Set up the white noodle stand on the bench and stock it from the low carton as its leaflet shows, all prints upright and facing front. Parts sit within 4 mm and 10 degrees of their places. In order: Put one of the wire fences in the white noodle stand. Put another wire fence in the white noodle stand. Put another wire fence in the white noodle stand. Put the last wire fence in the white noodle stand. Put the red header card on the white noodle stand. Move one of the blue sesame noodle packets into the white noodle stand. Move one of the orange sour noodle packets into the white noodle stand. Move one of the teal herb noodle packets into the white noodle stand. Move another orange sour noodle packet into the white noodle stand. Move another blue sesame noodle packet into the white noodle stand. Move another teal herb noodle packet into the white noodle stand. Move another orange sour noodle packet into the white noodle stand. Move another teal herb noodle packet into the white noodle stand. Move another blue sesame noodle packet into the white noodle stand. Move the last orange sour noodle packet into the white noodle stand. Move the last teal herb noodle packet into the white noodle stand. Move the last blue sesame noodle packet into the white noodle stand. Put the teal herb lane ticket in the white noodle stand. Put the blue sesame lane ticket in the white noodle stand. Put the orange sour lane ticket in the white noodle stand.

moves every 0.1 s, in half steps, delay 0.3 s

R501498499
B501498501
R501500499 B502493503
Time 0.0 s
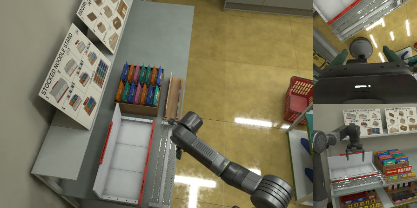C557 R533782373500600500554500584110e590710301

B505486506
B508478510
B510472513
B512466515
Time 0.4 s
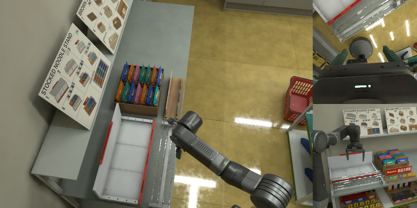C557 R533782374500600500553500585110e591710302

B515460518
B517454521
B519449523
B520445524
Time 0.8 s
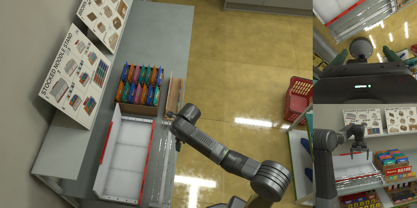C557 R532782382500600500550500586110e592710313

B521442526
B523439528
B524436529
B524435529
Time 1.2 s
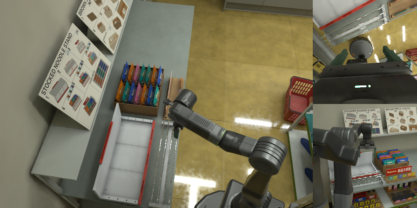C557 R529782402500600500543500590110e595710335

B525434529
B525434530
B524435530
B524437528
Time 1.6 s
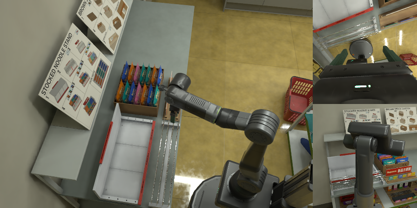C557 R525782423500600500535500594110e595710361

B523440527
B522443526
B520446525
B518450523
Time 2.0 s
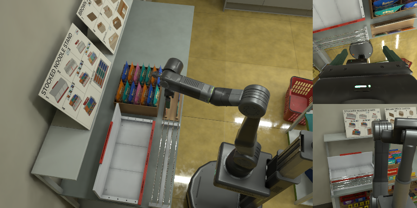C557 R518782444500600500526500596110e594710389

B516455520
B514461517
B512467515
B510473512
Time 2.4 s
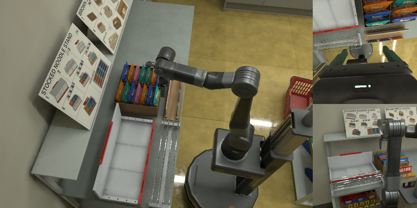C557 R510782460500600500519500598110e590710412

B507479509
B505486506
hold
hold
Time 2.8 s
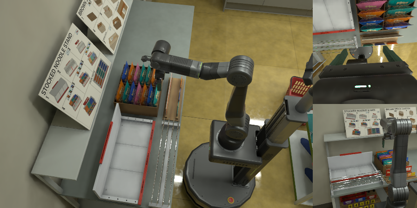C557 R505782470500600500515500599110e587710426

hold
hold
hold
hold
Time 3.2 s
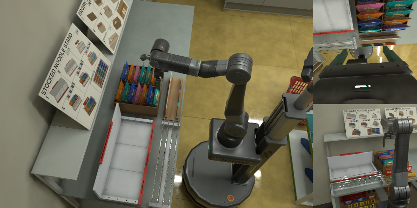C557 R505782471500600500514500599110e586710430

hold
R502500483500500503460
R504504463500500506460
R507506436502500510460
R509508413502500513500
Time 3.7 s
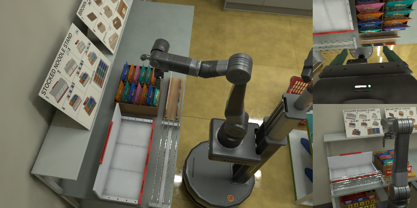C557 R505782471500600500514500599110e586710430

R510510400502500513460
R508512396501500514460
R508512396502498515460
R508510399502498515477
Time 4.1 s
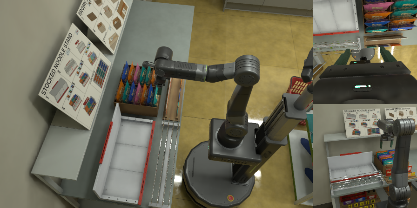C557 R506783458493600501514500599080e595708425

R507510401501500514500
R507510406501500514500
R505508429501500511500
R502504456499500507500
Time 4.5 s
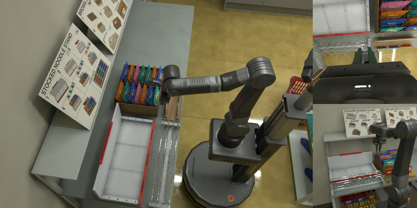C557 R508786435483598503514499599018e607707423

R500502479
R500500494
hold
hold
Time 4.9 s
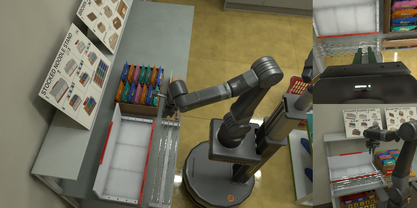C557 R509788420475597504514499599018e612707424

hold
hold
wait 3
R501504496503494500500
R501510493506488500500
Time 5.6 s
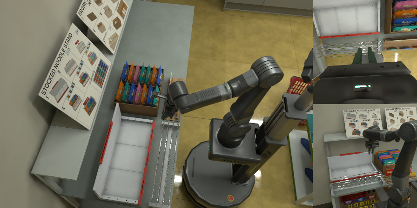C557 R509788418474597504514500599018e612707424

R501518487506482500500
R501524482507474501500
R500526479510468501500
R500528479511468499500
R499528477510468498500
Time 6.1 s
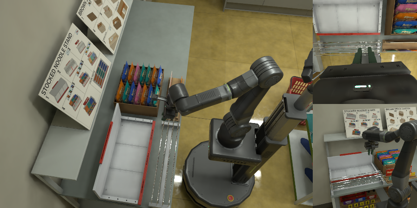C557 R509789417474597505508497600018e612707423

R500528479508468500500
R500528479510468501500
R502528477510468501500
R499528477508468500500
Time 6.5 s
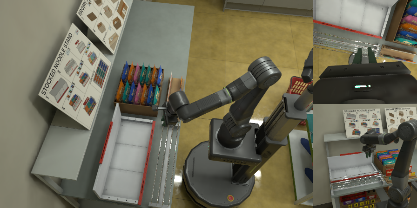C557 R509796412473596506481489598018e609707423

R500528479510468498500
R500530476511468499500
R500532473510468501500
R500536473510468501500
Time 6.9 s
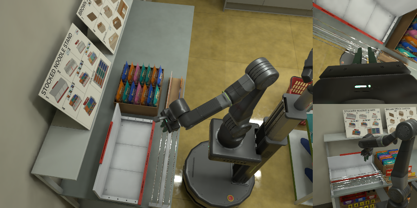C557 R509803407472596506458482589018e606707421

R500536473510468501500
R500536473508468500500
R499534475508468500500
R497534476511468499500
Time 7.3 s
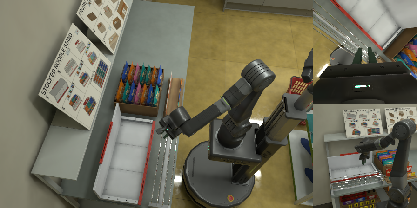C557 R509810401470595507437475574018e602707419

R496532478511468499500
R498530479508468500500
R498530482508468500500
R496528483510468501500
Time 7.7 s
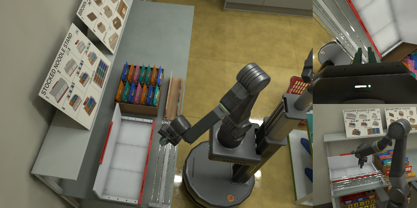C557 R508818395469595507421470554018e596708415

R496528483510470501500
R493534480508474500500
R491542481506480500500
R488540484503488500500
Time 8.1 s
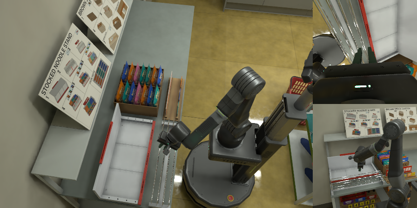C557 R507824391467594506411467533018e591709411

R490532488
R494518495
hold
R501498501
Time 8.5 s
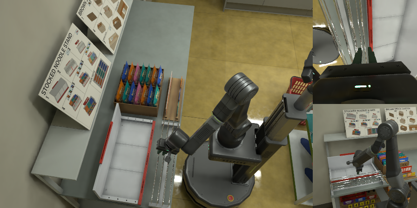C557 R505834386466594506407466514018e584712405

hold
hold
hold
hold
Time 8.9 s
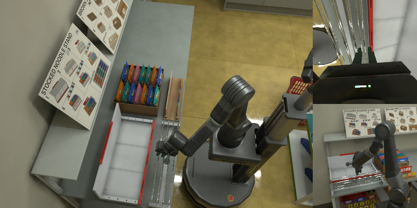C557 R504836385466594506407466514018e581713403

hold
hold
hold
R501498501
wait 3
R497508503
R494520503
R493524505
R492524503
R494516503
R499510501
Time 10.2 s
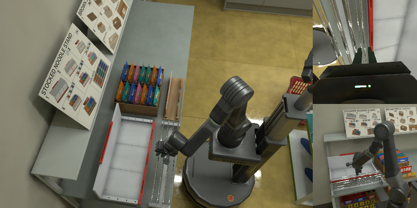C557 R504838385466594506407466514018e579713402

hold
hold
hold
R501498501500500500482
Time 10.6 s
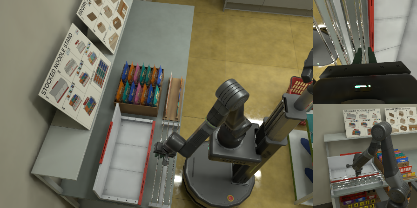C557 R502842386466594506407466514018e576715401

hold
hold
hold
hold
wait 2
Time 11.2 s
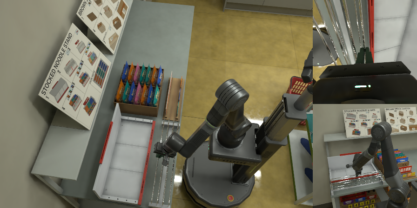C557 R502842386466594506407466514004e575715401

hold
R499486501
R499470501
R496452502
R483446504
R452462511
R421482515
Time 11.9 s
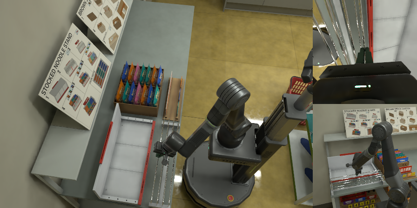C557 R502839386467594506407466514004e577714402

R406494517
R403498517
R403500517
R405498519500502500500
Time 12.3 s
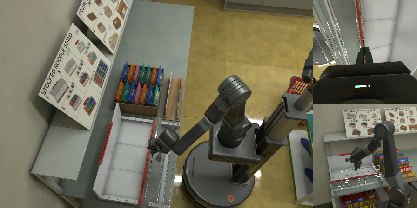C557 R495831387467594506407466514004e576714404

R406498517
R406498517
R410502515499500501500
R421506515
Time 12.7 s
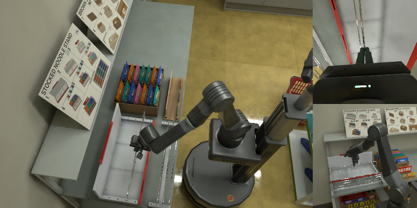C557 R473831390467594506407467514004e561721402

R448510509500500500500
R476514505
R494508503
R500502503
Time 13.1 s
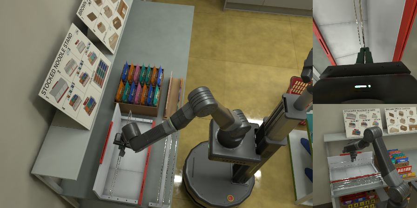C557 R450833394468595506407467515004e547729401

hold
hold
R503496500
hold
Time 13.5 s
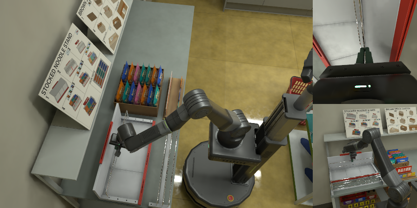C557 R446835395468595506407467515004e544732401

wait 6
R504498501
R506502500500498500500
R504504498
R503506500
R501506501
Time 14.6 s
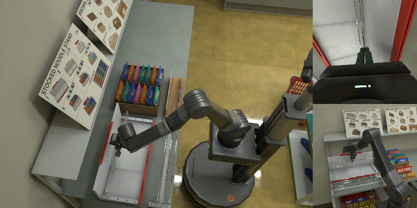C557 R446835394468595506407467515004e544732401

R503508503
R501510501
R501510501
R503498500500500500500
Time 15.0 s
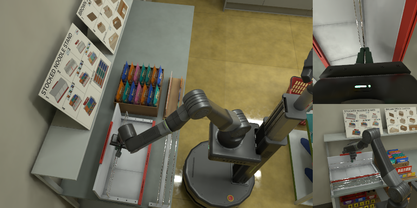C557 R447837394468595505407467514004e543732401

hold
hold
R501496499
hold
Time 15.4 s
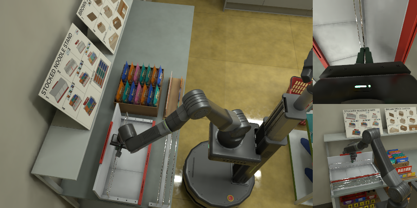C557 R447838395468595505407467514004e543733401

hold
R501490499
R503486497501498501500
R503484497
R501486499
R501490501497500500500
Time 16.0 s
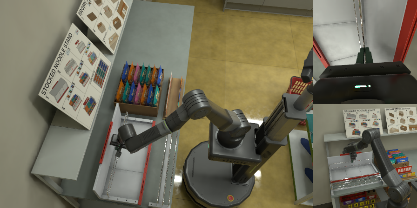C557 R446837395468595506407467514004e543733401

hold
hold
hold
hold
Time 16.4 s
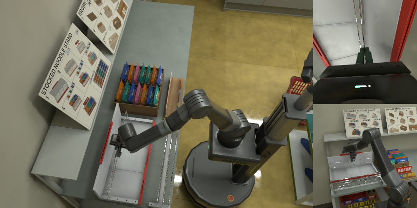C557 R447835394468595505406467513004e544732401

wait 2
R501498501
R500502500
R500506500499502501500
R501506501
R501506501
R501508501
R503508500
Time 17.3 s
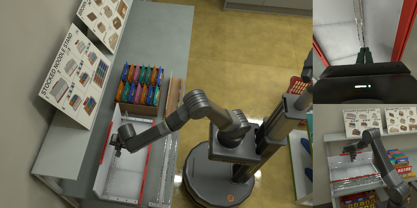C557 R446836394468594506407467514004e543732400

R503506500
R503506500
R503508500
R503508500
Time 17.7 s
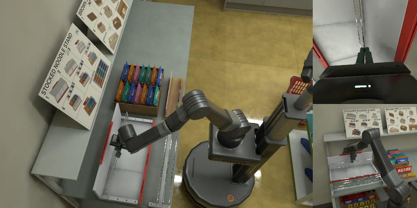C557 R446838394467594506407467515004e543733400

R503508500
R501508501
R501506501
R501504501
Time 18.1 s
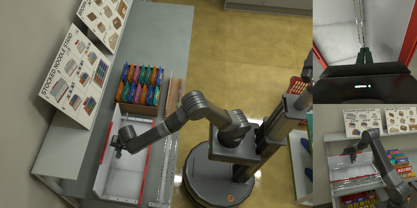C557 R446840394467594506407467514004e542734400

hold
hold
R499498501
R496498502
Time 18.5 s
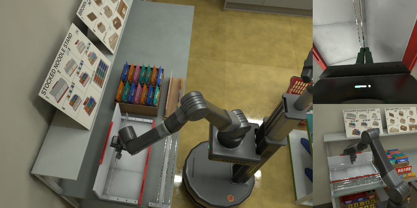C557 R446842394467594506407467514004e541735400

R494498503
R494500503500500500512
hold
hold
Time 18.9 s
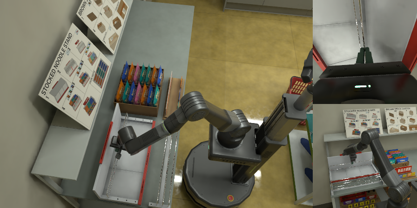C557 R446842394468594505407467514004e541735400

hold
hold
hold
R507484501
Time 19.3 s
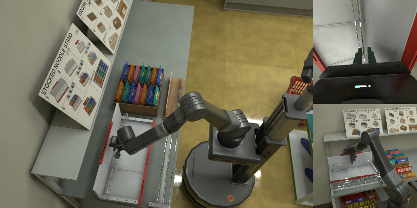C557 R445842395468595505407467514016e540736400

R515472498
R539468495
R565474491500500497500
R584482488
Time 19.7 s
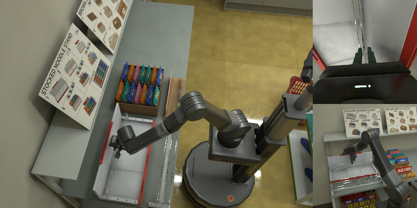C557 R445840395468594505407467514016e541735400

R594492486500500497500
R600498485
R600498485498500496500
R600498485
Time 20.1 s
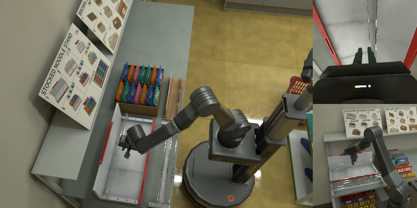C557 R458836393469595505406468514016e551727401

R598498487498500496500
R600498485
R600498485500500494500
R597498486
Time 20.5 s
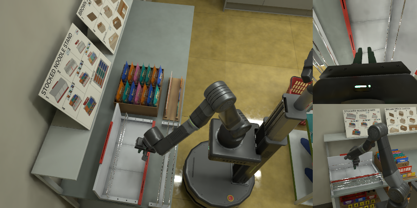C557 R482836389471595505406470514016e565719401

R589498489
R566498493500498497500
R541498494
R518500498
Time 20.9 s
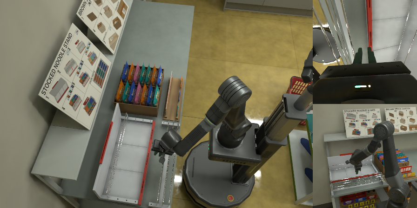C557 R501836386473596505405472514016e578714403

hold
hold
hold
hold
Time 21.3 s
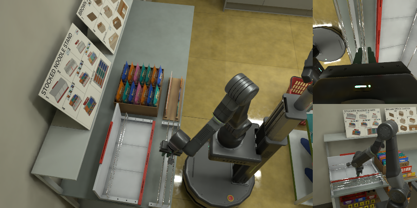C557 R512835385474596505405473514016e585711405

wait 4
R500500500
hold
hold
hold
R499510501
R496520502
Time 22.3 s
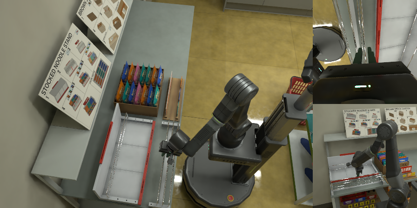C557 R511836385474596504404474514016e584712405

R494524503
R494524503
R496518502
R499510501
hold
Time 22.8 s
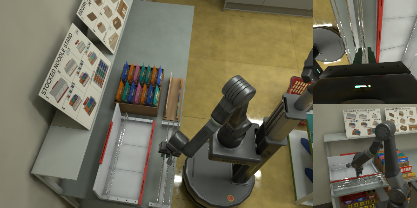C557 R510839385474596504404474514016e581713403

hold
R500500500499502499484
hold
R501498501500500500500
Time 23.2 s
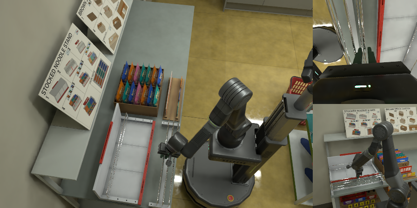C557 R510842385474596504404474514016e579714401

R501498501
hold
hold
hold
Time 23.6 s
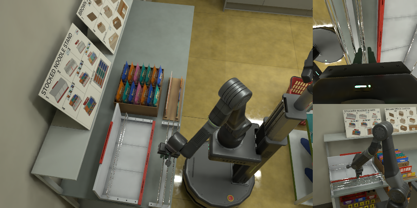C557 R509842385475597504404474515016e579714401

hold
R501482501
R499464501
R489452503
R472448507
R440464513
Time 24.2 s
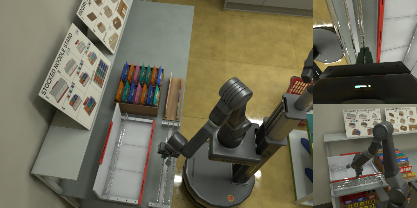C557 R509841385475597504404474514004e580713402

R410486515
R395498518
R393500519500500500500
R396500519
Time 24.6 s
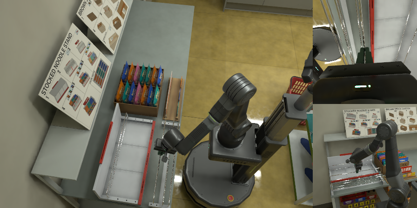C557 R505832386475597504404474514004e581712405

R397498517
R400500517500500500500
R410506518
R440512513
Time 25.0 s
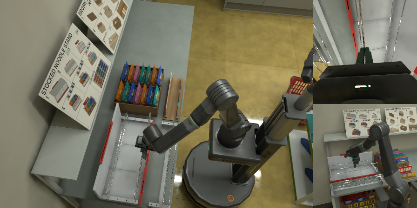C557 R479831389476597504404475514004e565719402

R471516506
R490508502
hold
hold
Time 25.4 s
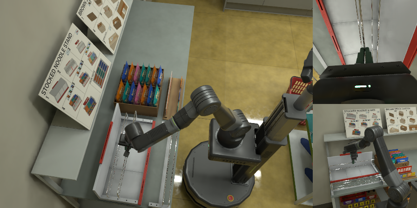C557 R460833393476597504404476514004e551727401

R504498501
hold
hold
hold
hold
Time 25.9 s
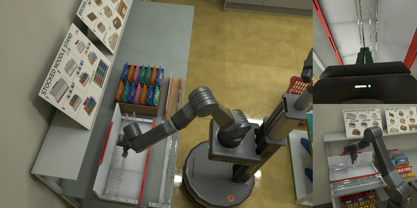C557 R458835393476597504404475514004e549728401

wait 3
R503498500
R503502500
R504506501
R503508503
R501506501
R501506501
R503506500
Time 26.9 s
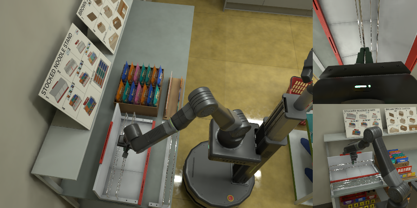C557 R458836393476597504404475514004e549728401

R503508500
R501508501
R503508503
R503506503
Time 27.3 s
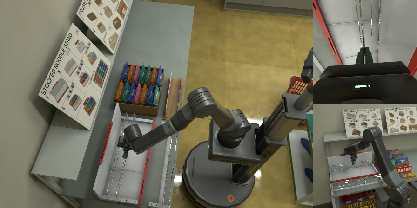C557 R458838393476597504404475514004e548729401

R501506501
R503506500
R503506500
R503504503
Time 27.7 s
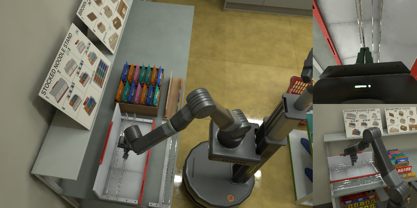C557 R458841393476597504404475514004e547730400

hold
hold
hold
R499498501
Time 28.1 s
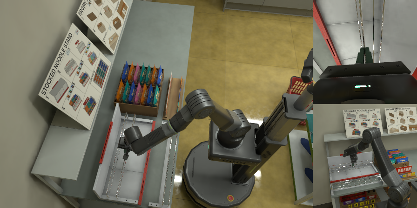C557 R458842393476597504404475514004e546730400

R496498502
R496498502
R496500502500500500512
hold
hold
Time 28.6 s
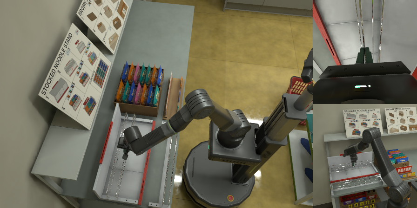C557 R457842393476597504404476514004e546731400

hold
R501498501
hold
hold
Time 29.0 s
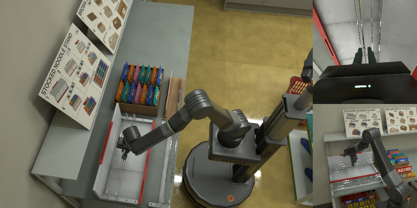C557 R457842393476597504404476514016e545731400

hold
R507482501
R517468499
R545466495
R575476489499500501500
R596486484
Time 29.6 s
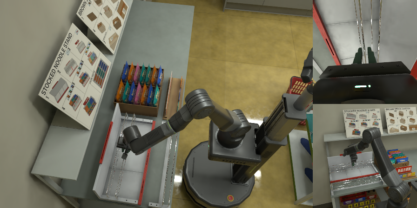C557 R457840393476597504404476514016e546731400

R604494484
R607498484
R608498485500500500500
R608498485
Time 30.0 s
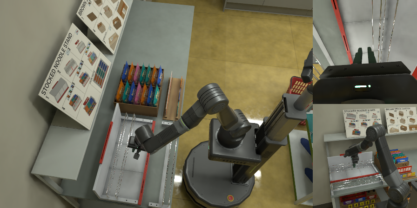C557 R474836390475597504404475514016e558723401

R608498485500500500500
R605498485
R597498486500500500500
R575500489
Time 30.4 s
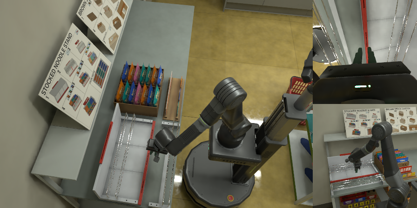C557 R498836386475597504404474514016e574715403

R546500494
R521500498
hold
hold
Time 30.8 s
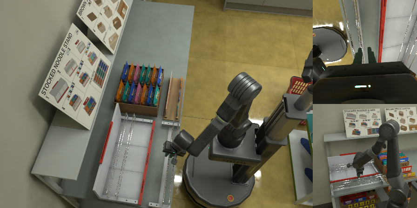C557 R516835384474596504405474514016e587711406

hold
hold
hold
hold
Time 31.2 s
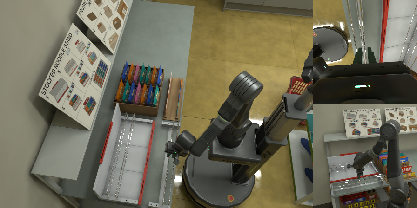C557 R518836384475597504404474514016e589710406

hold
hold
R500500500
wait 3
R499510501
R496520502
R493524502
R493524502
R496518502
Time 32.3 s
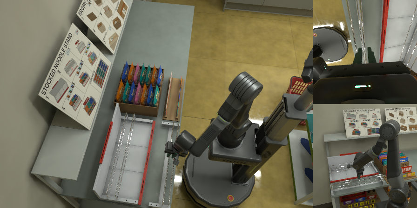C557 R518837383475597504404474514016e588711406

R499508501
hold
R501500501
R501500501500500500484
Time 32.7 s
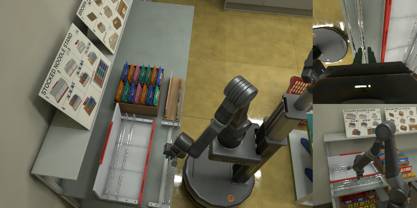C557 R517842383475597504404474515016e583712402

hold
hold
hold
hold
hold
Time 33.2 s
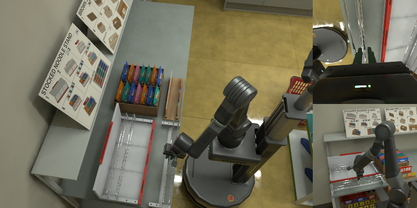C557 R517842384475597504404474514016e583712402

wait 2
R501484501
R499468501
R493452502
R479446505
R448462509
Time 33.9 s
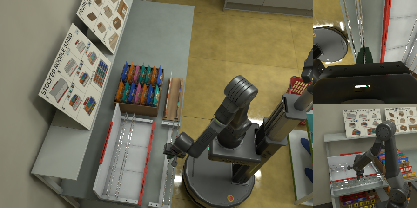C557 R517840384475597504404474514004e584712403

R417486514
R402498516
R400500517500500500500
R400498517
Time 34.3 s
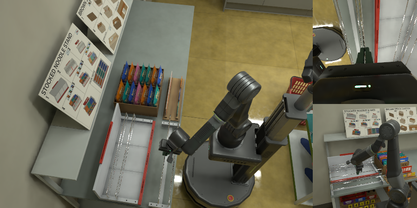C557 R508831385475597504404475514004e587711407

R402498519500500500500
R406502517
R417506514
R445512510
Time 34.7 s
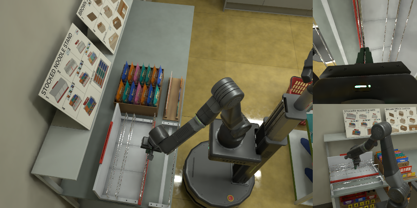C557 R486831388476597504404475514004e572716403

R475516507
R493510505
hold
hold
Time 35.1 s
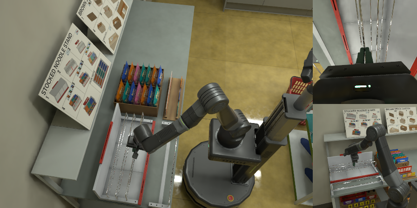C557 R470834391476597504404476514004e558722401

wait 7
R504496501
hold
hold
hold
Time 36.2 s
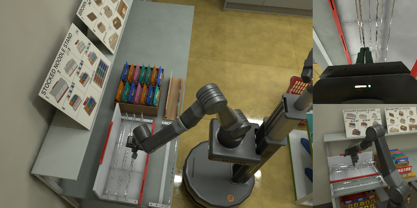C557 R469835391476597504404475514004e557723401

R501500501
R504502501
R506504500
R504506501
R503508503
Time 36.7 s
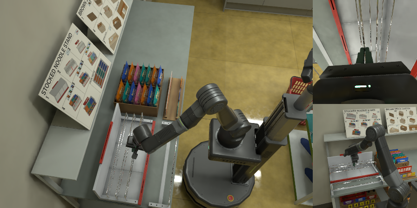C557 R470835391476597504404475514004e557723401

R501508501
R503508500
R503508500
R501506501
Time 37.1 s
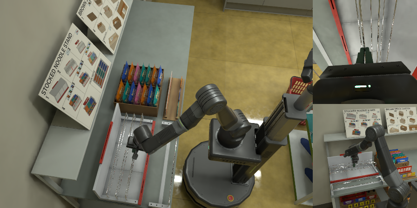C557 R470837391476597504404475514004e556724401

R503506503
R503506503
R503508500
R503508500
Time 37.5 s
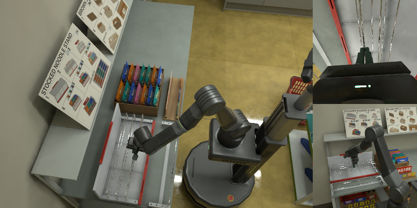C557 R470839391476597504404475514004e555724400

R501506501
R503504503
hold
hold
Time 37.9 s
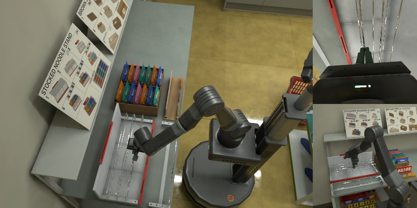C557 R470842391476597504404475514004e554725400

R499500501
R493500502500500500512
R494500503500500500500
R499500501
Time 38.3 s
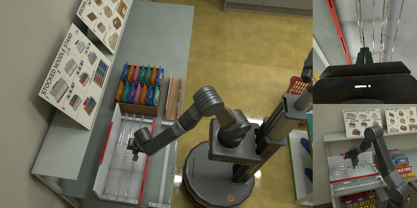C557 R470842391475597504404475514004e554725400

hold
hold
hold
hold
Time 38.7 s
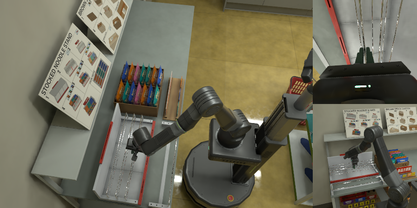C557 R469842391476597504404476514016e553726400

hold
R506484500
R514470499
R539468495
R568474491
R587484487
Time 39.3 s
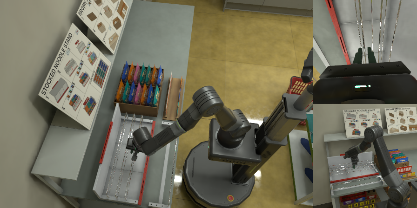C557 R469841391476597504404475514016e553726400

R597494486
R601498487
R603498485500500500500
R603498485
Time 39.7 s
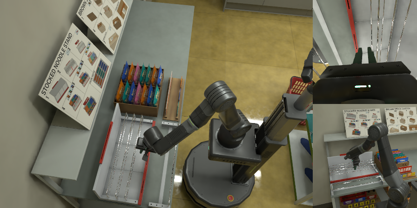C557 R482836389475597504404475514016e565719401

R600498485500500500500
R597498486
R590498487500500500500
R568500491
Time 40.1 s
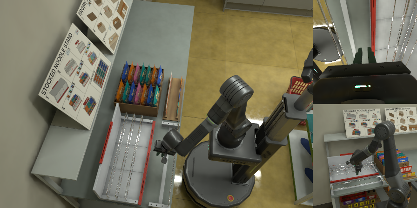C557 R507836385475597504404474514016e580713404

R544500494
R520500496
R506500500
hold
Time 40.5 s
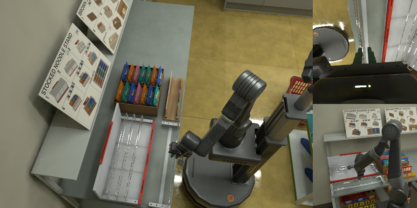C557 R524835383474596505405474514016e592710407

hold
hold
hold
hold
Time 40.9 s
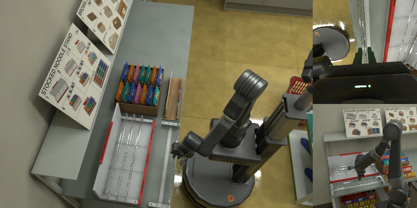C557 R526836382475597504404474514016e594709408

hold
hold
R499500501
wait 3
R499510501
R494520503
R492526503
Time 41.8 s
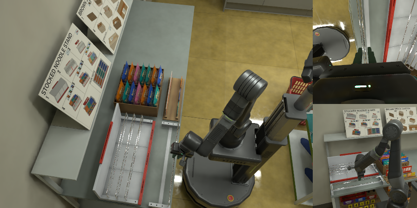C557 R526836382475597504404474514016e593709408

R492524500
R496518502
R499510501
hold
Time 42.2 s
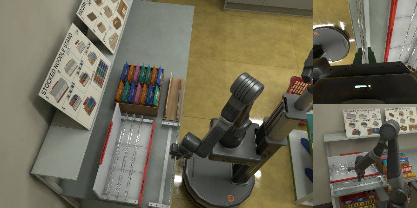C557 R524840382475597504404474514016e590710405

hold
R501500501499500501484
hold
R500498503500500500500
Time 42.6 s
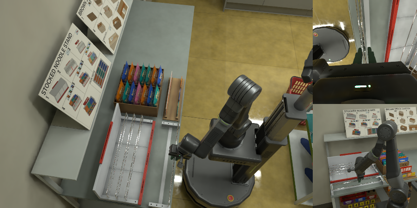C557 R524842382475597504404474514016e587711403

hold
R500500500
hold
hold
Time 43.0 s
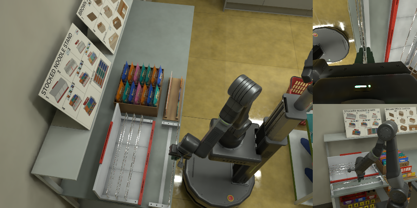C557 R524842383474597504405474514004e587711403

hold
R501486501
R500472503
R496456502
R486448503
R458460508
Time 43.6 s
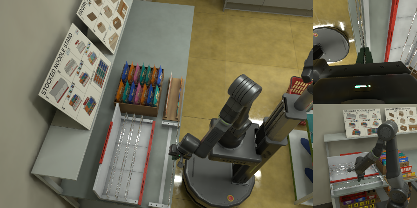C557 R524841382474597504405474514004e588711404

R427480512
R410494515
R406498517500500500500
R407500516
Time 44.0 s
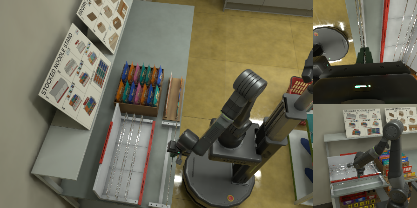C557 R519832383474597504404474514004e592709408

R407500516500500500500
R413502515500500500500
R426508513
R451514509500500500500
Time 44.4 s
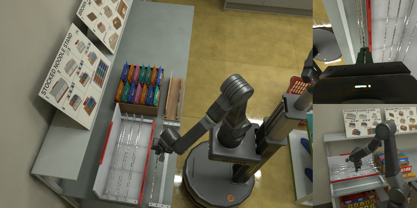C557 R501831386475597504404475514004e579713405

R478516507
R494508503
hold
hold
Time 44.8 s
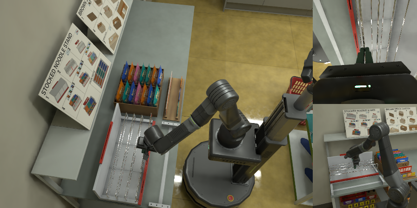C557 R483833389476597504404476514004e566718402

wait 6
R503496500
hold
hold
hold
R501500501
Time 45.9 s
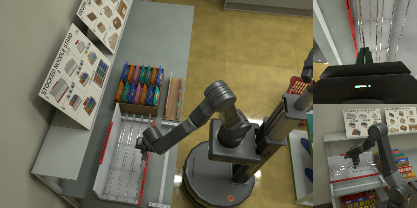C557 R481835389476597504404476514004e565719402

R500502503
R500506503500502500500
R501506501
R503508500
R503508503
R503508503
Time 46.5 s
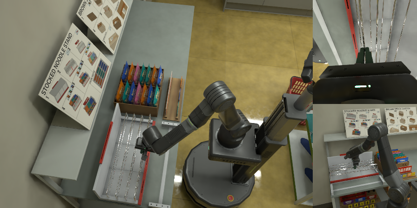C557 R481836389476597504404476514004e564719401

R501506501
R503508500
R503508500
R503508503
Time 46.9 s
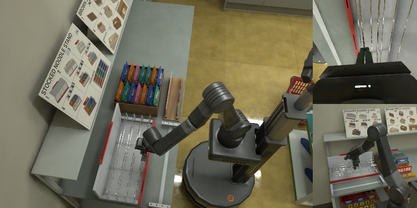C557 R481838389476597504404476515004e563720401

R503506503
R501506501
R501506501
R503504500
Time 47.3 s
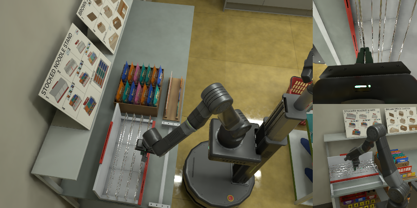C557 R481840389476597504404476515004e561721400

R504502501
hold
hold
R501500501
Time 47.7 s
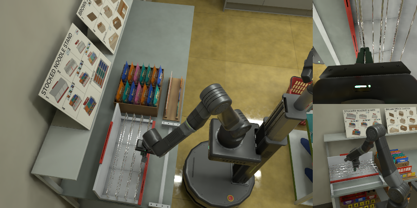C557 R481842389476597504404476515004e561721400

R500500503
R497500503
R496500502
R496500502
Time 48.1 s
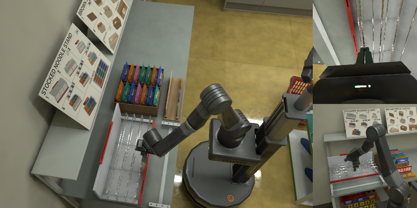C557 R481842389476597504404476515004e561721400

R496500502500500500512
hold
hold
R500500503500500503500
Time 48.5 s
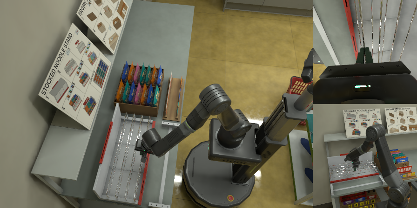C557 R480842389476597504404476515004e560722400

hold
hold
hold
hold
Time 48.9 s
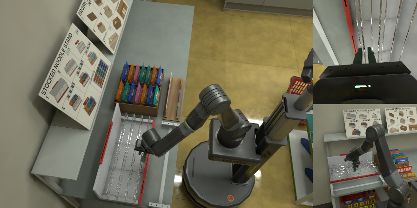C557 R480842389476597504404476515016e560722400

R506482500
R512468505
R524466533500500497500
R536474568500500494500
R540482590498500493500
R540490599498500493500
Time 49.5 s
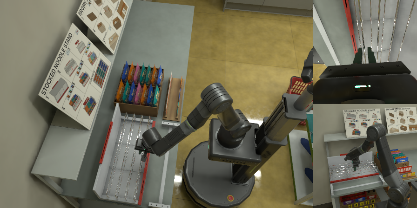C557 R481839389476597504404475515016e562720401

R540494601498500493500
R543494601500500492500
R543492601501500493500
R540492601501500493500
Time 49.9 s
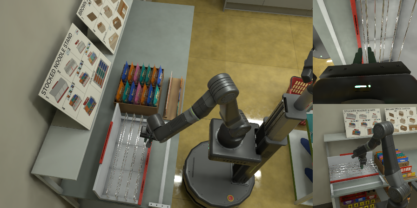C557 R488835407480598503403480515016e569716410

R540494601500500492500
R540496601500500492500
R543494601500500492500
R543492601501500493500
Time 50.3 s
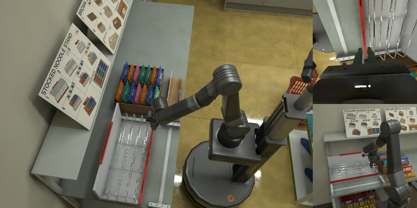C557 R497834430486599502402485515016e573713419

R540492601501502493500
R540494601500502492500
R540496601500500492500
R537496602501500493500
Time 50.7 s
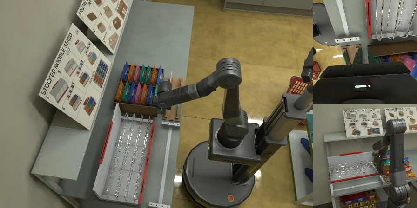C557 R506833453491600501401491515016e576713427

R537498602501500493500
R534504602501500493500
R527512601
R521518595
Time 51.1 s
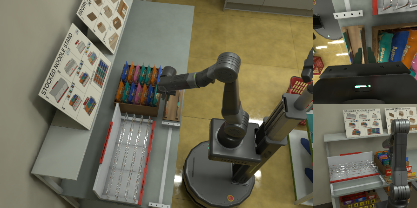C557 R515832475497600500401497515016e575713436

R515516573
R508512545
R504506520
R500500506
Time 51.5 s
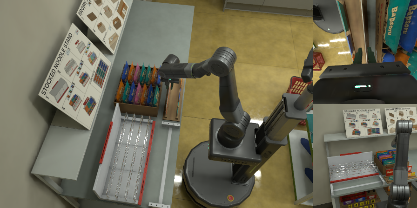C557 R521834497500600500401500515016e571717447

hold
hold
hold
hold
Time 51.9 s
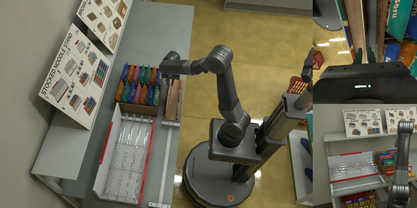C557 R522836504500600500401500515016e570719450

hold
hold
hold
R501498496
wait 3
R501512499
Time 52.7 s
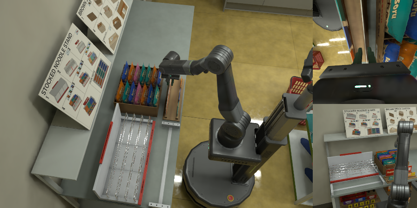C557 R521836504500600500401500515016e570719450

R500524497
R499528499
R499528499
R501520499
R501510499
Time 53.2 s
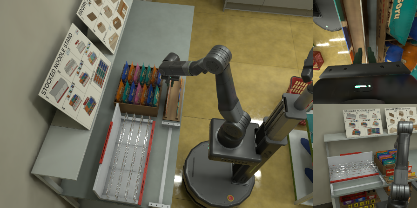C557 R521839503500600500401500515016e568719451

R501504499
hold
hold
R503498497500500500484
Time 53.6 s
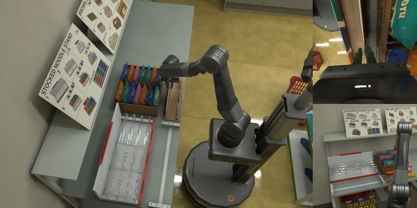C557 R521843504500600500401500515016e566721453

hold
R501498499
hold
hold
hold
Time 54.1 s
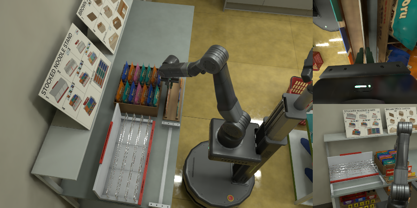C557 R521844503500600500401500515008e565721453

R501482499
R501460499
R501432499
R500410497
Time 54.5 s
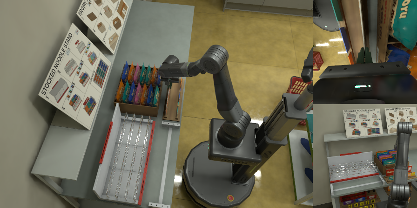C557 R521843504501600500401500515002e565721453

R500396494
R495394490
R485398478
R474404466
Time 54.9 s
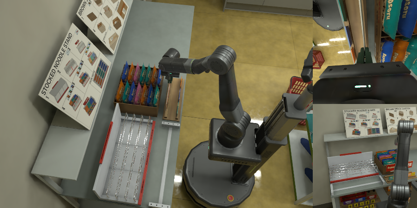C557 R521830504500600500401500515002e572717448

R464416451500500503500
R453432438
R444450428499500504500
R437466421499500504500
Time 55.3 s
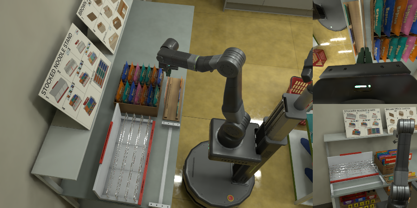C557 R516805498500600501401500515002e580713441

R434480418500500506500
R432492417
R434496415499500504500
R435496417500500506500
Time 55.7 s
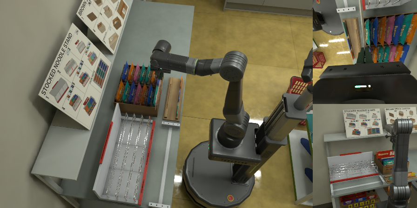C557 R504795482497600501401497516002e581711434

R435494417
R435496417499500504500
R432496417499498504500
R434494418500498506500
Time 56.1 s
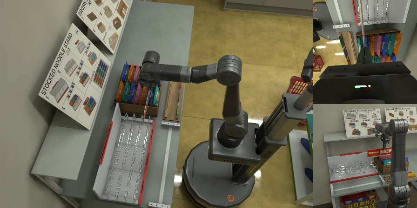C557 R491794465494600502401494516002e577712430

R435494417500500506500
R435494417
R434496418499500504500
R434496418500500506500
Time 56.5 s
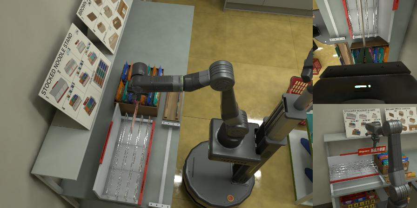C557 R474793444491600502402491515002e569715425

R437494418500500506500
R437494418
R434494418499500504500
R435496419500500506500
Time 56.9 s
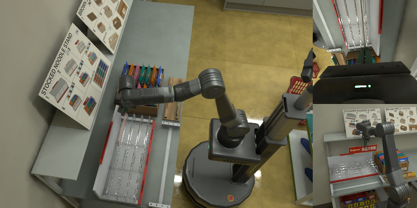C557 R459792426488599502402488515002e558720418

R444500430
R456504447500500503500
R473510470
R490514488
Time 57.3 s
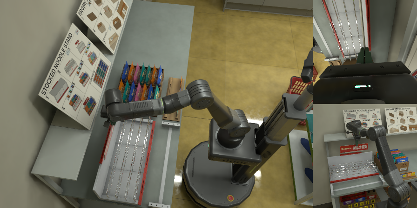C557 R444792407486599503402486515002e547728410

R497514500
R500514503
hold
hold
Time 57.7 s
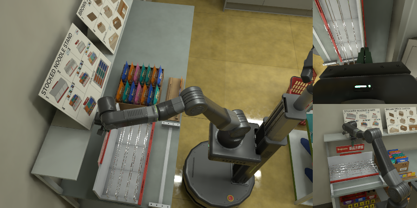C557 R439794401485599503402485515002e540734406

hold
hold
hold
hold
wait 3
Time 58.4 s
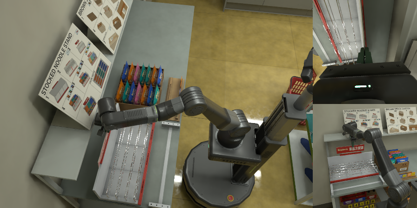C557 R438796401485599503402485515002e540734406

R503498506
hold
R503498503
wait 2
R503500500
R501502499
R500504500
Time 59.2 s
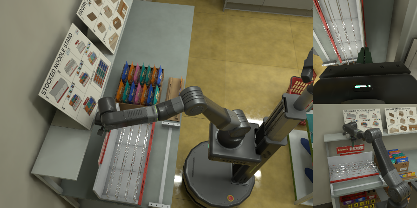C557 R439796402485599503402485515002e540734406

R500506500
R501506501
R501506501
hold
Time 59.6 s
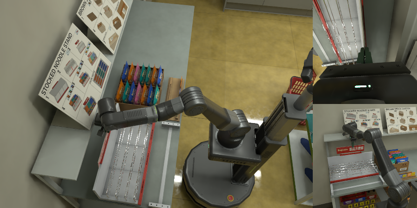C557 R438797401485599503402485515002e540734406

hold
R503500503
hold
hold
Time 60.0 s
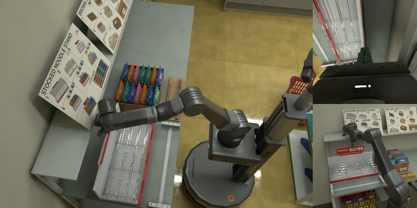C557 R438799401485599503402485515002e539735406

R501498501500500500514
hold
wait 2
R501498501500500503500
R499498501500500508500
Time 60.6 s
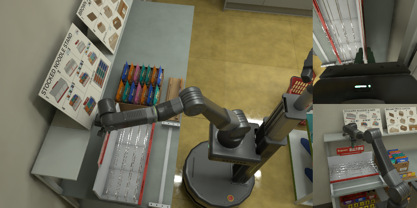C557 R438799402485599502402485515016e539735406

R494498503502500515500
R489500503504500522500
R489500503504500522500
R492498503504500517500
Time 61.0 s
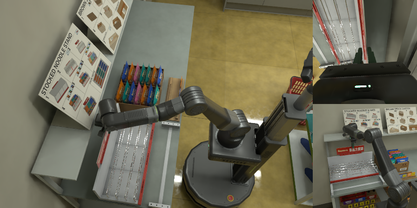C557 R437799402482598503403482515016e540734406

R494498503502500510500
hold
hold
hold
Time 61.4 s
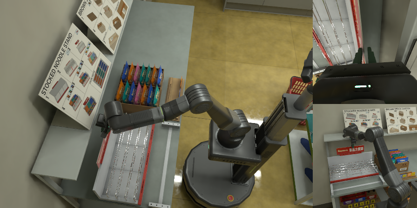C557 R435799402467594505407467514016e545730406

R508482500
R516468504
R534464525
R548470552
R557482574500500503500
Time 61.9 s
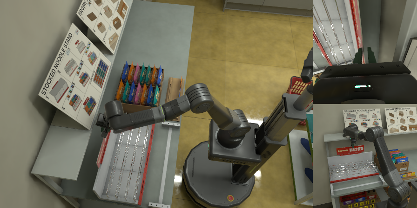C557 R435797402466594505407466514016e546729406

R562494586
R565498592
R564498590501502501500
R565498589
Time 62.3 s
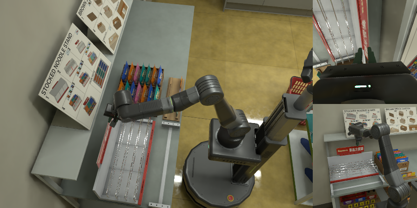C557 R445792414465594505408465514016e555722411

R565498589500500503500
R564502590
R561506591500500500522
R558512591
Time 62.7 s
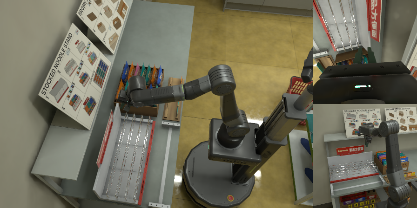C557 R459792435464593506408463514016e568715419

R557516592
R554524590
R552528588
R552530591
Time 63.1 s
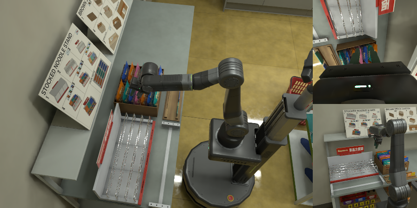C557 R472794455463593505408463514038e577712426

R552532591
R551532590
R551532590
R551530590
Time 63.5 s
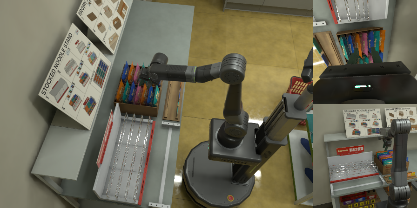C557 R482800473463593505408463514038e581711431

R551530590
R550532591
R549532588
R545532579
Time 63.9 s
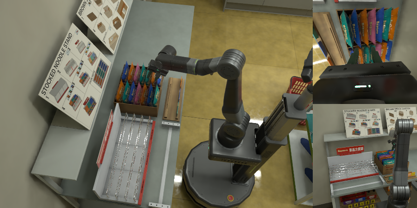C557 R494808496463593505408463514038e580712438

R537530563
R524526539
R511522515
R503512500
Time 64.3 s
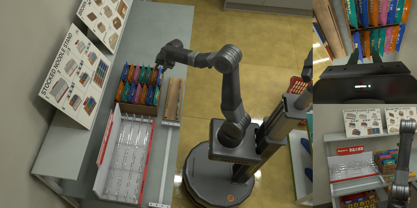C557 R503814513463593505408463514038e578715448

hold
hold
hold
hold
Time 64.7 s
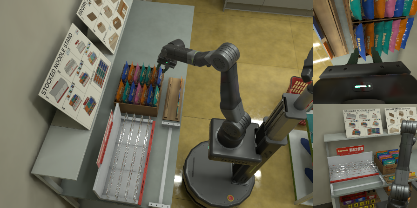C557 R506820519463593505408463514038e576717452

R501498499
hold
R501498496
R500498494
R500498497501500501500
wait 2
R499510499
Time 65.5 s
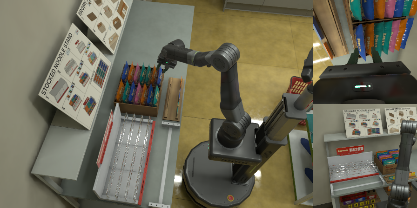C557 R506819518463593505408463514038e576717452

R494524500
R494538500
R497544500
R501544499
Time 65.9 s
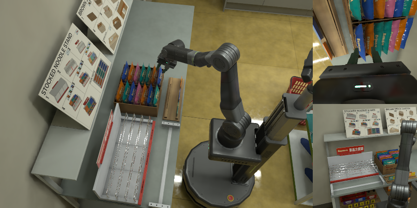C557 R506820518463593506408462514038e576717452

R503540497
R501526499
R501514499
hold
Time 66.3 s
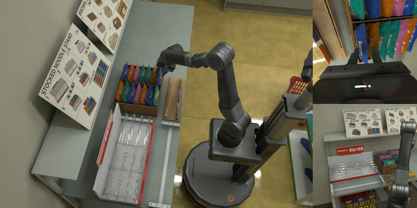C557 R504828519463593506408462514038e571719456

hold
R503498497500500500462
hold
hold
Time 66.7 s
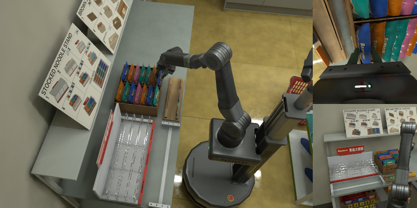C557 R505834519463593506408462514038e570721457

hold
hold
hold
hold
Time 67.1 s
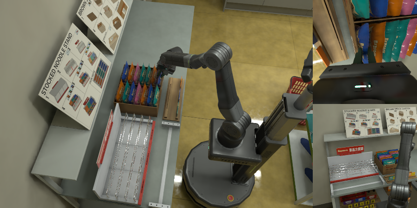C557 R505834519463593506408462514006e570721457

hold
R500496497500502500509
hold
R501498499
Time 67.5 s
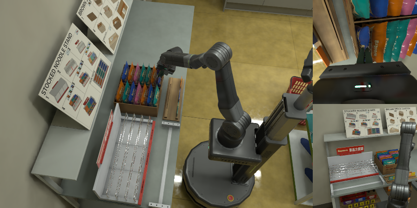C557 R505834519463593506408463514002e570721457

R501498499501500501509
hold
R503498497500500500500
hold
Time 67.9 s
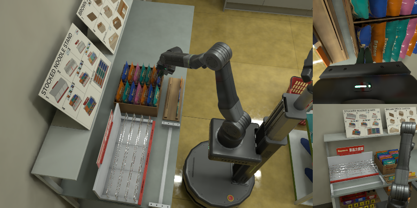C557 R504834519463593506408463515003e569721457

hold
hold
R501490499
R501482499
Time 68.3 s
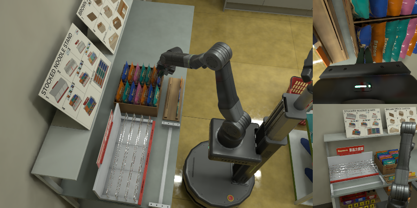C557 R505834519463593506409462515003e570721457

R501468499
R500454497
R501438496
R500422497
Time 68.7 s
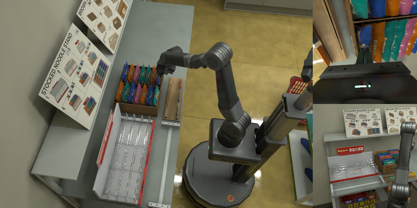C557 R505832519463593506408463515004e570720457

R501410499
R501400499
R500396497
R498398496
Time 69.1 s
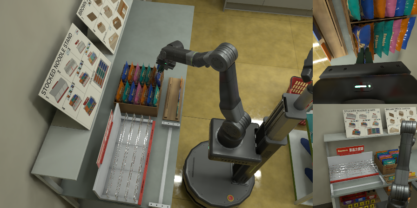C557 R504820519463593506409462515003e575717452

R495408490
R489418482
R480436468
R471452457
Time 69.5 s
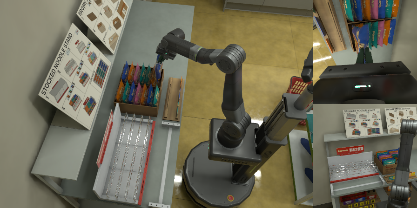C557 R504797519463593506408463515003e582713446

R462474444500500503500
R456490430
R451502420500498503500
R447508416
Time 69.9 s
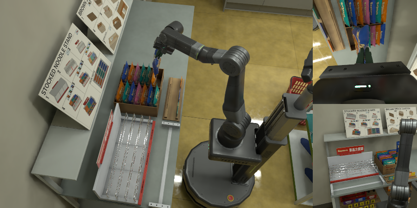C557 R500783513463593506408463515003e584712442

R445514415500500503500
R444514413
R445514412500500503500
R446514413
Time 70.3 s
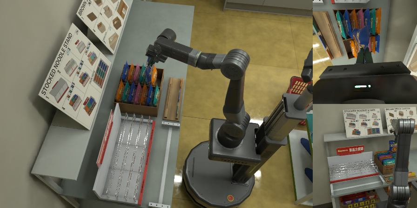C557 R489783496462592506409461514003e583711436

R448512415500500503500
R445512415
R445512415500498503500
R445512415499498504500
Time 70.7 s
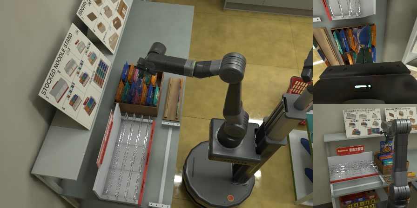C557 R476787477461592507409460514003e580712432

R446512413499500504500
R447514416500500503500
R451522423500500503500
R456528433
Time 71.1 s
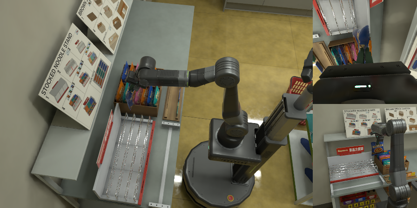C557 R464790458459591506410458514003e574713427

R465530446
R471532457500500503500
R480532471
R489530482
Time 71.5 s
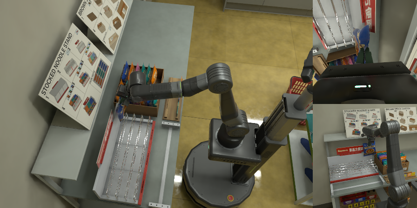C557 R452795440458590507411457514003e565717422

R497522494
R500514500
hold
R503500500
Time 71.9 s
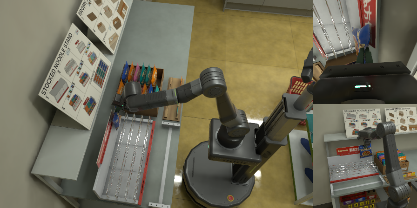C557 R447803433457590507411456514003e559719419

hold
hold
hold
hold
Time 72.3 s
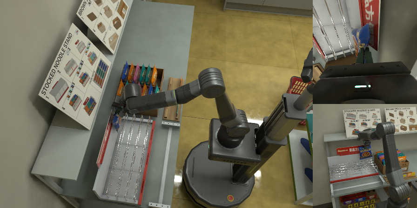C557 R447805433457590507411456514003e558720419

hold
R503498503
hold
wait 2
R500504500496500502500
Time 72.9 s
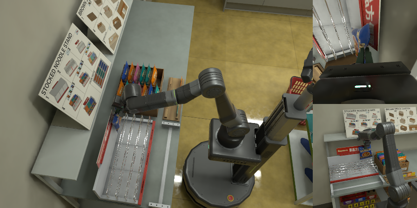C557 R447805433457590507411456514004e559720419

R501514499489500503500
R501528499480500504500
R501540499475498504500
R501552499482498502500
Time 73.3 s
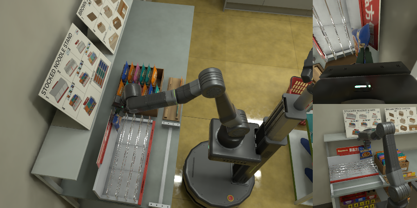C557 R447805433456590506411456515004e558720419

R501556501493500502500
R501560499
R503560500
R503552500
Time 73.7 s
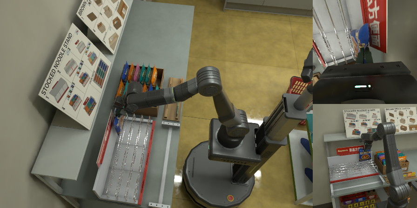C557 R447814433455589492412457520004e555721422

R501542501
R500530500
R503518500
R507508498
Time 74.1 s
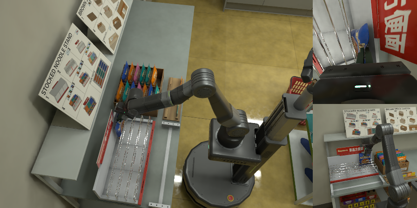C557 R447828433454589492412457521004e550725422

R508504500500500500529
R506502500
hold
hold
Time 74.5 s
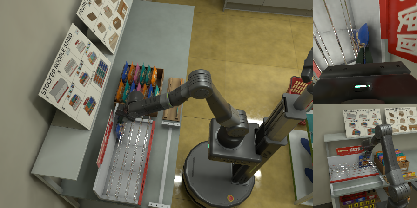C557 R447833433454589492412457521004e548726422

R503498500
hold
hold
hold
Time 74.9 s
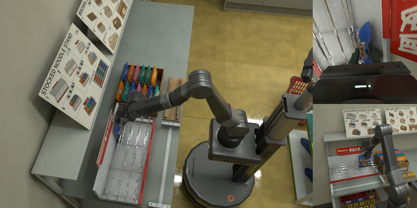C557 R448833433454589492412457521033e548726422

R506484500
R510466498
R517448496
R520440502500500500505
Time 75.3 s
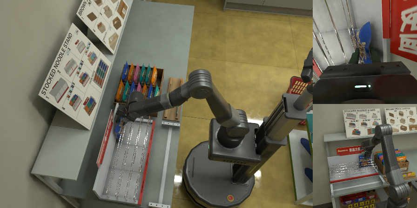C557 R448833433454589492412457521033e548726422

R530448527
R541462556501500499500
R546478580504500498500
R548492590506500497500
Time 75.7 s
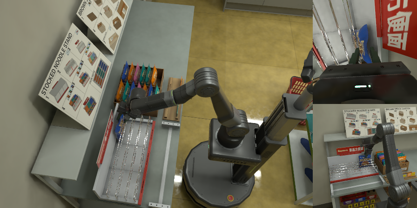C557 R451823433454589492412457521033e555722422

R548498593504500496500
R550496591506500497500
R550496591506500497500
R550496591506500497500
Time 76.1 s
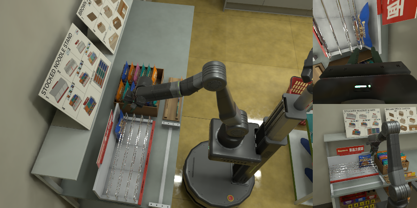C557 R460818449456589494412457520038e562718428

R548496593506500497500
R550496591506502497500
R550496591506502497500
R550496591506500497500
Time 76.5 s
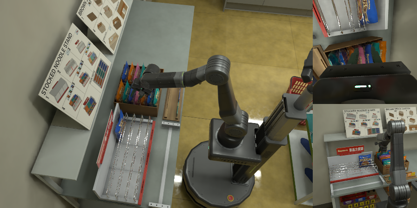C557 R470817469458591497411459518038e566717435

R547496591506500497500
R548496590506500497500
R550496591506500497500
R549496588506500497500
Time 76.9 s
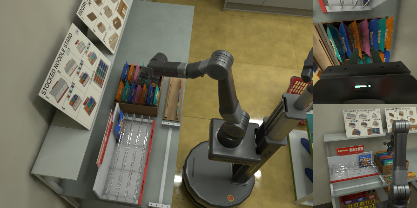C557 R479817488459591500410460517038e569717442

R542500579506500497500
R534506564506500497500
R522512539
R509516514
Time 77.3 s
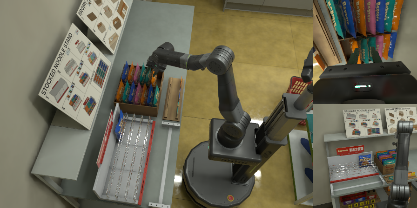C557 R491816511461592504409461515038e571718450

R504510501
hold
hold
hold
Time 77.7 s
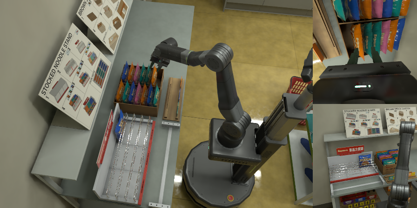C557 R496819521463593505409462514038e570720455

hold
hold
hold
R500498494
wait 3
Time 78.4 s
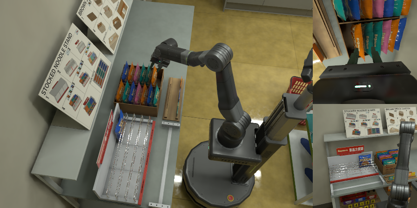C557 R496820521463593506409462514038e570720455

R503510497
R501524496
R501536496
R503542497
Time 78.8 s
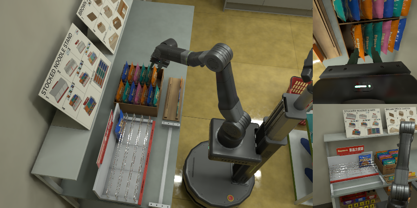C557 R495820520463593506409462514038e570720454

R501542499
R501538499
R503526497
R503512497
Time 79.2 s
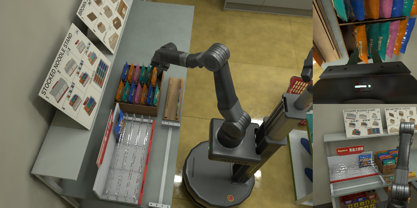C557 R496828520463593506408462514038e567722456

R501504499
hold
hold
R503498497500500500462
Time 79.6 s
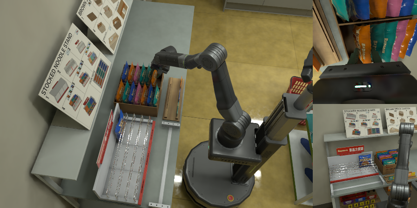C557 R496834520463593506409462514038e565723458

hold
hold
hold
hold
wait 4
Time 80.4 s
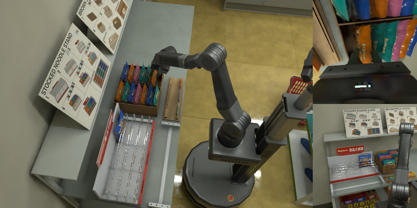C557 R496834520463593506408462514027e565724459

hold
hold
R501496499500500500509
hold
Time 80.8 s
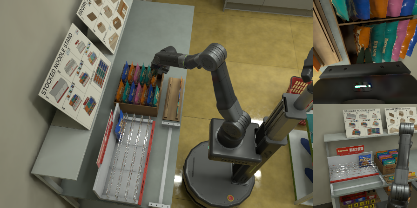C557 R496834520463593506408462514002e565724459

hold
hold
hold
R503498497500502500509
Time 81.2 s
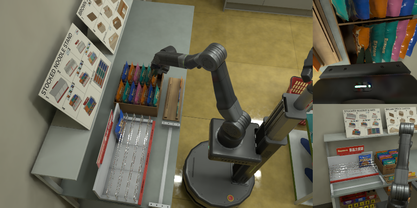C557 R495834520463593505408462514002e565724459

hold
hold
hold
R501492499
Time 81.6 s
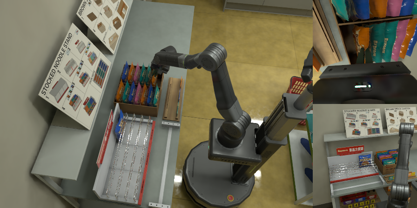C557 R496834520463593506409463515003e565724459

R501482499
R501468499
R503452497
R503434497
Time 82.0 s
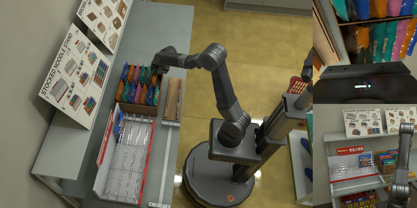C557 R496833520463593506409463515003e565723458

R500418497
R500406497
R503396497
R503392497
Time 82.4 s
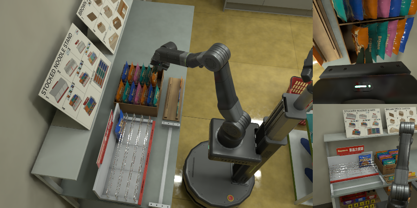C557 R496824520463593506409463515003e569721455

R500396494
R495408485
R492420473
R487438458
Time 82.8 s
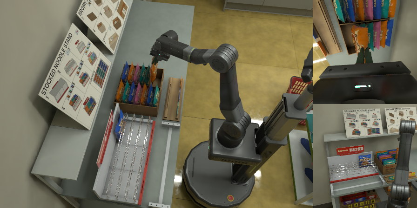C557 R496801520463593506409462515003e575716450

R482458443501498501500
R475478426
R471492414
R466502404499500501500
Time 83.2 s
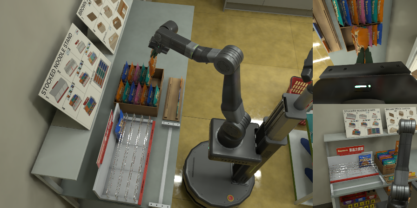C557 R493784514463593506409463515003e579714445

R464508400500500503500
R466510398
R466510398
R464510400499500501500
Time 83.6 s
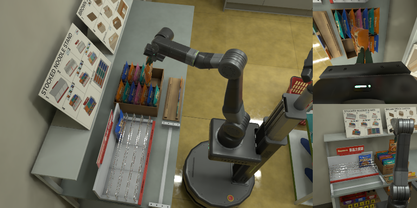C557 R487782496462592506409462514003e582712437

R464510400
R464510400500500503500
R464510400
R467512400
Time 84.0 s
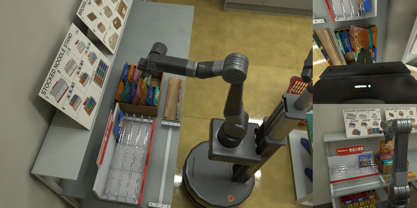C557 R479785474462592507409461515003e583711430

R466512401499498501500
R464510400
R464510400500500503500
R464510400500500503500
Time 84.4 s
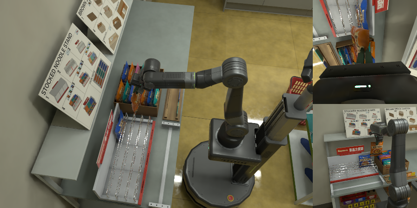C557 R471788451461592507409460515003e581711425

R466510401
R464510403
R466510401
R466510401500498503500
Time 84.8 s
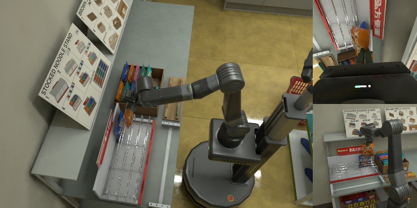C557 R462790429460591507410459514003e575713419

R466510401
R466510401
R466510401497500503500
R464510403
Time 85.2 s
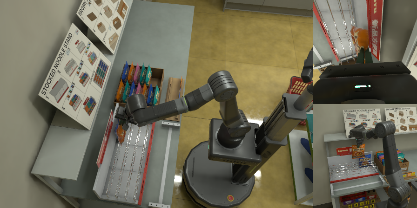C557 R454793407459591507410459514003e567716411

R466510404500500503500
R466514407
R468516411
R472518423
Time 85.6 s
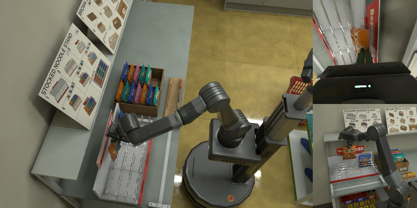C557 R446796384458591507410458514003e558722401

R477518439
R481518456
R487516469500500503500
R494512483
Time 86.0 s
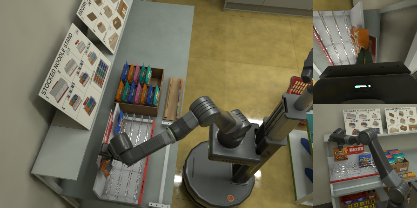C557 R439800364458590507411457514003e550731390

R500508494
R500504500
hold
hold
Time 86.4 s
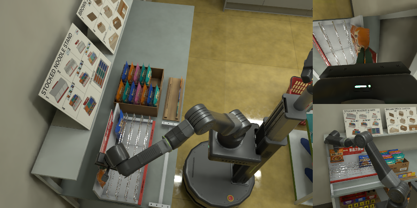C557 R435804356457590507411456514003e546736385

hold
hold
hold
hold
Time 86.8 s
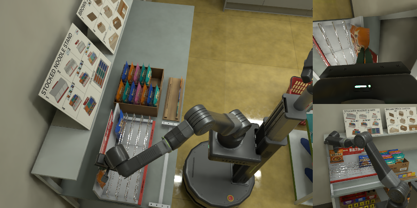C557 R435805356457590507411456514003e545737385

R503496506
R505496507
hold
hold
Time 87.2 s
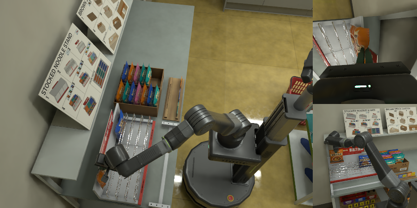C557 R435805356457590507411456514003e545737385

hold
R501512501497500500500
R501526501494500500500
R501540501494500500500
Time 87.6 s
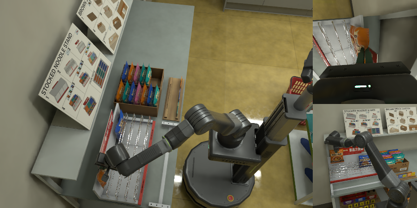C557 R435805357457590507411456514003e546736385

R501548501494500503500
R503554503
R503556503
R503556503
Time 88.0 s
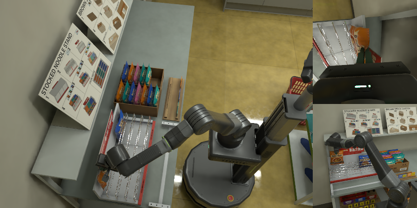C557 R435810357457590505411457515003e545737385

R501552501
R501542501
R503532503
R503522503
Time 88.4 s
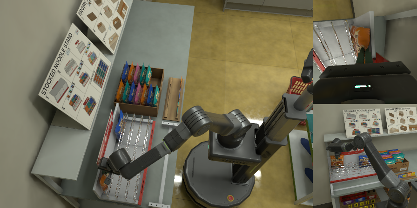C557 R435822357456590503412456516003e542739384

R504512501
R507506501
R508504500500500500530
hold
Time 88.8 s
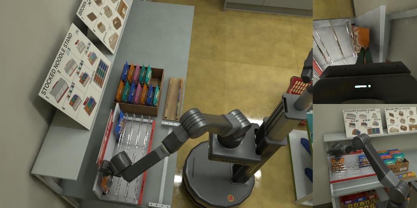C557 R435832357456590503412456516003e540742383

hold
R503498503
hold
hold
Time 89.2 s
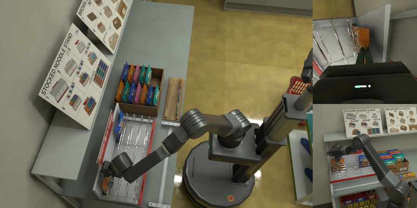C557 R436833357456590503412456516013e541742383

hold
hold
R506482500
R510464501
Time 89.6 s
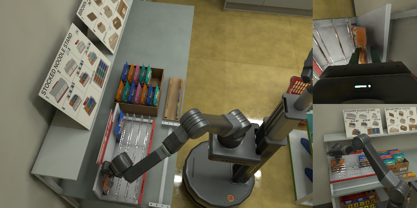C557 R436833357456590503412456516033e541742383

R517446499
R522438506500500500505
R526446534
R530464568500500497500
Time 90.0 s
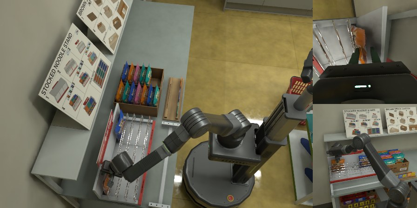C557 R437829357456590503412456516033e542740383

R532482589
R533492598
R532496602
R530496603501500499500
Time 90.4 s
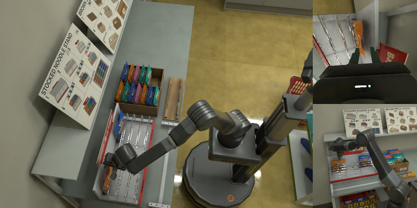C557 R442819364456590503411456516038e549732389

R532496602
R532496602501500499500
R532496602
R532498602501500499500
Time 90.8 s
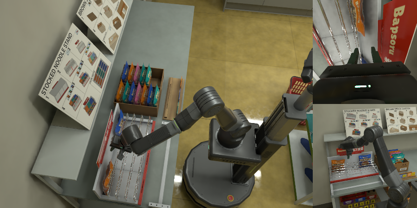C557 R448818386457590503411457515038e555725400

R532498602
R532496602501500499500
R532496602
R532496602501502499500
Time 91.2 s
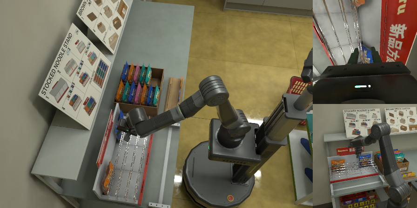C557 R455818409458591503411458515038e560720410

R532496602
R532498602503500497500
R532498602
R530496601
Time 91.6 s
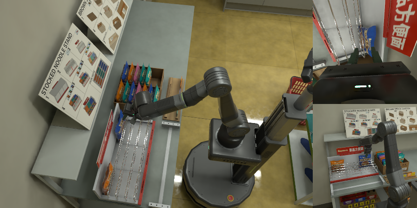C557 R461817431459591504410458515038e564717419

R531496599
R532496602500502497500
R532496602
R530498601501500499500
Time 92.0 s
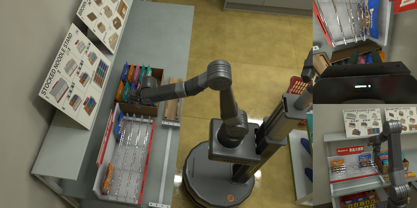C557 R467817454460591505410459515038e567716427

R531498599
R533496600501500499500
R533496600
R530498601503500497500
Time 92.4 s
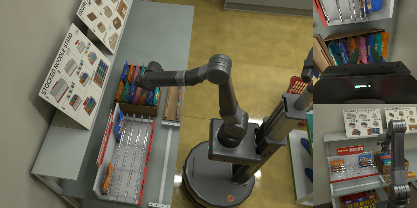C557 R474817477461592504409461515038e567716436

R530498601
R530498598
R528500588
R525506571
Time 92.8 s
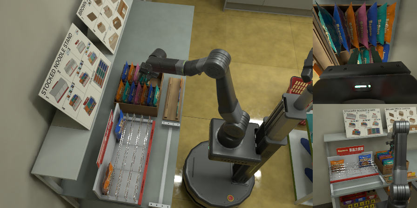C557 R479816497462592505409461515038e566719445

R516512542501502499500
R506516517
hold
R503502497
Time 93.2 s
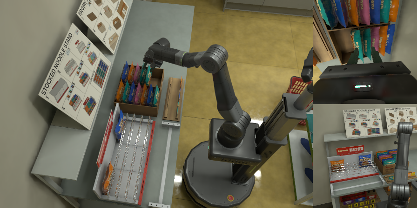C557 R486817520463593505409462514038e565722455

hold
hold
hold
hold
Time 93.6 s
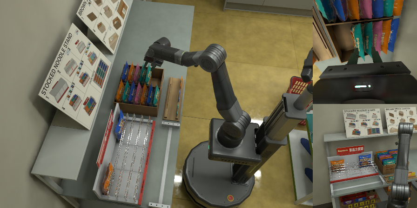C557 R486819522463593506408463515038e564723457

hold
R501498496
R501498493
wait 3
R503510497
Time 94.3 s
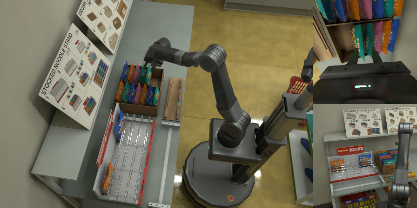C557 R486820521463593506408463515038e564723456

R504522498
R503536500
R501544499
R503544497
R503536497
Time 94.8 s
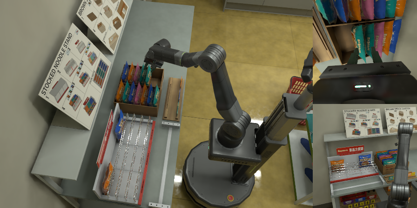C557 R486822521463593506408463515038e563724457

R503524497
R501512499
R501504499
hold
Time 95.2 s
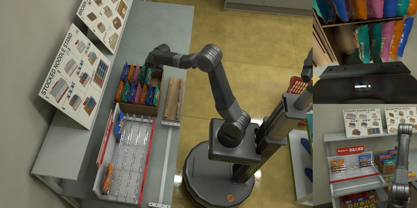C557 R486832521463593506408463515038e560726459

hold
R503498497500500500462
hold
hold
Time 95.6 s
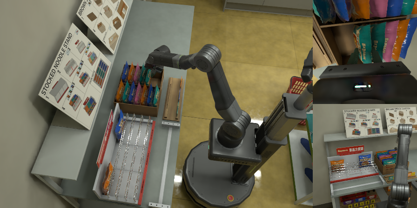C557 R486834521463593506408463515038e559727460

hold
hold
hold
hold
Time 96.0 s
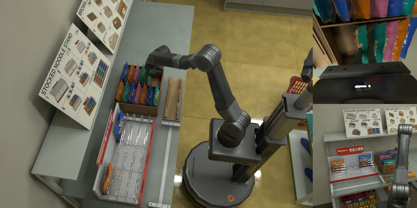C557 R487834521463593506408463515007e559727460

hold
R500496497501500501509
hold
hold
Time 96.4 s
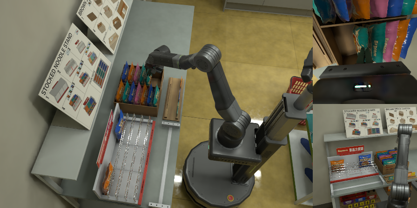C557 R487834521463593506408463515002e559727460

R501498499500500500509
hold
hold
hold
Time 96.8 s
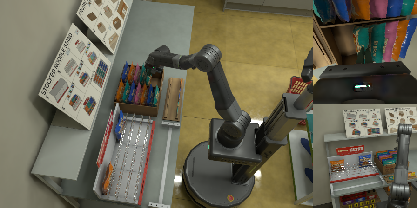C557 R486834521463593506409462515003e559727460

hold
R503492497
R503482497
R501466499
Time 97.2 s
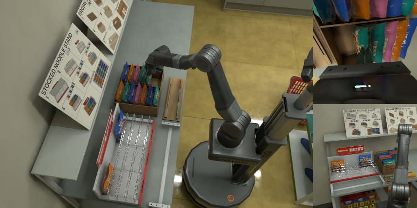C557 R486834521463593506409462515003e559727460

R501452499
R503434497
R501420499
R501406499
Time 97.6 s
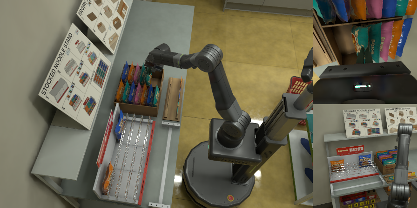C557 R486829521463593506409462515003e561726459

R501396499
R501394496
R498398490
R495410479
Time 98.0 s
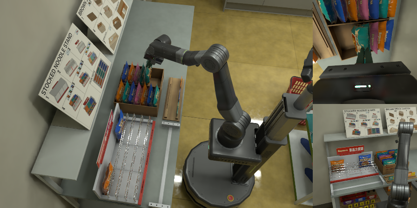C557 R487811521463593506409462515003e566721455

R490422466
R484440450
R479456434
R474472419500498503500
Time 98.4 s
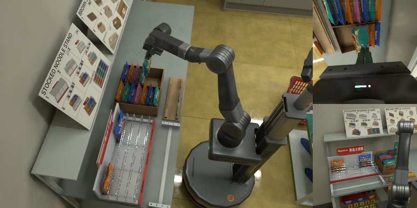C557 R486790518463593506409462515003e571718450

R470484408
R467492402
R466496398500500503500
R464496397
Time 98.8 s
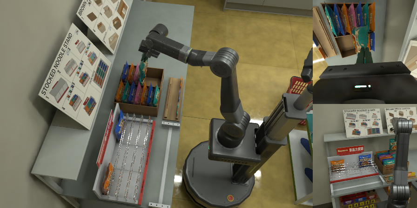C557 R480781503462592506409462514003e574715443

R467494397
R466496398499500501500
R466496398500500503500
R466496398
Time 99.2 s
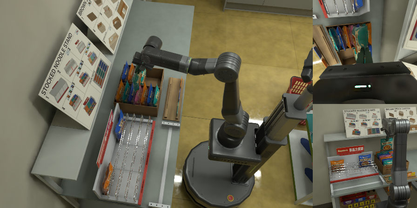C557 R472781481461592507409461514003e576713434

R466496398
R466496398500500503500
R466496398
R467496400497498503500
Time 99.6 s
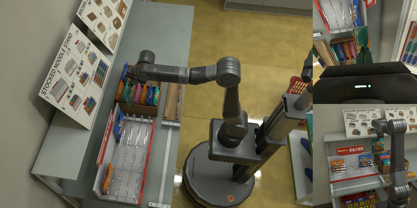C557 R464780458460592507410460514003e575713428

R466498401
R466496401500500503500
R467496400
R467496400500500503500
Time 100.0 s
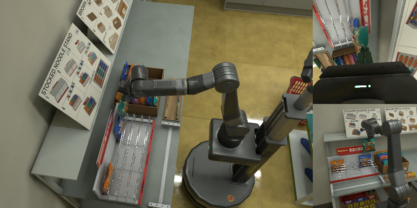C557 R456780435459591506410458514003e572714421

R469500404
R471510414
R474524425499498501500
R479540443
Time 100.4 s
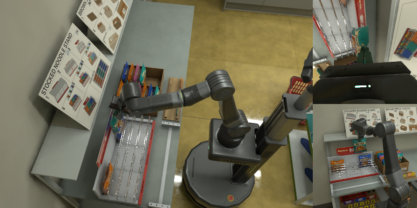C557 R448780413458590507411457514003e566717414

R484552458500500503500
R490562475
R495566487
R500558497
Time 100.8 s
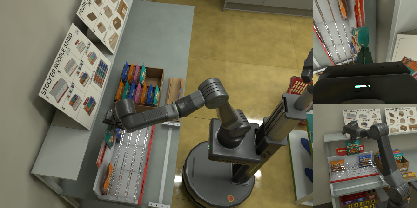C557 R442787398457590507411457514003e559721407

R501546501
R501532501
R501518501
hold
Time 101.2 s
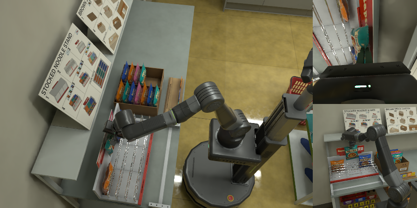C557 R441801395457590507411456514003e555724404

R504498501
hold
hold
hold
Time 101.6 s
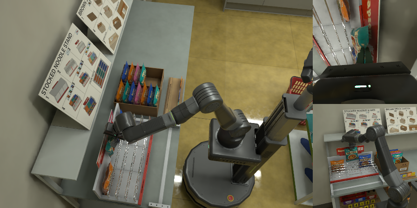C557 R441805395457590507411456514003e553725404

hold
R503498503
R503498506
hold
R502496504
hold
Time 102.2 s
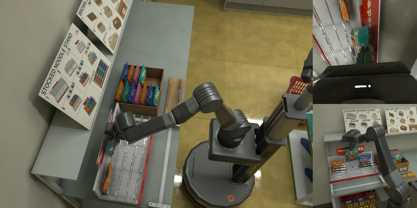C557 R441805395457590507411456514003e554725404

hold
hold
R503506500496500502500
R503518500490500502500
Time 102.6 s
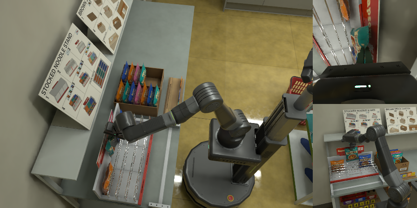C557 R441805395457590507411456514003e554725404

R501532499483500504500
R501544499480500504500
R501554501486500503500
R501560501
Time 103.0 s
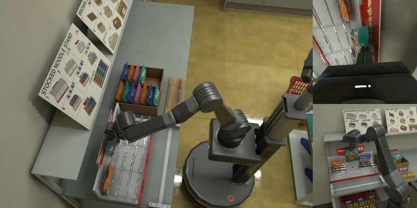C557 R441807395456590504411456515003e553725404

R503560500
R503556500
R504548501
R503538503
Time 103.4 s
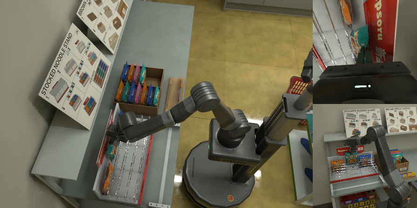C557 R441817395455589495412456520003e550726405

R503524503
R503516500
R506508500
R508504500500500500530
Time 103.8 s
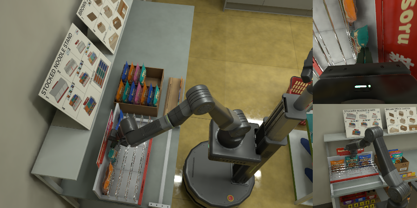C557 R441830395455589495412456520003e546729404

R507502501
R504500501
hold
hold
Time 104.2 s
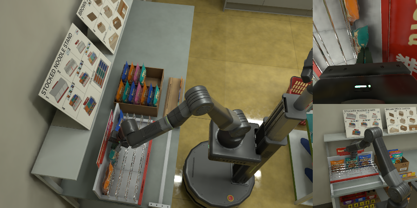C557 R441833395454589495412456520003e545730404

hold
hold
hold
hold
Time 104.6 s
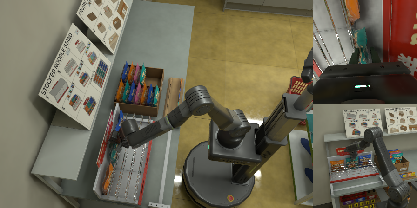C557 R442833395455589495412456520033e545730404

hold
R507482501
R511462499
R517442499
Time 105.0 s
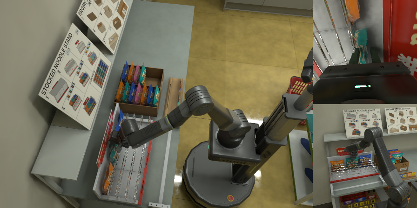C557 R442833395455589495412456520033e545730404

R520434508
R520448543
R519468580
R517482603
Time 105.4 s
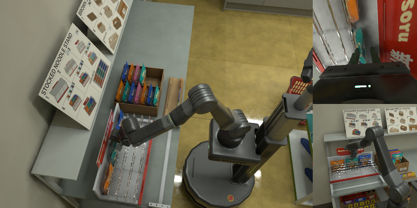C557 R443828394455589495412456520033e550727405

R516488607
R516492610
R516492610
R514490610500500500500
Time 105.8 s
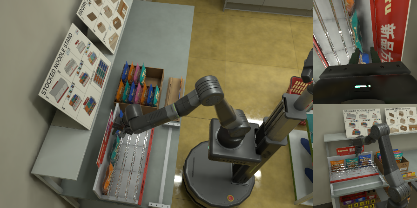C557 R447818409454589495412456520033e556722412

R514492610500500500491
R514494610500500497500
R515496608501500496500
R514498610504500493500
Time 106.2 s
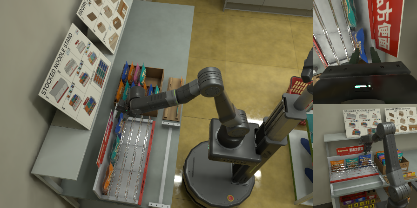C557 R450816434454589495412456520033e558720422

R512498608505500488500
R511500610504500487500
R511500610504500487500
R511500610505500488500
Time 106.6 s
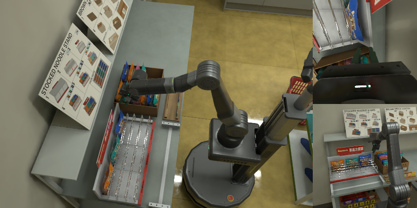C557 R452815455457590495411458519024e556722432

R512498608505500488500
R511498610505500488500
R511500610505500488500
R509500609504500487500
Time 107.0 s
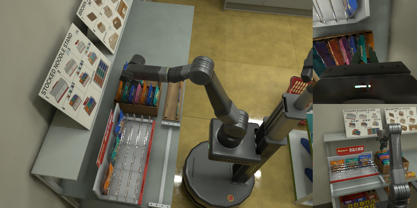C557 R454816483466594498407467517024e550727442

R511500607504500487500
R510504599504500490500
R509506582504500493500
R507512549503500494500
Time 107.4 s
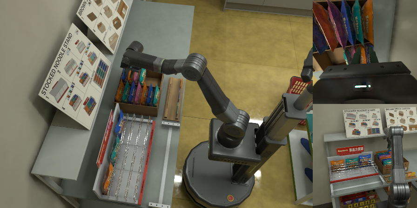C557 R456816505474597500405475516024e543736454

R502516518503500497500
R501510501
hold
hold
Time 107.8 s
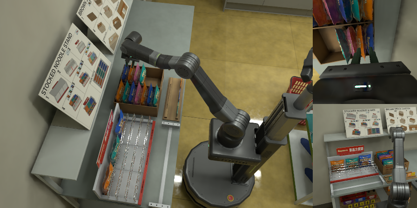C557 R458817525482598502403482516024e538746465

hold
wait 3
R500498494
hold
R501498496
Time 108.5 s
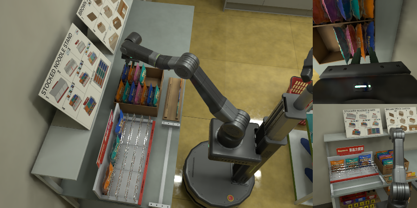C557 R458819526483598503403482516024e538746465

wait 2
R503508497
R501520496
R501532496
R500536497
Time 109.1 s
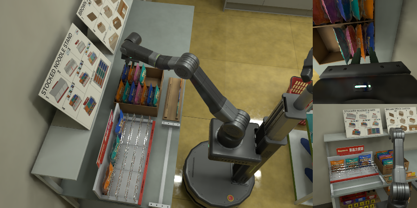C557 R457819526483598503403482516024e538746465

R501534499
R501528499
R503518497
R503510497
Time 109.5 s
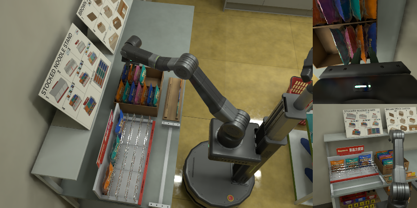C557 R457825526483598503403482516024e537747465

hold
R501500499
R501498499500500500476
hold
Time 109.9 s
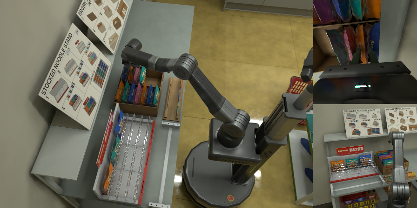C557 R457831526483598503403482516024e536748465

hold
hold
hold
hold
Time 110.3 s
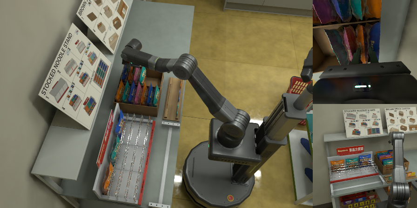C557 R457831526483598503403482516024e536749466

hold
hold
hold
R503498497500500500509
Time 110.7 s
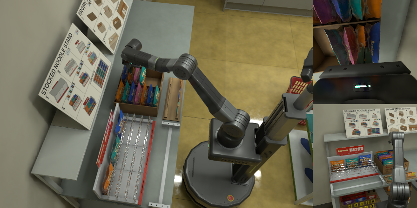C557 R457831526483598503403482516002e536749466

hold
hold
hold
hold
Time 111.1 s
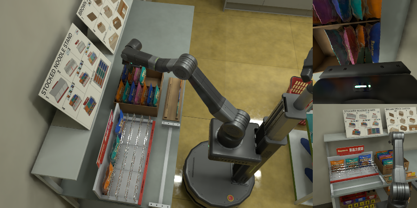C557 R457831526483598503403483516002e536749466

hold
hold
R500492497
R500482497
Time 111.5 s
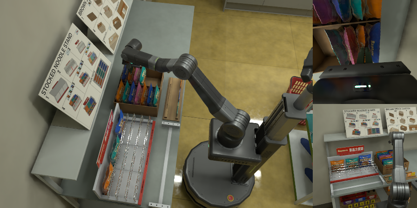C557 R458831526483598503403483516002e536749466

R501466499500500503500
R503452497502500504500
R503434497502500504500
R503418497502500504500
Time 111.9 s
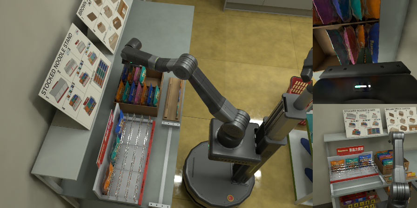C557 R457829526483598503403482516002e536748465

R503404500500500506500
R501394499500500506500
R501392499502500507509
R501392496502498507500
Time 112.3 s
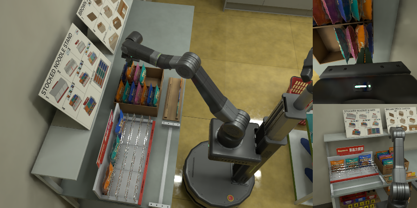C557 R457814525479598504403479516002e539744464

R504400487500498506500
R502410477500500506500
R500426462502500507500
R499442445502500507500
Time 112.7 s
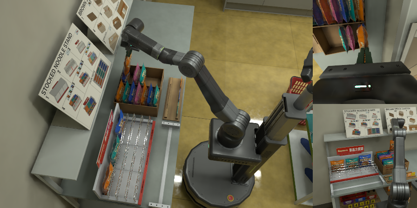C557 R457793525475597504404475515002e543740462

R498460428502500507500
R497474414502500507500
R495488401500500506500
R497496394500500506500
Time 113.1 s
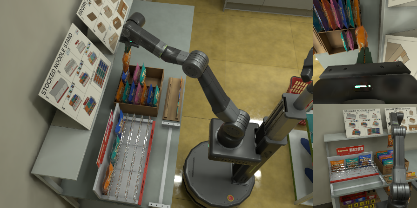C557 R457776516470595505406469514002e546734457

R496500391500500506500
R496502391500500506500
R495506393
R495508393
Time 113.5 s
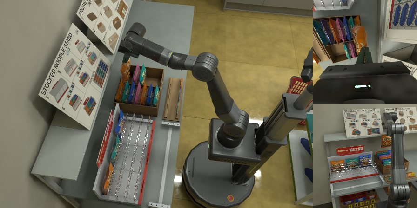C557 R456774494465594506407465514002e555724445

R494512394
R494512394
R494514394500500503500
R495514393
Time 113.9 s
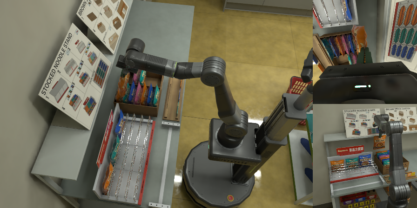C557 R455776470464593506408463514002e562719433

R495514393
R494514394
R495514395
R495514395
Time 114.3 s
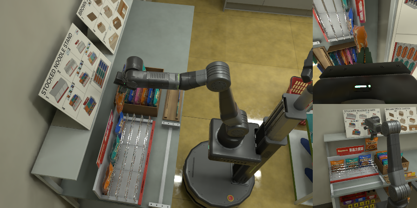C557 R453779446463593506409462514002e565717425

R494514394
R494516394
R494516397
R494514397
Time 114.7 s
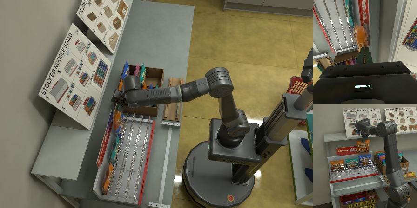C557 R452783426463593506409462514002e565717417

R495514395
R495514395
R495514395
R494516397
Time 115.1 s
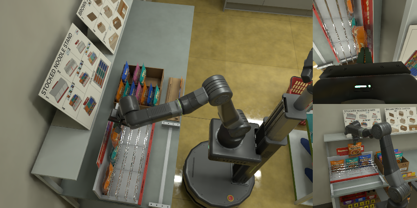C557 R450787399463593507409462514002e563719409

R494516400
R494518405
R495522420
R497522435
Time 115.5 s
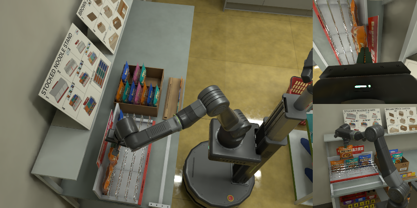C557 R448791376463593506409462514002e558723399

R499520450
R501518466
R502514483
R501508496
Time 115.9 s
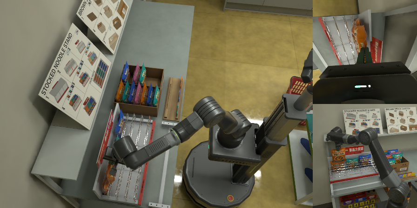C557 R447796358463593506409462514002e554728389

R503504500
hold
hold
R501496501
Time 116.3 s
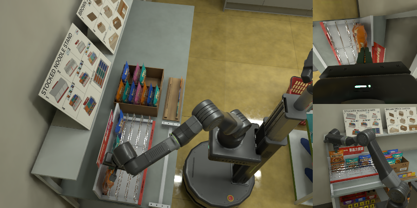C557 R447799355463593506409462514002e553731386

hold
hold
hold
hold
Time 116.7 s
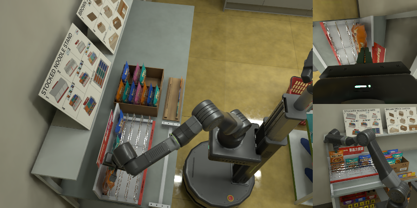C557 R447799354463593506409462514002e553731386

R503496503
R503496506
R505496507
R503498506
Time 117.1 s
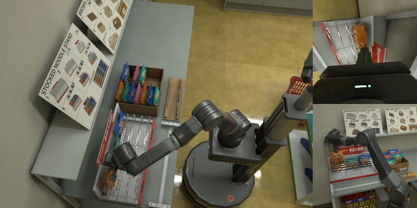C557 R447799354463593506409462514002e553731386

hold
hold
hold
R501510501497500500500
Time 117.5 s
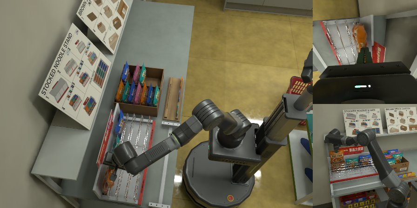C557 R447799355463593506409462514002e553730387

R501526501
R501542501497500500500
R501550501496500502500
R501558501
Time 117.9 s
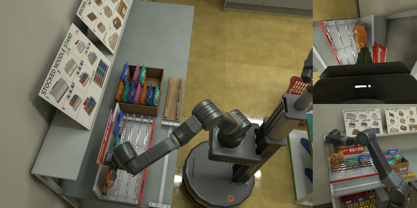C557 R447802355463593505408463515002e553730387

R503560503
R503558503
R503554503
R503546503
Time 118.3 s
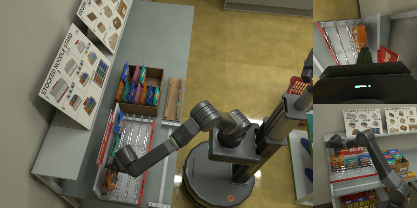C557 R446812355462593503409462515002e551732386

R503536500
R503524500
R504516501
R506508503
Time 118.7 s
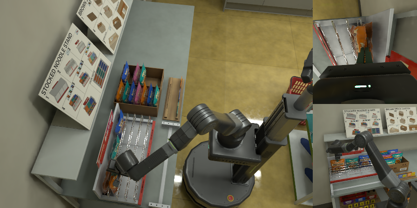C557 R446826355462593504409462515002e548735384

R507504501500500500526
R507500501
hold
hold
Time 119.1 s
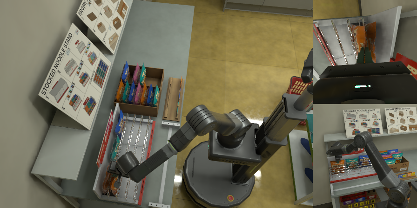C557 R447829355462593503409462515002e547736384

hold
hold
hold
hold
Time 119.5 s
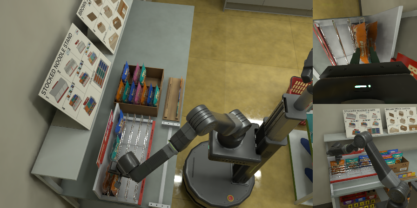C557 R448829355462593504409462515028e547736384

R507482501
R511464502500500500496
R516450512
R518446530500500497500
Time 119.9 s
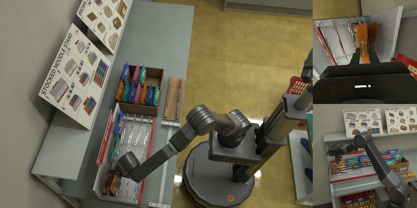C557 R448829355463593504409462515028e547736384

R517462564
R514484594498500496500
R512494606500500494500
R511494607500500494500
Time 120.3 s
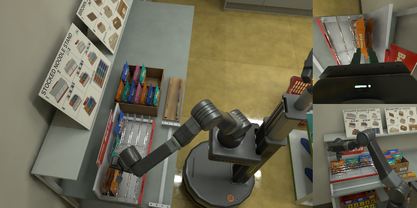C557 R451819360463593503408463515024e552731387

R511496607501500496500
R512496608501500496500
R512496608500500494500
R512494608500500494500
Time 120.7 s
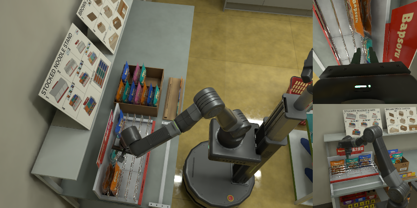C557 R453818383467594503407467515024e554725398

R511496607501500496500
R511496607501500496500
R511496607500500494500
R512496606500502494500
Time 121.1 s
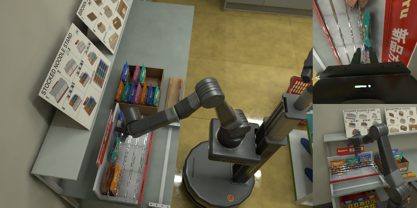C557 R455817407470596503406470515024e556723408

R511496607501502496500
R512496606501500496500
R511498607501500496500
R511498607501500496500
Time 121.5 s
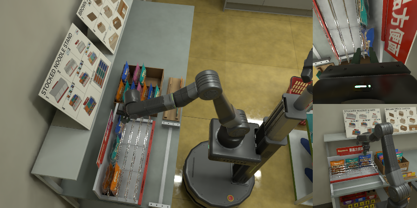C557 R456817430474597503405474516024e555722418

R512496606500500494500
R512496606500500494500
R512496606501500496500
R510498604501500496500
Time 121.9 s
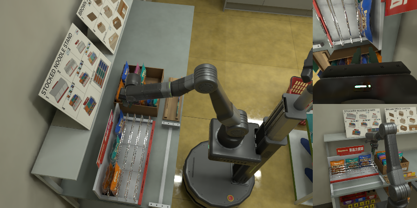C557 R458817454478597503404477515024e553723427

R509500594
R508506578500500497500
R506512546
R504516520501502499500
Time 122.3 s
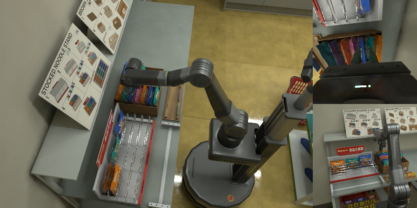C557 R460816478481598502403481515024e550726437

R503510503
hold
hold
hold
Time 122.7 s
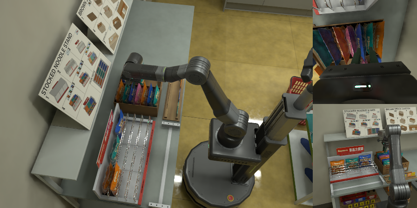C557 R461819487483598502403482516024e547729443

hold
hold
hold
R501498496
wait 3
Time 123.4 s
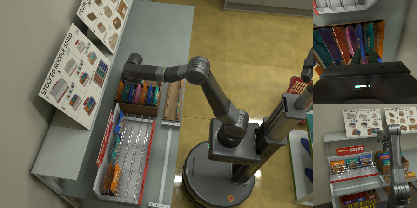C557 R461819487483598503403482516024e547729443

R501510499
R501520499
R501532499
R503538500
R503534500
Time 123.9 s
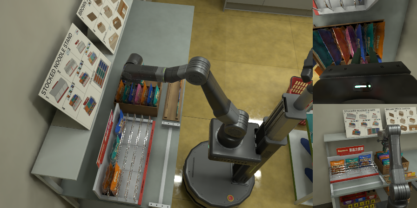C557 R461820486483598503403482516024e547729443

R501528499
R503520497
R503512497
hold
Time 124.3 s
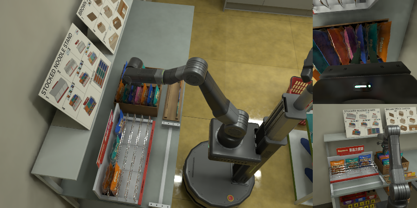C557 R461828487483598503403482516024e545731444

hold
R501498501500498500476
hold
hold
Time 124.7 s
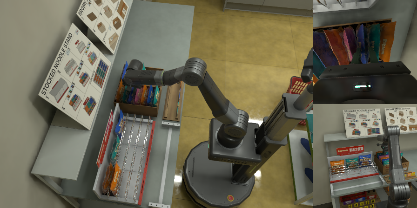C557 R461831486483598503403482516024e543732444

hold
hold
hold
hold
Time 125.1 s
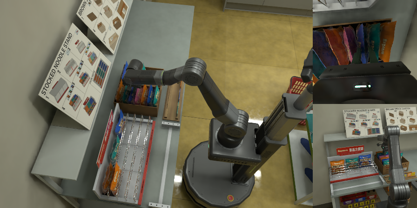C557 R461831487483598502403483515022e543732444

hold
R501498499500500500509
hold
hold
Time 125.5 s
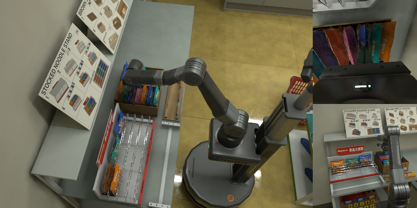C557 R461831487483598502403483515002e543732444

hold
hold
hold
R503492497
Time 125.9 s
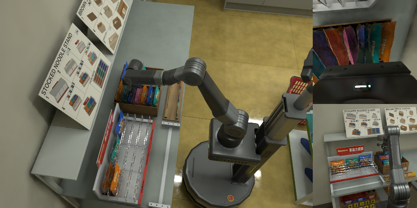C557 R461831487483599502403483515002e543732444

R503482497501500501500
R501468499500500503500
R501454499500500503500
R503436500502500504500
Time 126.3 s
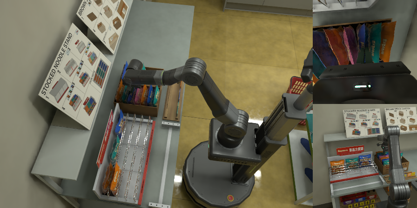C557 R461831486483599502403483515002e544732444

R503420500502500507500
R503406500500500506500
R501398499500500506500
R501398496502500507500
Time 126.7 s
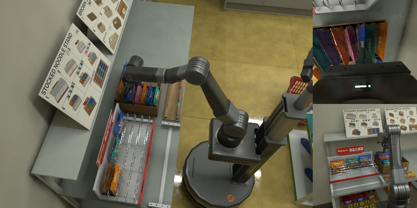C557 R461821486481598503403480515002e548729443

R502404489500500508500
R500418476500500508500
R501434463502500507500
R499456448502500504500
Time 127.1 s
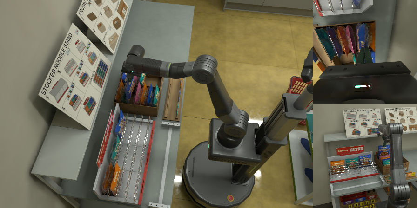C557 R461800486476597504404475515002e555723441

R498474431500500506500
R496494415500500506500
R498506404500500506500
R498514398500498506500
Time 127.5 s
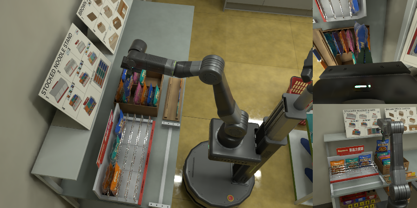C557 R461785479471596505406470515002e561719436

R497516397500498506500
R497520402500500506500
R497526411
R498530425500500503500
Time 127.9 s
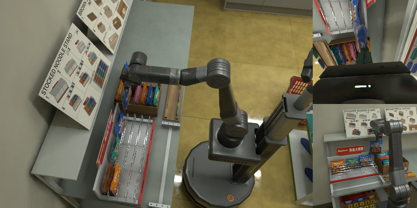C557 R460786458467594505407466514002e567716428

R499530439500500503500
R501526457
R502524472499500501500
R502520486
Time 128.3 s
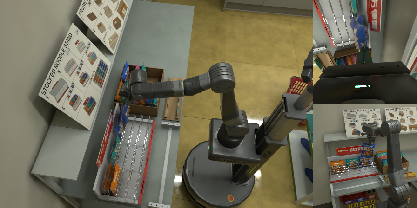C557 R459792438464593506408464514002e568715421

R503514497
hold
R503500500
R503498500
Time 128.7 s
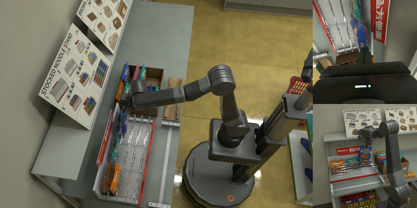C557 R458798431463593506408463514002e568716419

hold
hold
hold
hold
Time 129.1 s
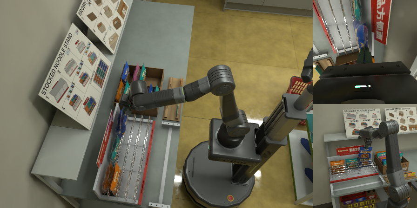C557 R458799431463593506408463514002e567716419

hold
R503498503
hold
R503498500
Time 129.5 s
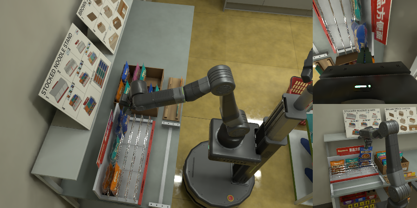C557 R458799432463593506408463514002e567716419

hold
hold
hold
hold
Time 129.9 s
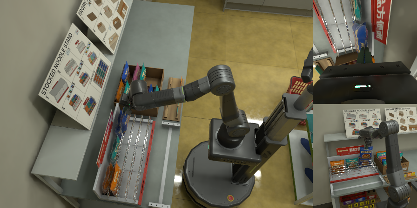C557 R459799432463593506408463514002e567716419

hold
hold
hold
hold
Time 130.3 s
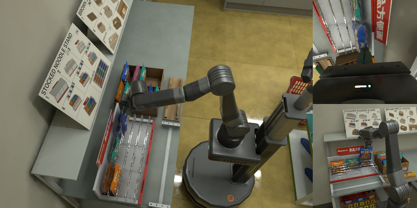C557 R459799432463593506408463514002e567716419

hold
hold
hold
hold
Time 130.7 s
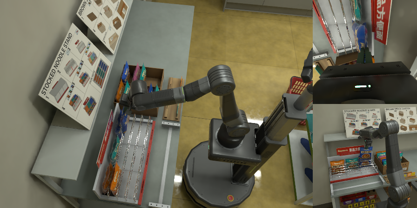C557 R459799432463593506408463514002e567716419

hold
hold
hold
hold
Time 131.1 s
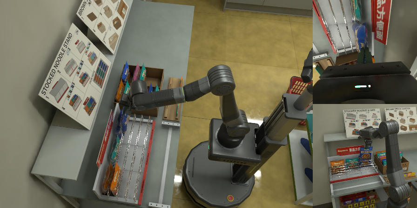C557 R459799432463593506408463514002e567716419

hold
hold
hold
hold
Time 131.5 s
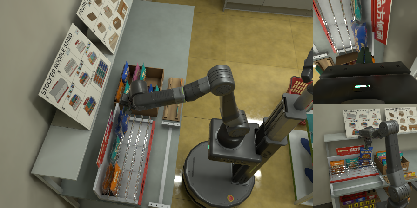C557 R459799432463593506408463514002e567716419

hold
hold
hold
hold
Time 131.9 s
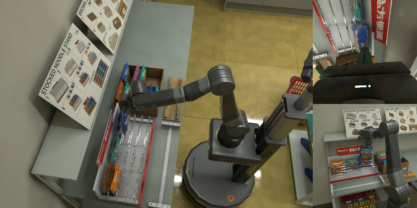C557 R459799432463593506408463514002e567716419

hold
R503498500501500501500
hold
hold
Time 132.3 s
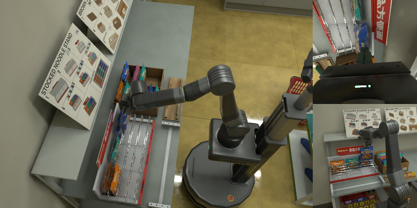C557 R459799432463593506408463514002e567716419

hold
hold
hold
hold
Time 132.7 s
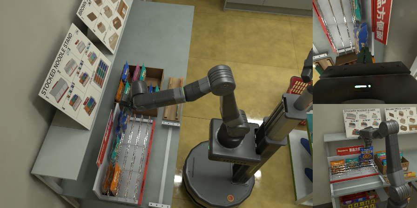C557 R459799432463593506408462514002e568716419

hold
hold
hold
hold
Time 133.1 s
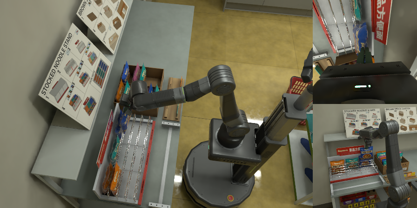C557 R459799432463593506408462514002e568716419

hold
hold
hold
hold
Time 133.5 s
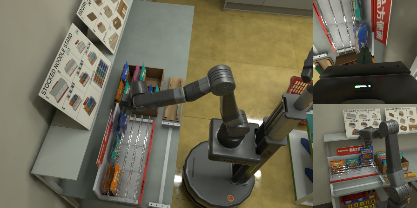C557 R459799432463593506408462514002e568716419

hold
hold
hold
hold
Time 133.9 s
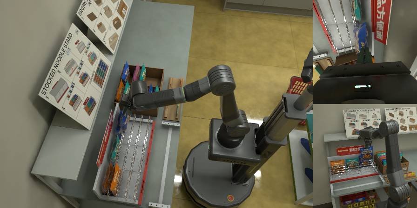C557 R459799432463593506408462514002e568716419

hold
hold
hold
hold
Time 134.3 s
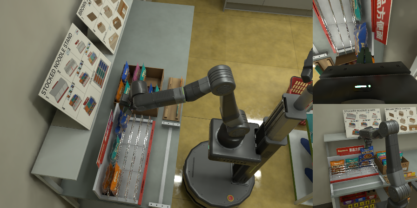C557 R459799432463593506408462514002e568716419

hold
hold
hold
hold
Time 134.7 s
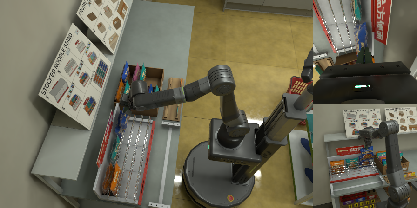C557 R459799432463593506408462514002e568716419

hold
hold
hold
hold
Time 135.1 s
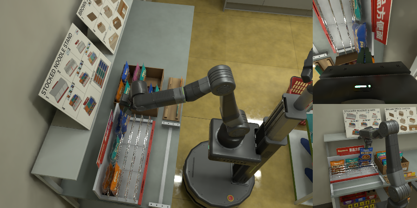C557 R459799432463593506408462514002e568716419

hold
hold
hold
hold
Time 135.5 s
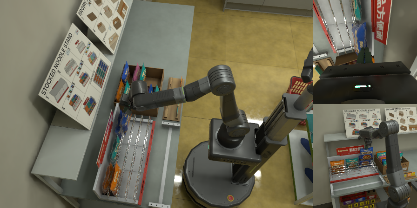C557 R459799432463593506408462514002e568716419

hold
hold
hold
hold
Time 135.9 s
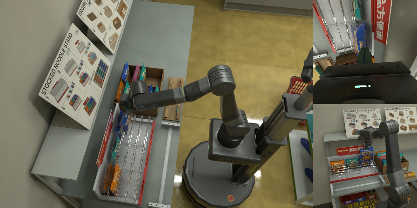C557 R459799432463593506408462514002e568716419

hold
hold
hold
hold
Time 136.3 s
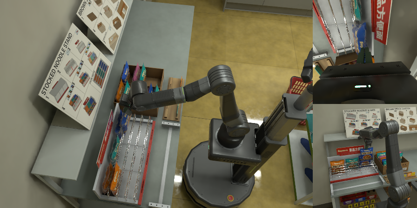C557 R459799432463593506408462514002e568716419

hold
hold
hold
hold
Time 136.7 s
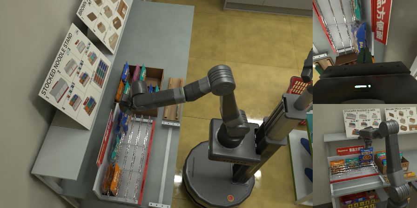C557 R459799432463593506408462514002e568716419

hold
hold
hold
hold
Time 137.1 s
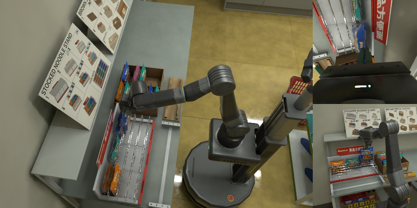C557 R459799432463593506408462514002e568716419

hold
R501512501496500502500
R501526501493500502500
R501542499490500502500
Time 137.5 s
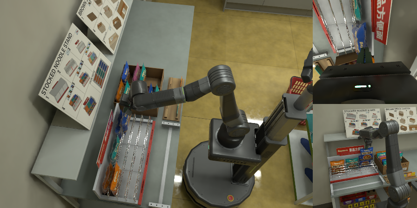C557 R459799432463593506408462514002e568716419

R503552497490500502500
R503558500
R503560500
R503560500
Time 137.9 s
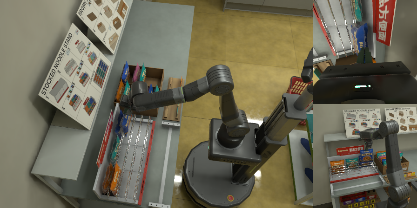C557 R458805432462593502409462516002e566716420

R503554500
R501546501
R501536501
R503524500
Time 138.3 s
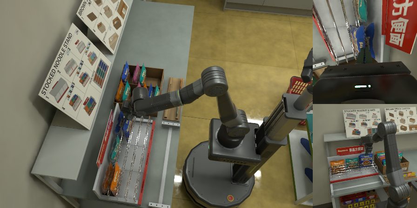C557 R458817431462592500409463517002e560719420

R504516498
R506510500
R508506500500500500526
hold
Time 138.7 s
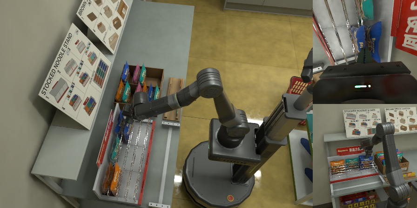C557 R458828432462592500409462517002e556721420

hold
hold
hold
hold
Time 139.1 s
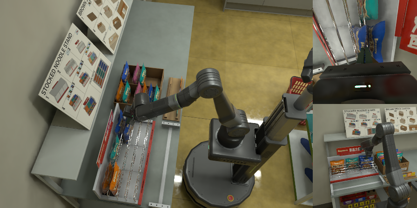C557 R459829431462592500409462517002e556721420

hold
hold
R506484500
R510468501500500500510
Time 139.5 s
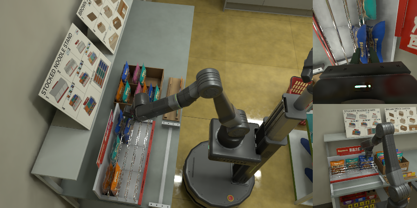C557 R459829431462592500409462517028e556721420

R513452509
R511448524
R503460557503500500500
R493480585
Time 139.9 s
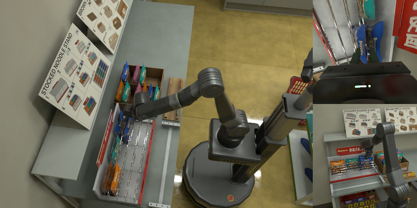C557 R460826431462592500409462517028e558720420

R486490601503500500500
R485494603504500498500
R486496601504500498500
R486494601504500501500
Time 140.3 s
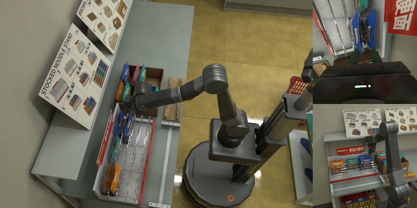C557 R460818443462592501409462516038e561718424

R486494601504500501500
R488494600504502498500
R487498588
R491504573503500500500
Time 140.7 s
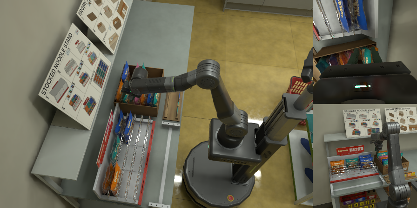C557 R456817466462593503409462515038e556722433

R495512544
R499516516
R501510501
hold
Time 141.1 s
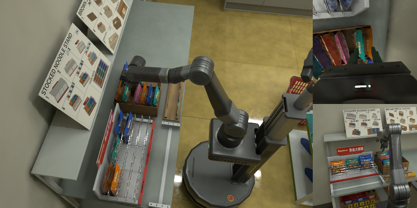C557 R453817486463593505408463515038e550727442

R501498499501500501500
hold
hold
hold
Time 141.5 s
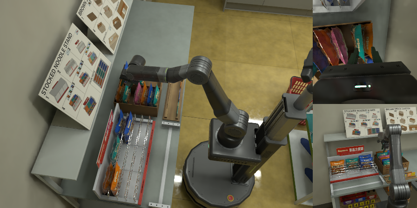C557 R453820488463593505408463515038e549728443

hold
hold
R501498499
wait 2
R501510499
R503524500
R503536500
R503542500
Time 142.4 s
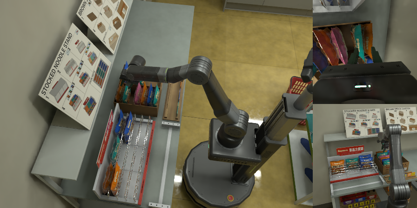C557 R453820488463593506409462514038e549728443

R503544500
R503538500
R504524498
R503514497
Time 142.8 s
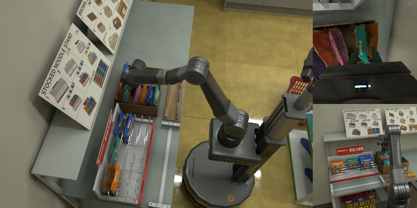C557 R453828488463593506408462514038e546730444

hold
hold
R501498499500500500462
hold
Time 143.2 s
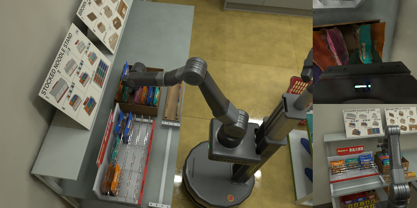C557 R453834488463593506408462514038e544732444

hold
hold
hold
hold
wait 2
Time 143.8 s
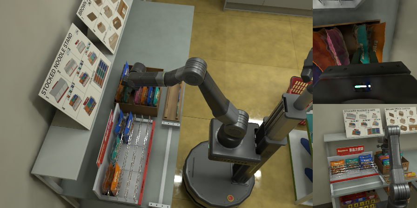C557 R453834488463593506408462514013e544732444

hold
hold
R501498501500500500509
hold
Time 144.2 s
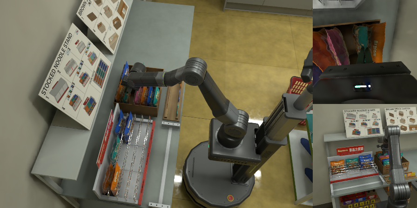C557 R453834488463593506408463514002e544732444

R501498499
R503496497501500501509
hold
R501498499
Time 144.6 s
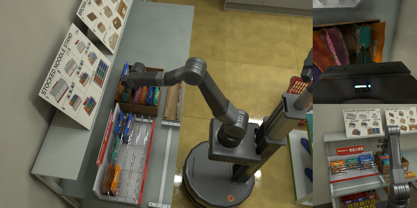C557 R453834488463593506408463514003e544732445

hold
hold
hold
R503492500
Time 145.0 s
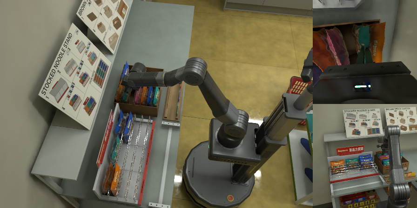C557 R453834488463593506409462514003e544732444

R503484500
R501468499
R501454499
R501436499
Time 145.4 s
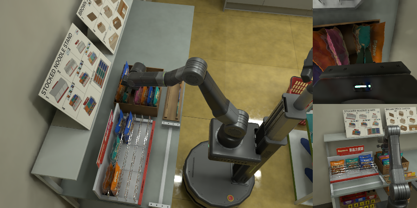C557 R453833488463593506408462514003e544732444

R503422500
R503408500
R503400497
R504398496
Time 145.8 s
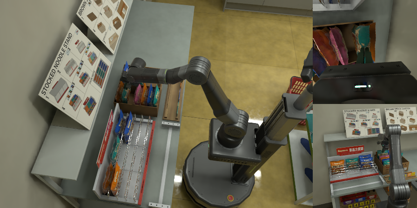C557 R453822488463593506408462514003e548729443

R504404493499500501500
R505414483500500503500
R507428469500500506500
R508444453502500507500
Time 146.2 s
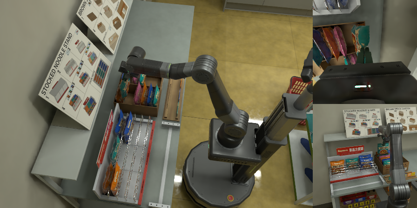C557 R453800488463592506409462514003e554724441

R507460439500500506500
R505474423500500506500
R504486409
R501492401
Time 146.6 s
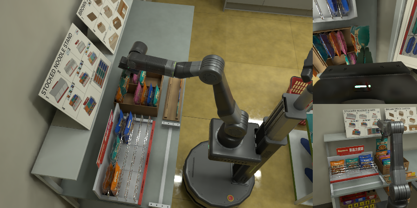C557 R454786480459591507410458514003e561720437

R498496398
R498496395
R498496395
R499494397
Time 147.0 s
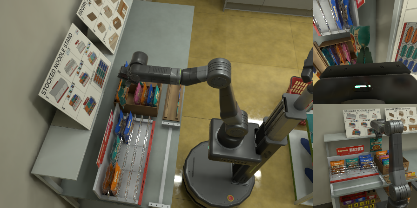C557 R455783460457590507411457514003e567716429

R499494397
R497494397
R497496397
R498498398
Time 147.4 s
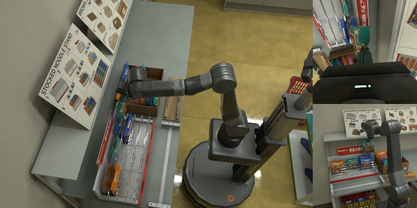C557 R454783436457590507411457514003e569715422

R500498400
R500506408
R499518421499498501500
R498534436
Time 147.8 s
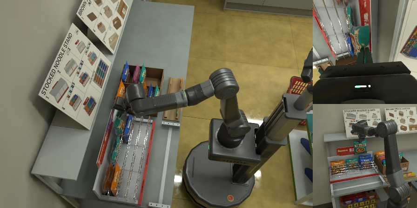C557 R453782413457590507411457514003e570715414

R501546452
R501554469
R502560483
R504554493
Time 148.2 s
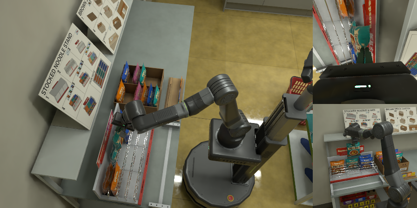C557 R453788397457590507411456514003e567717408

R503544500
R503530503
R503518503
hold
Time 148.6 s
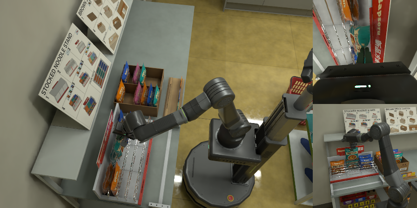C557 R453801393457590506411456514003e564719405

hold
hold
hold
hold
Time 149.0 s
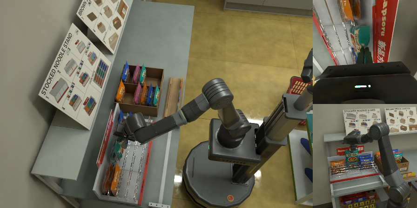C557 R453805393457590506411456514003e563719405

hold
hold
R503498503
hold
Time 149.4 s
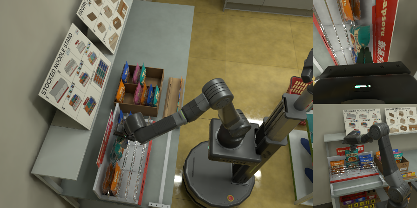C557 R452805393457590506411456514003e563719405

hold
hold
R503510503499500501500
R503524503496500502500
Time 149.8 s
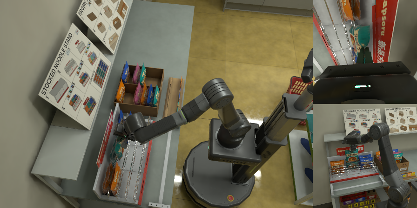C557 R452805393457590506411456514003e563719405

R501538501493500502500
R501548501493500502500
R504558501
R504558501
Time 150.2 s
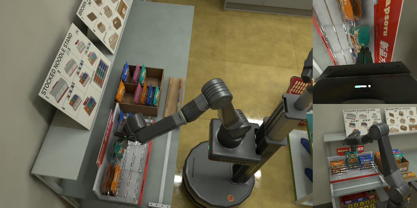C557 R452809393456590504411456514003e562720405

R503554500
R501552501
R501542501499500501500
R503534503
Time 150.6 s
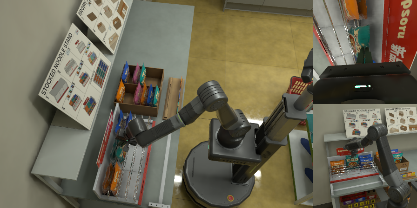C557 R452822393456590502412456516003e558722404

R504522501
R503514500
R506508500
R510504501500500500530
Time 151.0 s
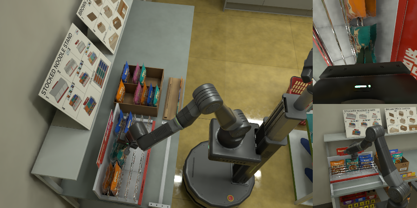C557 R452831393456590502412456516003e553725403

hold
R504500501
hold
hold
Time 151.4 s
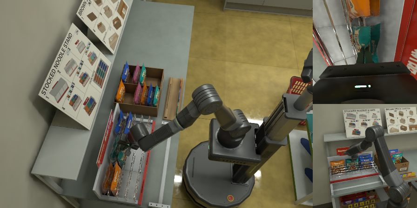C557 R454833393456590502412456516003e553725402

R501498501
hold
hold
hold
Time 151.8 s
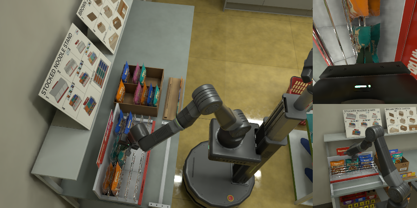C557 R454833393456590502412456516003e553725402

hold
hold
hold
hold
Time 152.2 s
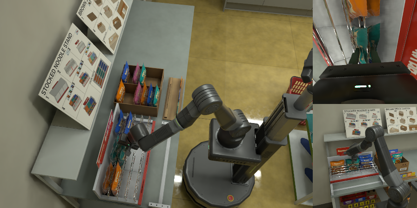C557 R453833393456590502412456516033e553725402

R506484500
R511466499
R517446499
R517438505
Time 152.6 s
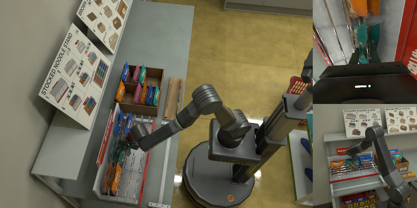C557 R454833393456590502412456516033e553725402

R511446532
R506462565
R499478591
R495488601
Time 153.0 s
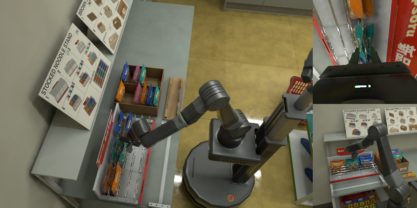C557 R456821394455589502412456516033e559721404

R493494602
R493494602
R493494602
R495494604
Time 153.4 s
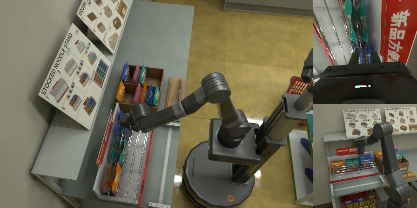C557 R455817414456590502412456516033e562719412

R493494602
R491492602500500500505
R489494601501500499500
R488498602504502496500
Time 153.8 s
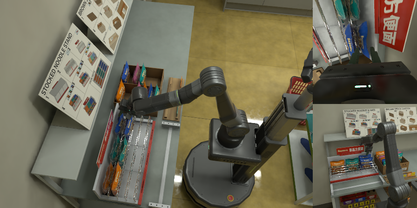C557 R453816437456590501412456516033e560719420

R485498603504502496500
R482498600503500494500
R482498600503500494500
R483500598504500496500
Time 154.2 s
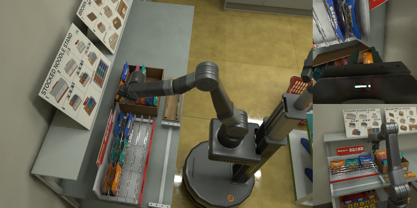C557 R450816460458591503411458516038e555722429

R486502587504500496500
R488508570503502497500
R493514543
R498516517503500500500
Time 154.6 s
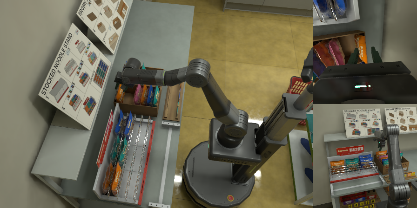C557 R445816482461592504409461514038e547728439

R501508501
hold
R501498499
hold
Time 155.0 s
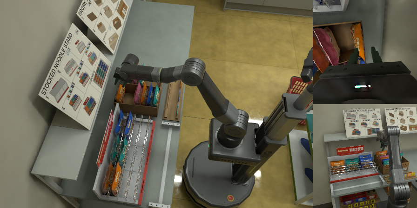C557 R444819490463593506408462514038e543733444

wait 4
R501498496
hold
hold
hold
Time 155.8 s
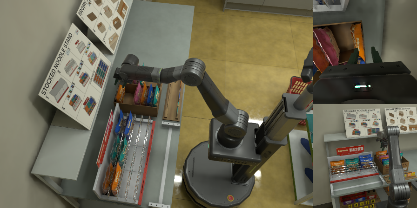C557 R444819490463593506409462514038e542733444

R503510497
R503524497
R503538497
R501544499
R501544499
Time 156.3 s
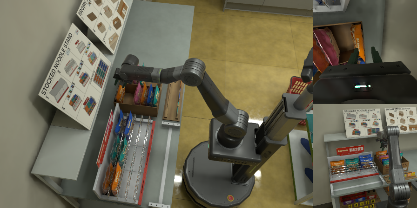C557 R444820489463593506409462514038e542733444

R503538500500500500500
R504526498
R504514498
R501504499
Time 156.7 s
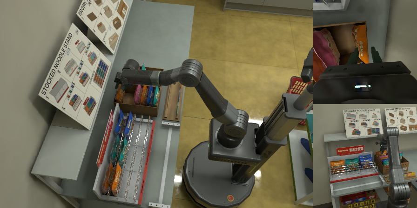C557 R444830489463593506409462514038e539736445

hold
hold
R501498499500500500462
hold
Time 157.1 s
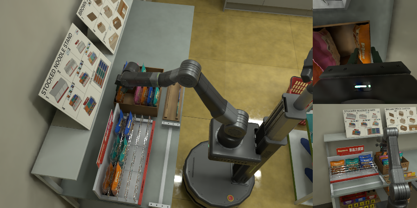C557 R444834489463593506408462514038e538737445

hold
hold
hold
hold
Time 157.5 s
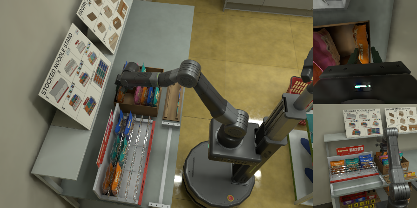C557 R444834489463593506408462514038e538737445

hold
hold
R503498500500500500509
hold
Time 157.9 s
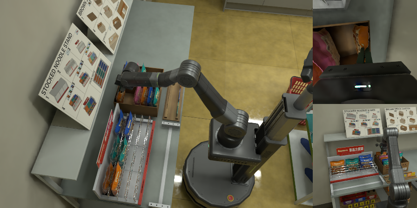C557 R444834489463593506408463514002e538737445

R501498499
hold
R501498499500500500509
hold
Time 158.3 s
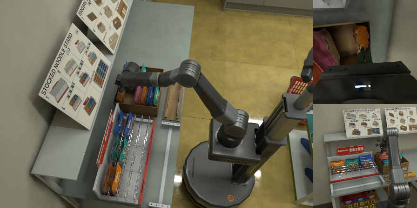C557 R444834489463593506408463514002e538737446

hold
hold
R504492498
R507482498
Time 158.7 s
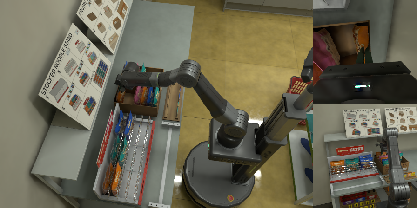C557 R444834489463593506408463514003e538737446

R511468497
R514454497
R517436496
R520420496
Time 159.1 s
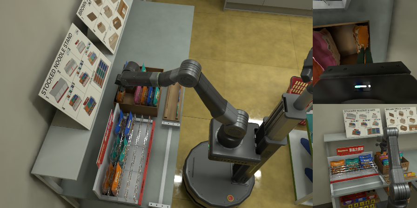C557 R444832489463593506408463514003e539736445

R522408496
R524400495
R522402488500500503500
R520412481502500504500
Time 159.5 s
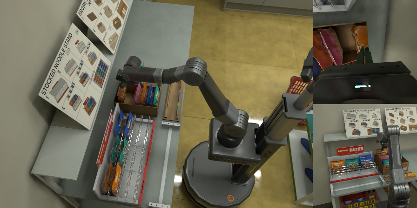C557 R448819489463593506408463514003e545731443

R520428467502500504500
R516442450500500506500
R514458434500500506500
R513474420500500506500
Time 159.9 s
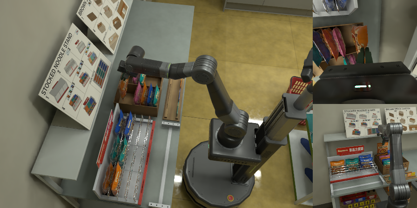C557 R452799486461592506409461514003e555723440

R510486406
R505492396500498503500
R504496392
R504496392
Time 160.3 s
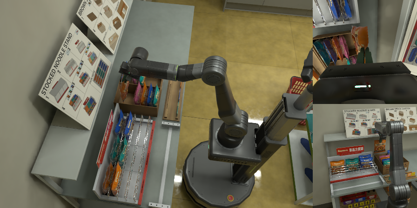C557 R455789473458590507411457514003e564718433

R504496392
R504496392
R504496392
R504496392
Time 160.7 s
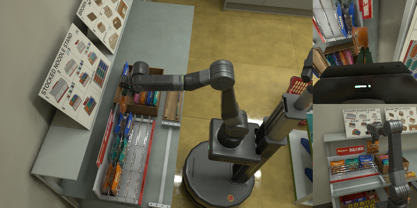C557 R456788449457590507411456513003e569715425

R505496394
R505496394
R504496392
R504496392
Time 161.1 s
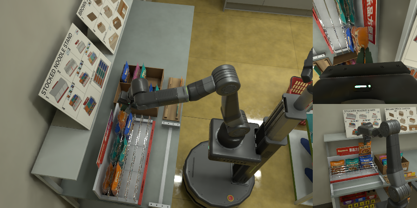C557 R457788428457590507411456513003e572714417

R504496395
R504496395
R505496394
R504496395
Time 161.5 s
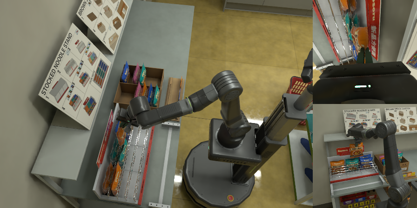C557 R457788401457590507411456513003e572715410

R504500398
R504506404
R503520419
R503534435
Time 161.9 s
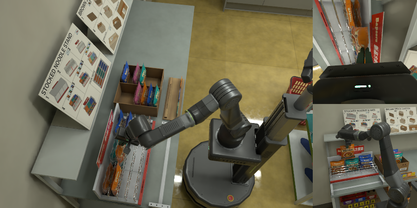C557 R458787380457590507411456513003e569717401

R502542450
R503544467
R504544484
R503540494
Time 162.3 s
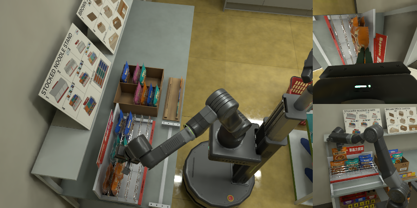C557 R458792358457590507411456513003e565721392

R503530500
R504518501
hold
R501498501
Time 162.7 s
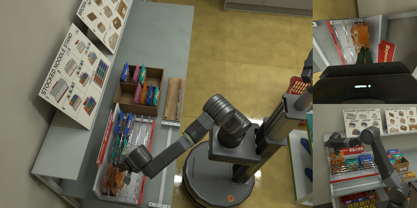C557 R458801353457590507411456513003e563724389

hold
hold
hold
hold
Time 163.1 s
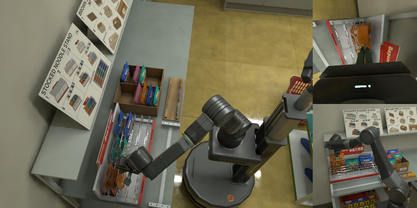C557 R458805353457590507411456513003e562724388

hold
R504496504
R503496506
hold
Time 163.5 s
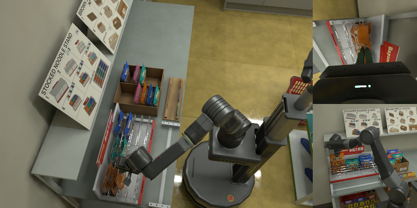C557 R458805353457590507411456513003e562724388

hold
hold
R503510500497500500500
R503526500493500499500
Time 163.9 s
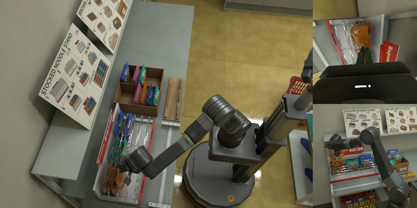C557 R458805353457590507411456513003e562724388

R501540501491500498500
R500550503491500498500
R501556501494500497500
R504558501
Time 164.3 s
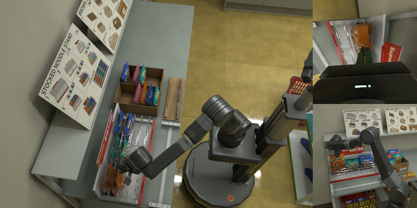C557 R458808353457590504411457514003e562724388

R504554501
R503550503
R501542501
R501534501
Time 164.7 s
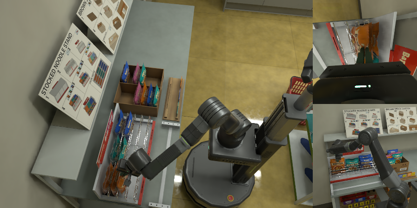C557 R458820353459591501410459516003e558727387

R503522503
R504514501
R507506501
R508504500500500500530
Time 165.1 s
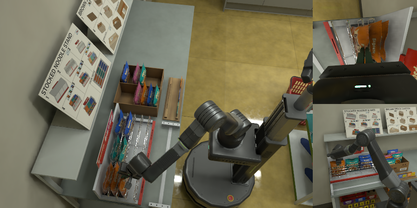C557 R458830353459591501410459516003e555730385

hold
hold
hold
hold
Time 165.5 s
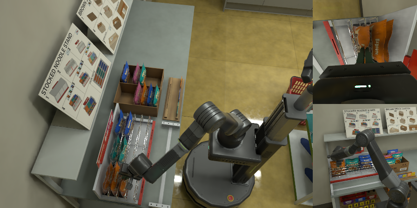C557 R459833353459591501410459516003e554730384

hold
hold
hold
R507484501
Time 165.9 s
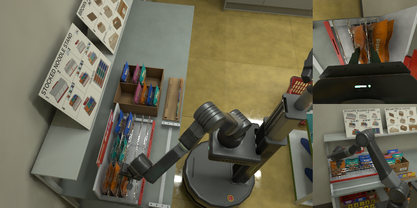C557 R459833353459591501410459516033e554731384

R511466499
R517446499
R520438505500500500505
R524446533
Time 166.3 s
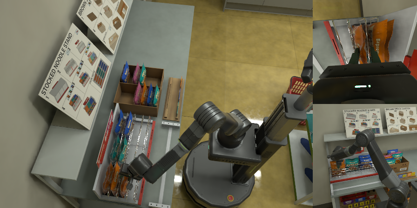C557 R459832353459591501410459516033e555730384

R528464564
R531480588
R531492596501500499500
R531496599
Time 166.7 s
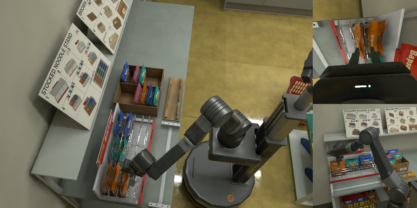C557 R463820355459591501410459516033e562724389

R531496599
R532496602503502500500
R532498602504502498500
R530498601
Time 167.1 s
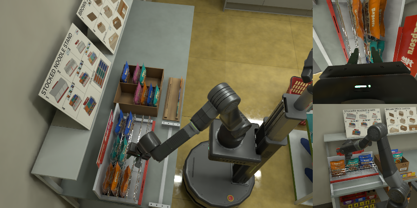C557 R469818373459591501410460516038e569718400

R530496601501500499500
R531496599501500499500
R531496599
R530496601501500499500
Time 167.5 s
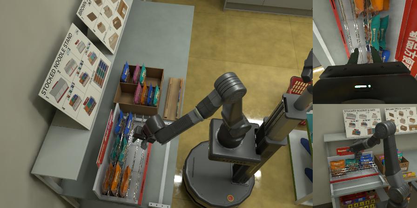C557 R476818398460592502410460516038e575713409

R530498601
R530498598504500498500
R530496598
R530496601
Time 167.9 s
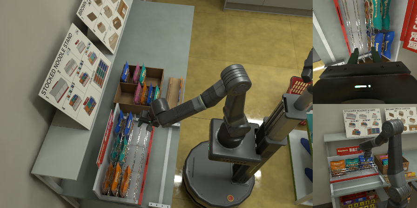C557 R482817418460592503409461516038e581711417

R530498601501502499500
R530498598
R530496598504500498500
R530496601
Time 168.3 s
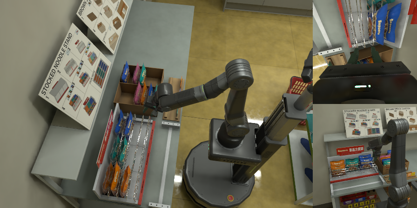C557 R489817443461592504409461515038e585710423

R530498598501502499500
R527502587501502499500
R520506570
R513514542
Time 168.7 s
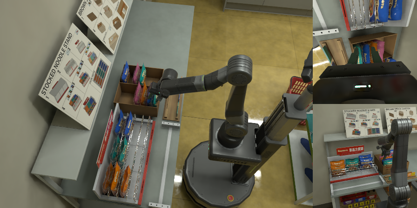C557 R495816465462592505409462514038e586710428

R506518517501500499500
hold
R501502499
hold
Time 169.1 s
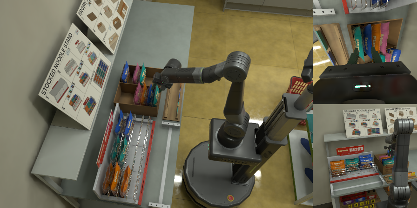C557 R499817480462592505409462515038e584711433

hold
hold
hold
hold
R500500497
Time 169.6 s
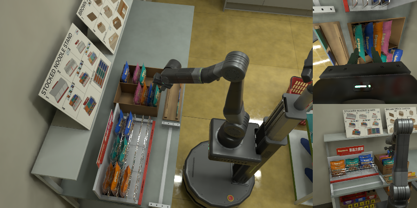C557 R499819481463593506408463514038e583711434

R498500496
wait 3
R501510501
R501524501
R501538501
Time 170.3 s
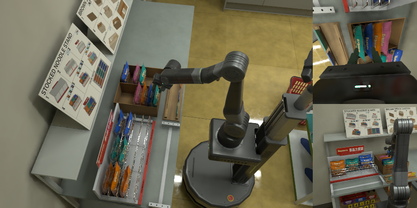C557 R499820480463593506408463514038e583711434

R501544501
R503544500
R501538499
R501526499
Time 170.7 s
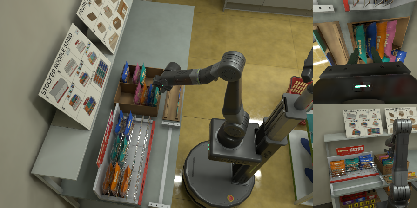C557 R499826481463593506408463515038e580712435

R501514499
hold
R501500499
R501498499500500500462
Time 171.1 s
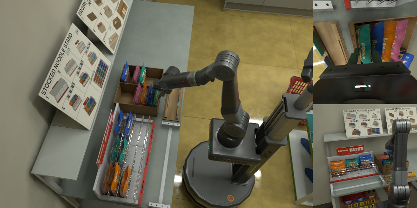C557 R499833481463593506408463514038e574714437

hold
hold
hold
hold
hold
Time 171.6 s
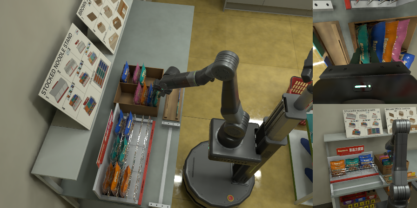C557 R499834481463593506408463515017e574714438

hold
hold
R501500499501500501509
hold
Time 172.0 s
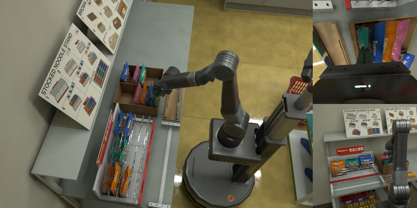C557 R499834481463593506408463515002e574714438

R501498499500500500500
R503498500500500500509
hold
hold
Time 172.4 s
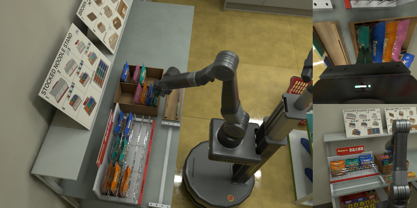C557 R499834481463593506409462514003e574714438

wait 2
R501492499
R501484499
R501468499
R500452500
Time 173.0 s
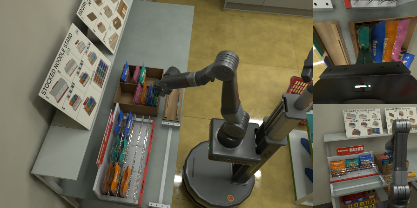C557 R499834481463593506409462514003e574714438

R501436499
R501422499
R499406499
R499398499
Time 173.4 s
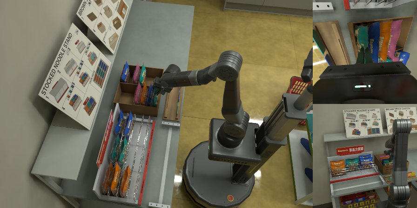C557 R499827481463593506409462514003e578713436

R497400492
R494410483
R489426471
R482444457
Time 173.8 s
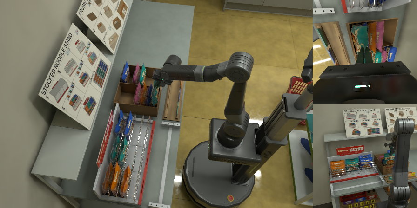C557 R499808481463593506409462514003e588709431

R476462440499500501500
R473480426
R468494414500500503500
R463506404
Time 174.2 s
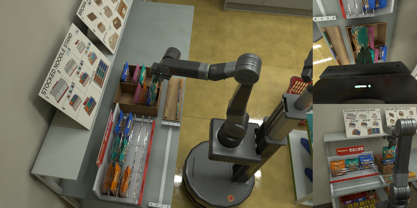C557 R497792476463593506409462514003e595708428

R461510400500500503500
R463510401
R463510401499498504500
R463510401
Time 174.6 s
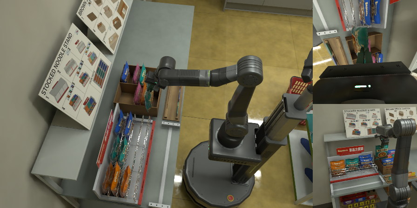C557 R490789459462592507409461515003e595708425

R463510401500500503500
R461510400500500503500
R463510401499498504500
R463510404
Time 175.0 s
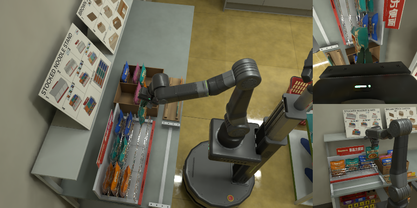C557 R481792434460591507410460514003e591709421

R465514408500500503500
R468522414
R474524428
R480524444
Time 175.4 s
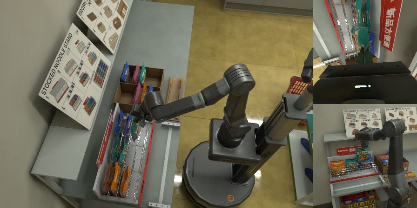C557 R472794412458591507411458514003e583711415

R487524461497500503500
R490524475
R497518489
R500512497
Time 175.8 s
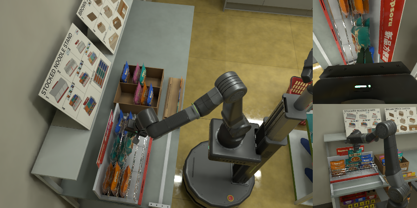C557 R466800395458590508411457514003e574714408

hold
R504500501
hold
R501498501501498501500
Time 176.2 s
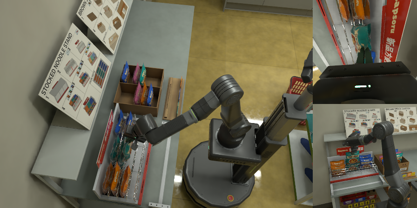C557 R464805391457590507411456514003e572715406

hold
R501498501500500500500
hold
R504496501
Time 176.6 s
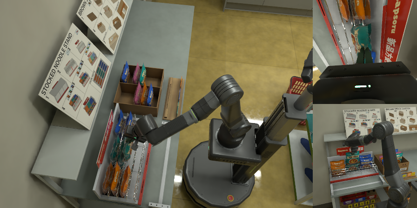C557 R464805391457590507411456514003e572715406

hold
R503502503
R501518501496500502500
R501536501493500502500
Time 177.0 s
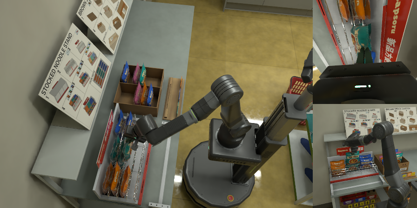C557 R464805391457590507411456514003e572715406

R503552503494500500500
R503562503496500502500
R501566501
R501566501
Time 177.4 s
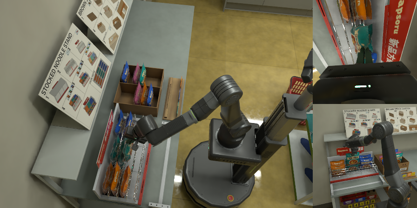C557 R464809391456590504411456515003e570716406

R501558501
R503546503
R504530501
R504518501
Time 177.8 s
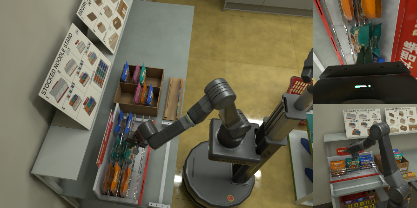C557 R464824391456590503412456516003e564719404

R506508500
R508506500500500500530
hold
R504500501
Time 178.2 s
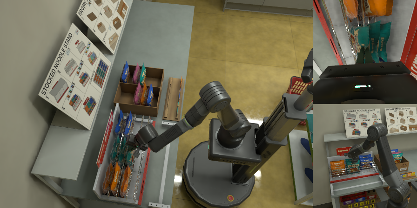C557 R464832392456590503412456515003e560721402

hold
hold
hold
hold
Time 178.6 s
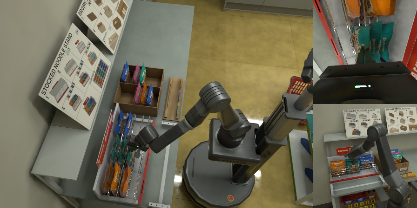C557 R465833391456590503412456515003e560721402

hold
hold
hold
R503498503
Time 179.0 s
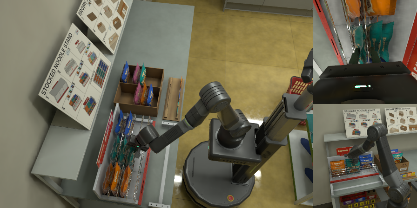C557 R465833391456590503412456515033e560721402

hold
hold
hold
R507480501
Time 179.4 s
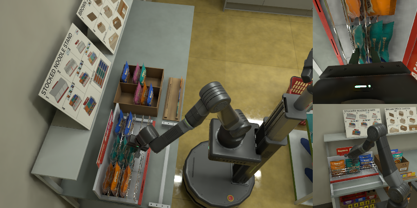C557 R465833391456590503412456515033e560721402

R511462499
R517444499
R520436508500500500505
R526448540501500499500
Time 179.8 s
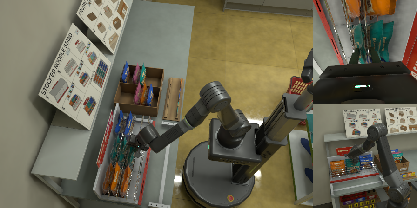C557 R465832392456590503412456515033e561721403

R529468575
R527484598500500497500
R526492605500500497500
R528496606501502496500
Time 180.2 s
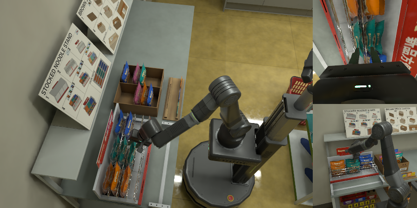C557 R470820395456590503412456515033e570716407

R528496606
R528496606503500497500
R526496608
R525496606503500497500
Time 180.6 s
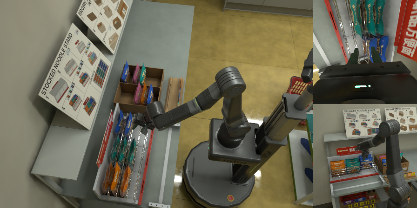C557 R475818417458591503411458515038e576713416

R526496605
R526494605503502497500
R528496606
R528498606503500497500
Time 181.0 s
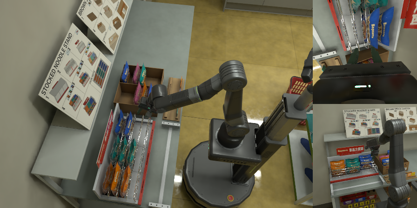C557 R480817441460591504410460515038e579711423

R526496605
R524500595
R519504580501502499500
R514512548
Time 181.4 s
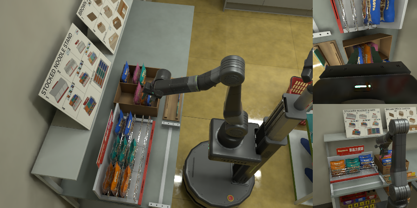C557 R486816465461592505409461515038e579712429

R507516520501500499500
R503512503
hold
R501498499
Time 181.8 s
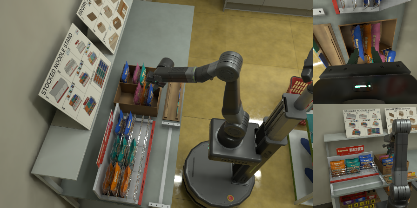C557 R490818482462592505409462515038e577713436

hold
hold
hold
hold
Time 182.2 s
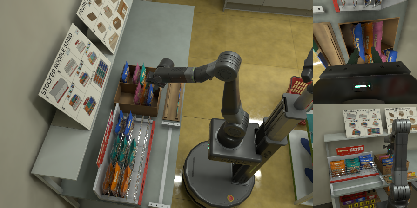C557 R490819483463593506409462515038e576713436

hold
R500500497
hold
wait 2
R503510497
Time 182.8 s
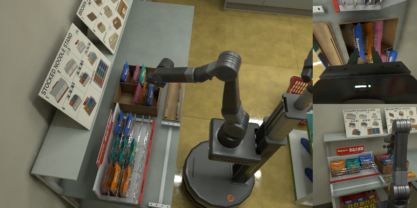C557 R490819483463593506409462515038e576713436

R503524497
R501538499
R501544499
R503544500
R503538500
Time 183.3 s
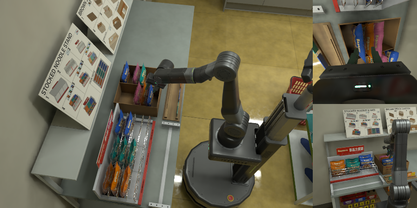C557 R490821482463593506409462515038e575714437

R501526499
R501514499
hold
hold
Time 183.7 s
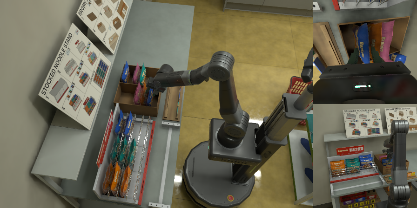C557 R490832482463593506409462515038e569716439

R501498499500500500462
hold
hold
hold
hold
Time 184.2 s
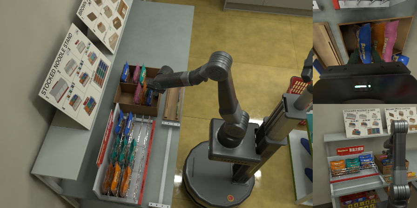C557 R490834482463593506409462515038e568717439

hold
hold
hold
hold
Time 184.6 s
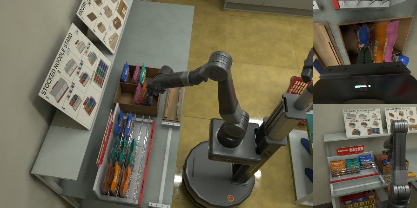C557 R490834482463593506408462515002e568717439

hold
R503498500500500500509
hold
hold
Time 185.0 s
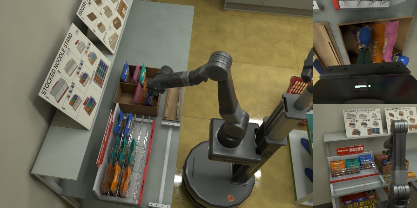C557 R490834482463593506408463515002e568717439

hold
R501498499501500501509
hold
hold
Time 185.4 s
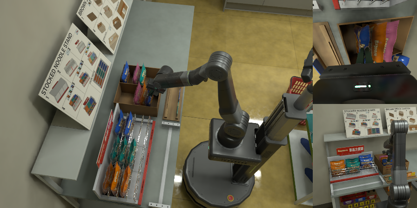C557 R490834482463593505408463515003e568717439

hold
R501490499
R501482499
R501468499
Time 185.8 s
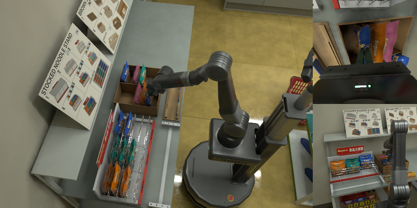C557 R490834482463593506409462514004e568717439

R503452500
R503434500
R501420499
R501406499
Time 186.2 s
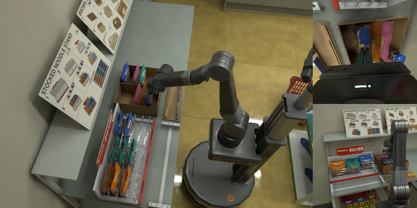C557 R490830482463593506409462514004e570716438

R503398497
R500400492
R495410482
R490426469
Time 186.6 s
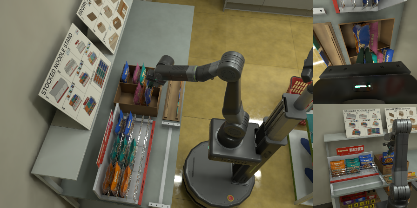C557 R490810482463593506409462514004e579712435

R484442455
R477462439500500503500
R472480423
R468494411500500506500
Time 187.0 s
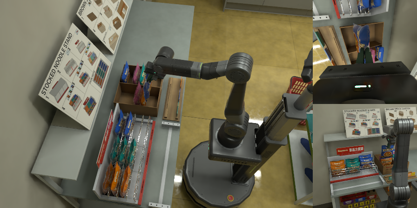C557 R488792477463593506409462514004e587710431

R463504404
R463508401500500506500
R464512403
R469520412500498503500
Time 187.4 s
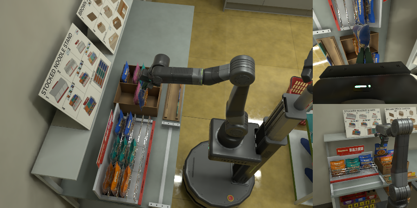C557 R483788462461592507409460514004e589709427

R474530425500498503500
R479536440499500504500
R484536455
R490536472
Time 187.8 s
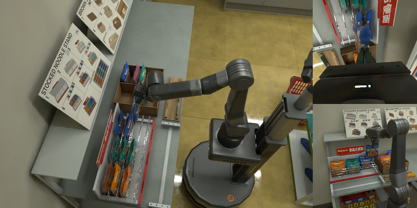C557 R474793439458591507410458514004e585710422

R495534485
R500526492
R501516499
R504506501
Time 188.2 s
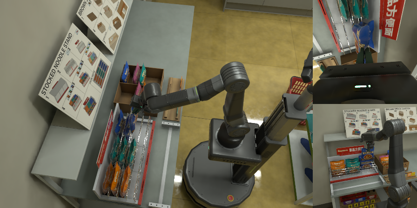C557 R470801430457590507411457514004e580711420

hold
hold
hold
hold
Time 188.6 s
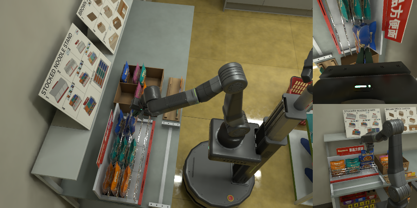C557 R470805430457590507411457514004e578712419

hold
hold
R501498501
hold
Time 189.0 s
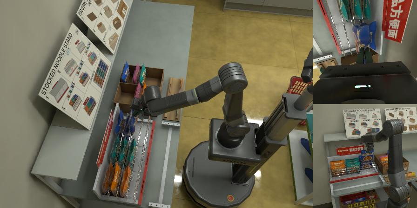C557 R470805430457590507411457514004e578712419

hold
hold
R501514501500500497500
R501534501498500493500
R501552501497500492500
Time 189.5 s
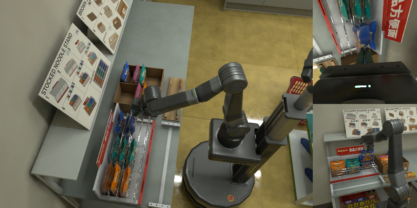C557 R470805430457590507411457514004e578712419

R503562500
R503568500500500497500
R501566499
R503560500
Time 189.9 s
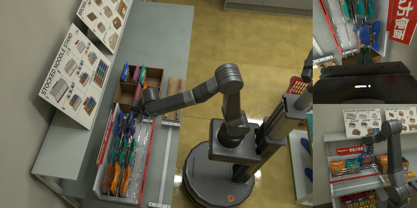C557 R470812430461592506409461515004e574713419

R503550500
R503534500
R503520500
R506510500
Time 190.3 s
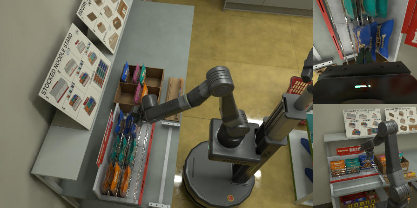C557 R470825430462593506409462515004e565717418

R508506500500498500529
hold
hold
hold
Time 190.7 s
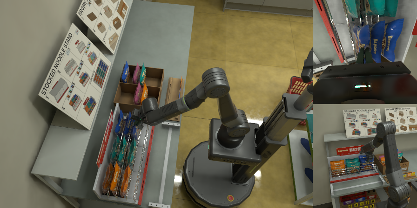C557 R470833430462592506409462515004e562718418

hold
hold
hold
hold
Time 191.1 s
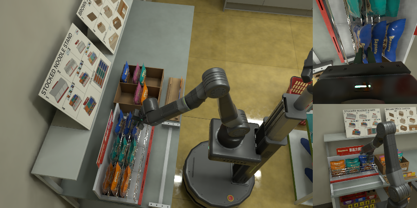C557 R471833430462593505409462514025e562718418

hold
hold
R507484501
R511466499
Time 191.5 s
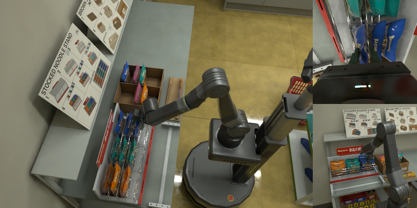C557 R471833430462592505409462514033e562718418

R518446498
R520436505500502500505
R519446536
R517466570
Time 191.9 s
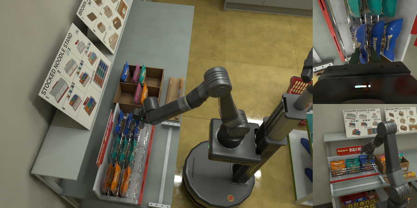C557 R472829430462592505409462514033e565717418

R517482594
R515490603
R512494606
R512494606
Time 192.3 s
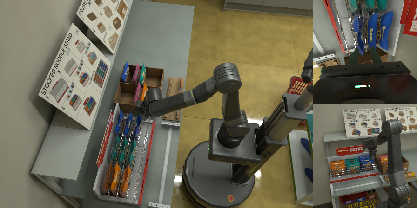C557 R476818438462592506409462515038e574713421

R515494605
R515496603501500499500
R513498593
R511504577
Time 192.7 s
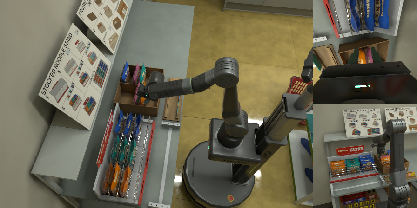C557 R478817461462592505409462515038e573713429

R506512546
R504516517
R503510503
hold
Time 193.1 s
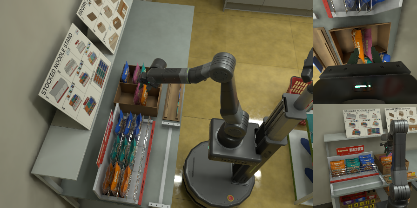C557 R480817482463593505408462514038e571715437

hold
hold
hold
hold
hold
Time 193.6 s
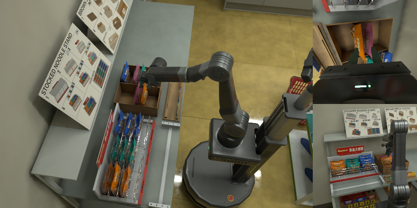C557 R481819484463593506408462514038e569716438

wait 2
R503510497
R503524497
R501536499
R500542500
R501544499
R503540497
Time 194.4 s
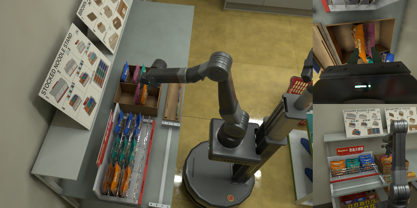C557 R481822484463593506408463514038e568717438

R501526499
R503514500
hold
hold
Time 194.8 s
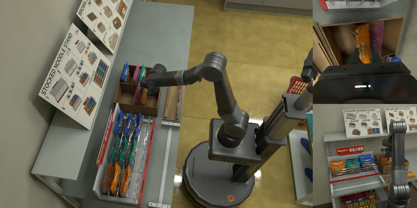C557 R481833484463593506408463514038e563719440

R501498499500500500462
hold
hold
hold
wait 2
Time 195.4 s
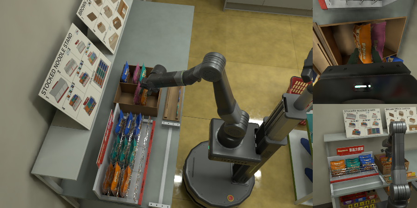C557 R481834484463593506408463514038e562720441

hold
hold
hold
R501498499500500500509
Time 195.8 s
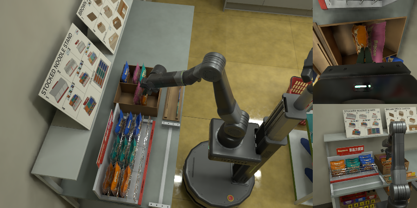C557 R481834484463593506408463514002e562720441

hold
hold
R503498500501500501509
R503498500501500501497
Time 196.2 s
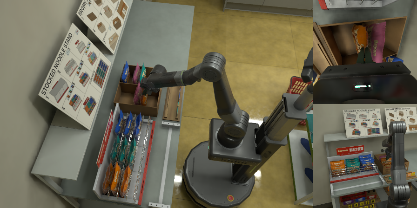C557 R481834484463593506408463514002e562720441

hold
hold
R501492499500502500509
R501482499500500500497
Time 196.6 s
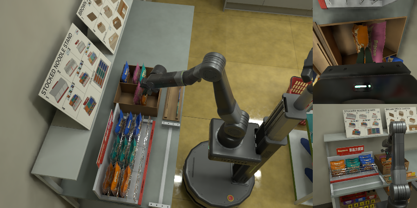C557 R481834484463593506408462514003e562720441

R503466497
R504452498500500500500
R501434499
R500420500
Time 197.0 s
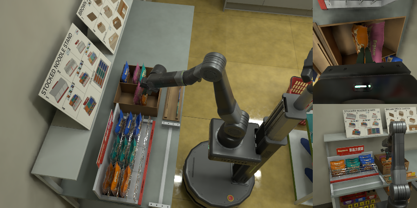C557 R481833484463593506409462515003e563719440

R501406499500500500509
R501396499
R501396493
R501404487
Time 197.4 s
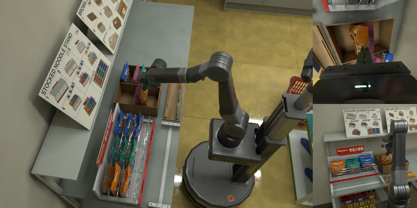C557 R481819484463593506408462514002e569716438

R499418475
R500436459499500501509
R496456439
R495474425
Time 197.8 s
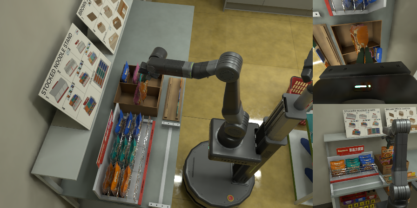C557 R481797482463593506408462514003e578712434

R493492410501500501500
R491502400
R491508394500500503500
R492510393
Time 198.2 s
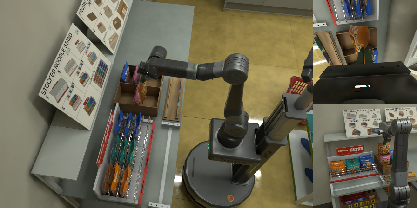C557 R480786470463593506409462515003e584710429

R492512393
R492512393499498501500
R492510393
R494510394500500503500
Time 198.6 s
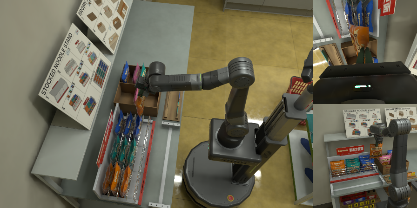C557 R478788447461592507409461515003e587709424

R494510394
R492510393
R491512394499498501500
R491512394
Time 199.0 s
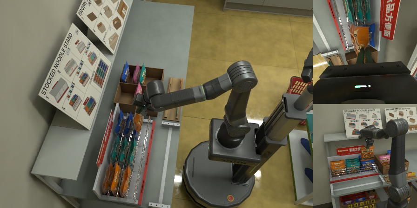C557 R476791423460591507410460514003e587709419

R492510396499500504500
R492510396
R492510396
R491510394499498501500
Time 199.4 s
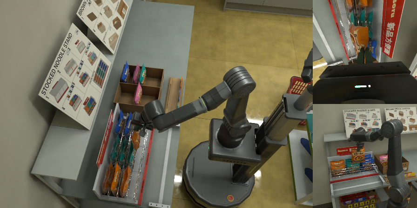C557 R474794399460591507410459514003e583711412

R492514398
R493516404
R495518417499500501500
R497520432500500503500
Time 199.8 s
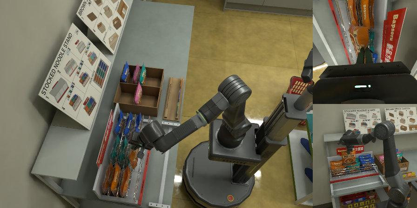C557 R472796375458590507411457514003e578714403

R498518452
R498516466
R501514482
R501510493
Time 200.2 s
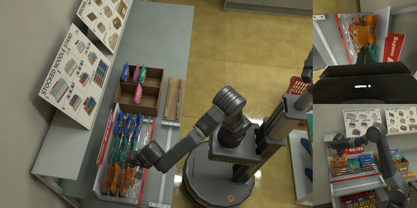C557 R470801356457590507411456514003e572718393

hold
hold
hold
hold
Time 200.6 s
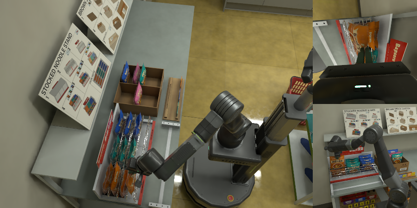C557 R470804351457590507411456514003e570720390

hold
hold
hold
R503498506
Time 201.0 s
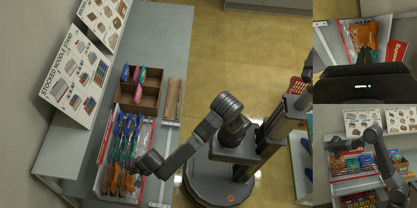C557 R470805351457590507411456514003e570720390

hold
R502498504
hold
hold
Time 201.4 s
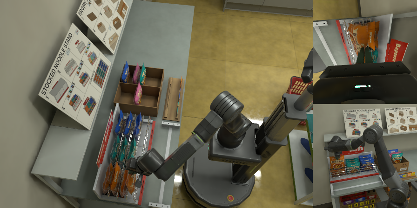C557 R470805351457590507411456514003e570720390

hold
R501514501
R501532501
R503550503
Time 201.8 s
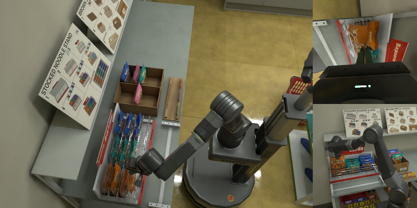C557 R470805352457590507411456514003e570720390

R503560503
R500566503
R500566503
R503560503
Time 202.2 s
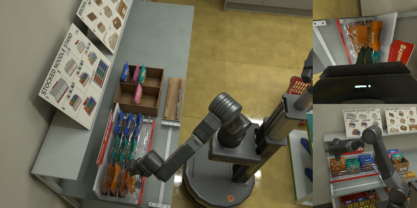C557 R470812352457590507411456514003e568721389

R504550501
R501532501
R501520501
R507510501
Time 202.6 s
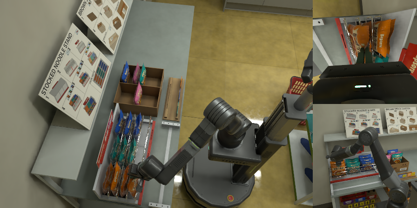C557 R470827352457590507411456514003e563725385

R510506501500500500530
hold
hold
R501500501
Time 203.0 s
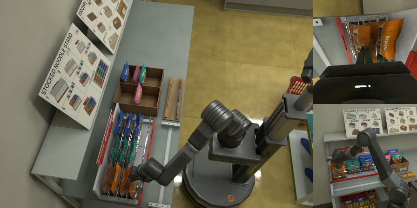C557 R470832352457590507411456514003e561727383

hold
hold
hold
hold
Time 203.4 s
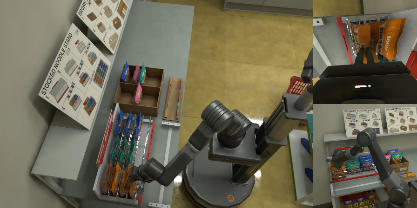C557 R471833352457590507411456514009e561727383

R507482501
R511464499
R517446499
R519438506500500500505
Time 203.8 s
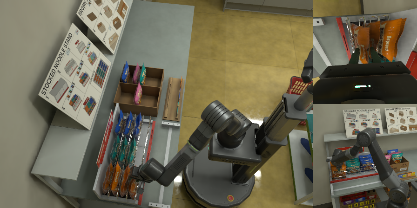C557 R471833351457590507411456514033e561727383

R516446536
R513466572
R507482596
R505492605
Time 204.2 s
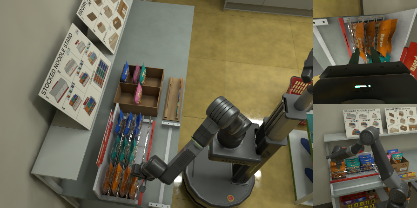C557 R473823352457590507411456514033e567722387

R505498607500500497500
R505498607
R505496607
R505496607
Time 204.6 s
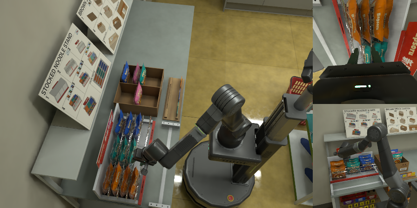C557 R475818371457590507411456514038e572717397

R503496606
R503498606501500499500
R503498606
R505498607500502497500
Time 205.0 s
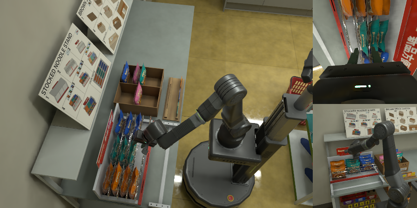C557 R475818394458590506411457514038e575714407

R506496606
R505496605
R503496606
R503498606501500499500
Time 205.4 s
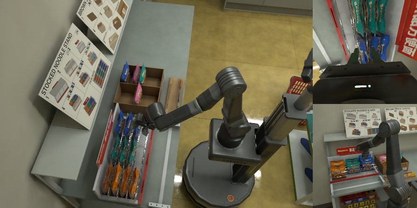C557 R476818418459591506410459514038e576713415

R505498605
R505498605
R503496606
R503496606500500497500
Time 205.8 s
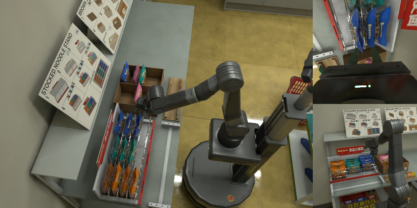C557 R476817441460591506410459514038e575713422

R505498605
R505498605
R505496605
R505496605
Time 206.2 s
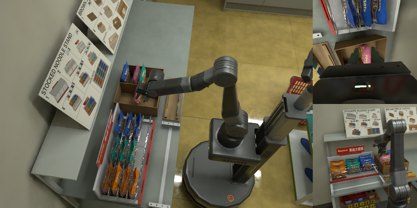C557 R477817465461592506409460514038e572714430

R505498605501502499500
R505498605
R505496605
R505496602500500500500
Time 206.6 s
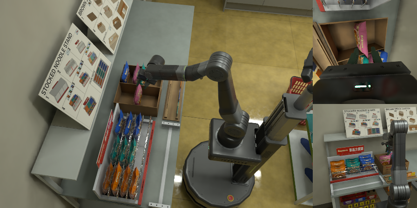C557 R477816489461592506409461514038e567717440

R504500590
R505506575501500499500
R504512547
R502516518
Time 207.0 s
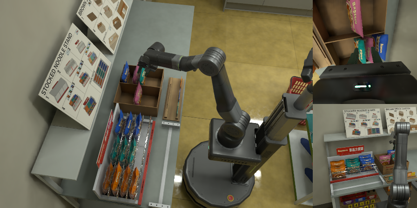C557 R477816512462592506409462514038e562723452

R501510501
hold
hold
hold
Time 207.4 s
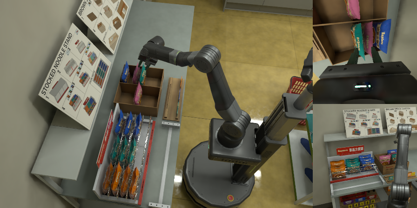C557 R478819524463593506408462514038e559727459

hold
hold
hold
R501498493
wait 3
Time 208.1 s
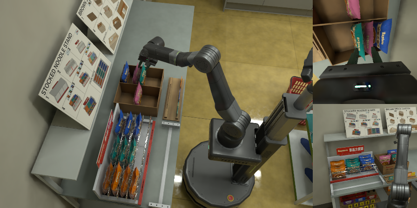C557 R478820524463593506409462514038e558727459

R501510496
R500522494
R498536496
R500544497
R501544499
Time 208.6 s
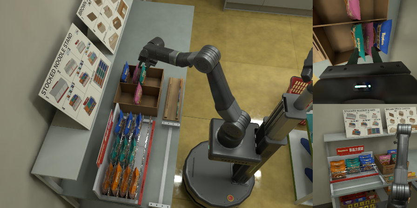C557 R478820523463593506409462514038e558727458

R503536497
R503524497
R501512499
R501504499
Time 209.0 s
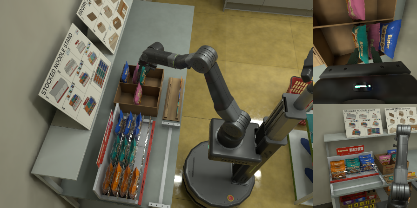C557 R477830523463593506408462514038e555729460

hold
hold
R503498497500500500462
hold
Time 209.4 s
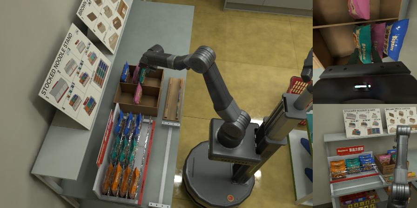C557 R477834523463593506409462514038e554731461

hold
hold
hold
hold
hold
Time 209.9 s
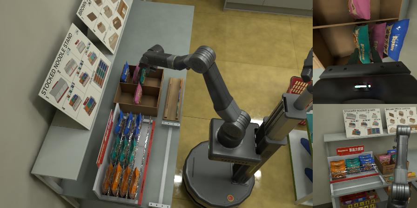C557 R477834523463593506408462514038e554731461

hold
hold
hold
R501498499500500500509
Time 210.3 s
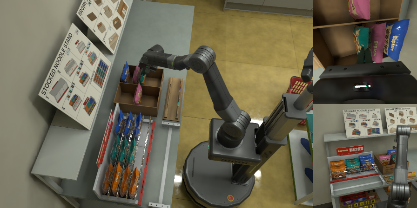C557 R477834523463593506408462514002e554731461

hold
hold
hold
hold
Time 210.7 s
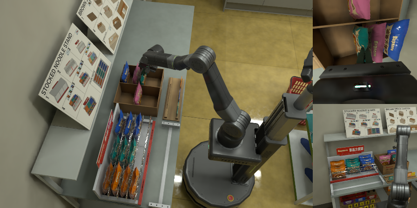C557 R477834523463593506408462514002e554731461

R501496499500500500509
hold
hold
hold
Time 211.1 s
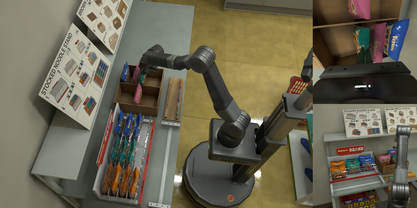C557 R477834523463593506408462514002e554731461

R501492496
R501482496
R501468499
R501452499
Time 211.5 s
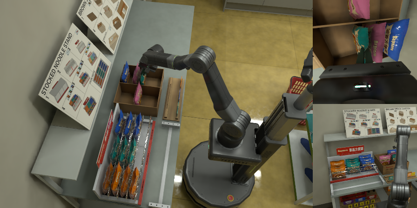C557 R477834523463593506408463514003e554731461

R503434497
R503420497
R501406499
R501396499
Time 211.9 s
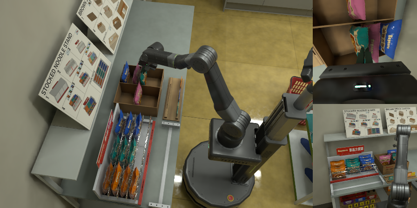C557 R477827523463593506408462514003e556729460

R503392497
R503396494
R501408484
R502420472
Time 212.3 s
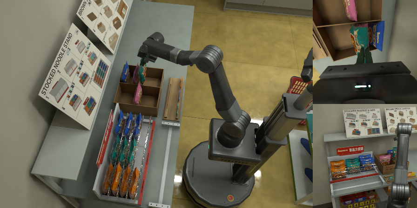C557 R477808523463593506408463514003e561724456

R501438455
R500456438500500503500
R499476421
R500490408
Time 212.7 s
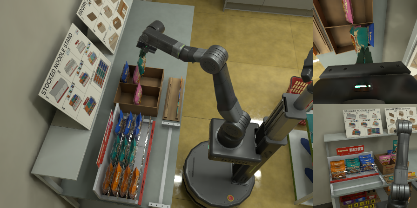C557 R477787520463593506408463514003e566721452

R500502400
R501508395499500501500
R501510392500500503500
R501510392
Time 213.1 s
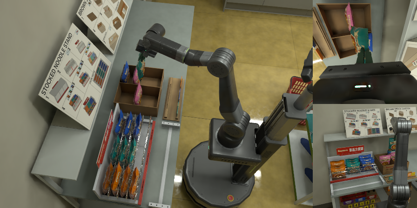C557 R477781506462592506409461514003e572716443

R501510392
R501510392499498501500
R499510394
R499508394500500503500
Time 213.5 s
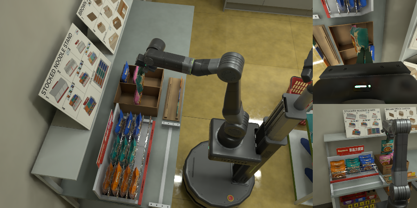C557 R477784483461592507409460514003e580712432

R499510394
R501510392
R499510394499500501500
R499510394
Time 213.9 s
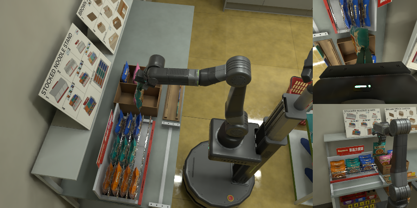C557 R476787456460591507410459514003e586710426

R501510395500498503500
R499510394499498504500
R499510394
R499512397499500501500
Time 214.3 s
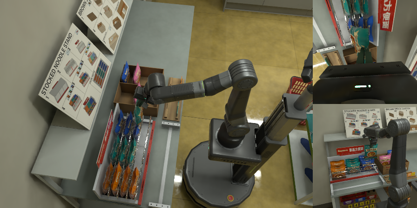C557 R476789432459591507410459514003e588709421

R500518405
R499526415
R501532431
R502532445499500501500
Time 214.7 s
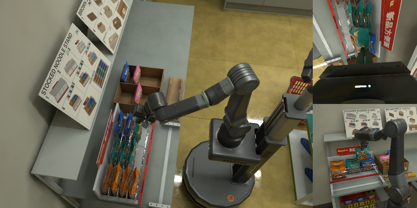C557 R476792409457590507411457514003e588710416

R501530463
R502528480
R501524493
R501516499
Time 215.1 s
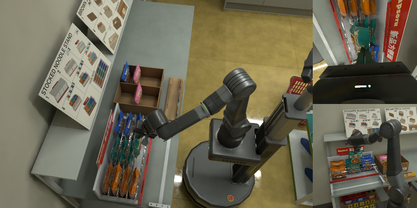C557 R476799392457590507411456514003e583711410

hold
hold
R503498503
hold
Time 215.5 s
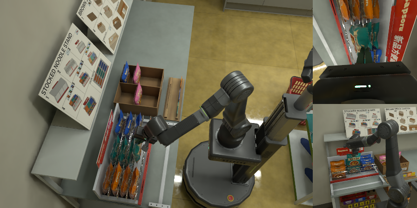C557 R476804389457590507411456514003e581712408

hold
hold
hold
hold
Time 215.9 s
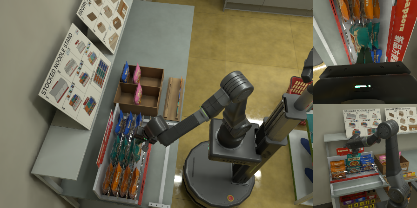C557 R476805389457590507411456514003e581712408

R502498504
hold
hold
R501498501501500501500
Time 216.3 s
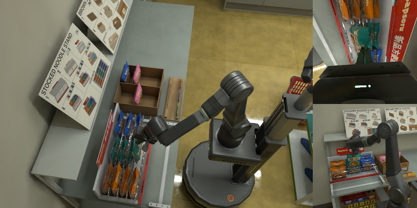C557 R476805389457590507411456514003e581712408

hold
hold
R503512503
R503526503
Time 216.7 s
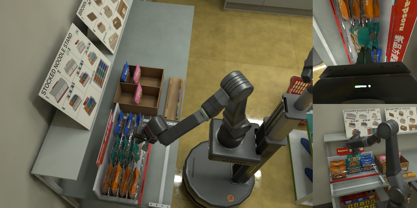C557 R476805390457590507411456514003e581712409

R501540501
R500550500
R501556501
R501558501
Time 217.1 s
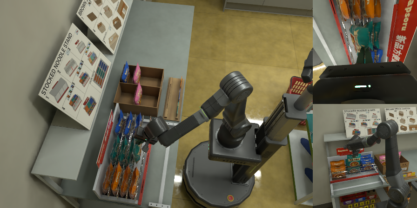C557 R476808390456590507411456514003e580712408

R501556501
R501552501
R504544501
R504534501
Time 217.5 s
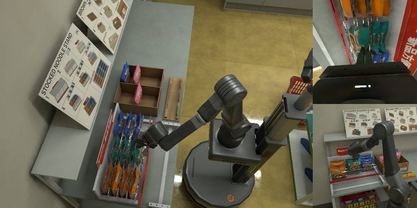C557 R476818390457590507411456514003e574715405

R501522501
R501514501
R506508500
R508504500500498500530
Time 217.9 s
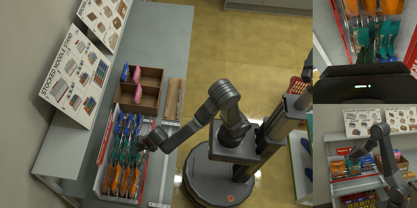C557 R476830390456590507411456514003e568717403

R507502501
hold
hold
hold
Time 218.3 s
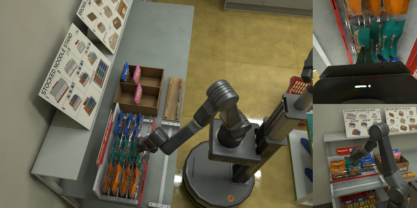C557 R476833390456590507411456514003e567718402

hold
hold
hold
R506482500
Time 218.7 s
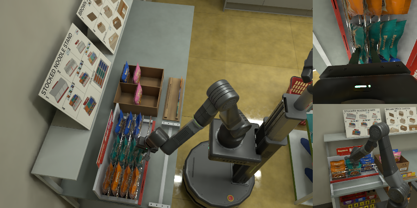C557 R477833390456590507411456513033e567718402

R511464499
R517444499
R517436508500502500505
R506448541
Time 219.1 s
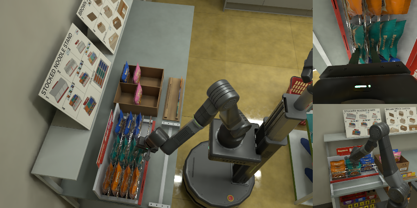C557 R477832390457590507411456513033e568717402

R492468577500500497500
R483486598
R481494604
R479496606
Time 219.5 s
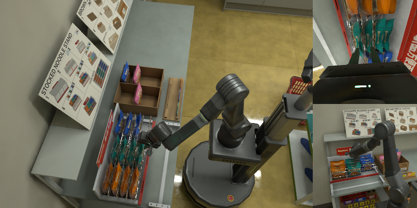C557 R479820393456590507411456514033e577713407

R478496607501500499500
R478498607500500497500
R479498606
R479496606
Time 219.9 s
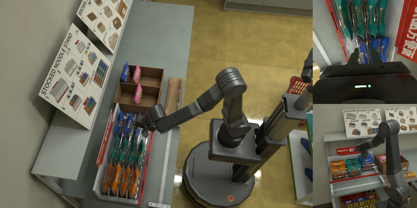C557 R475818415458590506411457514038e576713414

R479496606501502499500
R479498606
R479496606
R479496606500500500500
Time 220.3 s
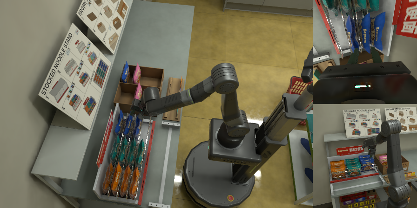C557 R469817439459591506410458514038e570714422

R479496606
R479498606501500499500
R481496604
R479496603500502497500
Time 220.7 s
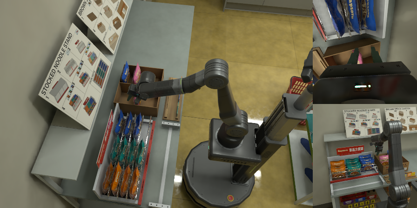C557 R464817463460591506410459514038e563718430

R479496603
R479496606
R479496606
R478496604501500499500
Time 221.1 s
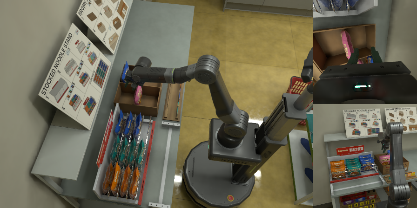C557 R459817486461592506409461514038e555724441

R479498600
R483500593
R485504579
R492512547500500500500
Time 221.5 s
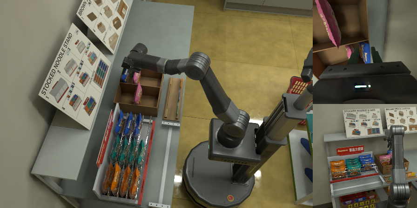C557 R454816507462592506409462515038e546733454

R497516519
R500508503
hold
hold
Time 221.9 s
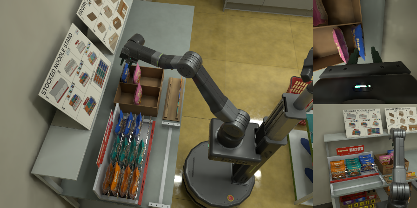C557 R450817526463593506408462515038e540743464

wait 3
R501498496
R501496493
hold
hold
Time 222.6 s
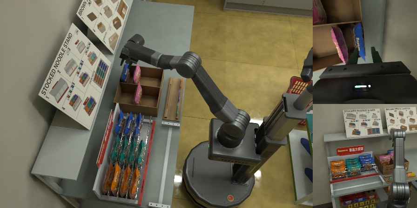C557 R450819528463593506408463515038e540744464

hold
R500512497
R498524496
R498536496
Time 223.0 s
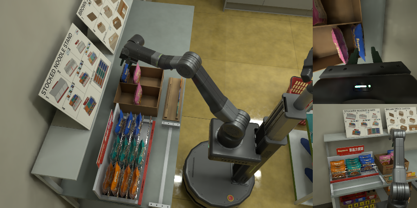C557 R450819527463593506408463515038e540743464

R501542496
R503544497
R501538499
R501526499
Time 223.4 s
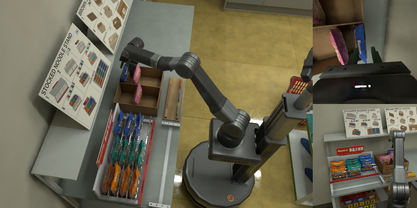C557 R449826527463593506408463515038e539745465

R501512499
R503504497
hold
hold
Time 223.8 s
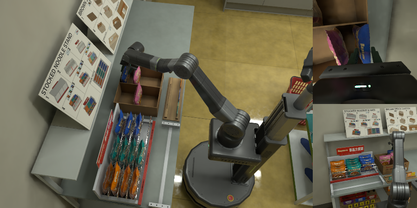C557 R449833527463593506408463515038e537747466

R501496499500500500462
hold
hold
hold
hold
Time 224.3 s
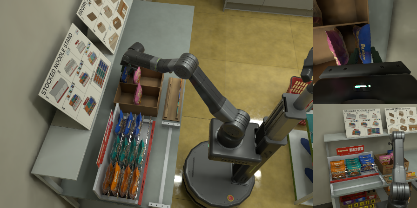C557 R449834527463593506408463515038e537747466

hold
hold
hold
hold
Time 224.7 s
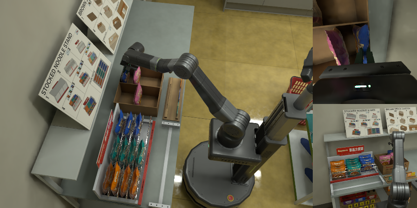C557 R449834527463593506408463515009e537748466

hold
R501498499501500501509
hold
R503496497
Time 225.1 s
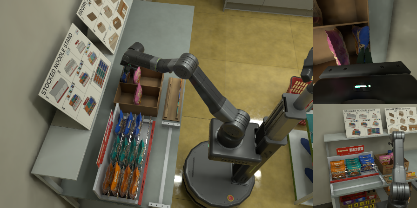C557 R449834527463593505408463515002e537748466

R503496497500500500509
hold
hold
hold
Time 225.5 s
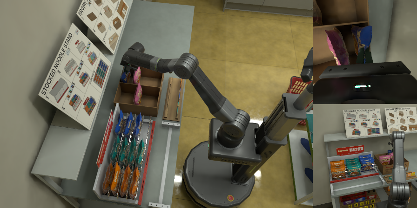C557 R449834527463593506409462514003e537747466

hold
R503490497
R506482497
R510468495
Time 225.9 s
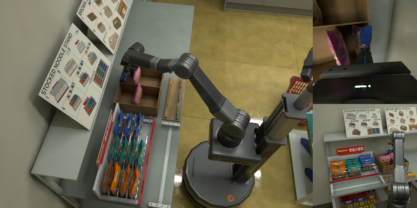C557 R449834527463593506408463515004e537747466

R515454495
R518436495
R521422495
R521408495
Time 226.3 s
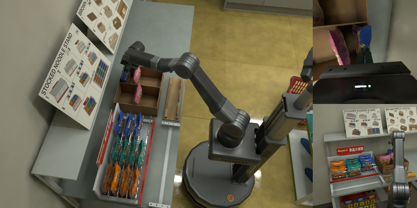C557 R450830527463593506408462515004e538745465

R521398495
R521398489
R518406481
R517420467
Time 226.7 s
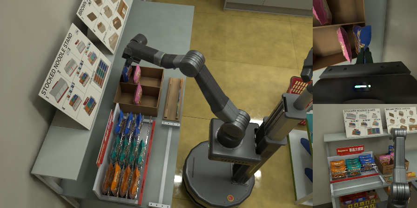C557 R454814526463593506408462515004e544739462

R518436454
R521454438
R523470421500500503500
R525484407
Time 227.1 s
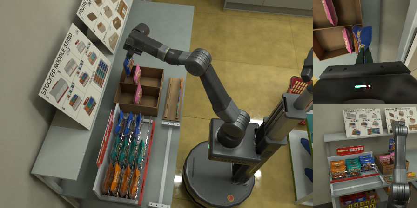C557 R458794522463593506408462515004e550732458

R525494398
R525500395500500503500
R526500394
R529500394
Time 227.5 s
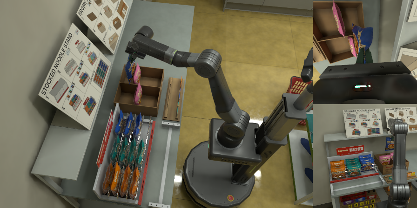C557 R463787506462592506409461515004e560722447

R526502394
R525500395500498503500
R526500394
R529500394500500503500
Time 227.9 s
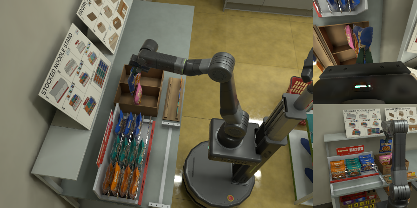C557 R469788483460592507410460515004e572715435

R528500395
R525502398499500501500
R524508403
R523520413500498503500
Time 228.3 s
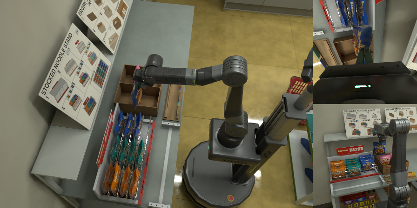C557 R474788459459591507410458514004e583710426

R518530427
R514536446
R511540458
R507542474
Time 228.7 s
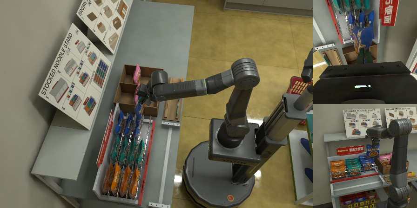C557 R479791438457590507411457514004e591709422

R505540488
R503528497
R501516501
R501508501
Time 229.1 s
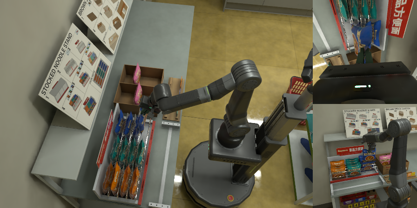C557 R482800428457590507411456513004e591709420

hold
hold
hold
hold
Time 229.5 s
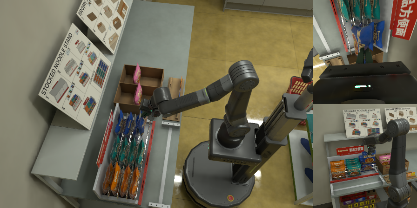C557 R482805428457590507411456513004e589709420

hold
hold
R503500503
hold
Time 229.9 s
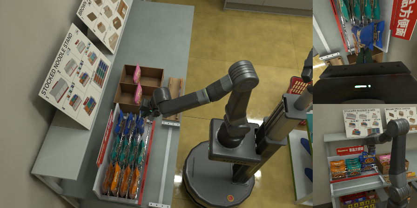C557 R482805428457590507411456513004e589709420

R501498501
hold
hold
hold
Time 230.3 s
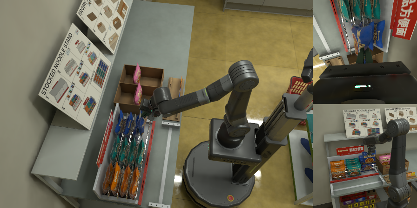C557 R482805428457590507411456513004e589709420

R501512501497500500500
R500526500494500500500
R500540500494500500500
R500550500494500500500
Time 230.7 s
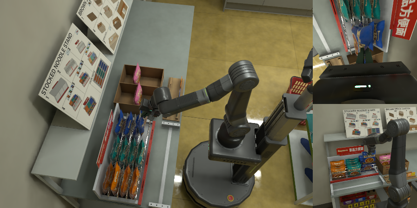C557 R482805428457590507411456513004e589709420

R500558500
R501560501
R503560500
R500552500499500501500
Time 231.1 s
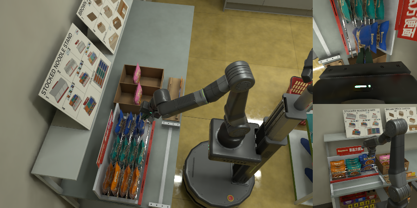C557 R482813428457590503411457515004e584710420

R503544500
R503534500
R503522500
R501514501
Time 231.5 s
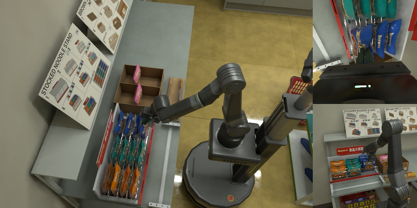C557 R482825428457590502411457515004e576713419

R504508501
R508506500500500500529
hold
hold
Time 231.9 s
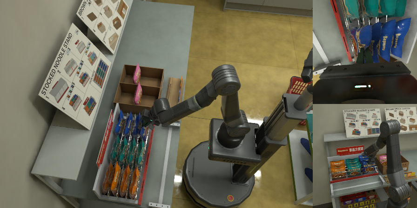C557 R482832428457590502411457516004e572714418

hold
hold
R503498500
hold
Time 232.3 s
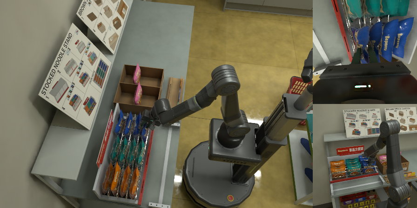C557 R482833428457590502411457516033e571714418

hold
hold
hold
hold
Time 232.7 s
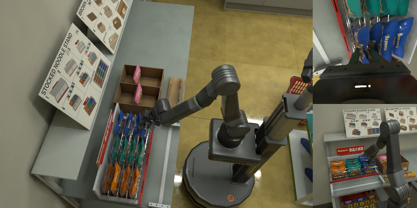C557 R483833428457590502411457516033e572714418

R506482500
R510464498
R518446498
R523438499500502500540
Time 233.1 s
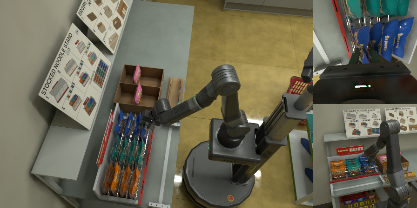C557 R483833428457590502411457516033e572714418

R526452507496512499540
R528476514492522500540
R534494523489528501540
R540500531486532501533
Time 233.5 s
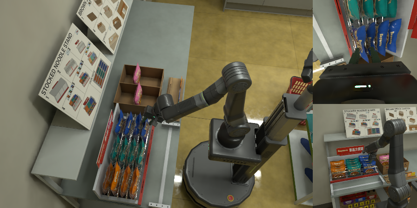C557 R486821428457590503412457518033e582711419

R541502532486532501500
R540504531487532499500
R538506529487532499500
R537506528486532501500
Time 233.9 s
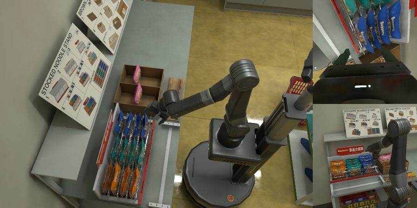C557 R494820433457590503418459541095e589709421

R537506528486532501500
R537504528487532499500
R537506528487532499500
R537506528489532501500
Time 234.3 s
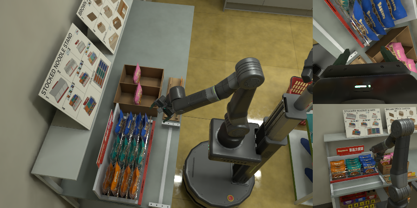C557 R502821440458591504431465564095e595708422

R537506528489530501500
R538506527487530499500
R537506528487532499500
R538506529487532499500
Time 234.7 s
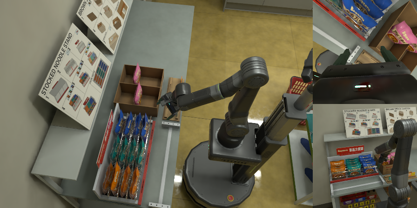C557 R510822446459591506449472582095e600708423

R541508532486532501500
R541508532486532501500
R538510532487532499500
R537512531487532499500
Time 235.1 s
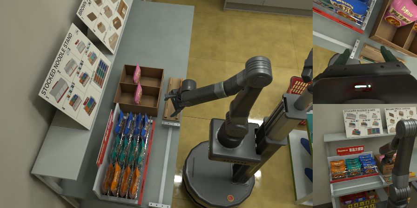C557 R519824453460592506471482594095e604707423

R533514530487532499500
R528516528489530501500
R525522529490528499500
R524528530490524499500
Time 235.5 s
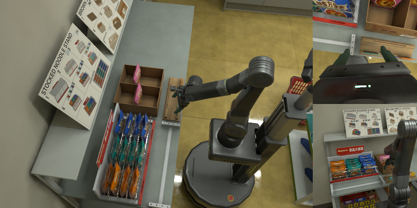C557 R527826460462592505495492600095e607707423

R518530527494514500500
R512528522
R508518512
hold
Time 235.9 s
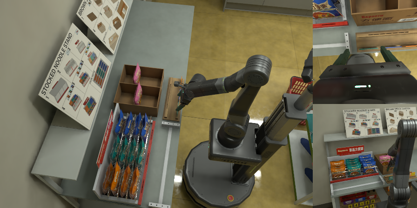C557 R532832467463593505515500599095e603707425

hold
hold
hold
hold
R499500499
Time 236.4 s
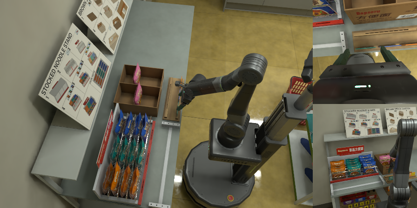C557 R534835469463593506515500599095e599708428

hold
R499500499
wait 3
R500510500e500510500
R500526500e500528500
R500540500e500540500
R501544499e500542500
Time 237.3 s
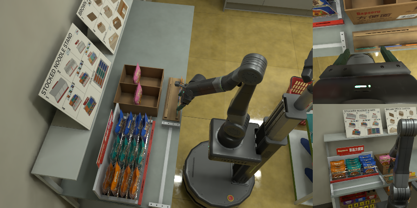C557 R533835469463593506515500599095e599708428

R501540499e501540499
R500526500e504532498
R500510500e504516498
hold
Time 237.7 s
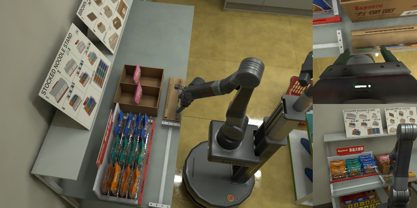C557 R533843469463593506515500599095e598715428

hold
hold
hold
hold
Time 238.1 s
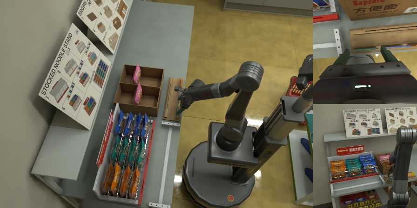C557 R533847469463593506515500599095e599720427

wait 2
R500510500
R499522501501500499500
R499530501
R499532501
R500526500
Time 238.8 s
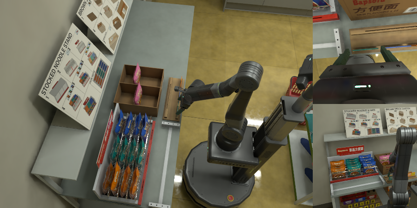C557 R534847469463593506515500599095e598720428

R500516500
R501506499
hold
R501498499500500500496
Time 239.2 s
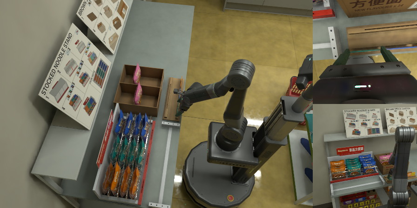C557 R533854469463593506515499599095e591721431

hold
hold
R500500500
R500500500500500500496
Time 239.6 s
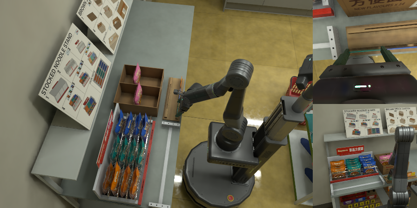C557 R533855469463593506515500599095e590721432

hold
R500500500500500500496
hold
R501500499500500500496
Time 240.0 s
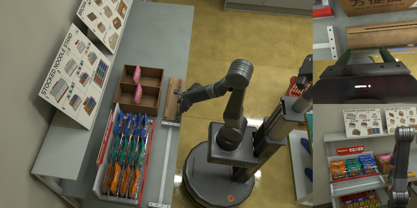C557 R533855469463593506515500599088e590721432

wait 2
R500484500
R499466499
R491454489
R479452475
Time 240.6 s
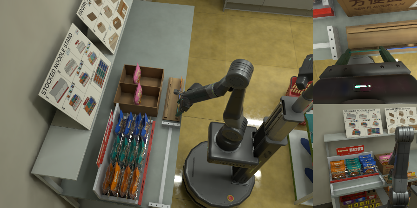C557 R533855469463593506515500599087e590721432

R458468454500500503500
R439488433
R430498423500498503500
R430500420500498506500
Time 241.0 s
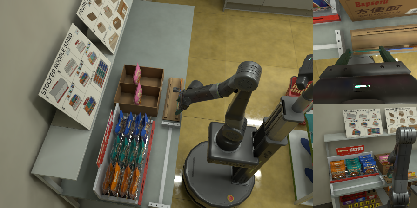C557 R531846467464593506515499599087e599719427

R431502418
R435500417499500504500
R443502411
R453500406
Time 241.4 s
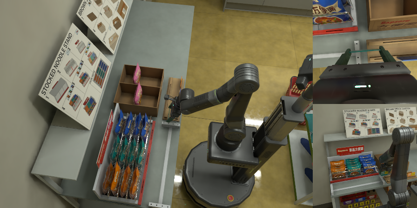C557 R518844453462592507515499599087e595720424

R462500403
R467502400
R467502400
R467502400
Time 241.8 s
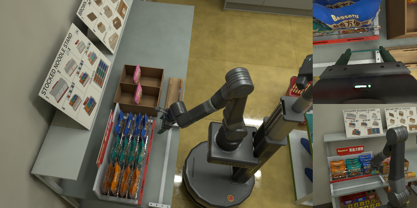C557 R504844431460591507515499599087e587721420

R464504403
R462506406
R462510417
R469512433
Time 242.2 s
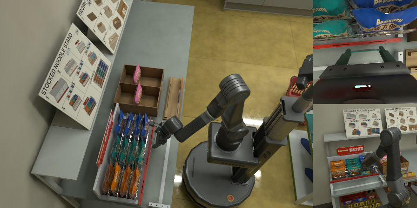C557 R497844412460591507515499599087e581723412

R478514459
R489516479
R497514494
R500510500
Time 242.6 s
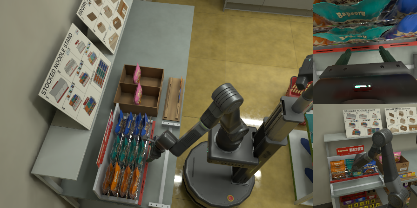C557 R489847390460591507515499599087e573727403

R501504501
hold
hold
hold
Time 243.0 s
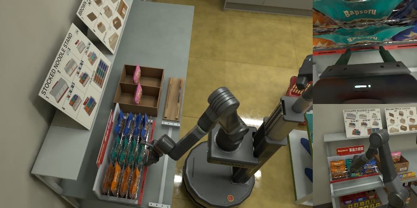C557 R487850388460591506515500599087e570729401

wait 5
R503498503
hold
hold
R501500501
hold
hold
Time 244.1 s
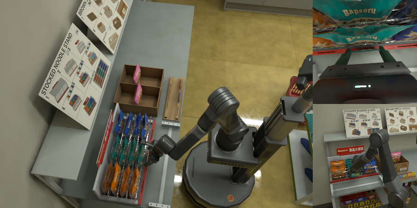C557 R487850388460591507515500599087e570729401

R502502504
R502504504
R500506503
R501508501
R501510501
R501510501
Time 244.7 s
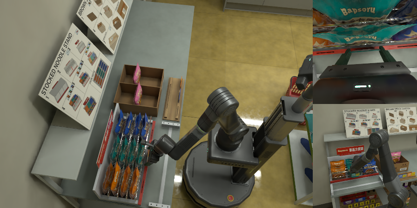C557 R487851388460591507515499599087e569729401

R501508501
R501506501
hold
hold
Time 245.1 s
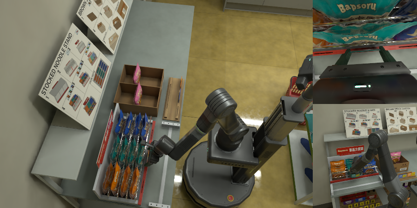C557 R487853388460591507515499599087e568730400

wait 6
R501498501500500500510
R501498501500500500509
hold
hold
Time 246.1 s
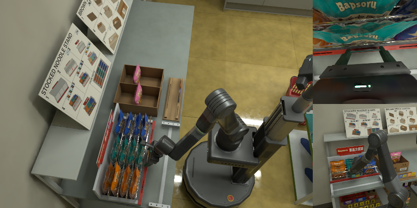C557 R487854388460591507515500599087e567730400

hold
hold
hold
hold
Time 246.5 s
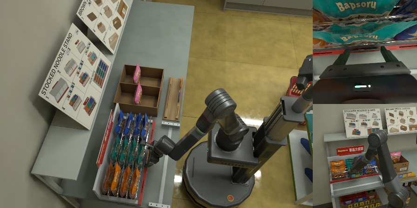C557 R487854388460591507515499599096e567730400

R508484500
R516468501
R526458513
R531458531500500497500
R535470562
R538486589
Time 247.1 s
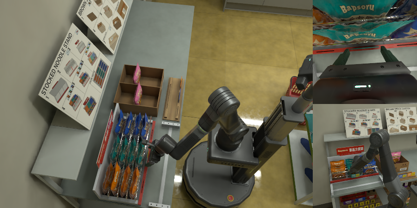C557 R489849388460591507515500599096e570728401

R540494601499500499500
R539494603
R539494603500500497500
R539496603
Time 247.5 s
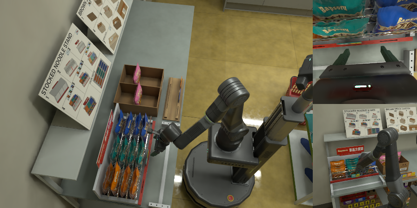C557 R497844404461592506515500599096e580724409

R540496601501502499500
R541496600
R544498600501500499500
R546498601
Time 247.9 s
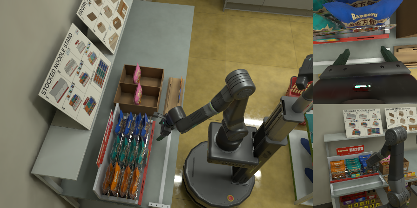C557 R504843424462592505515501599096e588721418

R547498600
R548500598
R550500597
R548500598
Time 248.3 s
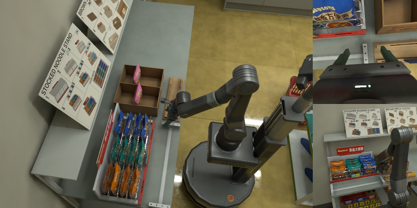C557 R515843449463593505515501599096e594720424

R548500598
R550502600
R548502598
R545502590
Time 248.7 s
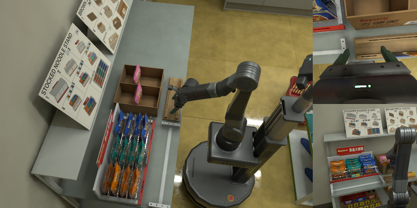C557 R526843470462593505515501599096e597720428

R533508568
R521512546
R510516525
R505518513
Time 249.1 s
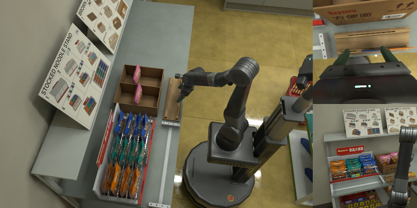C557 R535843490462592505515501599096e595720434

hold
hold
hold
hold
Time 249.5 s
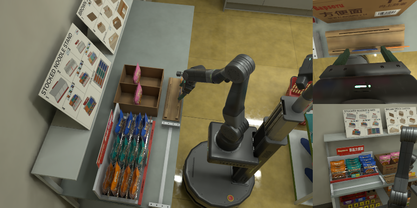C557 R537847496463593505515500599096e592722440

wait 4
R500500497
R498500496
hold
hold
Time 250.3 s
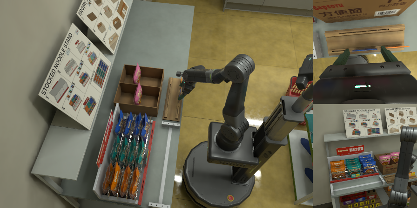C557 R537847496463593506515500599096e591722440

hold
R500510497
R498522496
R498530496
R500530497
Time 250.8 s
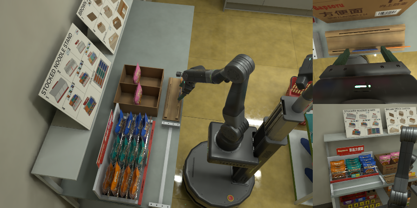C557 R537847495463593506515500599096e591722440

R500522500
R500514500
hold
hold
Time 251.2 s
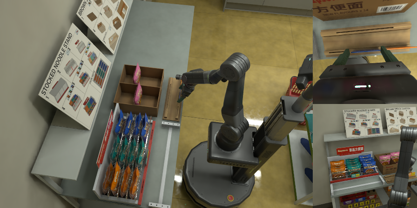C557 R537853495463593506515500599096e587723444

R501500499500502500496
R501500499
R501500499500500500500
R501498499500500500496
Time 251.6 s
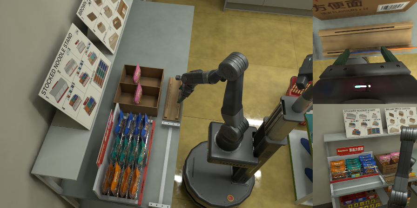C557 R537855495463593506515500599096e586724445

R500498497500500500496
R500498497500500500496
R501500499500500500496
hold
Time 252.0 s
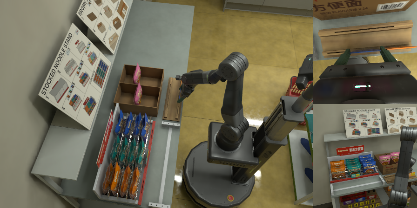C557 R537855495463593506516500599088e586724445

R500500500500500500496
hold
hold
R501500499500500500505
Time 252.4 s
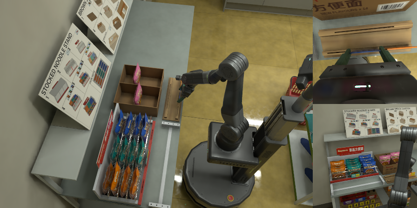C557 R537855495463593506516500599087e586724445

hold
R500498497
R500484497
R500468497
R494454489
R486450474
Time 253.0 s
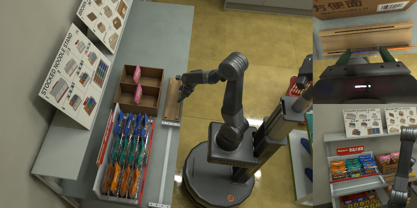C557 R537854495463593505516500599087e586724445

R469466448
R454486423
R448498412
R448500409
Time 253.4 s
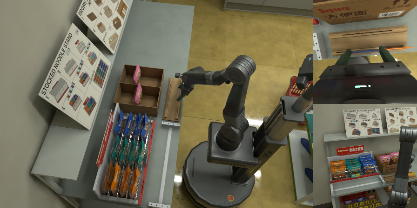C557 R535845491463593506516500599087e592721438

R448500409
R448498409
R448498409
R446500410
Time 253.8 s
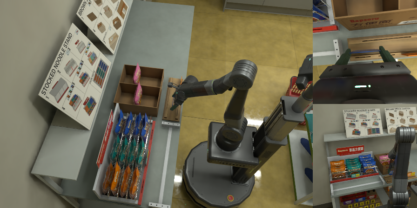C557 R523844471464593506516500599087e593720430

R445500412
R445502412500498500500
R439504415
R435504419
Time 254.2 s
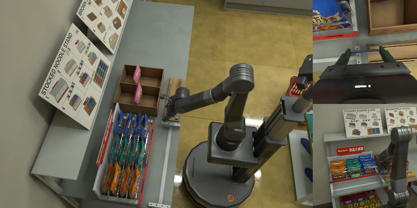C557 R512844451463593506516500599087e591720425

R443508432
R454512444499500501500
R470516465
R485516481
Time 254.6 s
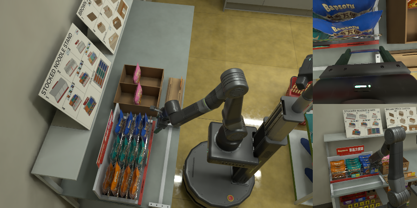C557 R498845433464593507515499599087e583722420

R494514495
R499510499
hold
hold
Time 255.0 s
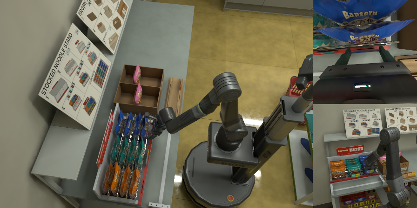C557 R492848426463593506515500599087e575725417

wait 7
R503500503
hold
hold
hold
hold
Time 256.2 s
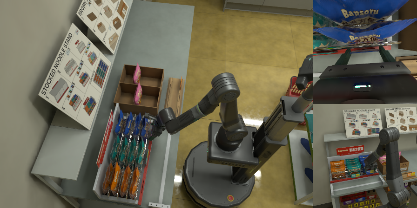C557 R492849426463593506515500599087e574725417

hold
R500502500
R499506501
R500508503499500499500
R501508501
R500508500
R500510500
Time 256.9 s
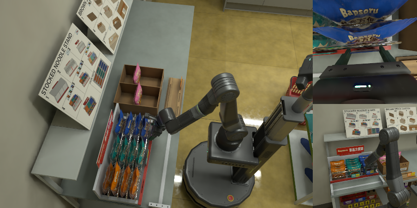C557 R492850426463593506515500599087e573725417

R501510501
R501508501
hold
hold
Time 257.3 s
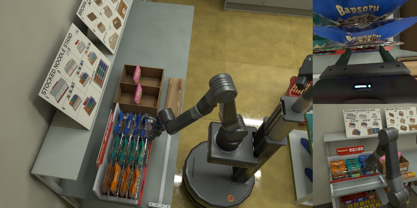C557 R492852426464593505515500599087e571726417

hold
R503500500500500500510
R503500500500500500509
hold
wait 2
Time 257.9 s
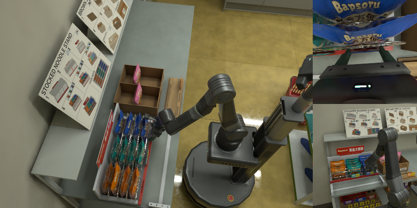C557 R492854427464593505515500599087e570727416

hold
hold
hold
R506482500
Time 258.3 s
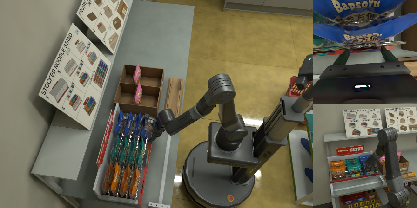C557 R492854426464593505515500599096e570727416

R514466499
R530456506
R543456518501500501500
R560468541
R570482566
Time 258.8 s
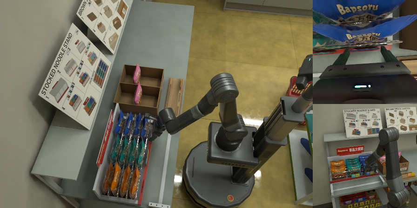C557 R494850426464593505515500599096e574725417

R566492585
R557496595
R547498600
R542500603
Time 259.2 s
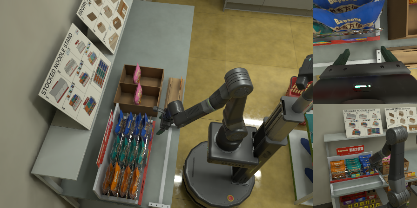C557 R506843435463593506515500599096e589721421

R540500604
R540500604
R542500603
R543502604
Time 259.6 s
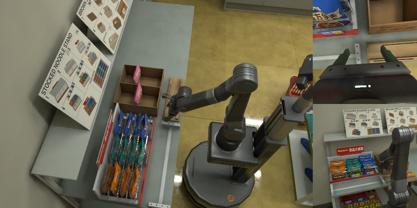C557 R517843457463593505515500599096e594720426

R542502606
R540500604
R540500604
R540500604
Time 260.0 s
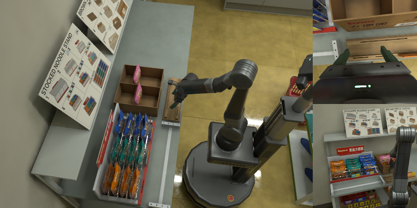C557 R526843480463593505515500599096e593720432

R540502601
R538502594
R529508572
R519514547
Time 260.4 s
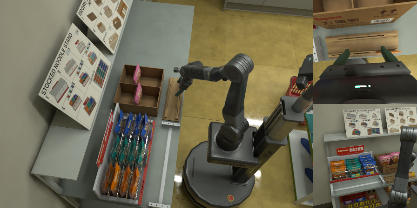C557 R534843503463593505515500599096e590722443

R510516525
R503516511
hold
R501502499
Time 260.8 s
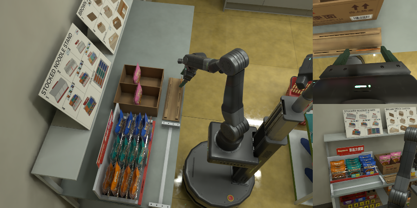C557 R541845519463593505515500599096e588726453

hold
hold
hold
hold
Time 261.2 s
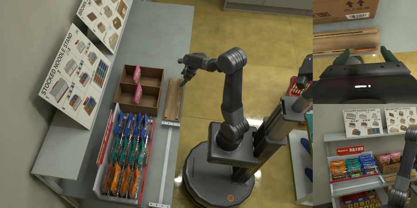C557 R541847521463593506515500599096e587726456

hold
hold
hold
R498498496
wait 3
R500510497
R500522497
R500528497
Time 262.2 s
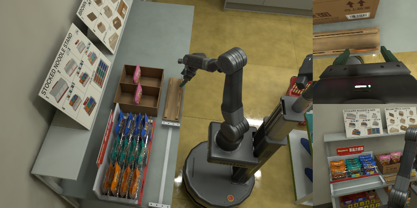C557 R541847521463593506515500599096e587726455

R500530497
R500524497
R499512499
R500504497
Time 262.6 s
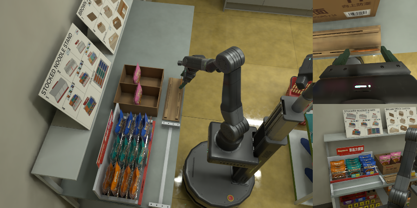C557 R541852520463593506515500599096e585728458

hold
hold
R501498499500500500496
hold
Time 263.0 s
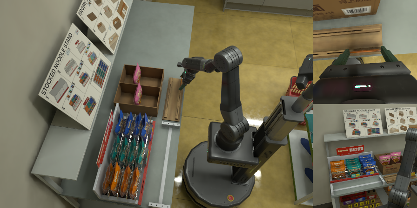C557 R541855520463593506515500599096e583729460

hold
R500498497500500500496
hold
R500500497500500500496
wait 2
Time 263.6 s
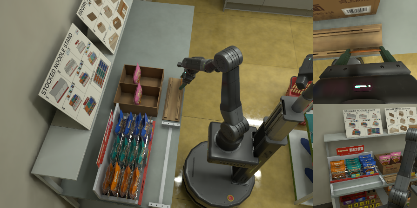C557 R541855520463593506515500599089e583729460

R501500499500500500496
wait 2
R500484497
R498466496
R494450483501500501500
R487448467
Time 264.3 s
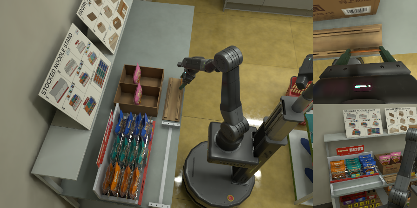C557 R541855520463593505515500599087e584729460

R475466439
R462488414
R459498403
R459500400500500503500
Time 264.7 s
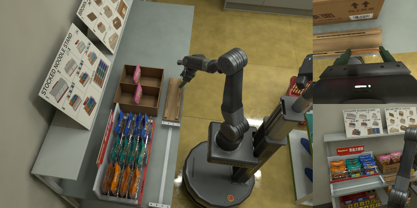C557 R539845517463593506516500599087e587725452

R459500400
R459498400
R457498401
R457500401500498503500
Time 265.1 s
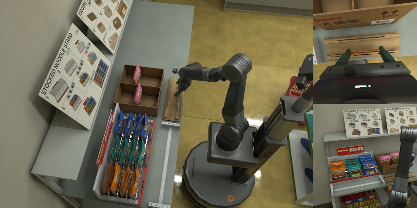C557 R531844497463592507516499599087e589722440

R457500401
R459498400497500503500
R456498400
R457498401
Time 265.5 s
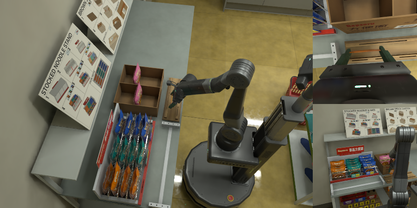C557 R521844475462592507515499599087e591721431

R459500400500500503500
R461500400
R466500398
R470500397
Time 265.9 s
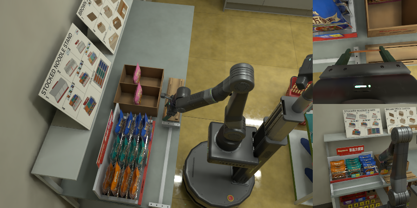C557 R513844455461592507516500599087e591720425

R471500395
R474500395
R475502396
R475500396
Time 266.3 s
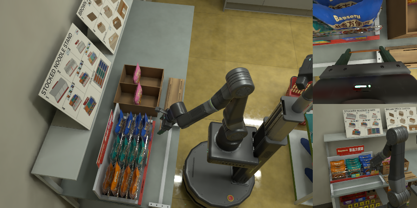C557 R504844430460591507516499599087e588721419

R475500396
R475500396
R475500396
R474500398
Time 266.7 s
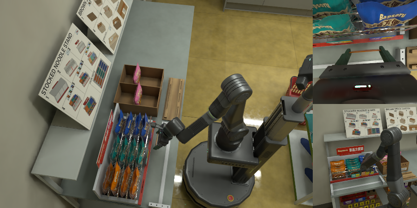C557 R500844409460591507516499599087e583723412

R474500398
R473500399
R469502401
R464504403
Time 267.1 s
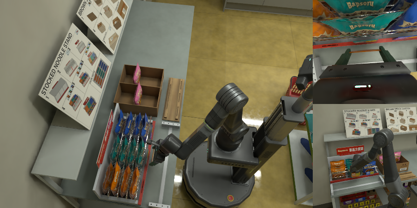C557 R493844383460591507516499599087e577726402

R464506415
R466510431
R478514456
R489516476
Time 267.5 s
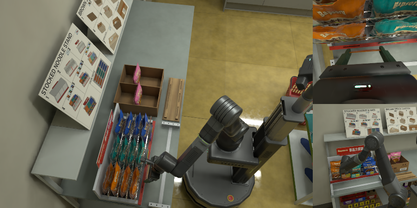C557 R487845360460591507516499599087e571731390

R495512493
R500508500
hold
hold
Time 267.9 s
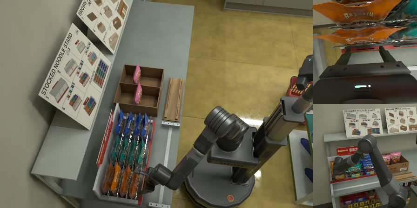C557 R481848349460591507516499599087e566737382

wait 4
R501500501
hold
hold
hold
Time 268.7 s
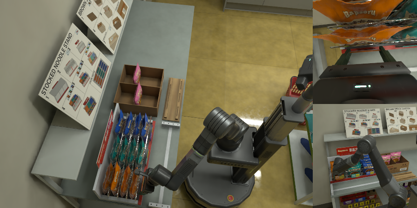C557 R481849349460591507516500599087e565737382

hold
hold
R503498506
hold
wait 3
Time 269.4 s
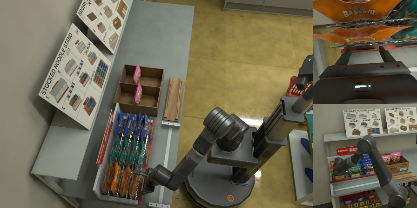C557 R481850349460591507516500599087e565737382

hold
R500500503
R499504504
R500508503
R501508501
R501506501
R501508501
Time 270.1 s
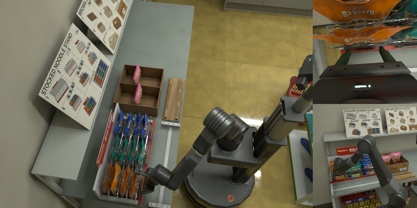C557 R481850350460591507516500599087e565737382

R501508501
R501506501
R501504501
hold
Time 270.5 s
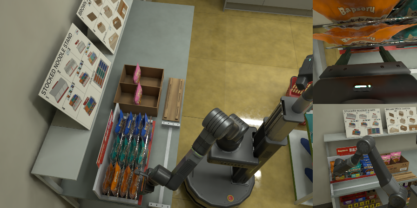C557 R481852350460591507516500599087e564738381

hold
hold
R501498501500500500510
R501498501500500500509
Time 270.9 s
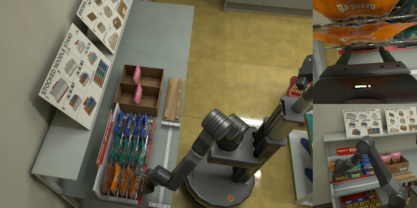C557 R481853350460591507516500599087e563739381

hold
hold
hold
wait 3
R508484500
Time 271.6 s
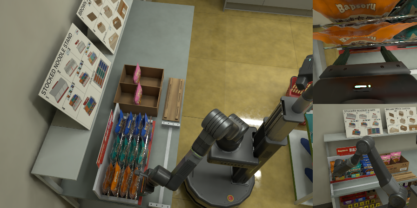C557 R481853350460591507516500599096e563739381

R517466499
R528450499
R535440497
R552428493
R565422491
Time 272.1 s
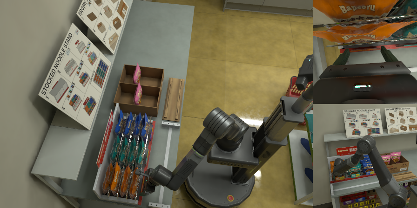C557 R482850349460591507516500599096e566737382

R569420490
R565426491500500500500
R551444495
R532464497
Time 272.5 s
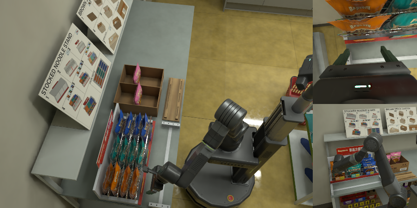C557 R493835348460591506515500599096e578729389

R515482498
hold
hold
hold
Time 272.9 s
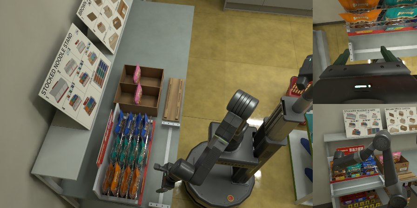C557 R504823346459591506515500599096e588725395

hold
hold
hold
hold
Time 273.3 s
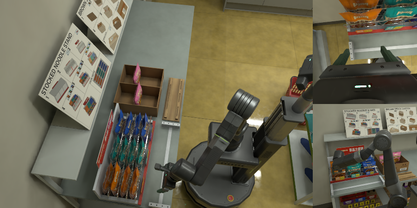C557 R505822346460591507515500599096e588724396

hold
hold
hold
hold
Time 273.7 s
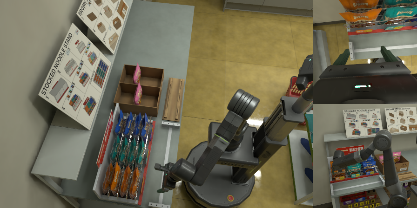C557 R505822346460591507515500599096e588724396

done
